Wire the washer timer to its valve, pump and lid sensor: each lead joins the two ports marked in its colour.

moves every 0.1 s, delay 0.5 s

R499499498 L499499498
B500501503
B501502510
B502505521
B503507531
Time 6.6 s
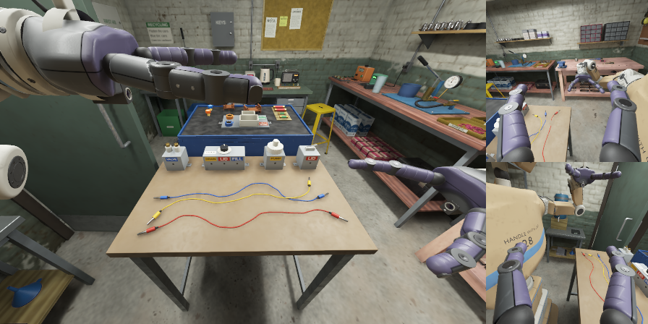C538 R548543285400507494494492599126t500426646i500574647e627579251 L496506296599507515515504401126t500575646i500426647e393541296

B504510540
R498498499 B505512550
B506514557
B507515563
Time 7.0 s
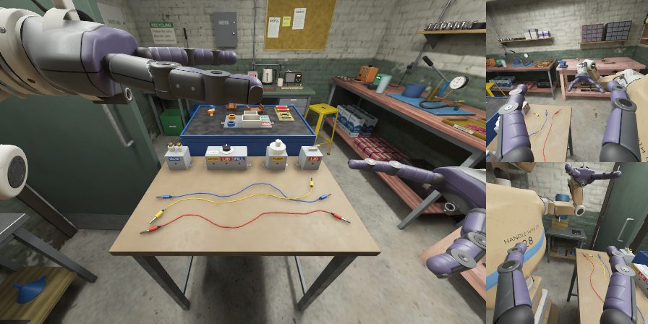C538 R548544285400507494494492599126t500426646i500574647e626580251 L496506296599507515515504401126t500575646i500426647e392541296

B507517570
B507518575
B507519578
B507519579
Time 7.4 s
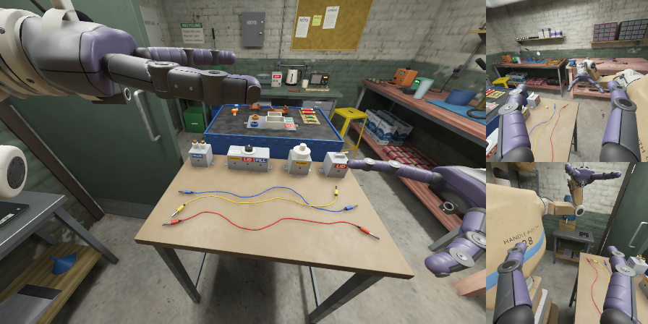C538 R547543285400507494493492599126t500426646i500574647e627579251 L495506296599507515515503401126t500575646i500426647e393541296

B507518577
B507518577
B507518573
B507517569
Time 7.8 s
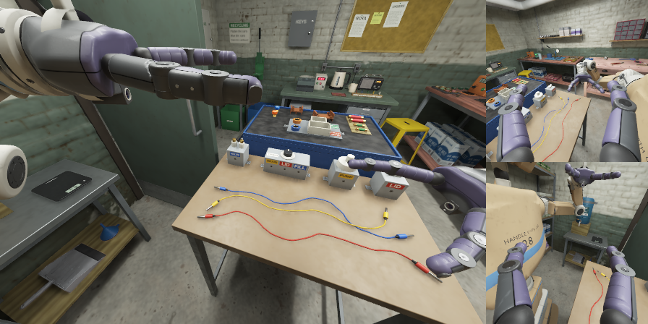C538 R548543285400507494493492599126t500426646i500574647e627579251 L496506296599507515515503401126t500575646i500426647e393541296

B506516565
B506514559
B505511550
B504509541
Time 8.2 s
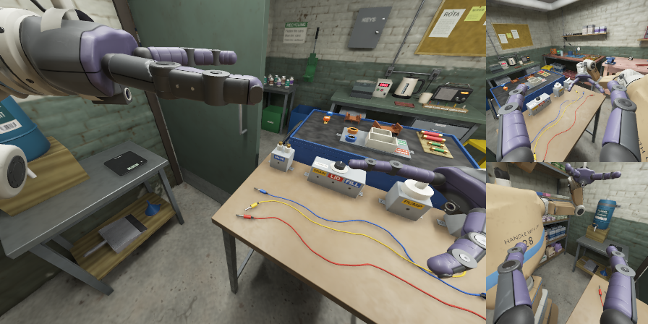C538 R548543285400507494493492599126t500426646i500574647e627579250 L496506296599507515515503401126t500575646i500426647e393541296

B503508532
B502506521
B501503511
hold
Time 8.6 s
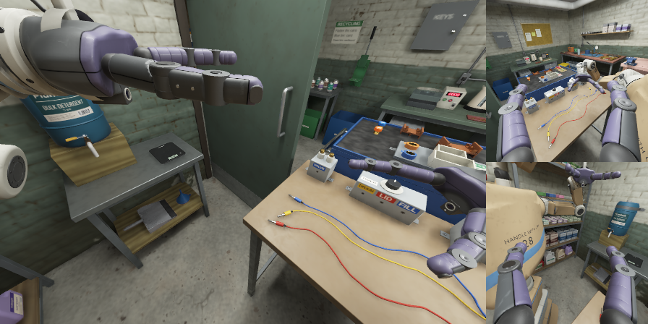C538 R548543285400507494493492599126t500426646i500574647e628579250 L496506296599507515515503401126t500575646i500426647e394541296

hold
hold
hold
hold
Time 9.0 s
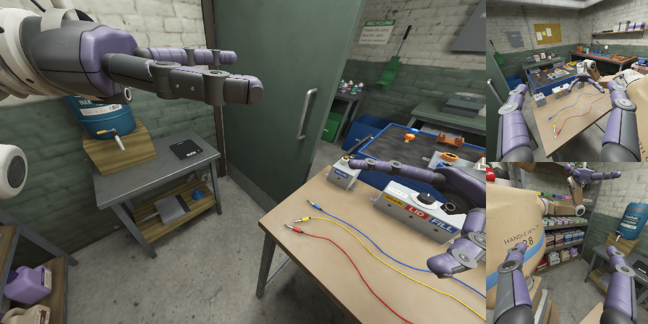C538 R548543285400507494493492599126t500426646i500574647e628579250 L496506296599507515515503401126t500575646i500426647e394541296

hold
hold
hold
R501504503503500499500t500512500i500488500 L497504500497499500500t500488500i500512500
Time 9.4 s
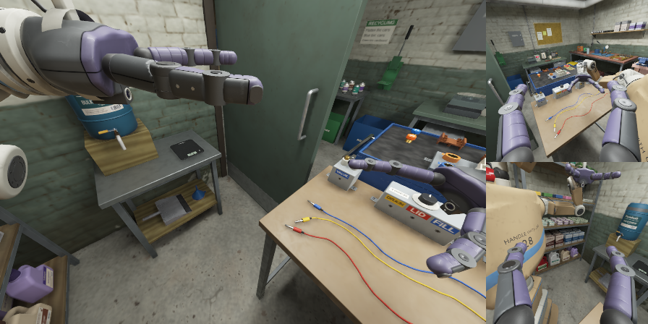C538 R548543285400507494494492599126t500426646i500574647e627579251 L496506296599507515515503401126t500575646i500426647e393541296

R503510508507501498500 L494509503493498501500
R505513510511502496500t500510499i500490499 L493511504489497501500t500489500i500511500
R506515511515502495500t500507499i500490499e511486491 L492512504486495501500t500493499i500510499
R505515512517502494500t500506500i500489500e513482489 L492513505484494502500t500494500i500511500
R505516512517502494500t500506500i500488500 L492513505483494502500t500495500i500511500
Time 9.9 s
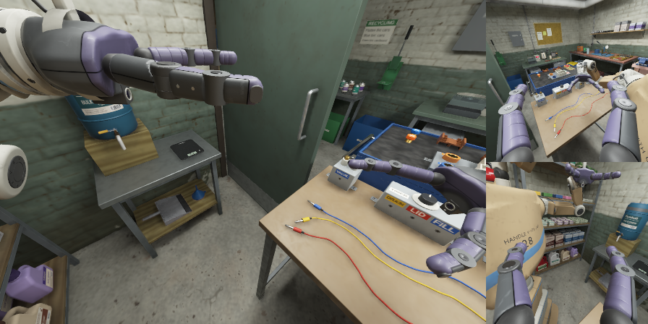C538 R548544285400507494494491599126t500426646i500573647e628579251 L496506296599507515515503401126t500574646i500426647e393542296

R506516512517501493500t500506500i500488500 L492513505482494501500t500494500i500512500
R506516513518501493500t500507500i500488500 L492513505482493501500t500493500i500512500
R506515513518501493500t500508500i500488500 L492513505483493501500t500492500i500512500
R506515512517501492500t500508500i500488500 L492513505483493501500t500492500i500512500
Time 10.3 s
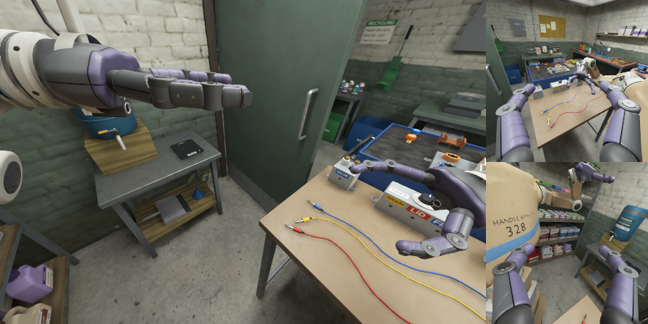C538 R550551291401513498495473596100t500441646i500557647e632574247 L493512299597512519521485403100t500559646i500443647e390543294

R506516512517500492500t500508500i500488500 L492513505483492501500t500492500i500512500
R505516512517499492500t500508500i500488500 L493513504484492500500t500492500i500512500
R505515512517499491500t500508500i500488500 L493513505484492500500t500492500i500512500e491497494
R505515512517499491500t500512500i500495500 L492513505484491500500t500489500i500505500e489494492
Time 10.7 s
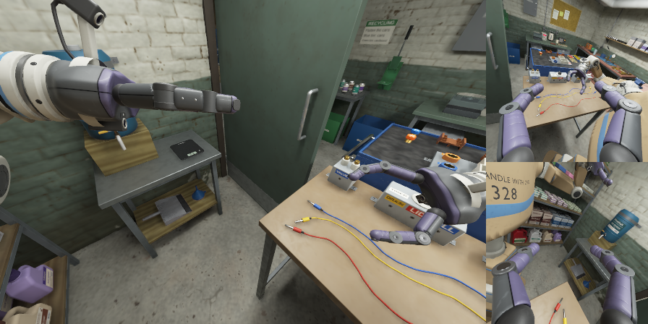C538 R553558297403522504492449586077t500449646i500543647e634569245 L490518302595519524530460413078t500551646i500457647e387543292

R505515512516499492500t500512500i500496500 L491513505484491500500t500488500i500505500e493497495
R506515513516498491500t500512500i500498500 L492513505484491499500t500488500e495500497
R506516513516498490500t500503499i500493498 L493513505484490499500t500497499i500507498e494497496
R505516512517497490500t500512496i500479492 L493513505485490499500t500488496i500521493e491494493
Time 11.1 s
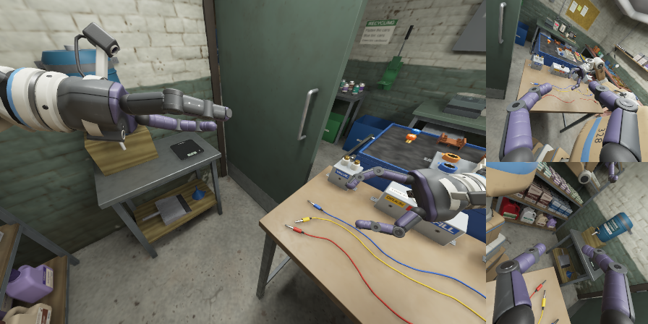C538 R556566303406532511485430570052t500459646i500528647e635566246 L487525305592527529540440431054t500541646i500471647e384542290

R505515512516497490500t500504499i500495499 L492513504485490499500t500496499i500505499e493495494
R506515512515497490500t500511497i500489496 L492512504485490498500t500488497i500511496
R506515512515496490500t500497502i500512504 L492513505485489498500t500502502i500489503
R505516512515496489500 L493514505485489498500i500489503e497497497
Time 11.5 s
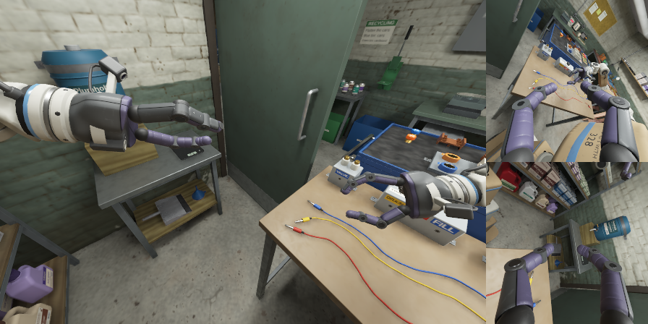C538 R559574310410540517473418550033t500474646i500523647e636564247 L483532308588534535547425454033t500527646i500477647e381541287

R505515513515496489500 L493512505486489498500e495493495
R506516513515496489500 L492513505486488498500e497495497
R505515512514495489500 L492513505486488498500e499498500
R505516512514495488500 L493513505486488497500e499496498
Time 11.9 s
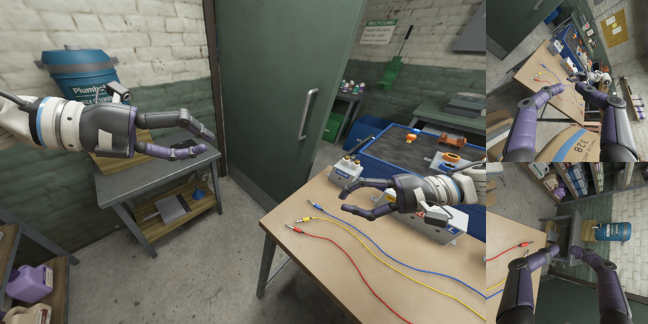C538 R562580315415547523460413530014t500481644i500512643e635564249 L481537310584539539550416477015t500520644i500488643e379539285

R505515513513495488500 L493513505487488497500e499494497
R506515512513494488500 L492513505488488497500e499496498
R505516512513494488500 L493512505488487497500e499494499
R505516512512494488500 L493513504488487497500e500494499
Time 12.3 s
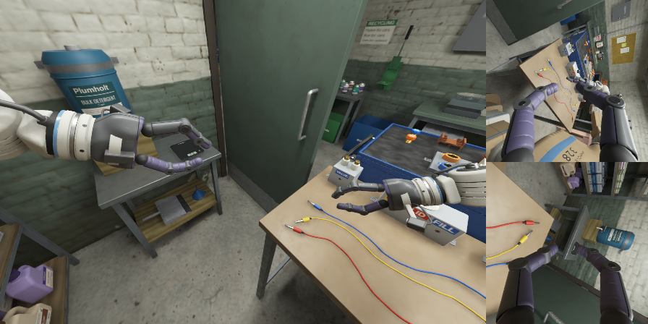C538 R565589323422555529444418504028t500477646i500522646e634564252 L477545314577547544548413509028t500523646i500478646e377537284

R506515513512493487500 L493513504487487497500e503497502
R506515513512493487500 L493513505488486496500e502495501
R505516513512493487500 L492514506488486496500e502493499
R505515512512493487500 L492513505489486496500e502496501
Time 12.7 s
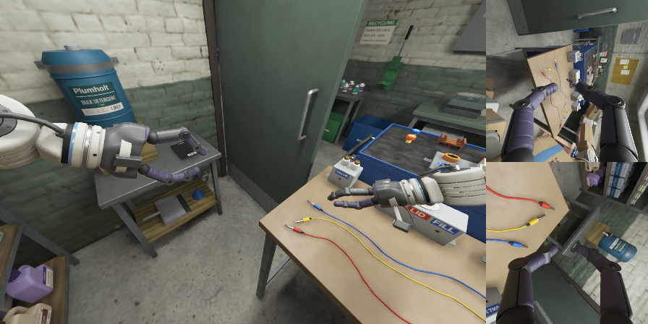C538 R568598329429562534431430482029t500477646i500522646e633566255 L474552317571552548539415535028t500523646i500478646e376536282

R505515512511493486500 L493513504489486496500e502494501
R506516513510493486500 L493513505489486496500e503493501
R506516513510492486500 L493513505490485496500e504496504
R505515513510492486500 L493513505491485496500e504494503
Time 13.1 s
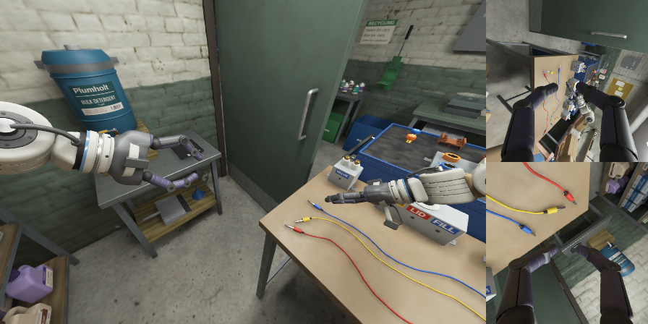C538 R571605335438568539422449463029t500477646i500522646e631566258 L471558320564558551525422557028t500523646i500478646e376532282

R505515512509492487500 L493513505490485495500e504494502
R505515511508493488500 L493512505490485495500
R505513510506495490500 L493512505492485496500
R504511509504497493500 L493513505493486496500e505496504
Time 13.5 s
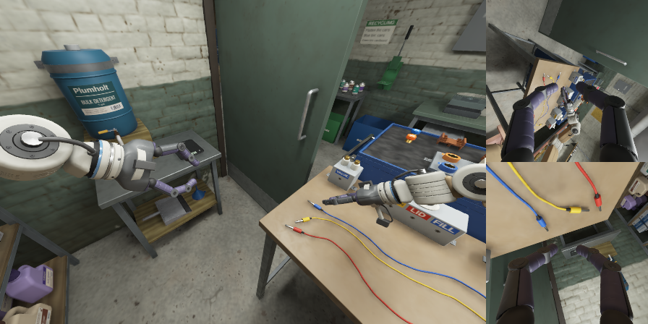C538 R574613342447573543420473447029t500477646i500522646e628567261 L468564323556563554506432573028t500523646i500478646e377530283

R502505505e494505506 L494512504495490497500e501498502
L494509503496493498500
R499498498500500500500 L496505500498496499500
hold
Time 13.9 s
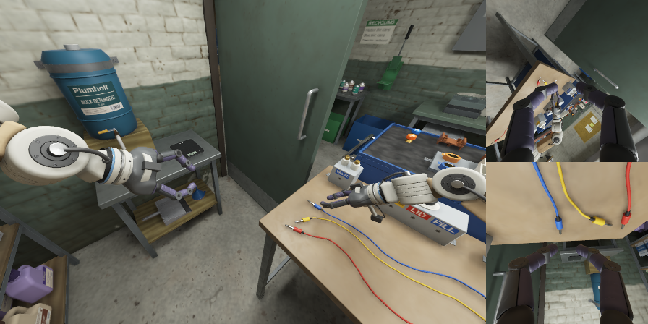C538 R576619347455576547423493436029t500477646i500522646e626569264 L465570325549566556486442581028t500523646i500478646e379528283

hold
hold
hold
hold
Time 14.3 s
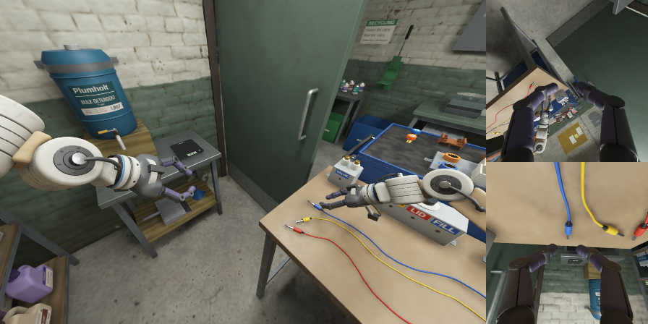C538 R578623350458577548425500434029t500477646i500522646e625570265 L462576328543569558469451582028t500523646i500478646e380528284

R498497498 L499497498
hold
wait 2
R499507500t500502500i500497500
R497515501500499500500t500509497i500486495
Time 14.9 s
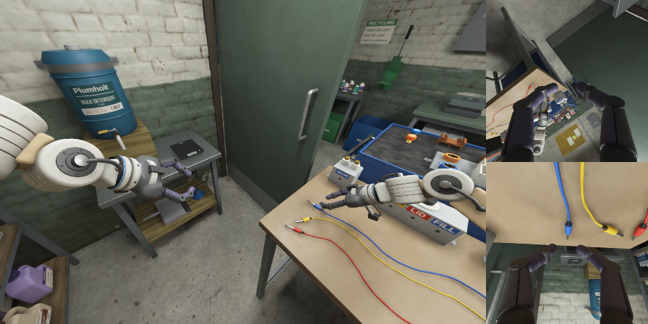C538 R577623350458577548425500434029t500477646i500522646e625570265 L462576328543569558469451581028t500523646i500478646e380528284

R497521501t500504499i500494498
R498521501t500511496i500484494
R498516500t500497502i500506503
R499510499
R499504498
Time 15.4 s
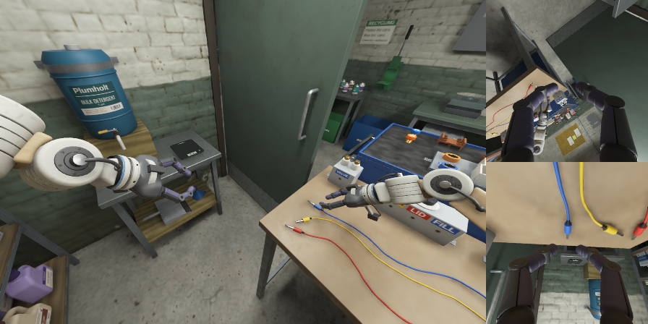C538 R577625350458577548425500434026t500478646i500521646e624572265 L462576328543569558469451581028t500523646i500478646e380528284

hold
R500498499
R500498499500500499500
hold
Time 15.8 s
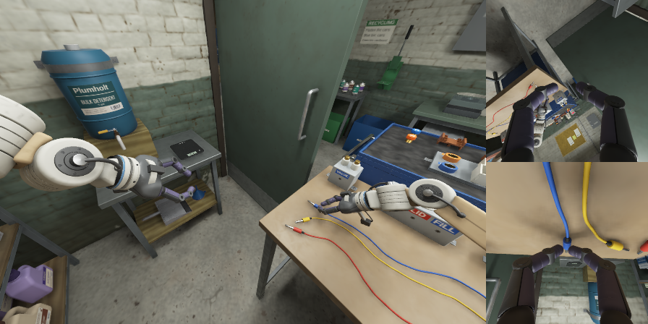C538 R576634351457577547426500433012t500484644i500513644e622575265 L462576328543569558469451581028t500523646i500478646e380528284

hold
R499499499t500505500i500495500
hold
R500499499t500505500i500495500
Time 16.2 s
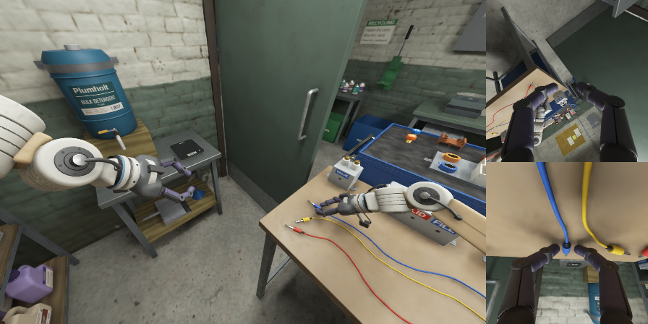C538 R576634351458577547425500433023t500480646i500519647e622575265 L462576328543569558469451581028t500523646i500478646e380528284

R500499499t500505500i500495500
Rt500505500i500495500
R499497499t500501500i500499500
R499491499t500509496i500485493
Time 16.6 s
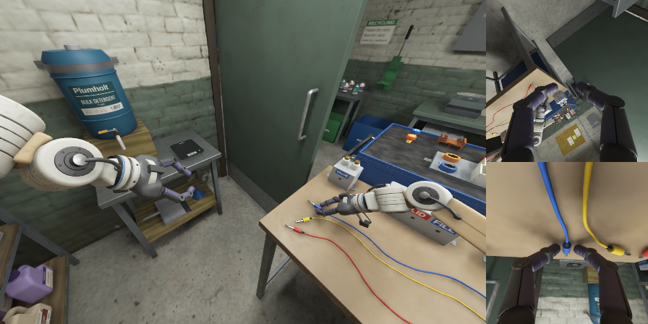C538 R576635351458578547426500433016t500484646i500516647e622575265 L462576328543569558469451581028t500523646i500478646e380528284

R500484499500501500500t500518490i500472484
R500482498500506501500t500524486i500465477
R499483498501512502500i500466479
R499484499501515503500
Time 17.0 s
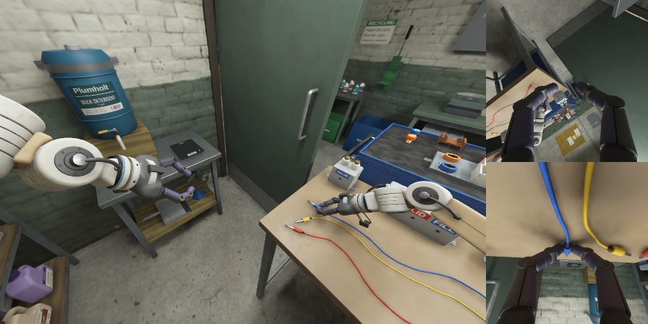C538 R576635351458578547426500433010t500487647i500514647e622575266 L462576328543569558469451581028t500523646i500478646e380528284

R500485500500517503500t500522488
R501486501500517503500t500517492i500473486
R502486502500517503500t500511495i500482492
R503487503500517502500t500509496i500485494
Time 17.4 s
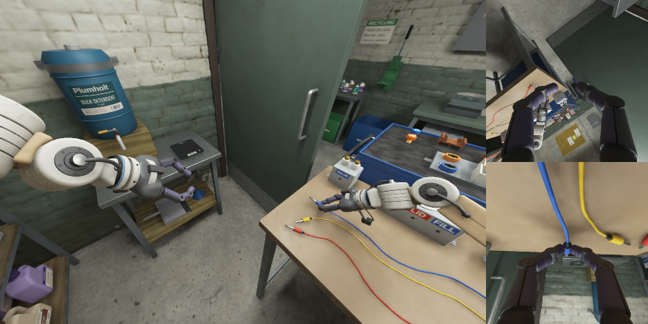C538 R577629351460577550421500438005t500489645i500511645e623573265 L462576328543569558469451581028t500523646i500478646e380528284

R503488505501517502500
R504490506501518503500i500484493
R506491507500518503500
R507493508500517502500
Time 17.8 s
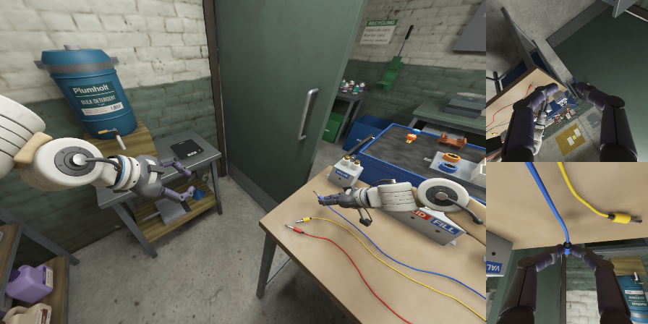C538 R577622352473575560407495463006t500489645i500511646e624574263 L462576328543569558469451581028t500523646i500478646e380528284

R506496509500517502500
R507498509500517502500
R507498509500517503500
R507499509500517503500
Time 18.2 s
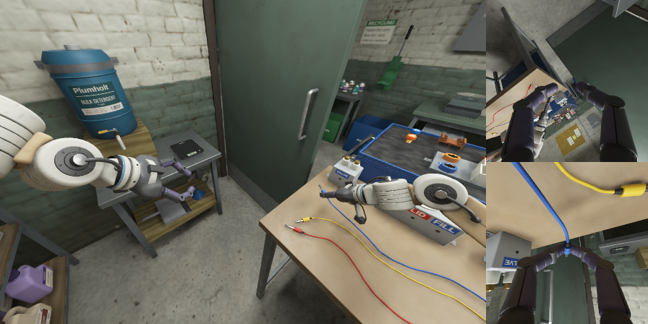C538 R580618355487574566401492490007t500488645i500512646e622575266 L462576328543569558469451581028t500523646i500478646e380528284

R507499509500518502500
R507500509500518502500
R507501509501518502500t500511495i500482492
R508502508501518502500t500510496i500484493
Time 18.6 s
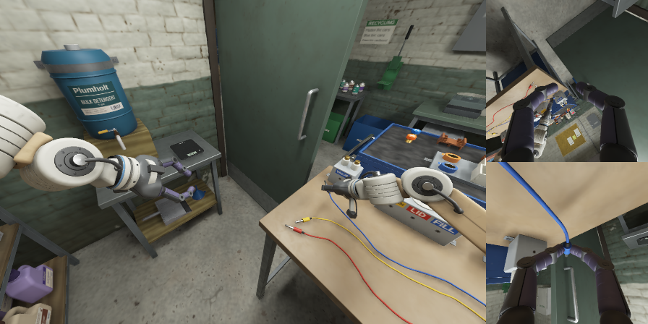C538 R584617360501574567402487516007t500488645i500512646e617576270 L462576328543569558469451581028t500523646i500478646e380528284

R508503508500518503500t500511495i500482492
R507503508500517503500
R507504507501517502500
R507505506501517502500t500512495
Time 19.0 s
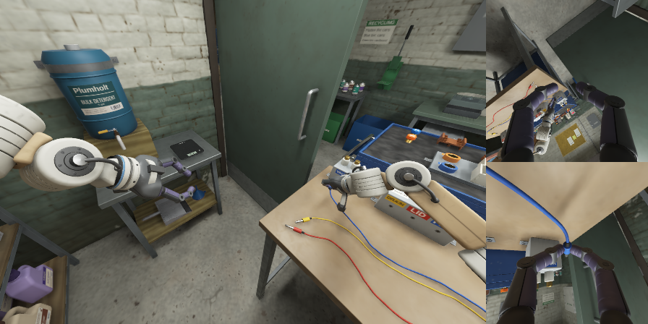C538 R588618364516574565410484541007t500488645i500512646e611577276 L462576328543569558469451581028t500523646i500478646e380528284

R506506505500515502500t500514493i500479490
R507507505500510501500t500510495i500485493
R507507505501505500500
R505504502
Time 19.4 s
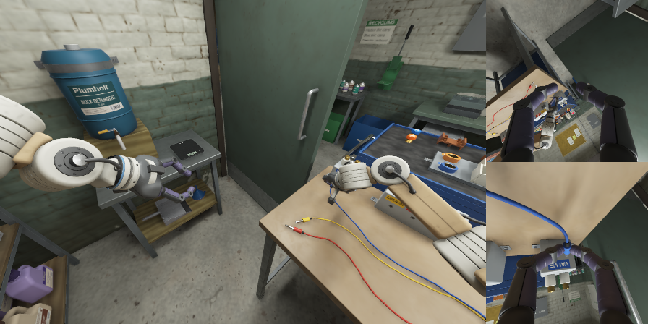C538 R592621368530575559425480563007t500488645i500511646e604578281 L462576327543569558469451581028t500523646i500478646e380528284

hold
hold
hold
R499498500501501500500
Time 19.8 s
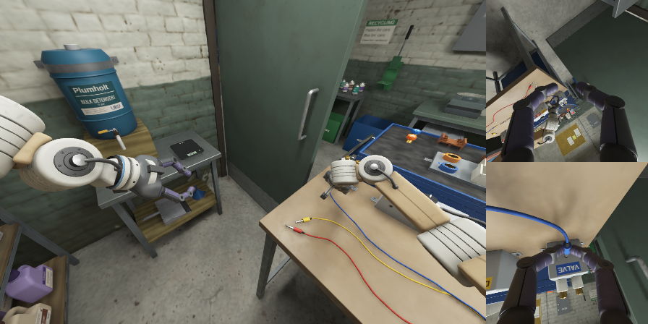C538 R595625371538576553437479575007t500488645i500511646e600577283 L462576327543569558469451581028t500523646i500478646e380528284

R499498502501502499500
R502498504
R505497504
R507498504
R507498504
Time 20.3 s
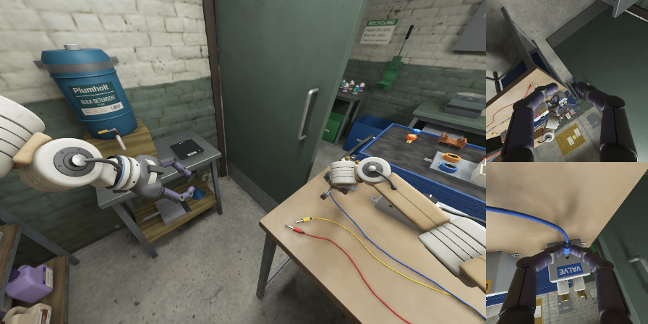C538 R595625372538575554437478575007t500488645i500511646e600577283 L462576327543569558469451581028t500523646i500478646e380528284

R510498507
R513498509
R511498507
R508498504t500512495i500483493
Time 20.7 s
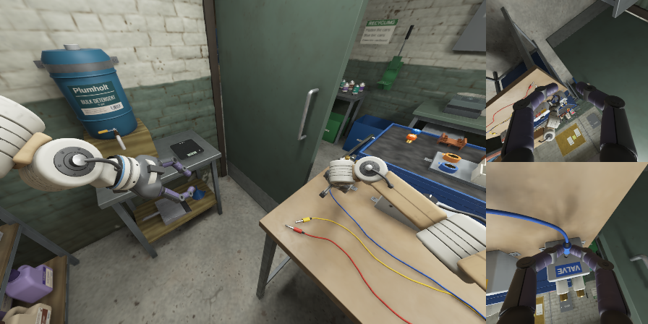C538 R597625374540575554438479576007t500488645i500511646e600575285 L462576327543569558469451581028t500523646i500478646e380528284

R505499501501501500500t500515494i500480491
R504499501t500517492i500477488
Rt500519491i500473486
Rt500521489i500470483
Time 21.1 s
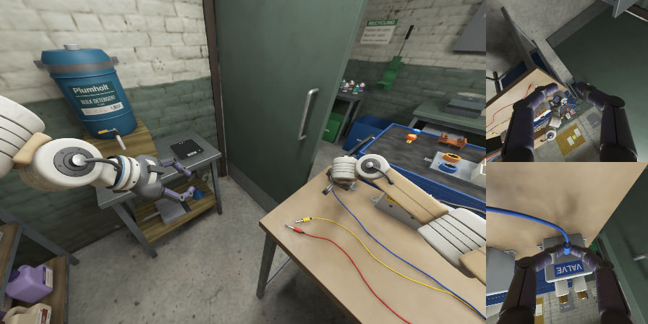C538 R601625378539575554438479576007t500488645i500511646e600572286 L462576327543569558469451581028t500523646i500478646e380528284

Rt500527484i500464476
R505499502t500530481i500461472
R507499503i500460471
R508499504i500460472
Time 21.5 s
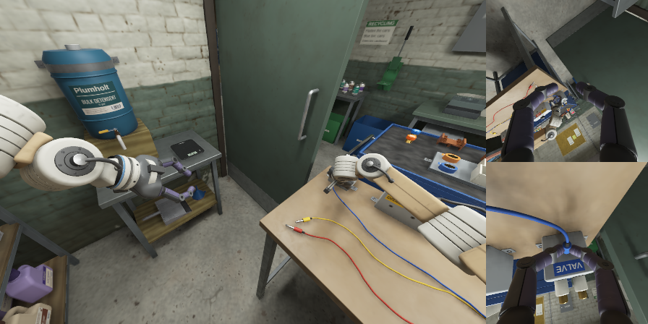C538 R602625379540575554438478576006t500488645i500511645e600572287 L462576328543569558469451581028t500523646i500478646e381528285

R509499505
hold
Rt500527484i500463475
hold
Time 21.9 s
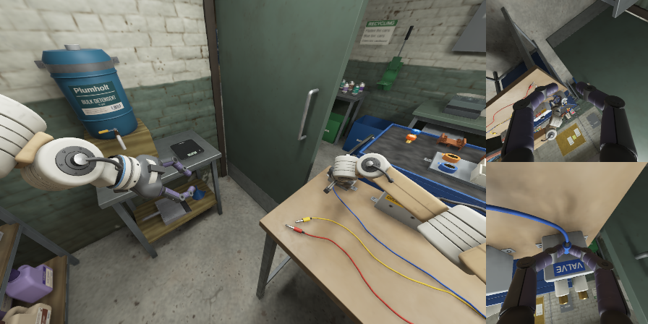C538 R603625379540575554438478576004t500489644i500510645e600572287 L462576328543569558469451581028t500523646i500478646e381528285

hold
R502499500t500514493i500479490
R501499499t500501500i500499500
R501499498t500498500i500502500
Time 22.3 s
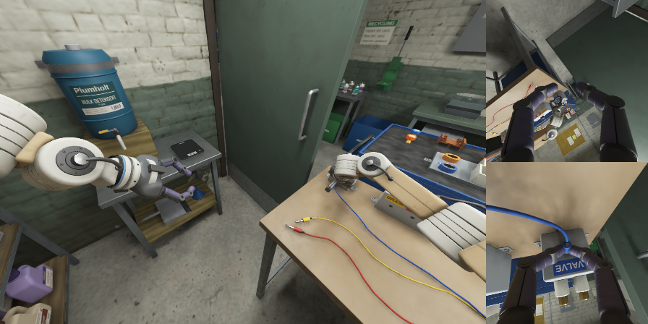C538 R604625380540575554438478576003t500489644i500509645e600571288 L462576328543569558469451581028t500523646i500478646e381528285

R501498498t500497500i500504500
R498493497t500492500i500509500
R496488494500499500500t500490501i500511501
R493484491500495500500t500493501i500508501
R491483489500491499500
R492485489500487498500
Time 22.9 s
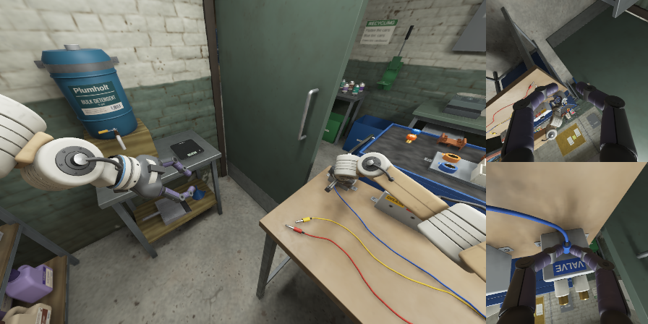C538 R604624380540574554438478576009t500487645i500512645e599571287 L462576328543569558469451581028t500523646i500478646e380528284

R492490490500483498500
R492492490501481498500
R492493489501481498500
R492494489500482499500
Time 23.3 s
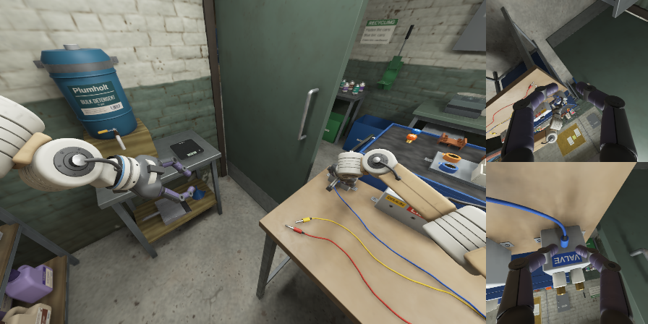C538 R601619377536574557433478571028t500477646i500522646e603572285 L462576327543569558469451581028t500523646i500478646e380528284

R492496489500482499500
R491497489500481498500
R491498489501481498500
R491499489501481498500
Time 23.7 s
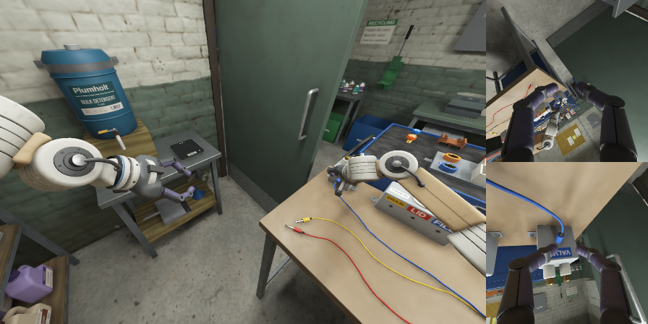C538 R597616374524572565417480553028t500477646i500522646e609572280 L462576327543569558469451581028t500523646i500478646e380528284

R491499489500481498500
R491500489500481498500
R491500490501482499500
R491499490501482499500
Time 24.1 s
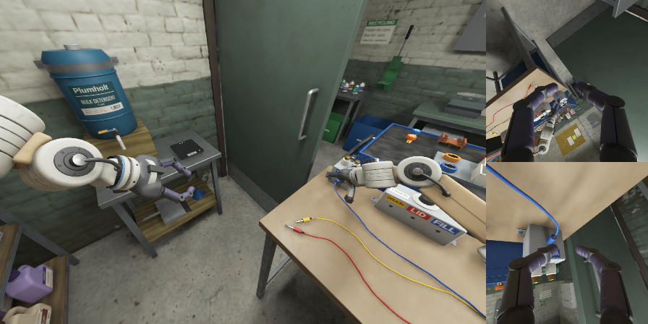C538 R593614370507572569405483528028t500477646i500522646e616571274 L462576327543569558469451581028t500523646i500478646e380528284

R492499489500481498500e507493495
R491500489500481498500e505493498
R491500490501481498500
R491500490501481498500
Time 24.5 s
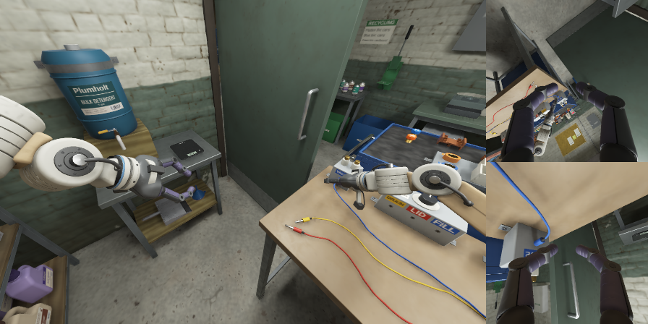C538 R588615365487571569401486496028t500477646i500522646e623570268 L462576328543569558469451581028t500523646i500478646e380528284

R491500490500482498500
R490500490500481498500
R490499490501481498500
R490500490501481498500
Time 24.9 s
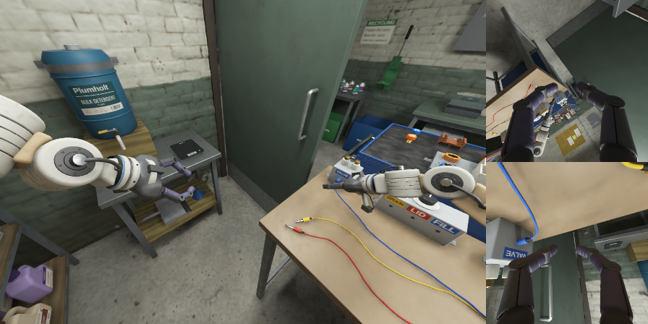C538 R584615361470571564406489468028t500477646i500522646e626568265 L462576328543569558469451581028t500523646i500478646e380528284

R490500490500482498500
R490500490500482498500
R490499490501481498500
R490499490501481498500
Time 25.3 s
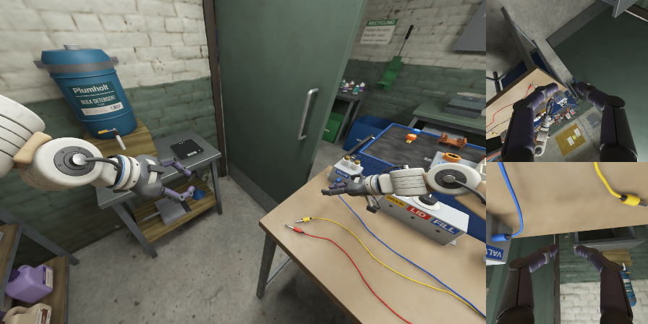C538 R580616356455572553419493442028t500477646i500522646e626566266 L462576328543569558469451581028t500523646i500478646e380528284

R490500490500482498500
R490500490500482498500
R490501491501481498500
R489502491501481498500e482484522
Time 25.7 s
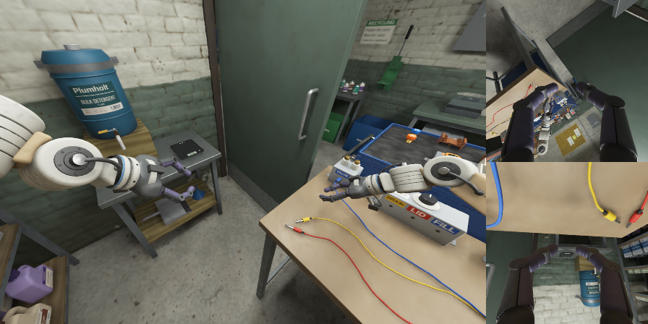C538 R575617352444573540438495421028t500477646i500522646e623563271 L462576328543569558469451581028t500523646i500478646e380528284

R489502490500481497500e480480523
R490502490500482497500e478480523
R490503490500481498500e473481523
R490504490501481498500e469485523
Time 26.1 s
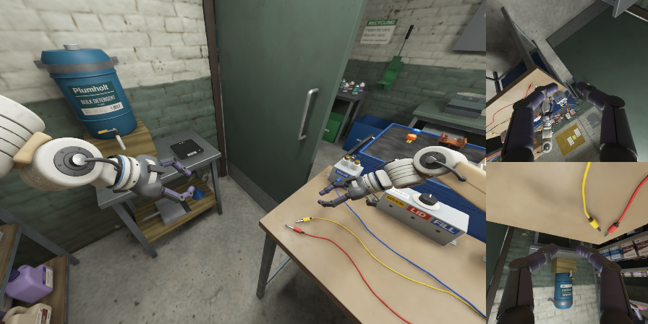C538 R571618348437574523463498407028t500477646i500522646e618559278 L462576328542569558469451581028t500523646i500478646e380528284

R491505491501482497500e467487521
R491507491501482497500
R492507491500484498500 L500499498
R493506492500488498500
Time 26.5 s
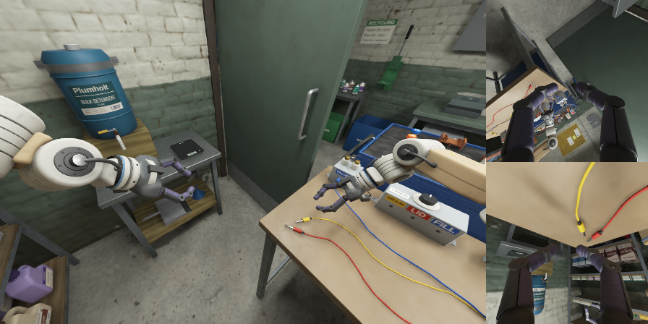C538 R566619344435576505491499400028t500477646i500522646e610551287 L462575327542569558469451581028t500523646i500478646e380527284

R495506492501492498500
R497504493500496499500
hold
hold
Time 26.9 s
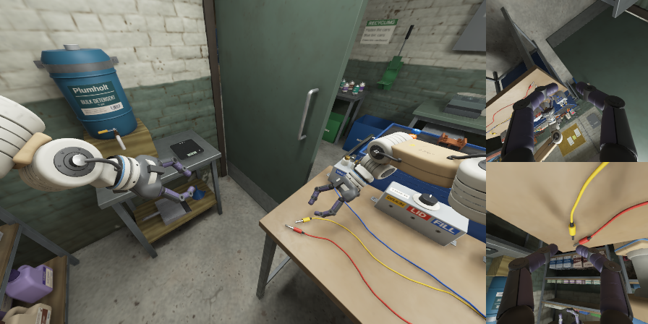C538 R563623341438578489518500402028t500477646i500522646e596547294 L462576327542569558469451581028t500523646i500478646e380528284

hold
hold
hold
R499499496
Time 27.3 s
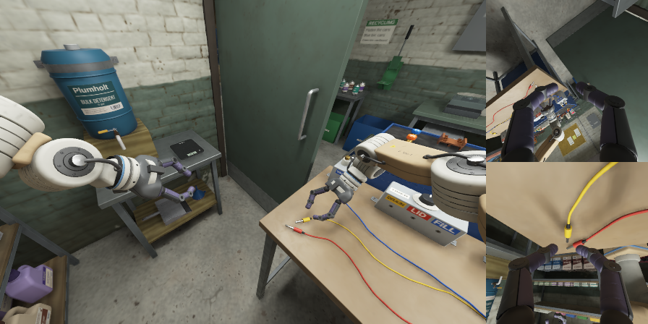C538 R562625339441579484525500403028t500477646i500522646e593548296 L462576327543569558469451581028t500523646i500478646e380528284

R500499495
hold
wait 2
R497505497t500502499i500497499
R495513496500500501500t500510497i500486495
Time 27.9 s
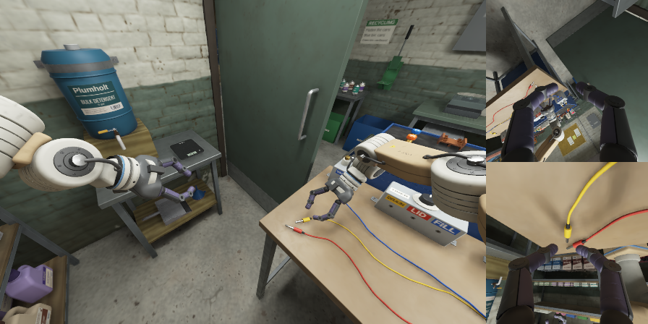C538 R562625339441579484525500403028t500477646i500522646e593548295 L462576327543569558469451581028t500523646i500478646e380528284

R494517496t500503500i500494499
R495517496t500510497i500485495
R497513497501500500500t500496502i500506503
R499508497
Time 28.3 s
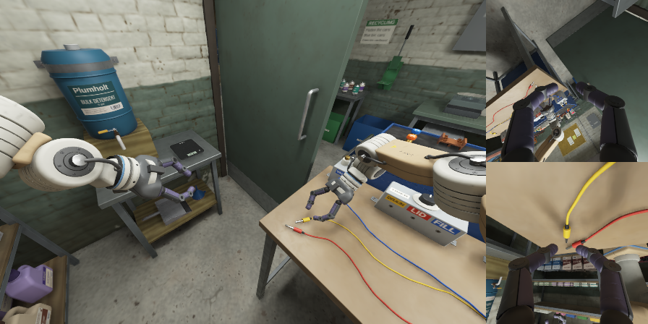C538 R562626339441579484525500403028t500477645i500522646e593548295 L462576327543569558469451581028t500523646i500478646e380528284

R500503498
Ri500505502
hold
Ri500501500
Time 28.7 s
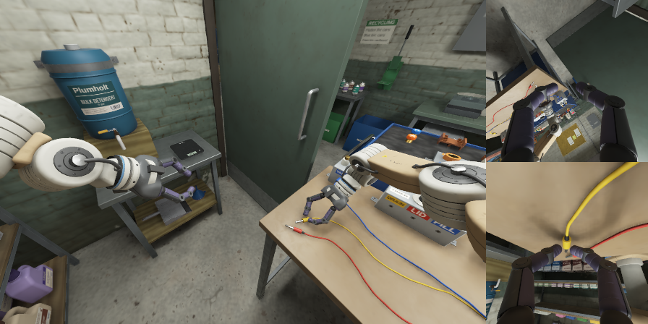C538 R560634338440578484526500403008t500486644i500510643e591554295 L462576327543569558469451581028t500523646i500478646e380528284

Rt500505500i500495500
R499499497
R499500497t500505500i500495500
Rt500505500i500495500
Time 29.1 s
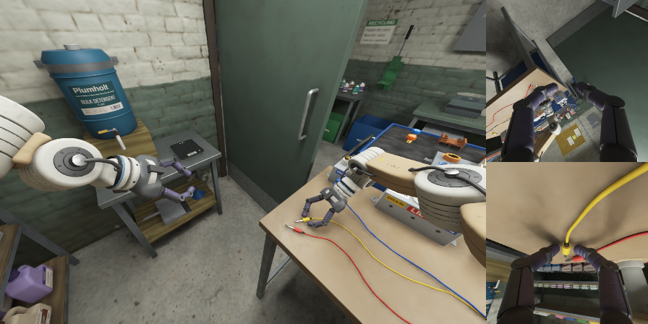C538 R560635338440579484526500403023t500480646i500519647e591554295 L462576327543569558469451581028t500523646i500478646e380528284

Rt500505500i500495500
Rt500503500i500495500
R500498497t500505498i500492497
R500492497t500514493i500478489
R499485497500502500500t500522488i500469481
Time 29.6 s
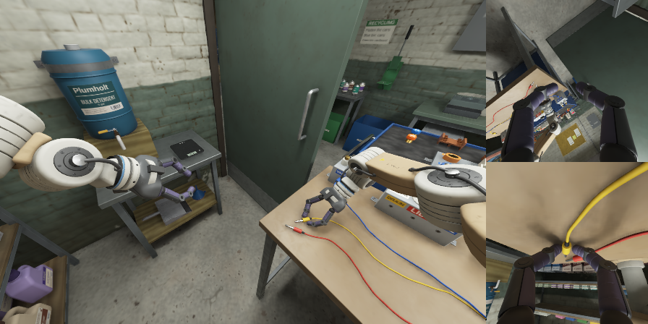C538 R560635338440579484526500403014t500485646i500515647e591555296 L462576327543569558469451581028t500523646i500478646e380528284

R499479496500507501500t500515492i500477488
R500475495499512501500t500510496i500484493
R501474495499515501500
R500475496500517501500
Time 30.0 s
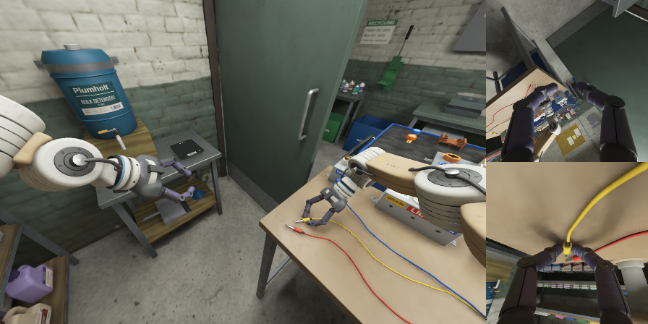C538 R560635338440579484526500403010t500487646i500513647e591554295 L462576327543569558469451581028t500523646i500478646e380528284

R500476497500519501500t500511495
R501477497500518501500
R504478497500518501500
R506479496500518501500
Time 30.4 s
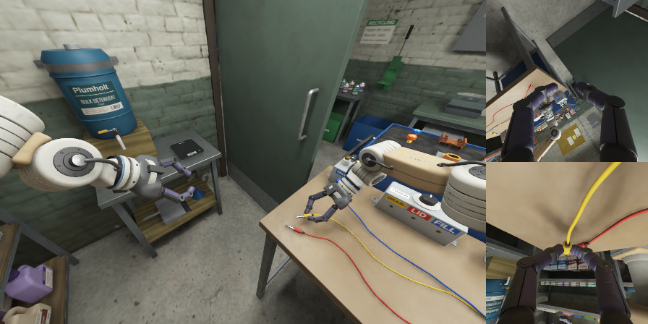C538 R560626338438578492513500401008t500487646i500512646e606551289 L462576327543569558469451581028t500523646i500478646e380528284

R510482495499519501500
R514485495499518501500
R517489495500518501500
R518493495500518501500
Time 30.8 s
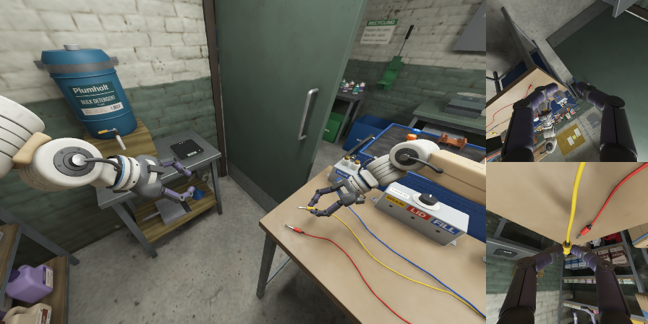C538 R560617338438578507488500401008t500487646i500512646e618553280 L462576327543569558469451581028t500523646i500478646e380528284

R519495495500518501500
R519497495500518501500
R520498495500519501500
R519499495500518501500
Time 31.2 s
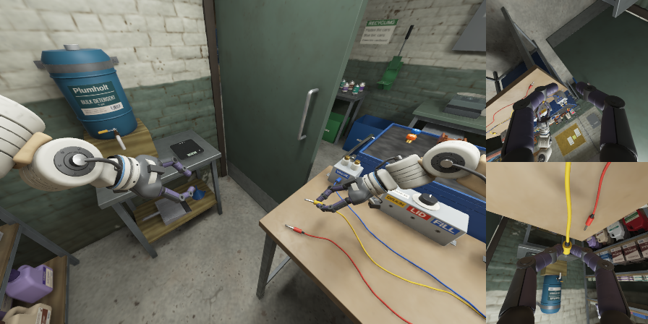C538 R565610337442578524460499408008t500487646i500512646e627553270 L462576327543569558469451581028t500523646i500478646e380528284

R519499495500518501500
R519499495500518501500
R519499495500518501500
R519499495499518500500
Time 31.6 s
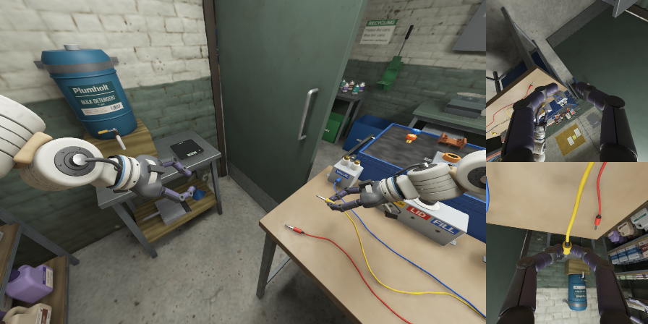C538 R575608336451577542434499425008t500487646i500512646e635552257 L462576328543569558469451581028t500523646i500478646e380528284

R519498496499518500500
R519498496500518500500
R518499496500518500500
R518499496500518500500
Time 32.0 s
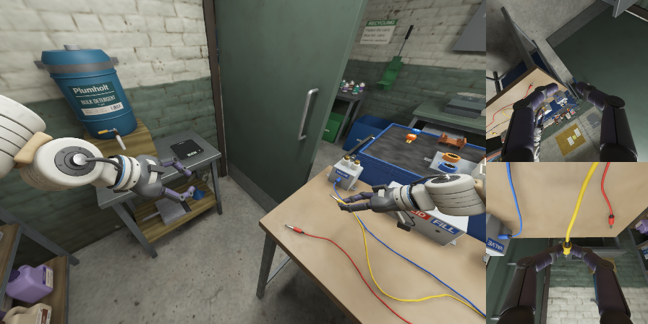C538 R584608335464576553416497447008t500487646i500512646e638551249 L462576328543569558469451581028t500523646i500478646e380528285

R519498496500518501500
R519498496500518501500
R518499496499518500500
R518499496500519500500
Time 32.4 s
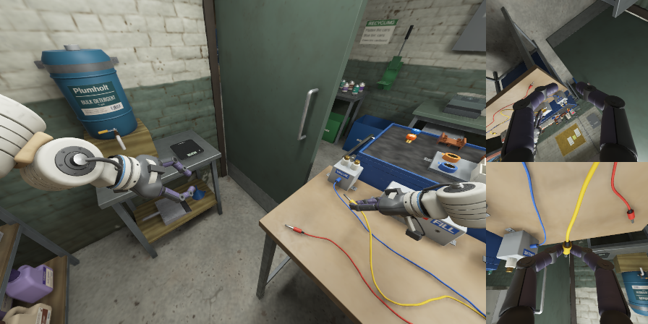C538 R594608334480577561404496472008t500487646i500512646e639550246 L462576328543569558469451581028t500523646i500478646e380528285

R519499497500519500500t500512495i500482492
R518501497499518500500t500511495i500484493
R518503498499519500500e497500514
R518506498500519500500t500513494i500481491e495502515
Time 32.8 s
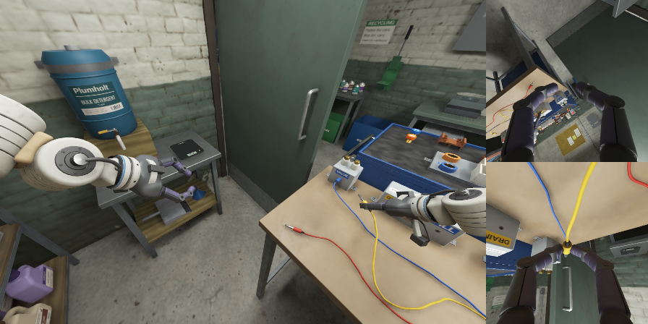C538 R602608333494577564400495497008t500487646i500512646e639549245 L462576328543569558469451581028t500523646i500478646e380528285

R516509500500519500500t500512495i500482492e495505518
R514511501500518501500t500511496i500484493
R512513502500518501500
R510516503499519500500t500511495e487502529
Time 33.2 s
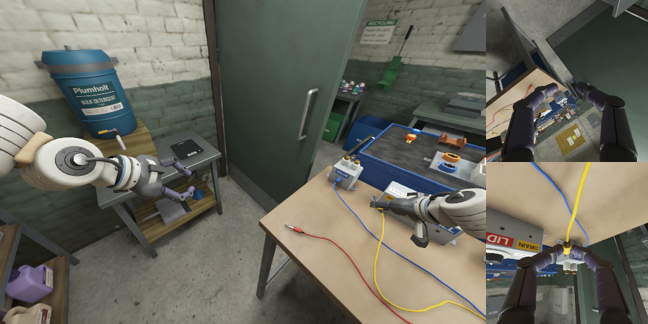C538 R612609331514577562404494528008t500487646i500512646e638550249 L462576328542569558469451581028t500523646i500478646e380528285

R507517504499518500500t500513494i500481491e486500530
R506517505500516500500t500516492i500477488e485502526
R505517504500511500500t500518491i500474486e488503518
R505514503500506500500t500515492i500477488e492503510
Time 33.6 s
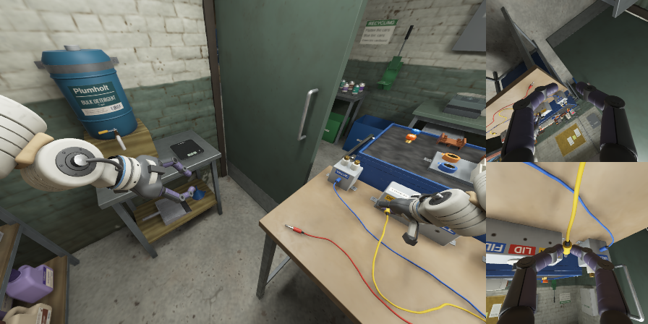C538 R620614332529577556416493554008t500487646i500512646e635553256 L462576328542569558469451581028t500523646i500478646e380528285

R503508501t500510496i500484493
hold
hold
hold
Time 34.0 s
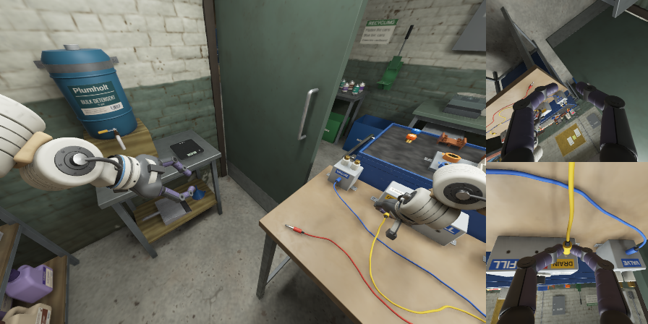C538 R624622334542578546432493573007t500488645i500512646e630552266 L462576328543569558469451581028t500523646i500478646e380527284

Rt500511495
hold
R499498500
R499498501
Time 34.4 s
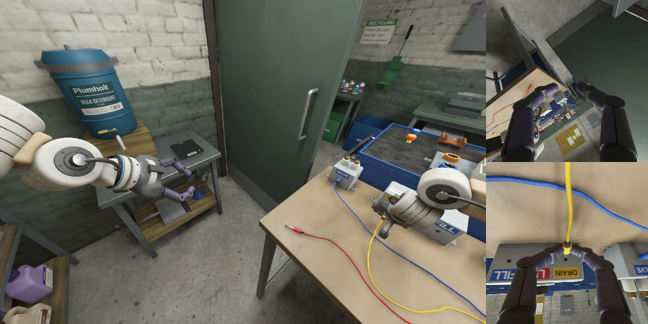C538 R625625335543578545435493575008t500487646i500512646e629553267 L462576327543569558469451581028t500523646i500478646e380528284

hold
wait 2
R503497500501500499500
R506497502
R507497503
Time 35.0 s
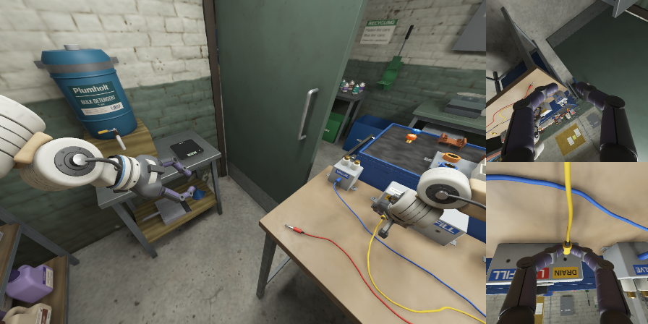C538 R625625335543578545434493575008t500488646i500512646e629553267 L462576328543569558469451581028t500523646i500478646e380528284

R507498505
R506498505501500500500
R506498504
R509498506
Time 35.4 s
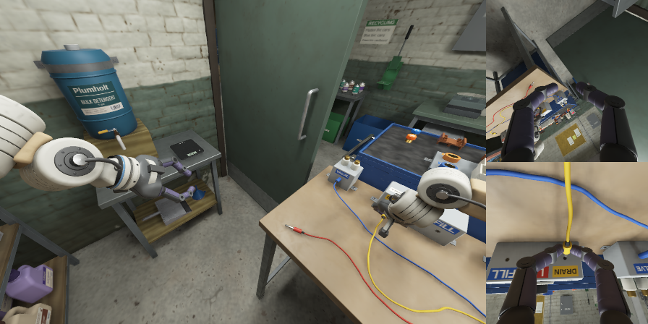C538 R626625336544578545434493575008t500488646i500512646e629553266 L462576328543569558469451581028t500523646i500478646e380528284

R511498508
R511498509
R511498508t500512495i500482492
R509498506t500514493i500479489
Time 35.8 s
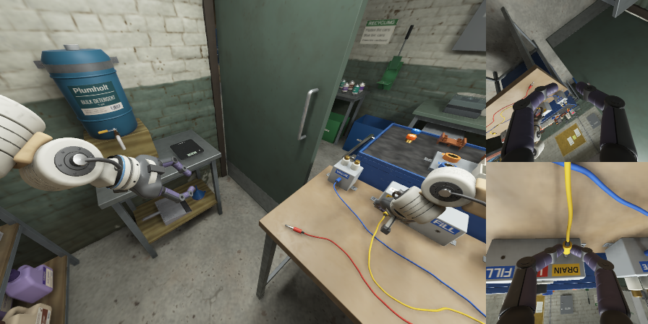C538 R629625339544577546434493575008t500488646i500512646e630553266 L462576328543569558469451581028t500523646i500478646e380528284

R508498505t500516492i500475487
Rt500519491i500472485
Rt500521489i500469482
Rt500523487i500466479
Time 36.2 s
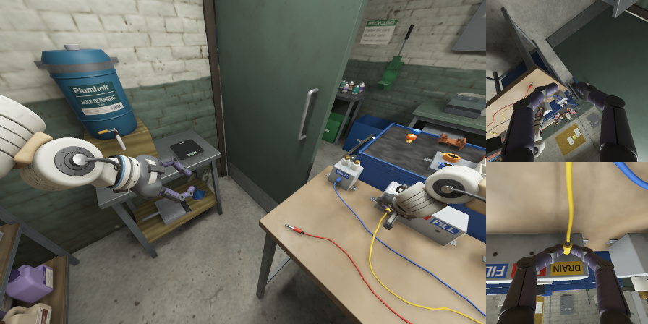C538 R633625342544578546434493575008t500488645i500512646e630553266 L462576328543569558469451581028t500523646i500478646e380528285

hold
Rt500517491i500474486
R501499500t500506498i500490497
R500498499t500499500i500501500
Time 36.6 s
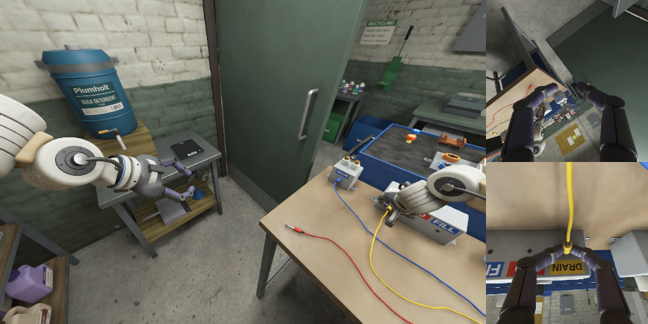C538 R635625344544578546434493575006t500489645i500512646e630553266 L462576328543569558469451581028t500523646i500478646e380528285

Rt500497500i500503500
R500497499t500495500i500505500
R497493497t500491500i500509500
R494488494
R488481491500496500500
R483478490499492499500
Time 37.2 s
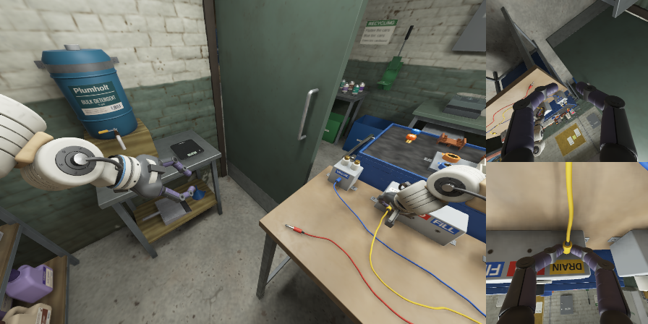C538 R635625344544577546434493575011t500486645i500514646e630553266 L462576328543569558469451581028t500523646i500478646e380528285

R479480490499487499500t500500501
R477486491500483499500
R474492492500481499500
R473496493499482500500
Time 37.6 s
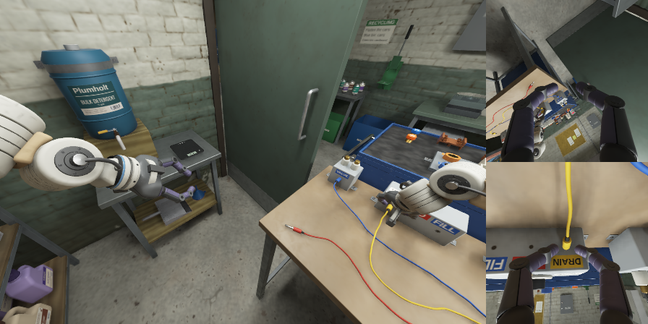C538 R634621342543577546434493575027t500478645i500521646e630552265 L462576327543569558469451581028t500523646i500478646e380528284

R473498494499482500500
R473500494500481499500
R473501493500481499500
R473500493500481500500
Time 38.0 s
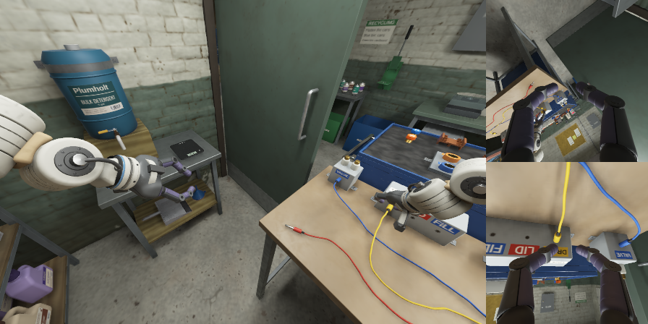C538 R624614339534577555419494558028t500477646i500522646e634549260 L462576328543569558469451581028t500523646i500478646e380528284

R474500494500482500500
R474500494500482500500
R473500494500481499500
R473500495500481499500
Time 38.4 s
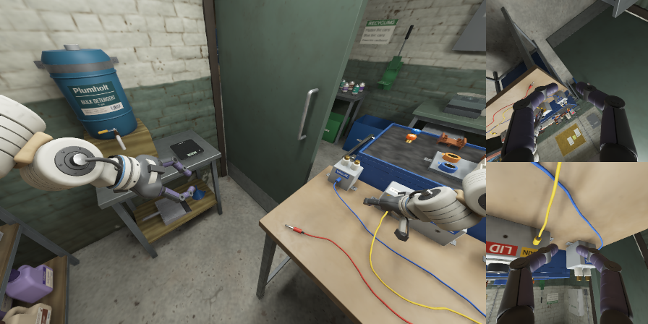C538 R610615336516577562405496530028t500477646i500523646e636549254 L462576328543569558469451581028t500523646i500478646e380528284

R472500494500481500500
R474500494499482500500e499497503
R474500494499482499500
R473499495500481499500
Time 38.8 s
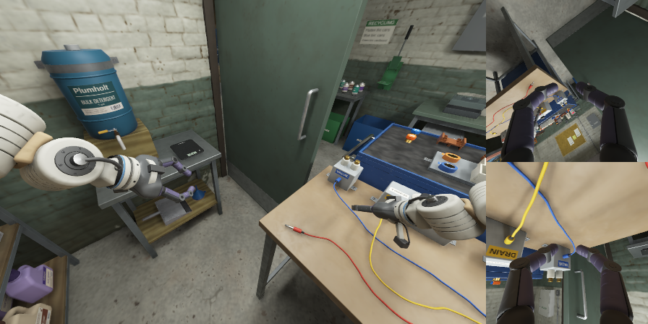C538 R600615334501577564400497506028t500477646i500523646e637549252 L462576328543569558469451581028t500523646i500478646e380528285

R473500495500481500500
R473500495500482500500
R473500494500482499500
R474500494500482499500
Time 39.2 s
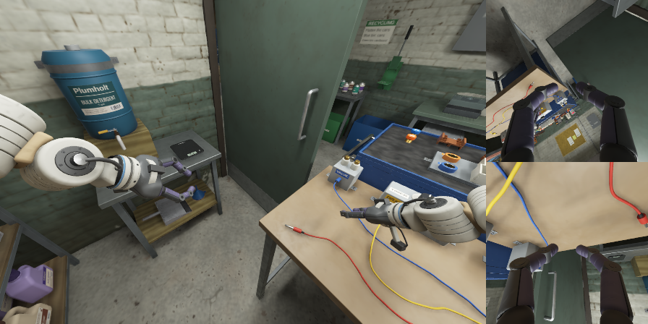C538 R586616332482578560403498474028t500477646i500523646e637549252 L462576328543569558469451581028t500523646i500478646e380528285

R473500495500481500500
R473501495499481500500
R473503495499482499500
R474505496500482499500
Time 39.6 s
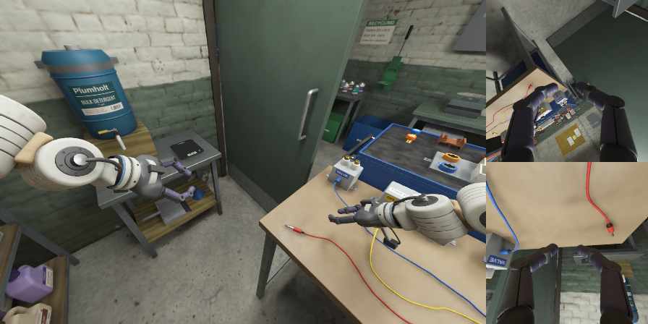C538 R576617330469578554413499451028t500477646i500523646e636550254 L462576328543569558469451581028t500523646i500478646e380528285

R476508496500482499500
R478511495500484499500
R482511496500488500500
R487510497500492500500
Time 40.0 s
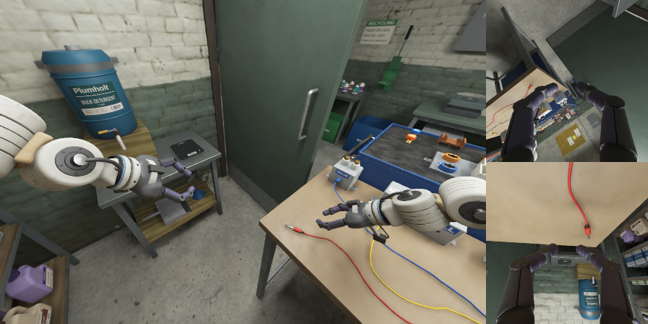C538 R562618328454579541433499426028t500477646i500523646e633552261 L462576328542569558469451581028t500523646i500478646e380528285

R493506497
hold
hold
hold
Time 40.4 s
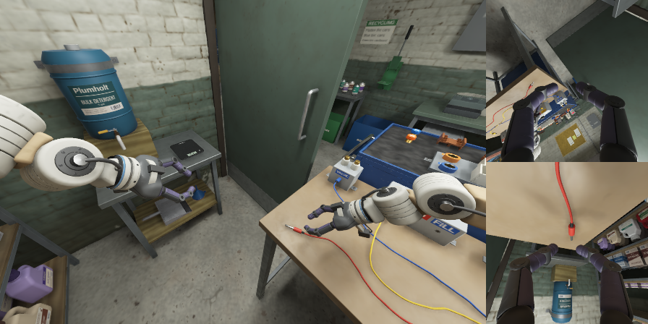C538 R553622326447579530450500413028t500477646i500523646e629554267 L462576328543569558469451581028t500523646i500478646e380528284

hold
hold
R501499499
hold
R500499499
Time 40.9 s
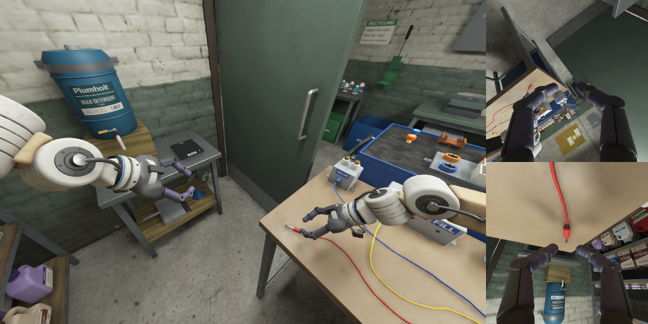C538 R551625326446580528454500411028t500477646i500523646e627556269 L462576328543569558469451581028t500523646i500478646e380528284

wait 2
R497505500t500503499i500497499
R495513501500499500500t500510497i500487496
R494517501t500504499i500495499
R495517501t500509497i500487496
R497514500t500496502i500505503
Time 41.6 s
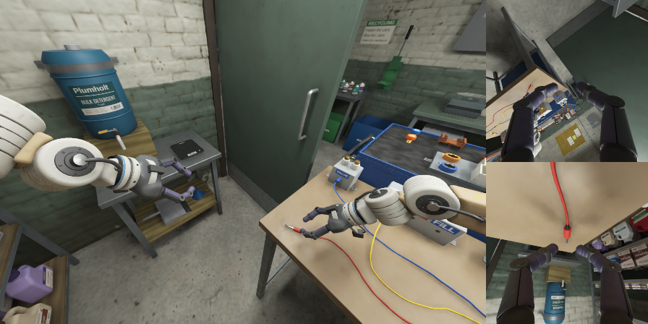C538 R551625326446580528454500411028t500477646i500523646e627556269 L462576328543569558469451581028t500523646i500478646e380528284

R499509499t500495502
R500504499i500508503
R499500499
hold
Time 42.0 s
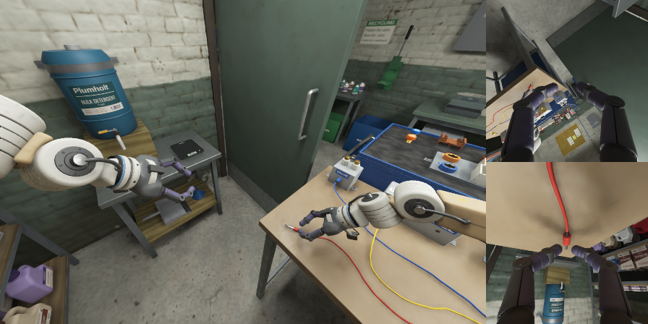C538 R549632327446580527455500411012t500485644i500514644e625559271 L462576328543569558469451581028t500523646i500478646e380528284

hold
R500499499t500505500i500495500
hold
Rt500505500i500495500
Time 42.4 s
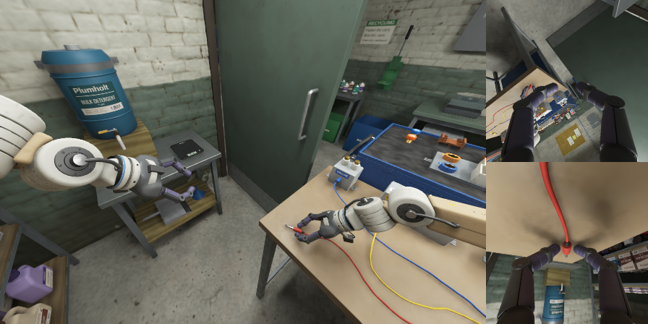C538 R549635327446579527455500411021t500481646i500519647e624561271 L462576328543569558469451581028t500523646i500478646e380528284

Rt500505500i500495500
Rt500505500i500495500
R500498498t500501500i500499500
R500492498t500509495i500485493e500493503
R499483499500501499500t500518490i500473485
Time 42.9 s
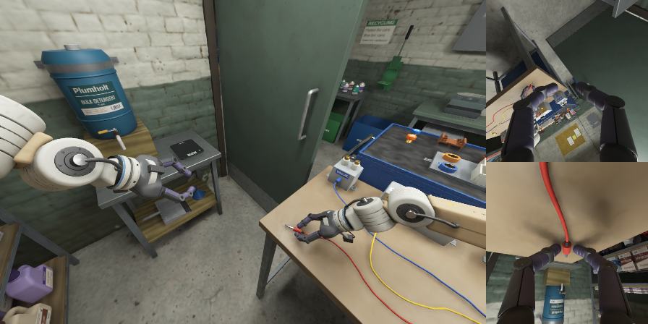C538 R549635327446579527455500411015t500484646i500516647e624561271 L462576328543569558469451581028t500523646i500478646e380528284

R499472499500506500500t500515492i500477488
R499465498500512500500t500510496i500483493
R500463497500516500500
R503464498500518500500t500512495i500480491
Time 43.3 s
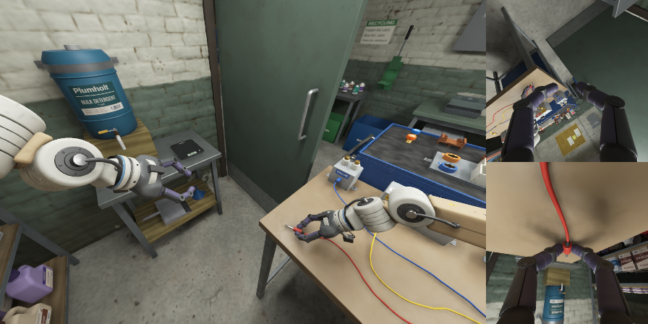C538 R549635327446580527455500411011t500486647i500514647e625560271 L462576328543569558469451581028t500523646i500478646e380528284

R510466498500518501500t500515493i500476488
R519472496500518501500t500518491i500473485
R527482495500519500500t500520490i500470483
R531490495500519500500t500522488i500467480
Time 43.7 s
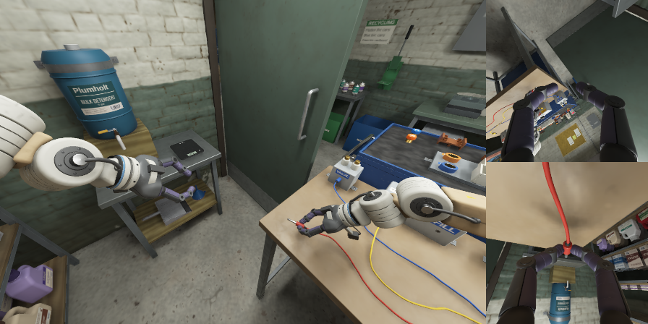C538 R549622327450580534444500417008t500488645i500512646e627554270 L462576327543569558469451581028t500523646i500478646e380528284

R534495495500519500500t500521489i500469482
R534498494499518500500t500515493i500477488
R534499494499519500500t500509496i500484493
R533499495500519500500
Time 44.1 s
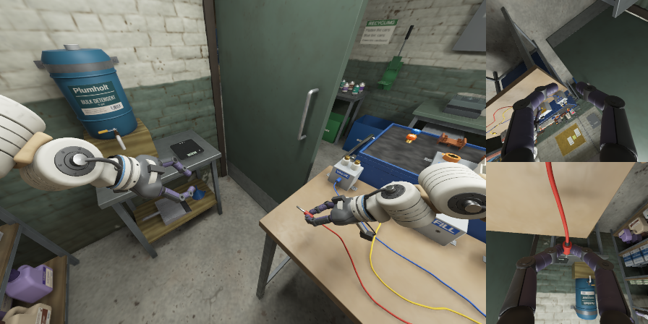C538 R554610326459579545426500433007t500488645i500512646e630549267 L462576328543569558469451581028t500523646i500478646e380528284

R533499495500518500500t500510496
R534499495500519500500
R534499495500519500500
R533499495500518500500
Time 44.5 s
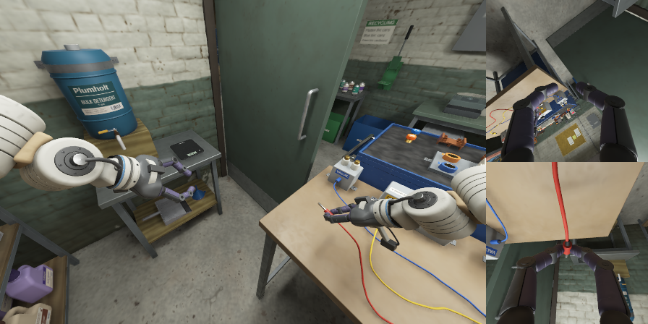C538 R571608324475579556408499461007t500488645i500512646e635546258 L462576328543569558469451581028t500523646i500478646e380528285

R534499495500519499500
R534499495500519499500e502496497
R533498495500519500500t500512495i500482492e502496497
R534498495500519500500t500511496i500484493e501496498
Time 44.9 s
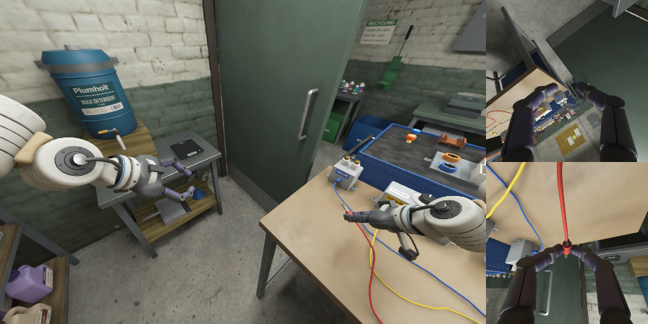C538 R586608323492579560401499488008t500487646i500512646e638545252 L462576328543569558469451581028t500523646i500478646e380528285

R533499495500519500500
R533499496500519500500
R534501497500519500500
R532505498500519499500
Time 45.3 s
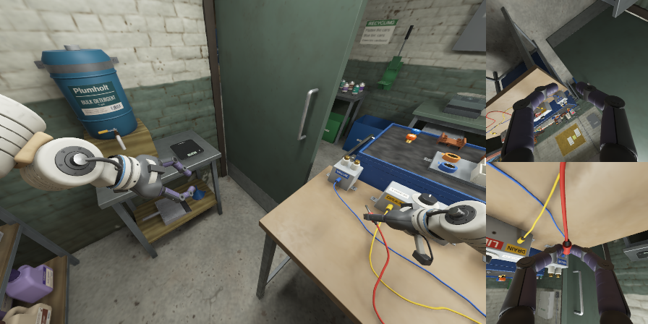C538 R600608321507579561401499513008t500487646i500512646e639544249 L462576328543569558469451581028t500523646i500478646e380528285

R529512500500519499500
R525518503500518500500t500513494i500480491
R520524505500517500500t500516492i500477488
R514528506500516500500t500518491i500474486
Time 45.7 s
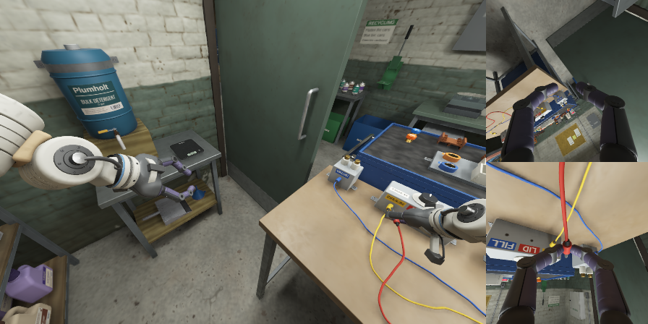C538 R618608320525579555410498544008t500488646i500512646e639543247 L462575328543569558469451581028t500523646i500478646e380527285

R509525506500511499500t500520490i500470483
R505517504t500522488i500467480
R502508501501501500500t500523487i500466478
Rt500520489i500469481
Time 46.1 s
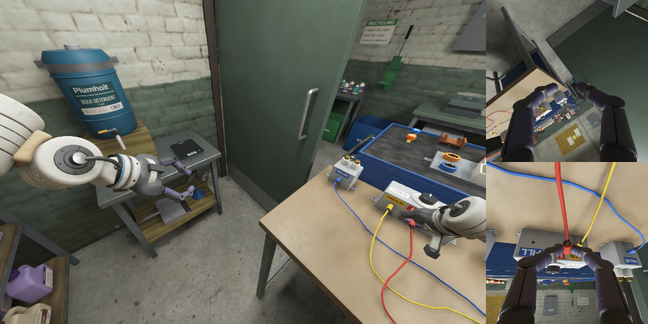C538 R631615321540580546426498568008t500488646i500512646e637546253 L462575328542569558469451581028t500523646i500478646e380527285

R499498499t500514493i500477488
Rt500509496i500484493
hold
hold
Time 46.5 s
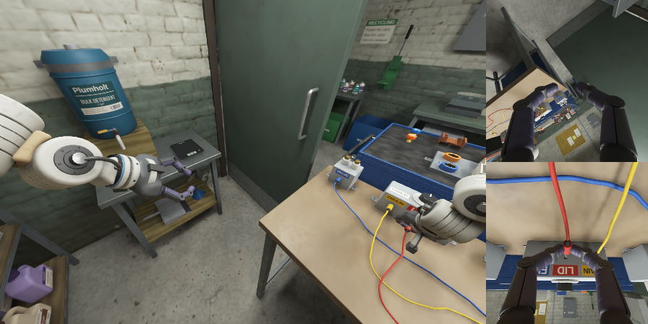C538 R635625323546580540436499577006t500489645i500512646e635549257 L462575328543569558469451581028t500523646i500478646e380527284

R498498499
hold
R498498499
hold
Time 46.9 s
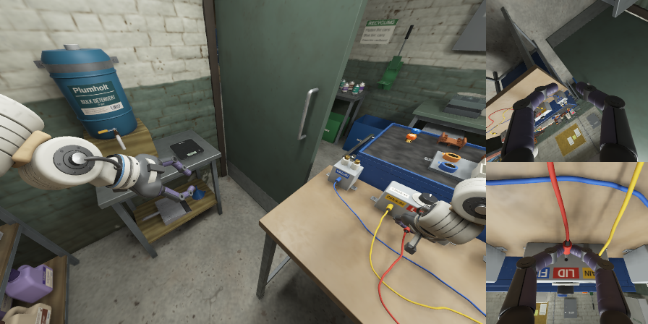C538 R635625323546579540436498577007t500488645i500512646e635549257 L462575328543569558469451581028t500523646i500478646e380527285

hold
R503497501499499501500
R506496503498499502500
R507496504499499501500
R507497505
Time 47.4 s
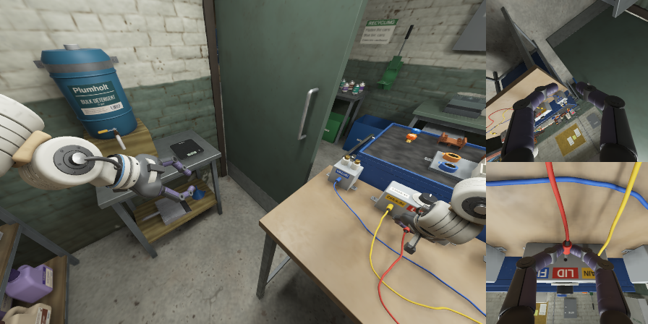C538 R635625323546579540436498577008t500487645i500512646e635549257 L462575328543569558469451581028t500523646i500478646e380527284

R507497505
R506498505
R508498507
R511498508
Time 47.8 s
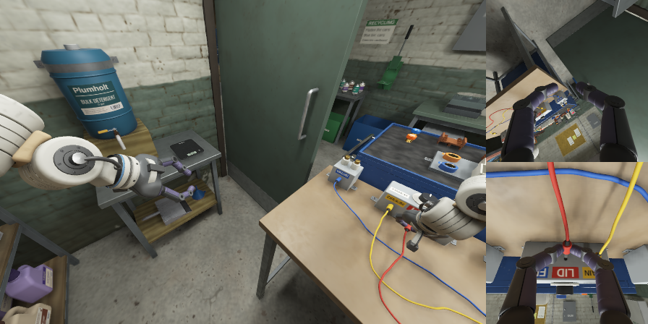C538 R637624324544581539435498576008t500487645i500512646e636549256 L462575328543569558469451581028t500523646i500478646e380527284

R511498509
R510498508
R509498506t500512495i500483492
R507498505t500514494i500479490
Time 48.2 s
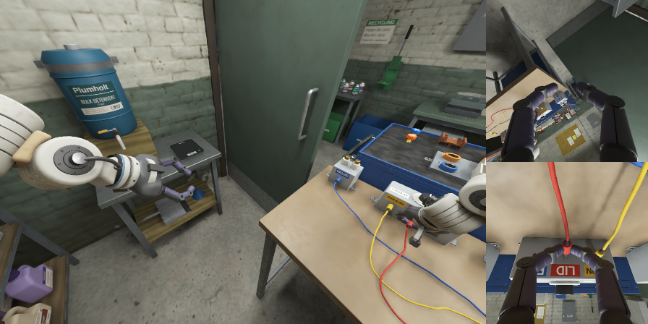C538 R640624327544581539435498576008t500487645i500512646e636549256 L462575328543569558469451581028t500523646i500478646e380527284

Rt500517492i500476487
Rt500519491i500472485
Rt500521489i500470482
Rt500523487i500467479
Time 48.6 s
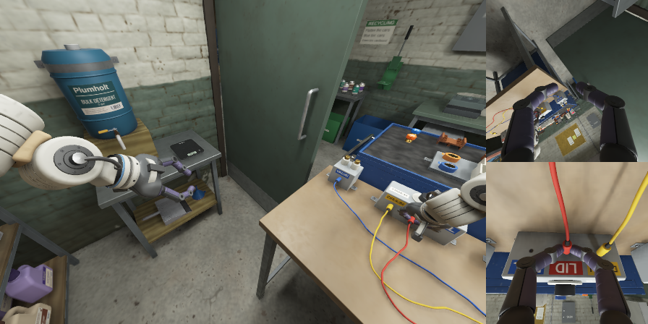C538 R645624331544581539435498576007t500488645i500512646e636549257 L462575328543569558469451581028t500523646i500478646e380527285

Rt500518492i500474486 L500500499
R501499500t500506498i500491497 L499503501499497499500
R499499499t500498500i500501500 L497507502498493497500
Rt500497500i500503500 L495510504497489495500e502500502
R500497499t500495500i500505500 L494512505496486494500e504496503
R498493497t500491500i500510500 L493514505496484494500e507498506
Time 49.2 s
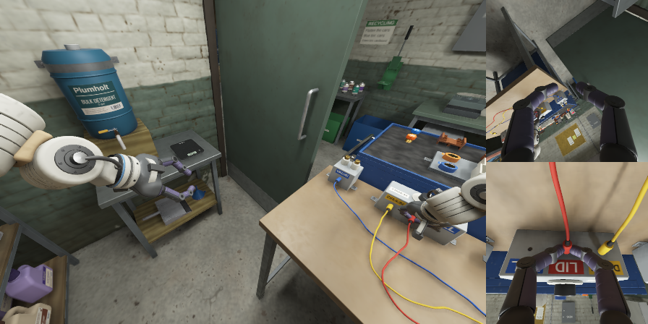C538 R646624332544581539435498576006t500489645i500511646e636549257 L462575328543569558469451581028t500523646i500478646e380528285

R494487495 L493515504496483494500e510498508
R487479493500498500500i500505500 L493515504496483493500e512496508
R478475492500495500500t500499501 L492514505496483493500e511497508
R466477495500491499500 L492514505495483494500e513496509
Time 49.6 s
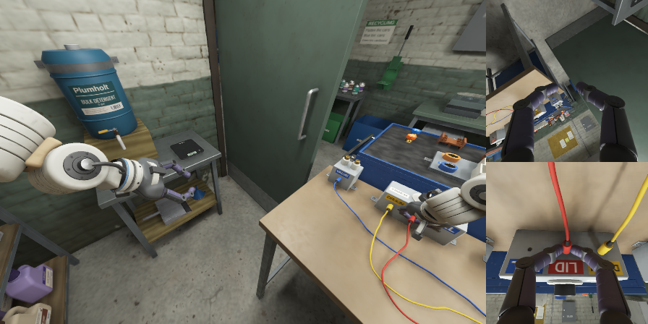C538 R646625332544581539435498576012t500485645i500514646e635549257 L460580330539569561456456578028t500523646i500478646e381528286

R456482499500487499500e495492512 L492515506495483494500e514496509
R450489502500486499500e492489518 L492515506496483493500e513499508
R447493504500486500500e488486523 L493515506496483493500e513498508
R447495504500485500500e485483526 L493515506495483494500e515497509
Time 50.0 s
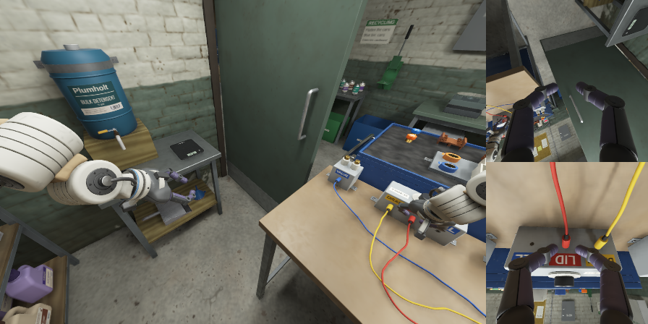C538 R641618330543581541433498574028t500477645i500522646e636546255 L457587332530570565433467567028t500523646i500478646e385527289

R448496504500486500500e483481527 L493515505495483494500e513501508
R448495504500486500500e479480529 L493515505496483493500e511505507
R448495504500485499500e476479528 L492515505496483493500
R448495504500485499500e474481527 L493513505495484494500e510503506
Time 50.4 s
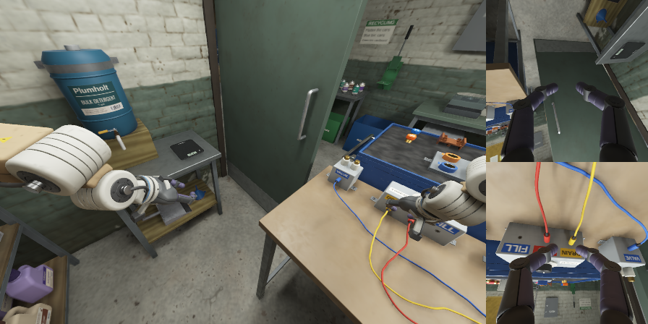C538 R625612330537580548422498563028t500477646i500522646e634543259 L454593335521572566417477551028t500523646i500478646e389526292

R448495504500486500500e473487526 L493513505496485494500e511499505
R450496504500486500500e473492523 L495511504497488495500
R450496504500485500500 L496508503498492497500
R452495504500486500500 L497503500499497499500
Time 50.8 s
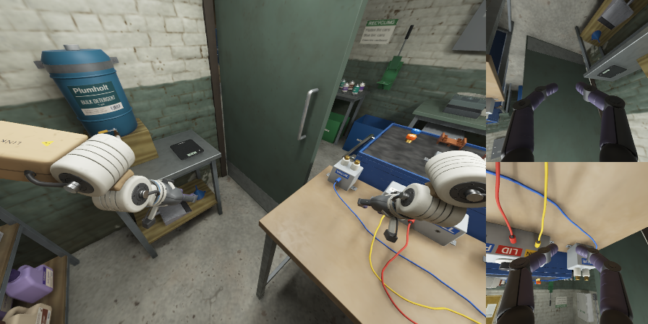C538 R599611333524579556409499541028t500477646i500522646e624532274 L451602339510575565404491526028t500523646i500478646e396526295

R454495503500488500500
R465497502501492500500
R478498501501495500500
R489498500
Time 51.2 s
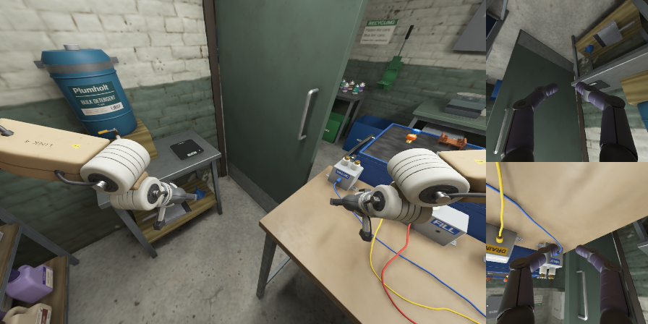C538 R577609335513579560402500520028t500477646i500522646e612528284 L448608341503579562400500506028t500523646i500478646e400527297

hold
L501499499
hold
hold
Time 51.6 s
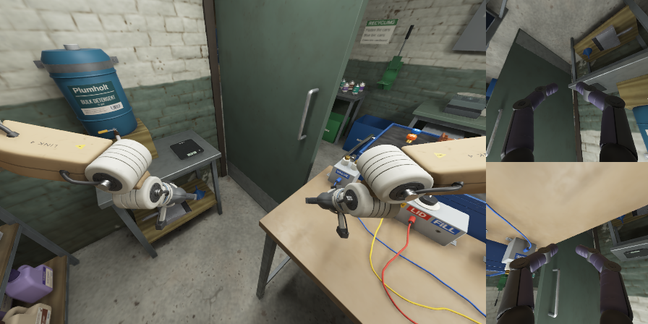C538 R560608337504579562400501505028t500477646i500522646e603528290 L448608341503579561400500504028t500523646i500478646e400527297

hold
R501498498
hold
hold
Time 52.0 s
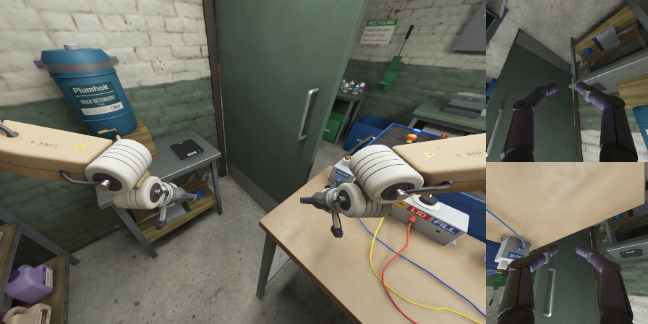C538 R558608337503579562400500504028t500477646i500522646e602528290 L448608342503579562400500504028t500523646i500478646e400527297

hold
B500499498
B500497494
R501499498 B499494487
B499490479
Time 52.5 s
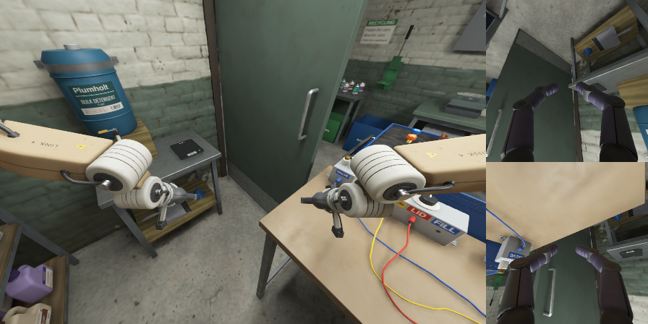C538 R558608337503579562400500504028t500477646i500522646e602527290 L448608342503579562400500504028t500523646i500478646e400527297

R502499498 B499486472
B498483466
B497480459
B497478453
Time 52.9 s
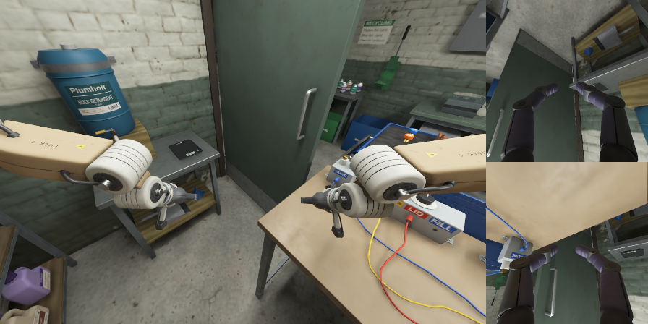C538 R558608337503579562400501504028t500477646i500522646e603527290 L448609342503579562400500504028t500523646i500478646e400527297

B497475447
B496472442
B495470438
B495467432
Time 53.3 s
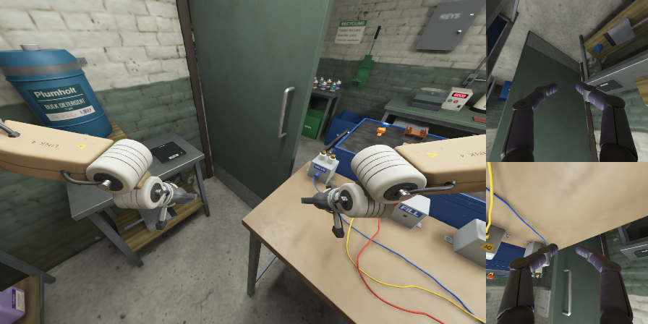C538 R558608337503579562400500504028t500477646i500522646e603528290 L448609342503579561400500505028t500523646i500478646e400527297

B495465427
B494463424
B494463423
B494461420
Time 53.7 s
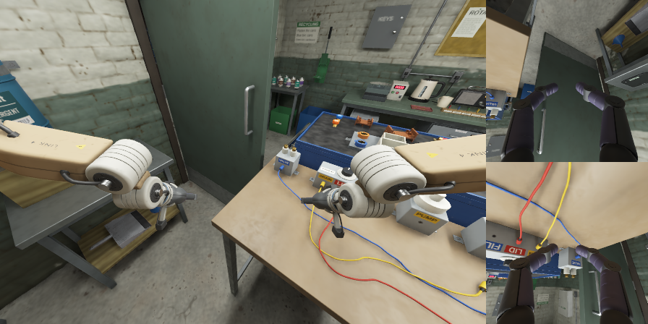C538 R558608337503579562400500504028t500477646i500522646e603527290 L448609341503579561400500504028t500523646i500478646e400527297

B494460418
B494461418
L500498498 B493460416
B493460417
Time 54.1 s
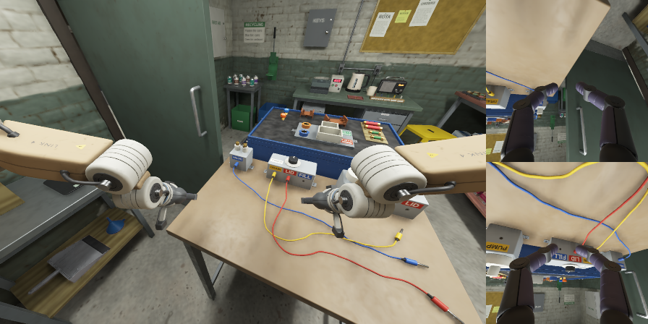C538 R558608337503579562400500504028t500477646i500522646e598527293 L448608341503579561400500504028t500523646i500478646e395527294

B493461419
B494461419
B494462422
B494464424
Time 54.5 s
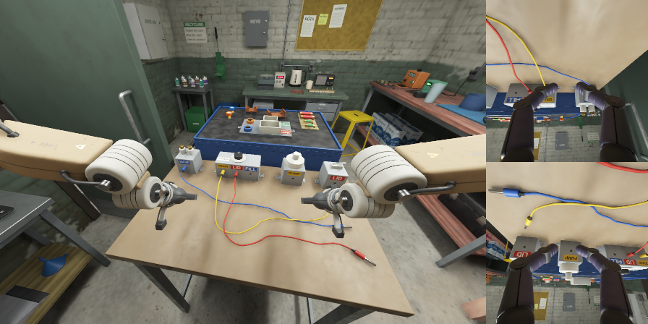C538 R558608336503579562400500504028t500477646i500522646e603527289 L448608341503579561400500504028t500523646i500478646e400527296

B494466429
B495467432
B496469437
B496472441
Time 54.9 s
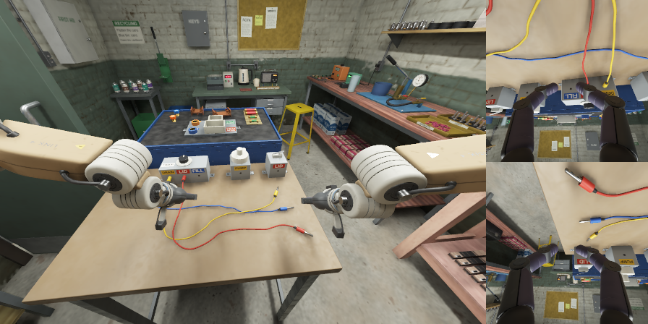C538 R558608337503579562400500504028t500477646i500522646e603527290 L448608341503579561400500504028t500523646i500478646e400527297

B496475449
B497478454
B498481460
B498483466
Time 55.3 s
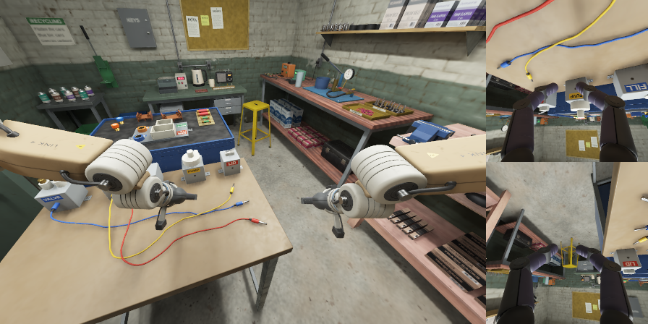C538 R558608337503579562400500504028t500477646i500522646e602527290 L448608341503579562400500504028t500523646i500478646e400527297

B498487474
B499491480
B500494487
B500497494
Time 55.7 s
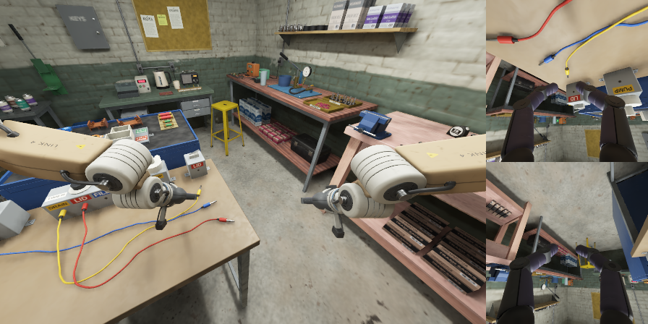C538 R558608337503579562400500504028t500477646i500522646e602528290 L448608342503579562400500504028t500523646i500478646e399527297

hold
hold
hold
hold
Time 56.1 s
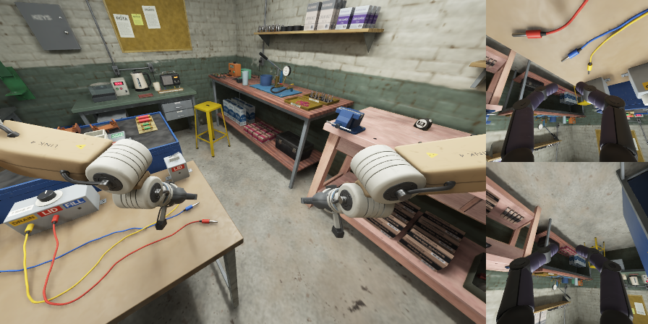C538 R558608337503579562400500504028t500477646i500522646e602528290 L448608342503579562400500504028t500523646i500478646e399527297

hold
L494503505500499500500
L486508513501497500500
L478514523501496500500
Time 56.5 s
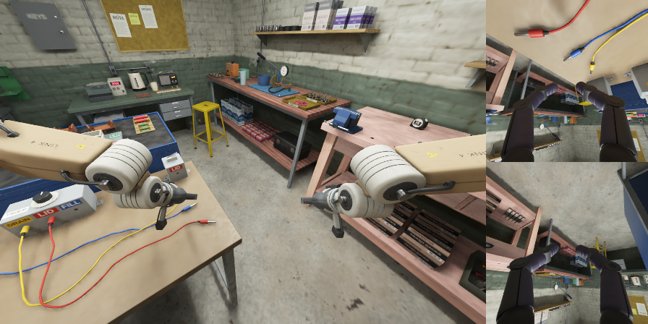C538 R558608337503579562400500504028t500477646i500522646e603528290 L448608342503579562400500504028t500523646i500478646e400527297

L472518529502495500500
L470522530502494500500
L472524528502494500500
L479522521502495500500e498515500
L487515512502497500500
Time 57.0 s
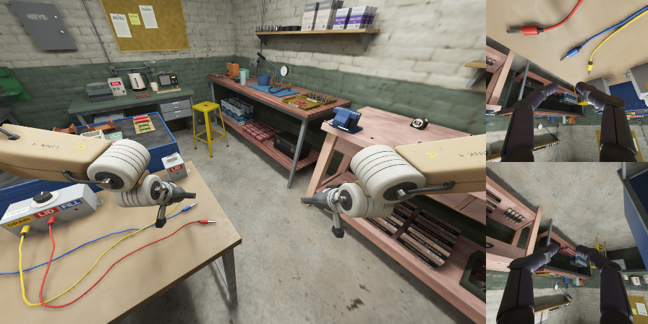C538 R558608337503579562400500504028t500477646i500522646e602528290 L445610345501578562400500502028t500523646i500478646e397529296

L495507504
hold
hold
hold
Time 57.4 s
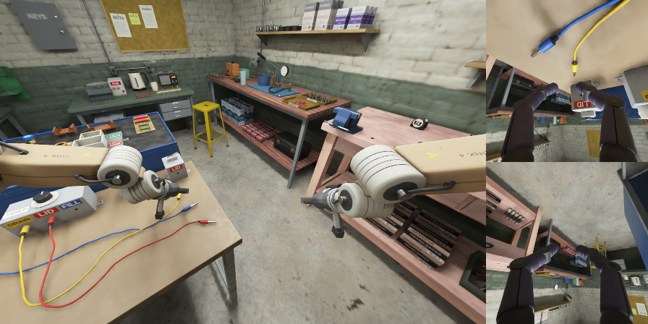C538 R558608337503579562400500504028t500477646i500522646e603528290 L433620358496577563400500494028t500523646i500478646e392538294

hold
hold
L502499499
hold
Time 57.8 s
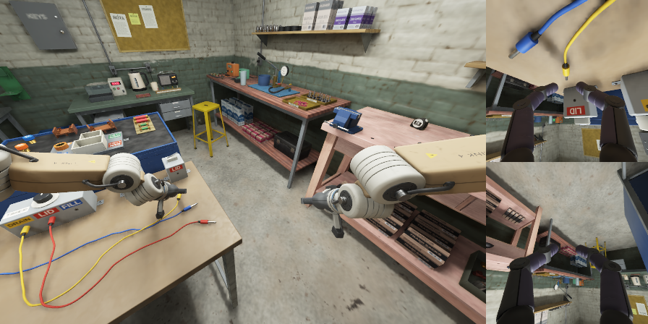C538 R558608337503579562400500504028t500477646i500522646e603528290 L429625362494576564400500491028t500523646i500478646e391541294

hold
L500498498
hold
L500502500t500498499i500504499
L499508503t500491497i500514496
L499514504t500496499i500505498
L499517504500500499500t500490497i500514495
L499516502t500503502i500494503
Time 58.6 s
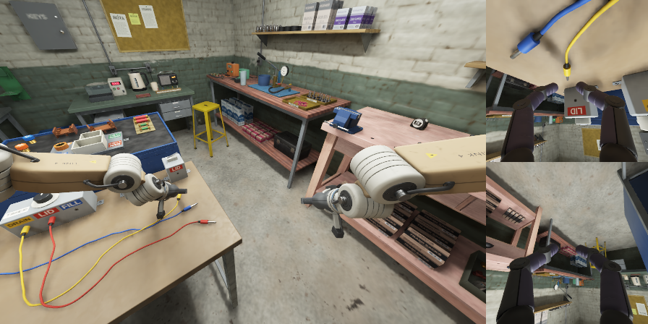C538 R558608337503579562400500504028t500477646i500522646e603528290 L430625362494576564400500491028t500523646i500478646e392541294

L500510500500501500500i500493503
L500505499
Li500495501
Li500497501
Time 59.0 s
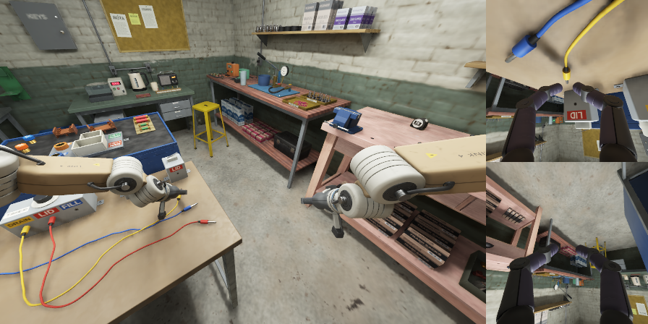C538 R558608337503579562400500504028t500477646i500522646e603528290 L429630363494577564400500491014t500517644i500486644e393545295

Lt500501500
Li500500501
Li500501500
hold
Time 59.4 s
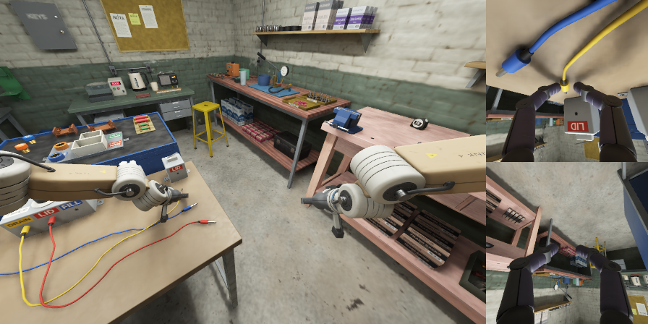C538 R558608337503579562400500504028t500477646i500522646e603528290 L429635364495577564400500492022t500519646i500481646e393547295

L501499499t500495500i500506499
hold
Lt500495500i500506500
L500499498t500495500i500505500
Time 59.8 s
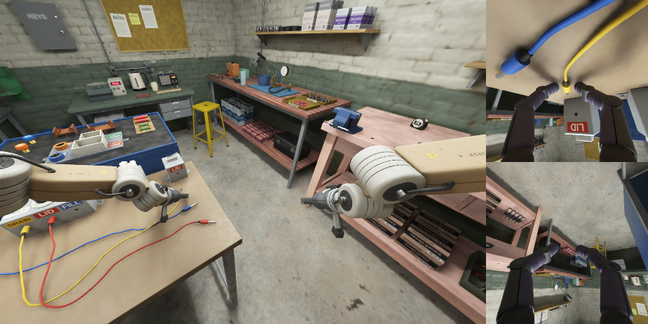C538 R558608337503579562400500504028t500477646i500522646e603528290 L429635364495577564400500492024t500520646i500480647e393547295

Lt500495500i500505500
Lt500499500i500502500
L500496499t500491496i500515493
L500489499t500482491i500528485
L500479498500498500500t500482491i500528485
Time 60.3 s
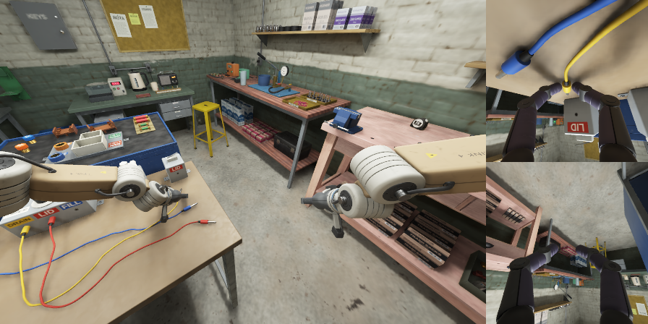C538 R558608337503579562400500504028t500477646i500522646e603528290 L429635364495577564400500492014t500516646i500485646e393547295

L498469497500494499500t500489495i500518492e501483502
L490466493500490499500i500517492e500480501
L478468487500487500500t500486494i500521490
L468477481500486500500t500483492i500524487
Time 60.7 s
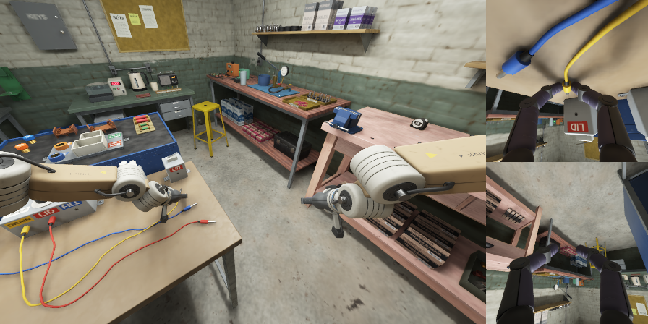C538 R558608337503579562400500504028t500477646i500522646e603528290 L429635364495577564400500492010t500513646i500487647e393547295

L462489478500485499500t500481490i500527485
L459497477500485499500t500479489i500530482
L457500477501485500500t500477487i500533479
L460505483500486500500e487501489
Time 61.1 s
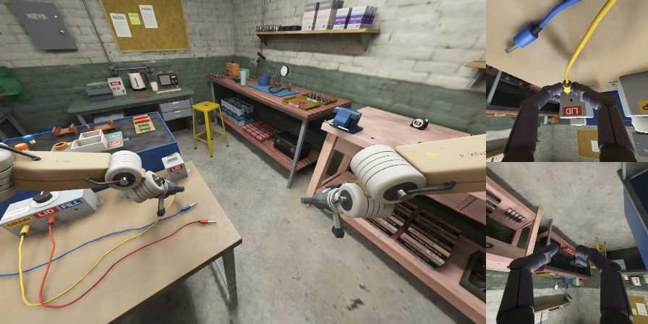C538 R558608337503579562400500504028t500477646i500522646e603527290 L427623363491577563401501484008t500513646i500488646e392540294

L465512494500487499500t500483491i500526485
L474515503500490500500t500489495i500518491
L485513507500495500500t500491496i500515493
L494508506
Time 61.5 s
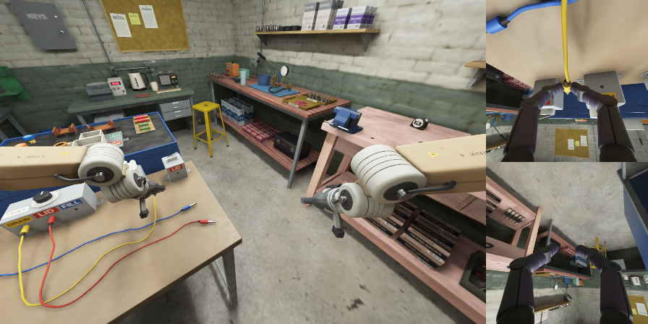C538 R558608337503579562400500504028t500477646i500522646e603527290 L409617353477577560408503460007t500512645i500488646e382537287

Li500516493
L501498499
hold
hold
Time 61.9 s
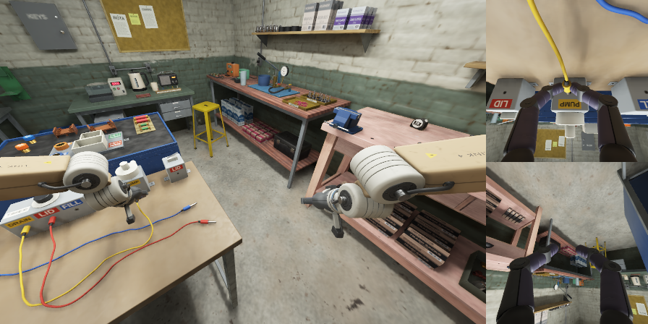C538 R558608337503579562400500504028t500477646i500522646e603528290 L395623351468577555416504446007t500512645i500488646e379540285

hold
L501498502501501501500
L500498505501502502500
L498498506
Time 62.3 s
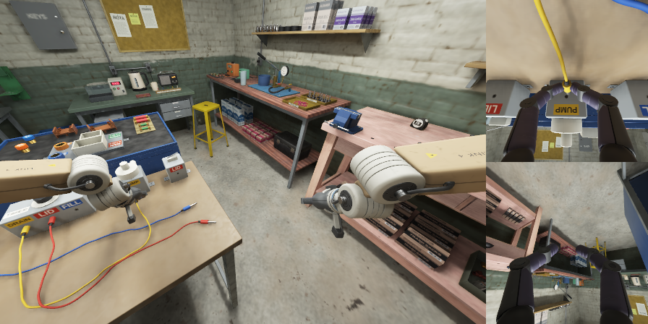C538 R558608337503579562400500504028t500477646i500522646e603528290 L393625353468577555416504445008t500512645i500488646e379541285

L497498506
L496498506
L495498507
L494498509
L493498511
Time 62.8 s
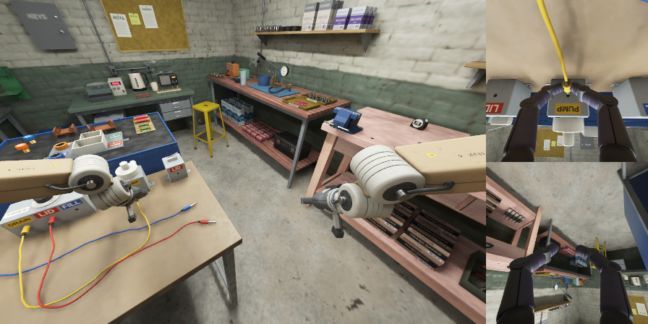C538 R558608337503579562400500504028t500477646i500522646e603528290 L393625354467576556415503447008t500512645i500488646e380541286

L493498512
L492498511t500489495i500518492
L494498509
L495498507t500487494i500521490
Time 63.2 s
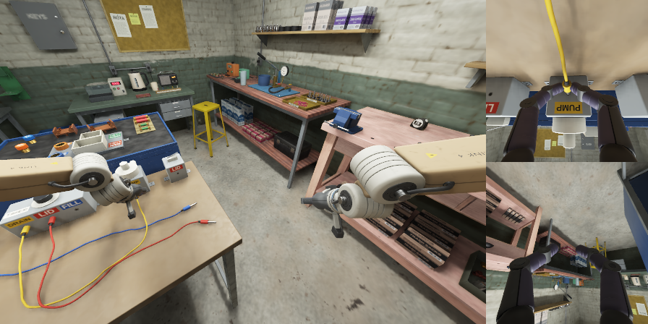C538 R558608337503579562400500504028t500477646i500522646e603528290 L391625358467576556415503447008t500512645i500488646e380541286

Lt500484492i500525487
L499498502501500500500t500482491i500528485
Lt500480490i500531482
Lt500478488i500533480
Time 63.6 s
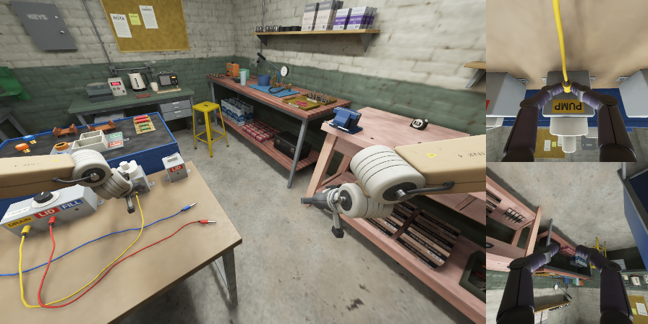C538 R558608337503579562400500504028t500477646i500522646e603528291 L387625363467576556415503447008t500512645i500488646e381542287

Lt500483492i500526486
L500498501t500494498i500509497
L501498500t500501500i500499500
Lt500503500i500497500
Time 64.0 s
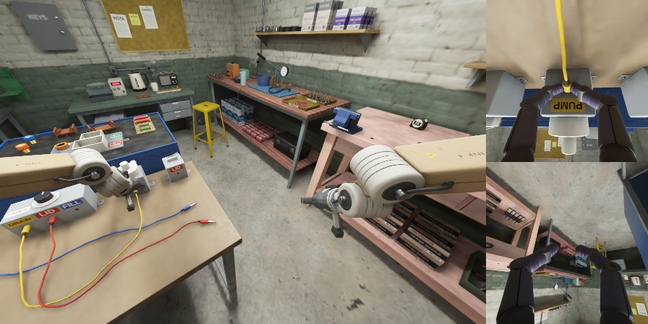C538 R558608337503579562400500504028t500477646i500522646e603528291 L387625364468576556415503447007t500512645i500489646e381542287

L500497499t500504500i500495500
L502493497t500509500i500490500
L504488494500501500500t500508501
L507483490500504500500t500504501i500495501
L511480489500507500500e493489494
L515483489500512501500e492489490
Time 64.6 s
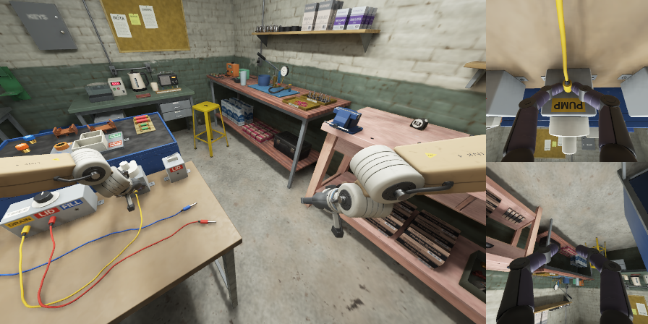C538 R558609337503579562400500504028t500477646i500522646e603528290 L387625364467576556415503447013t500516645i500486646e381542286

L517486489500516501500
L518491490500517500500
L521494492500518500500
L522497493500518500500
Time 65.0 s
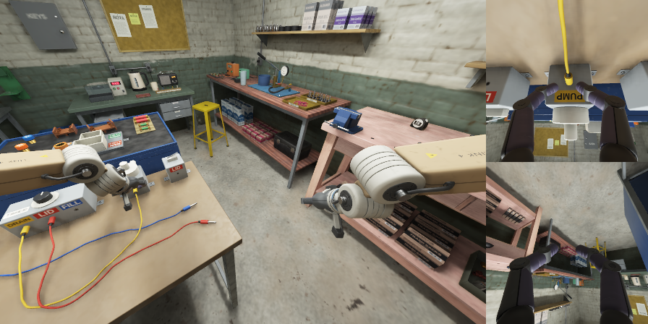C538 R558608337503579562400500504028t500477646i500522646e603528290 L390619361471576558412503452028t500523646i500478647e378538284

L522499493500518501500
L522501493500519501500
L522501493500518500500
L523501493500518500500
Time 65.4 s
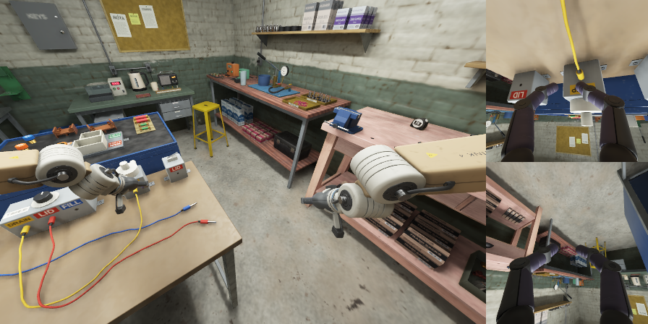C538 R558608337503579562400500504028t500477646i500522646e603528290 L397615358484576563404503472028t500522646i500478647e373536279

L522501494500518500500
L522501494500518500500e500500500
L522500493500518500500e501498501
L522500494500518500500
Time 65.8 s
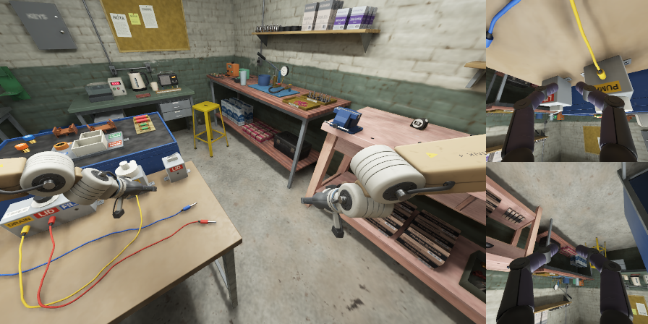C538 R558608337503579562400500504028t500477646i500522646e603528290 L407615355501576565400501500028t500522646i500478647e370537275

L522501494500518500500
L521502494499518501500
L521503494499518501500
L522505494500518500500
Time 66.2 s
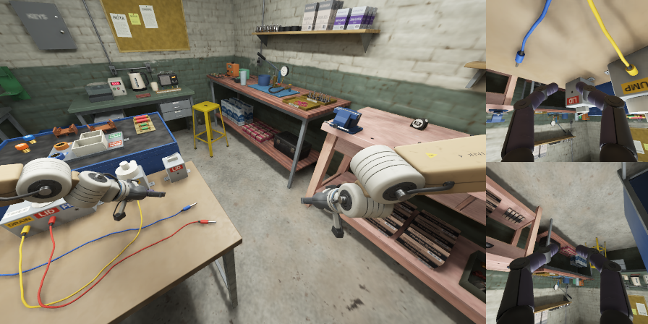C538 R558608337503579562400500504028t500477646i500522646e603528290 L418616353520576562405501530028t500522646i500478647e369538273

L520506495500517500500
L518508495500516500500
L517509495500516500500
L513509496500512500500
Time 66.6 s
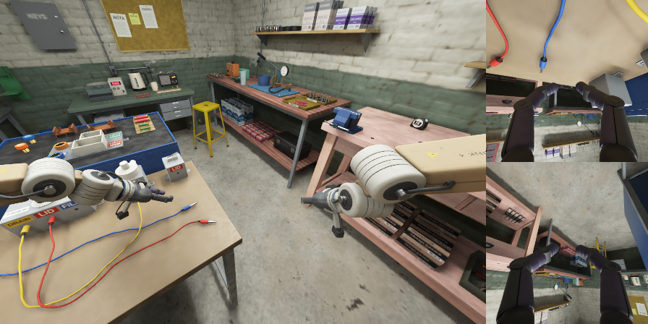C538 R558608337503579562400500504028t500477646i500522646e603528290 L428618350536577553417500556028t500522646i500478647e370538275

L510509497500507500500
L506504498500503500500
hold
hold
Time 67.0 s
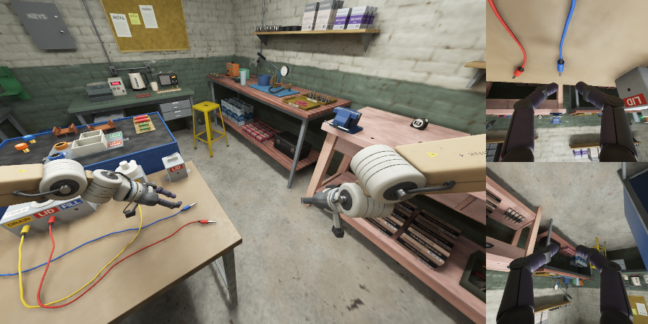C538 R558608337503579562400500504028t500477646i500522646e603528290 L437622349548577543434500575028t500522646i500478647e373540279

hold
L501506501500501501500t500497499i500504499
L502513503t500493498i500510497
L502516503501501500500t500497499i500505499
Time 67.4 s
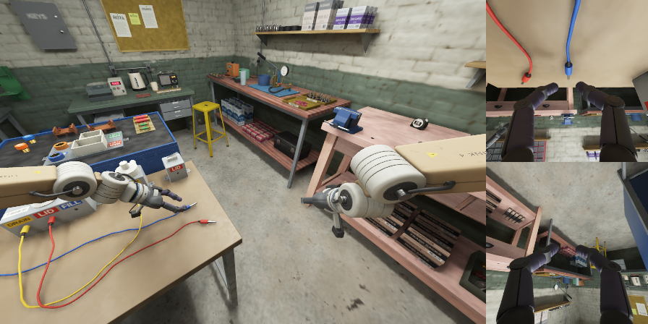C538 R558608337503579562400500504028t500477646i500522646e603527290 L439625348551577539439500579028t500522646i500478647e375542281

L502517502501501500500t500501501i500499501e510508510
L501513501e509506509
L501508500
Li500498500
hold
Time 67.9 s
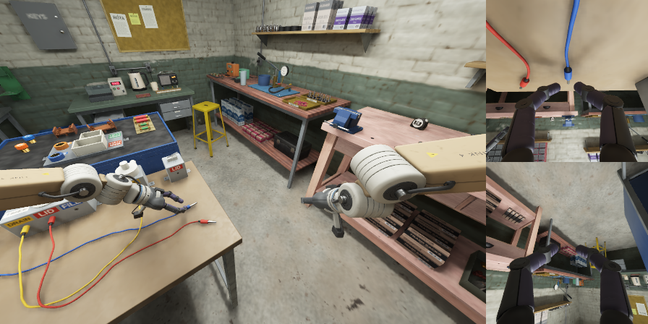C538 R558608337503579562400500504028t500477646i500522646e603527290 L440629349551577538440500580018t500518645i500484645e377543282

hold
hold
L501499499t500495500i500505500
L501500499
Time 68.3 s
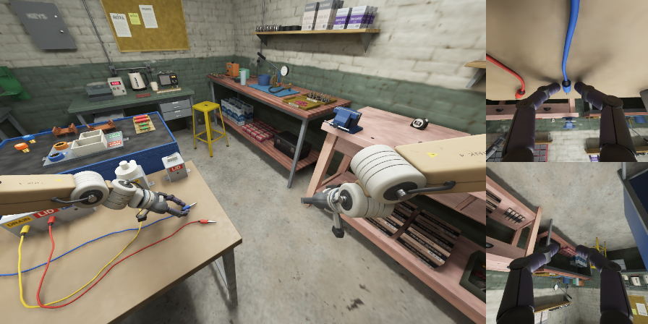C538 R558608337503579562400500504028t500477646i500522646e603527290 L440635350551577538441500580022t500520646i500481647e379546285

Lt500495500
Lt500494500i500505500
Lt500494500i500505500
L500498498t500494500i500505500
L501492497t500494497i500508497
L500483498499499500500t500485492i500522489
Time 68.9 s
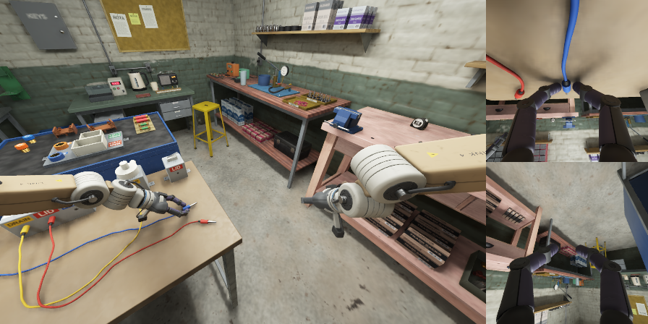C538 R558608337503579562400500504028t500477646i500522646e603527290 L440635350551577539440499580016t500517646i500484647e379546285

L498471498500494500500t500482490i500527485
L494464495500489500500t500489494i500518491
L484468491500485500500t500490495i500517492
L474475489500482500500t500489495i500518491
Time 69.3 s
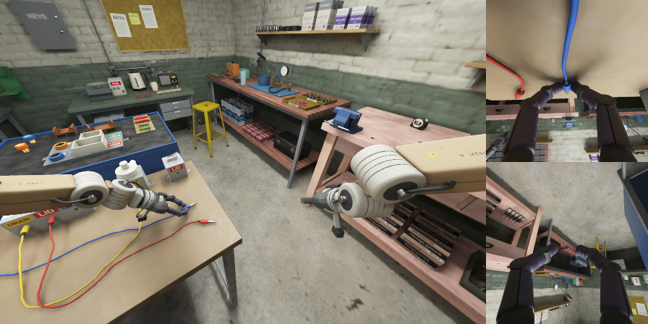C538 R558608337503579562400500504028t500477646i500522646e603527290 L440634350551577538440499580010t500513647i500486648e379546284

L467487486500482500500t500485493i500521489
L464494485500482500500t500487494i500520490
L463498485500482500500t500489496i500516493
L463499485500482500500t500487494i500519491
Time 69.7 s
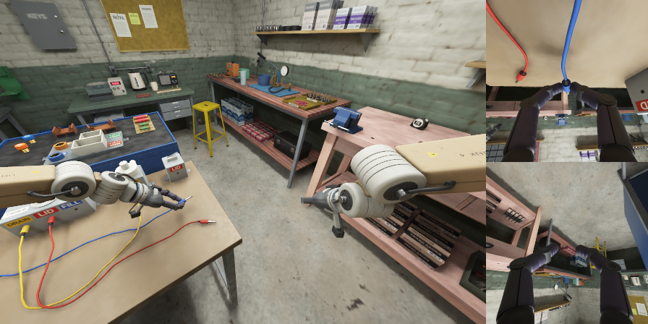C538 R558608337503579562400500504028t500477646i500522646e603527290 L436620348544577546429499570008t500512646i500488646e372539278

L464499485499482500500t500489496i500516493
L464498486500482501500t500489495
L464498485500482501500
L464499485500482500500
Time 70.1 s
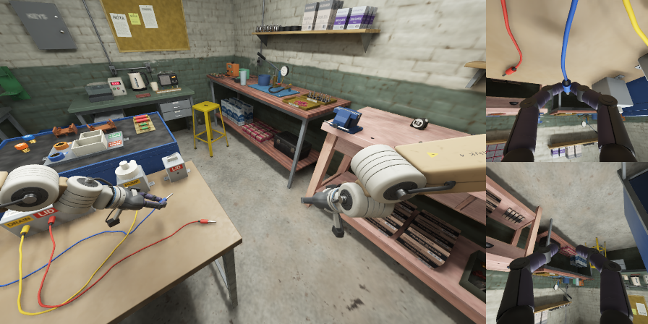C538 R558608337503579562400500504028t500477646i500522646e603527290 L422617343532577555414500551008t500512646i500488646e366539268

L464499485500482500500
L463499485500482501500
L464498486500482501500
L464498486500481500500
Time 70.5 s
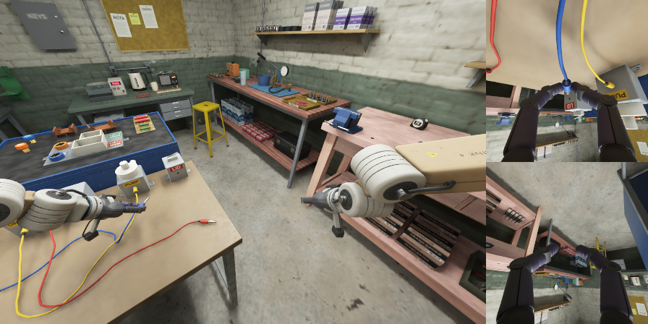C538 R558608337503579562400500504028t500477646i500522646e603528290 L403617336513577562402500521008t500513646i500488646e359542253

L464498486500481500500t500488495i500518492
L464499486500482501500t500489496i500516493
L463500486500482501500
L463502489500482500500t500489495
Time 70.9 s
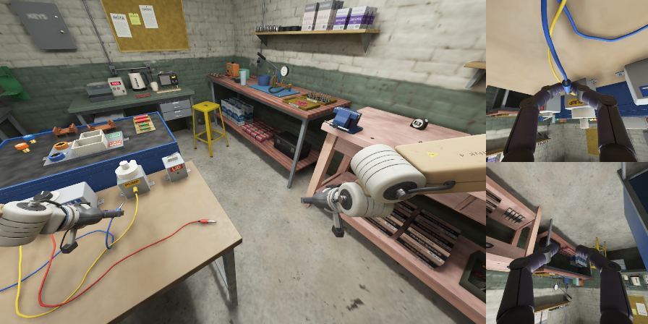C538 R558608337503579562400500504028t500477646i500522646e603528290 L385617330496577564400500494008t500512646i500488646e357544243

L466507496500483500500
L469513503500484501500
L480514508500490501500t500488495i500518492
L490511509500496500500t500485493i500522489
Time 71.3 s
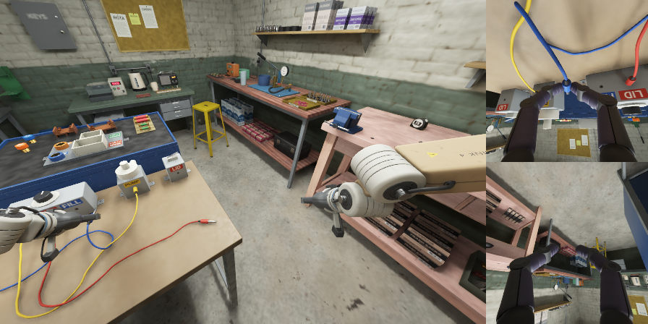C538 R558608337503579562400500504028t500477646i500522646e603528290 L368618324478577560406500466008t500513646i500488646e357545236

L497505504t500487494i500520490
L500500500t500489495i500516492
hold
Li500516493
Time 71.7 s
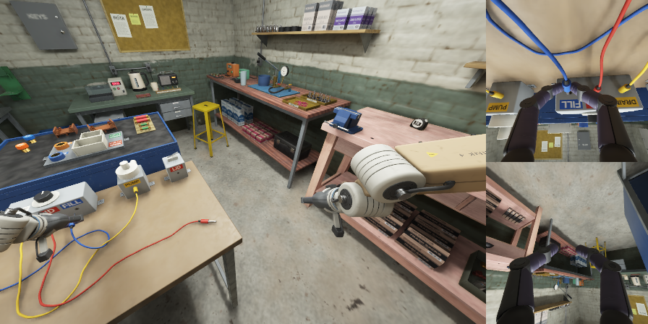C538 R558608337503579562400500504028t500477646i500522646e603528291 L355622325466577554415500448008t500512646i500488646e357545239

L501498500
L500497503501500501500
L498496506
L497497507501501501500
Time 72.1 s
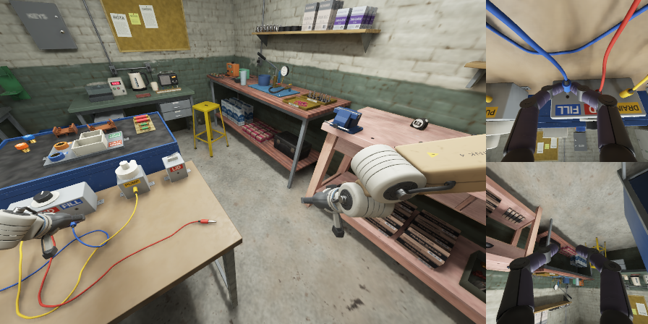C538 R558608337503579562400500504028t500477646i500522646e603528290 L353625327466577554416500446008t500512646i500488646e357545243

L497498507
L496498506
L496497507
L494498510
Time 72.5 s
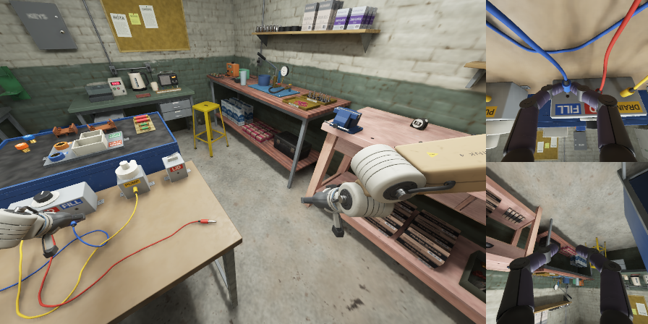C538 R558608337503579562400500504028t500477646i500522646e603528290 L353625328465577554416500446008t500512646i500488646e357545243

L493498512
L493498512e504495517
L493498511e503495514
L494497510t500488495i500518491
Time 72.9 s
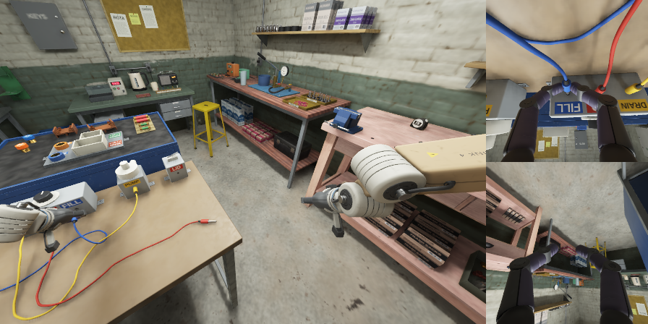C538 R558608337503579562400500504028t500477646i500522646e603528290 L351625332465576555416500447008t500512646i500488646e358544246

L496498507t500486494i500522489
L498498504t500483492i500525487
Lt500481491i500528485
Lt500479489i500531482
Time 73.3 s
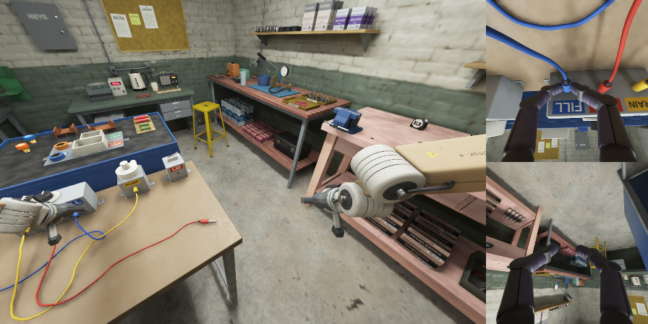C538 R558608337503579562400500504028t500477646i500522646e603528291 L347625337465576555415500447008t500512645i500488646e359543251

Lt500477487i500534479
hold
Lt500477488
Li500533480
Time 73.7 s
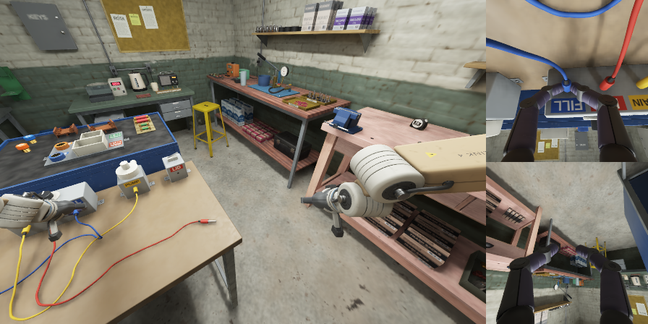C538 R558608338503579562400500504028t500477646i500522646e603528291 L346625339465576554415499447007t500512645i500488645e359543253

Lt500483492i500526486
L500498501t500494497i500510496
L501498500t500501500i500499500
L501498499t500503500i500497500
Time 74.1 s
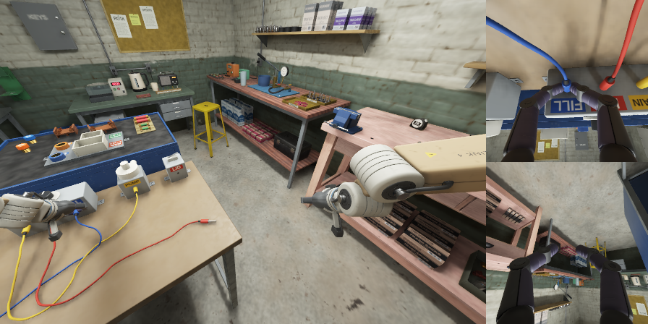C538 R558608338503579562400500504028t500477646i500522646e603528291 L346625339465576554415499447007t500512645i500489645e359543253

L501497499t500504500i500495500
L502492497t500508500i500491500
L505487494t500508501i500492501
L511481490500503500500t500505501i500495501
L517476489500507500500
L522479491500512501500
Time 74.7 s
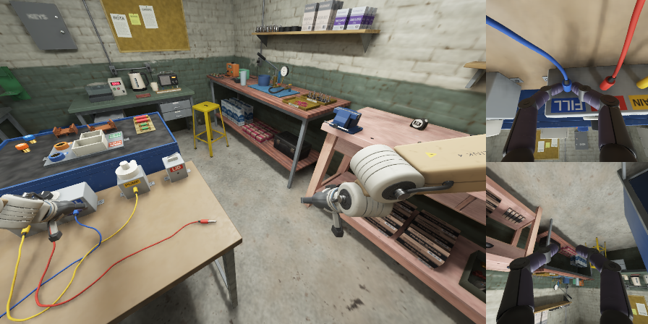C538 R558608337503579562400500504028t500477646i500522646e603528290 L346625338465576555415500447014t500515645i500486645e359543252

L527486493499516501500
L530493496499518500500
L532496498500518500500
L532499499500518500500
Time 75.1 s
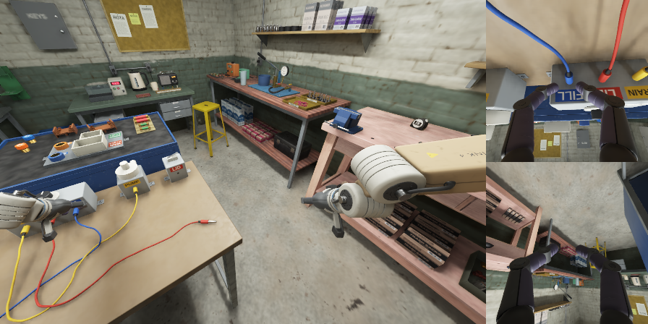C538 R558608337503579562400500504028t500477646i500522646e603528290 L351617335468576557413500451028t500523646i500478646e358543245

L531500499499518500500
L532499499499519500500
L532499499500518500500
L532500499500518500500
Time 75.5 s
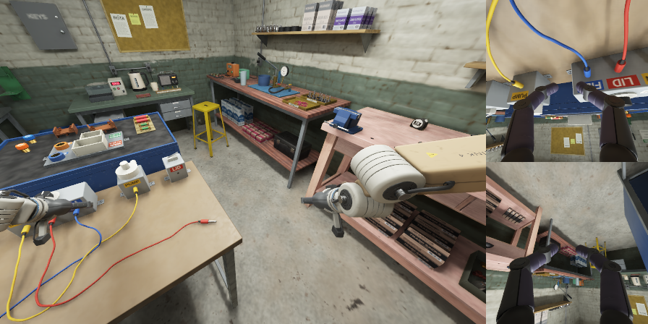C538 R558608337503579562400500504028t500477646i500522646e603528290 L364614334483576562403498475028t500523646i500478646e357544240

L531500500500518500500
L531499500500518499500
L532499499499519500500
L532500499499518500500
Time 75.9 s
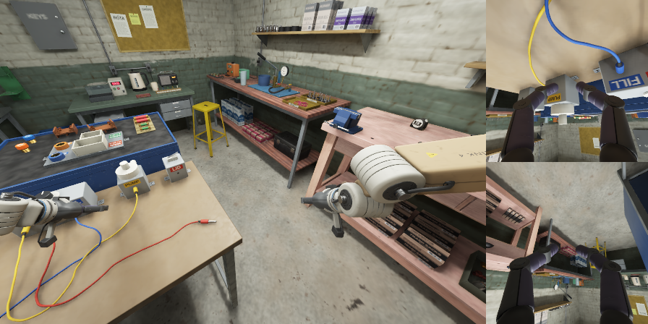C538 R558608337503579562400500504028t500477646i500522646e603528290 L378615334500577564400498502028t500523646i500478646e357544240

L533500500500518500500
L532499500500518500500
Re500501500 L532499500500519500500e505494521
L532499500500519500500
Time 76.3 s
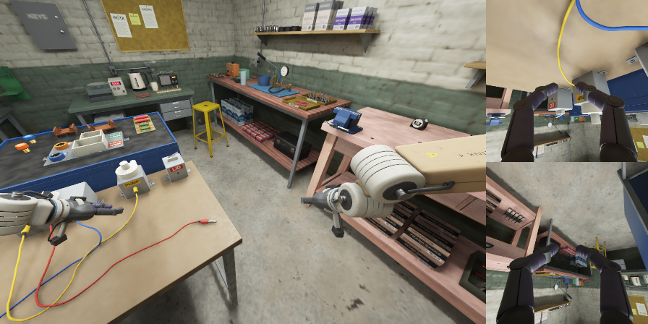C538 R558608337503579562400500504028t500477646i500522646e603528290 L392615335517577561405498530028t500523646i500478646e357544243

L531499500499518500500
L532500500499518500500
L532500501500518500500
L532500500500518500500
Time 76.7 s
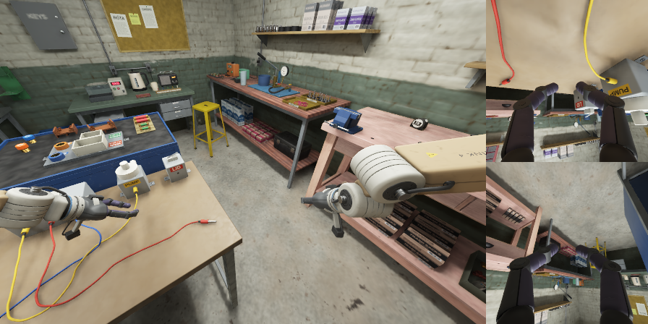C538 R558608337503579562400500504028t500477646i500522646e603528290 L405616335531578555415498552028t500523646i500478646e358543248

L532499500500518500500
L533499500500518500500
L532500500499517500500
L532500500499518500500e522493531
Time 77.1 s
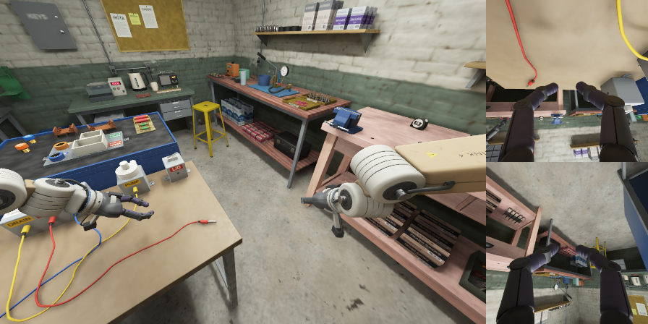C538 R558608337503579562400500504028t500477646i500522646e603528290 L420616335547578542435498576028t500523646i500478646e362540261

L532500501500518500500e523494530
L532501501500518500500
L532504500500518500500
L530507500500517500500
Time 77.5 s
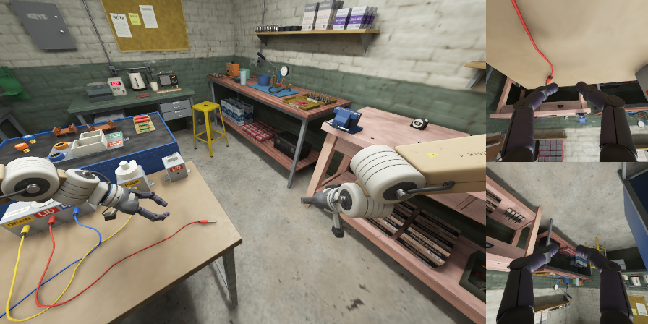C538 R558608337503579562400500504028t500477646i500522646e603528290 L435617335556578527458499591028t500523646i500478646e368539272

L527510500500515500500
L521512500500511500500
L515512499500507501500
L508506498
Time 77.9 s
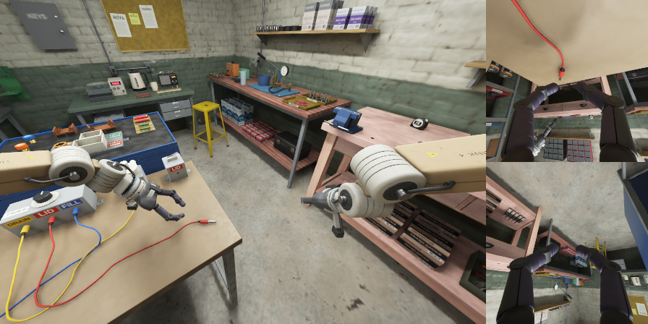C538 R558608337503579562400500504028t500477646i500522646e603528290 L449618336561579510485499599028t500523646i500478646e379537285

L502501498501500500500
hold
hold
hold
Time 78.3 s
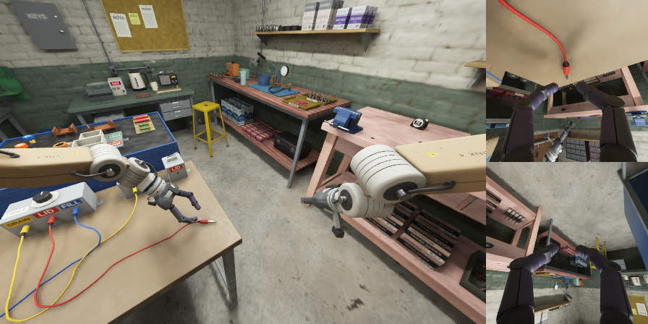C538 R558608337503579562400500504028t500477646i500522646e603527290 L458624336561579498503500600028t500523646i500478646e389540293

hold
L502505499500499500500t500497499i500503499
L504513499499498500500t500491497i500511497
L505517499499498500500t500496499i500504499
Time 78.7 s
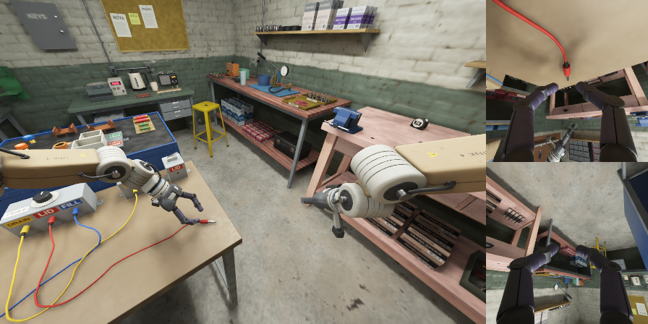C538 R558608337503579562400500504028t500477646i500522646e603527290 L458625336562579499503499600028t500523646i500478646e389540293

L505517499500498500500t500492498i500511497
L503514498t500503502i500496502
L501509498
hold
L500500499t500502500
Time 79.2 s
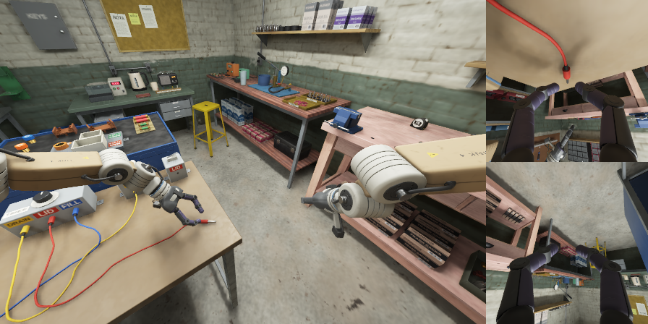C538 R558608337503579562400500504028t500477646i500522646e603528290 L459628336562579499502500600021t500519645i500482645e390542293

hold
Lt500501500i500499500
Lt500496500i500505500
hold
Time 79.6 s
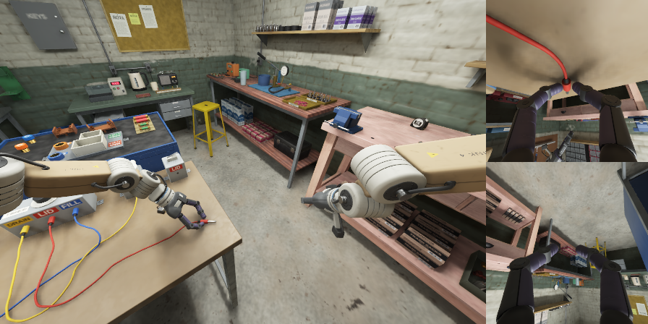C538 R558608337503579562400500504028t500477646i500522646e603527290 L460635336562579500500500600020t500519646i500483646e392547294

L501500498t500495500i500505500
Lt500495500i500505500
Li500505500
L500499498t500499500i500501500
L500498498t500491496i500514494
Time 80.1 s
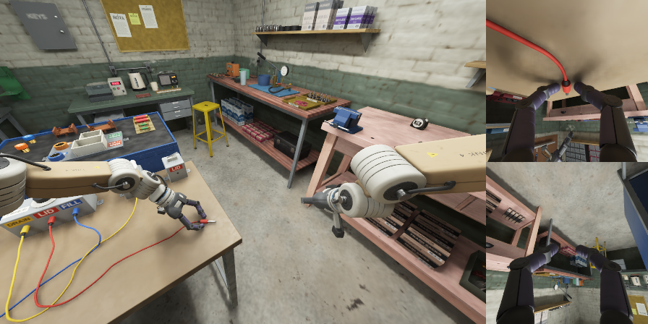C538 R558608337503579562400500504028t500477646i500522646e603528290 L460635336562579500500500600018t500518646i500483647e392547294

L500492498t500481491i500527485
L500484499500498500500t500481491i500527485
L500479499500493500500t500488495i500517492
L500478499499487499500t500490495i500515493
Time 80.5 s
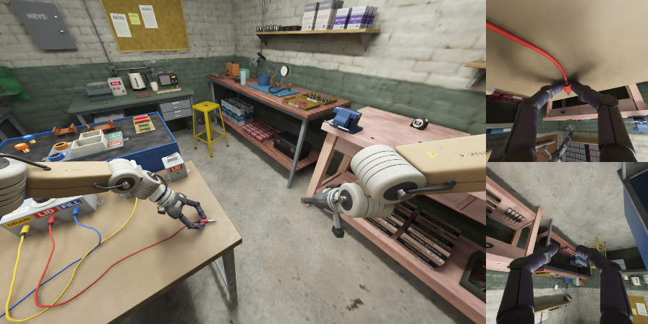C538 R558608337503579562400500504028t500477646i500522646e603528290 L460635336562579500500500600011t500514646i500487647e392547294

L499480500499484498500
L497482502499482498500e486494491
L496484504499482498500
L495485506499481498500
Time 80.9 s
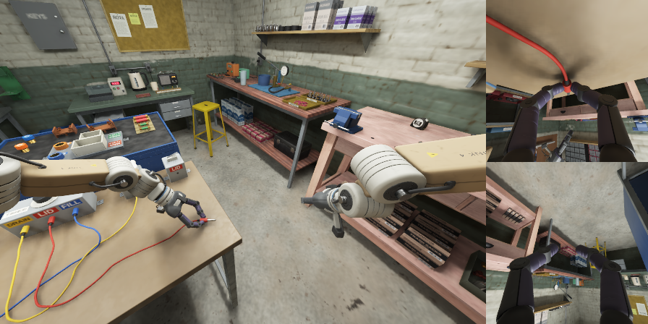C538 R558608337503579562400500504028t500477646i500522646e603527290 L460630336562579501497500600008t500513646i500489646e389544293

L494488508499481498500
L492490510499482499500
L491493511499482499500
L492495511500482498500
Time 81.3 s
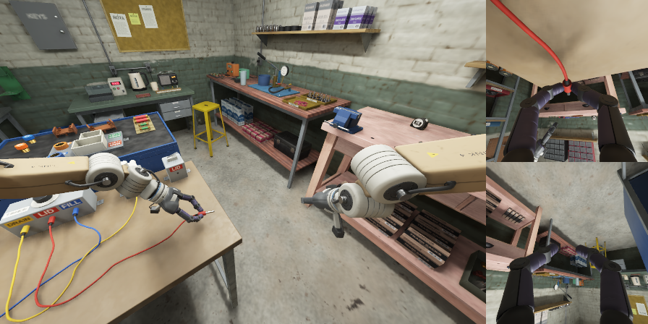C538 R558608337503579562400500504028t500477646i500522646e603527290 L460623337561578514476502597008t500513645i500488646e383542289

L491497511500481498500
L491498512499482499500
L491499512499482499500
L492499512500481498500
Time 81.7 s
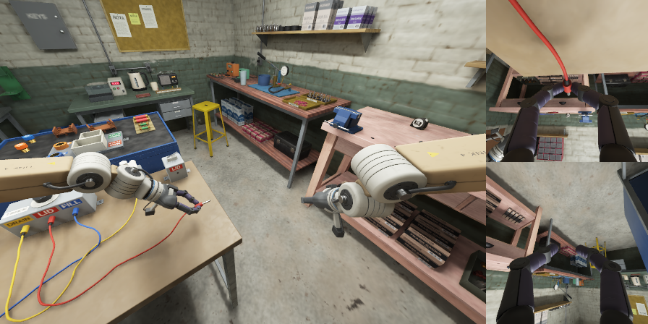C538 R558608337503579562400500504028t500477646i500522646e603527290 L456618342557577530449504586008t500513645i500488646e379541285

L492498512500481498500e506500505
L491498512499481499500e508497508
L491498512499481499500
L492499512499481499500
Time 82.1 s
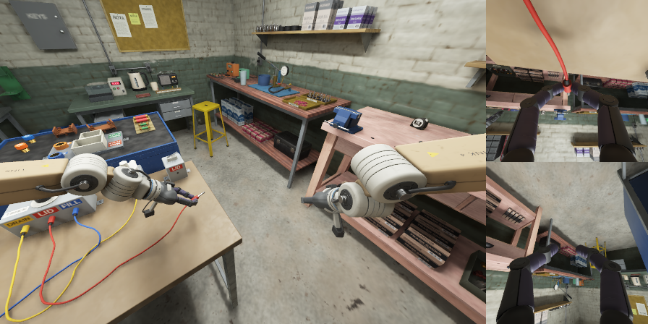C538 R558608337503579562400500504028t500477646i500522646e603527290 L452617348549576544428507569008t500513645i500488646e378542284

L492499513499481498500
L492499512500482498500
L491498512500482499500
L491498513499481499500
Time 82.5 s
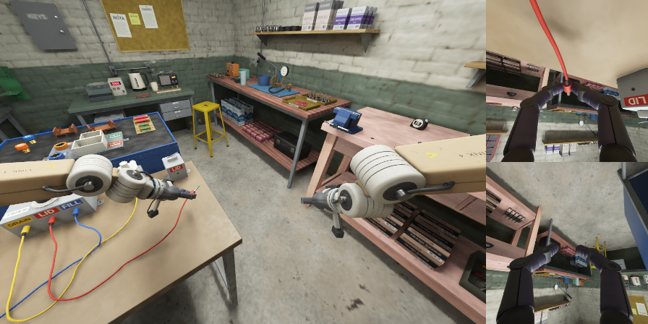C538 R558608337503579562400500504028t500477646i500522646e603528290 L447618354536575555411510545008t500513645i500488646e380543285

L492499513499481499500
L492500512499482499500
L492501512499481499500e523501514
L492502512499481499500e525501514
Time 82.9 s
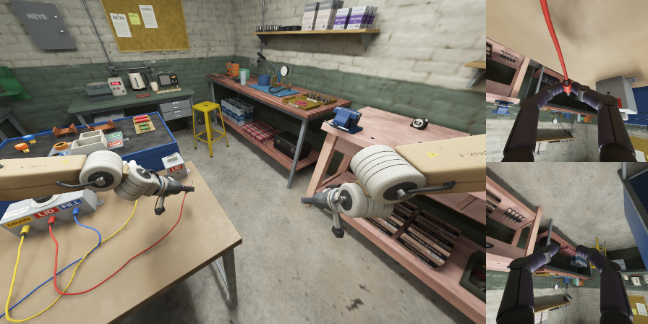C538 R558608337503579562400500504028t500477646i500522646e603528290 L442618361520575563402513515008t500513645i500488646e385543290

L493503512500481499500e525503514
L492505512500481499500t500488495i500517493
L493506512499483498500t500486493i500520490
L493507511499484498500t500489495i500515493
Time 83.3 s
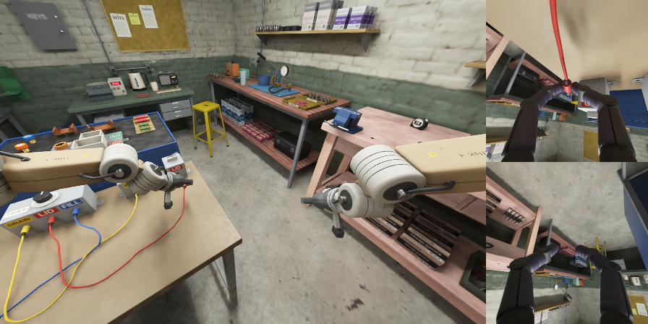C538 R558608337503579562400500504028t500477646i500522646e603528290 L438618366505576565402515490008t500513645i500488646e390544294

L493509509500489500500
L494509508500494500500t500490496
L496505504
hold
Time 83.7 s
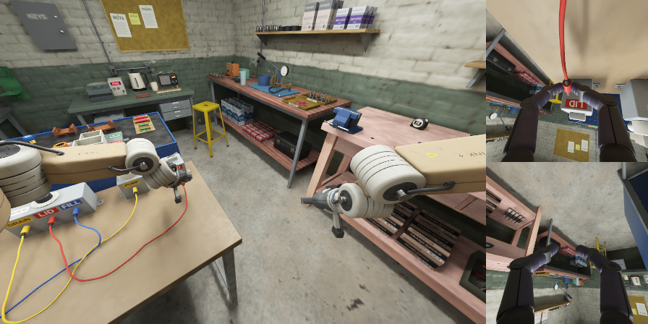C538 R558608337503579562400500504028t500477646i500522646e603528290 L434621373486577563410517459008t500513645i500489646e403546300

hold
hold
hold
hold
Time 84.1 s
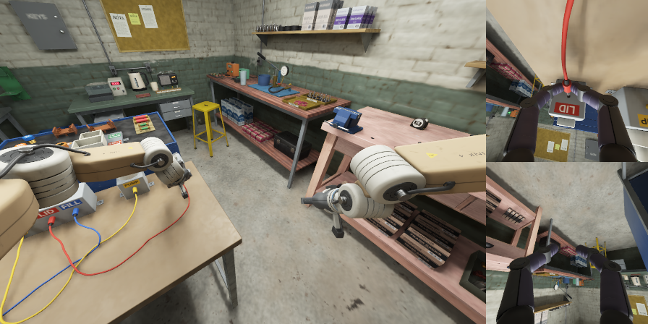C538 R558608337503579562400500504028t500477646i500522646e602528290 L431625377479578559417518447008t500513645i500488646e408549301

hold
L499498498500499500500
hold
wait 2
L499498502501501501500
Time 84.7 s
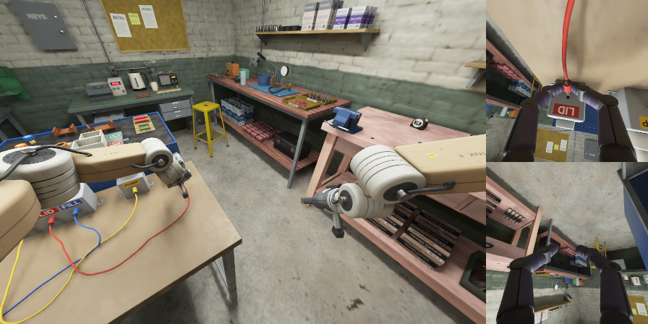C538 R558608337503579562400500504028t500477646i500522646e603528290 L431625378479578559417518447008t500513645i500488646e408549301

L498498505502502501500
L497498506501502501500
L495498506
L495498506
L495498507
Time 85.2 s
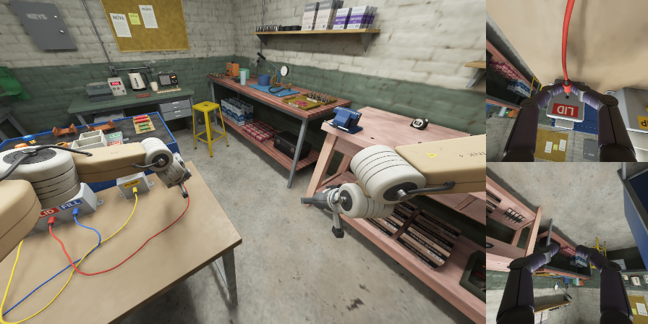C538 R558608337503579562400500504028t500477646i500522646e603528290 L430625378478578559417518447008t500513645i500488646e408549301

L493498509501500500500
L492499511
L491499511
L492498511t500488495i500516493
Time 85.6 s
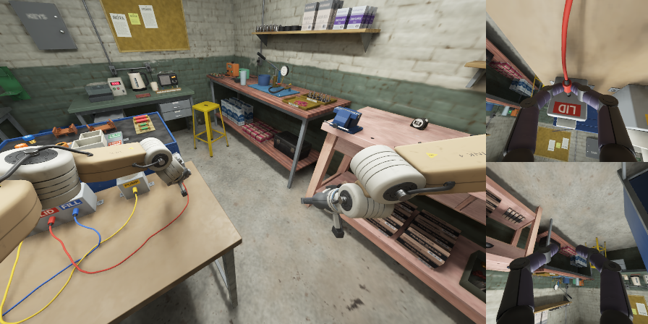C538 R558608337503579562400500504028t500477646i500522646e603528290 L429625381479577560416517448008t500513645i500488646e409549301

L492498510t500485493i500519491
L494499507t500483492i500523489
Lt500480490i500526486
Lt500478489i500529484
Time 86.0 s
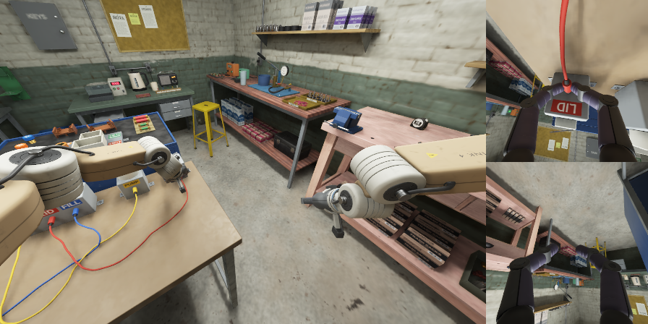C538 R558608337503579562400500504028t500477646i500522646e603528290 L426625385479576561416517449008t500513645i500489646e410549302

Lt500476487i500532481
hold
Lt500482491i500525487
L498499501t500494498i500509497
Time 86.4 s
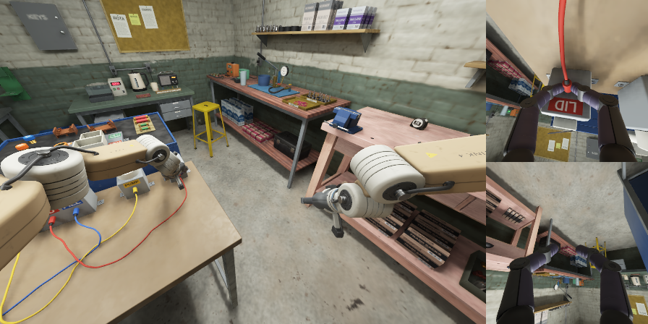C538 R558608337503579562400500504028t500477646i500522646e602528291 L424625389479577561416517449007t500513645i500489645e412550303

L499499499t500501500i500499500
L499499499t500503500i500497500
L499498499t500504500i500495500
L501493497t500517500i500481500
L503488493t500518500i500483501
L505482488t500511501
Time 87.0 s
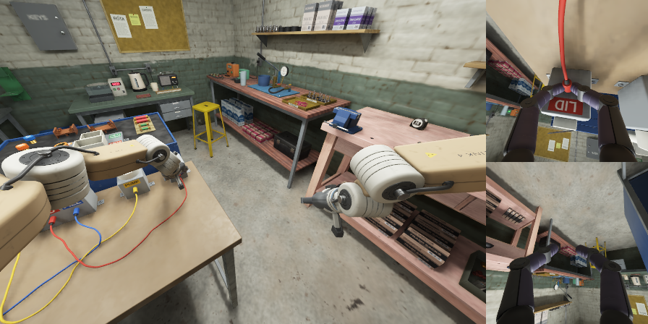C538 R558608337503579562400500504028t500477646i500522646e602528291 L424625389479576561416517449008t500514645i500489646e411550303

L508477484t500502501
L514474477e496482501
L519472470t500499500
L522476465
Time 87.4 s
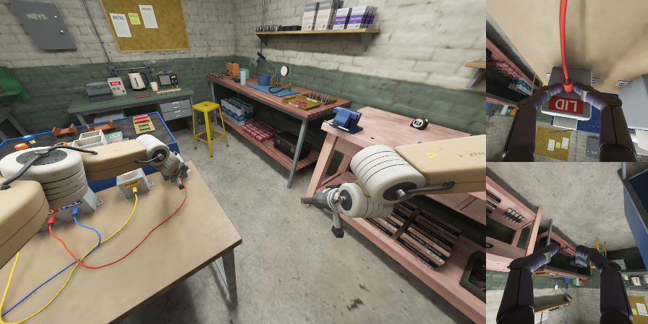C538 R558608337503579562400500504028t500477646i500522646e603528290 L424624389479576561416518449022t500521646i500482646e411549302

L524480462e506486500
L524484463e512482502
L521486466e516476502
L516489473e517479502
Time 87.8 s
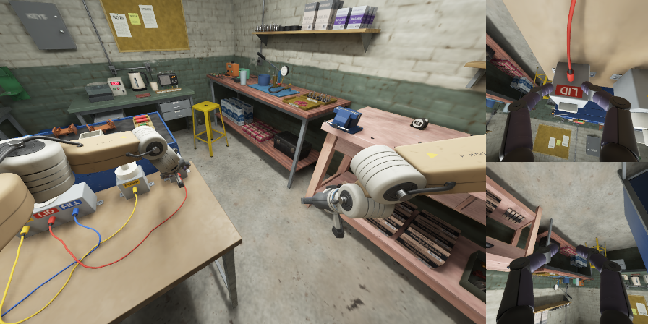C538 R558608337503579562400500504028t500477646i500522646e603528290 L428615382479576562416518449045t500531646i500470646e407543301

L510493482e513486501
L505496491e507491500
L501498496
hold
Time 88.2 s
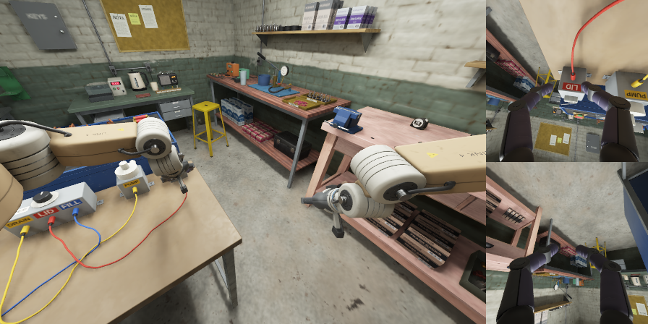C538 R558608337503579562400500504028t500477646i500522646e603528290 L439606366479576562416519449045t500531646i500470646e410534302

hold
hold
hold
hold
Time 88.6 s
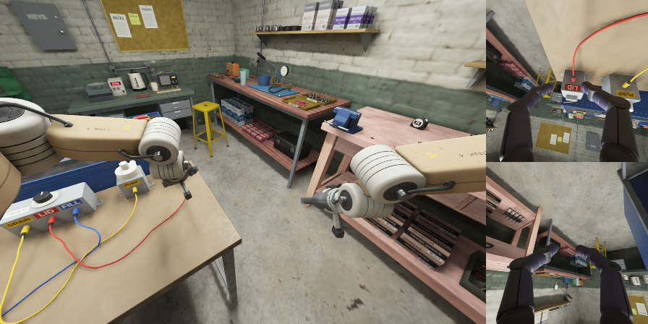C538 R558608337503579562400500504028t500477646i500522646e602528290 L443603360479576561416518449045t500531646i500470646e413529302

hold
hold
hold
hold
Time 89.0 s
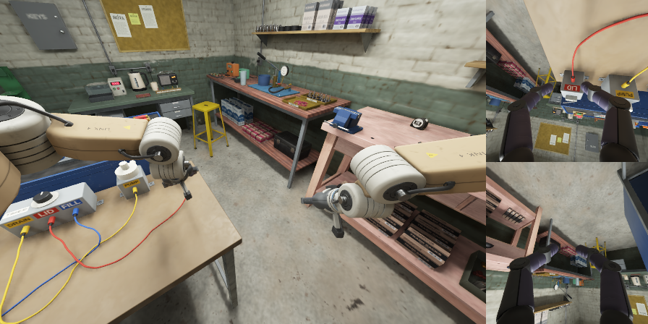C538 R558608337503579562400500504028t500477646i500522646e602528290 L443603359479576561416518449045t500531646i500470646e413529302

hold
hold
hold
hold
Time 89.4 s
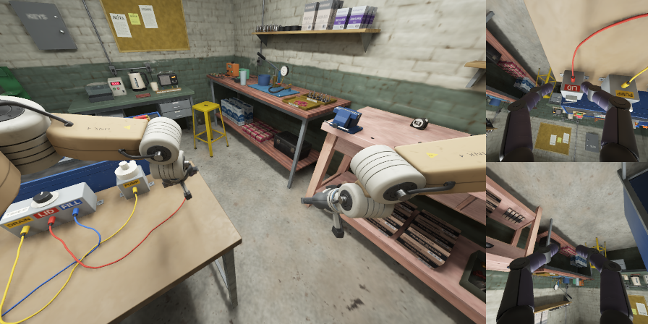C538 R558608337503579562400500504028t500477646i500522646e602528290 L443603359479576561416518449045t500531646i500470646e413529302

done
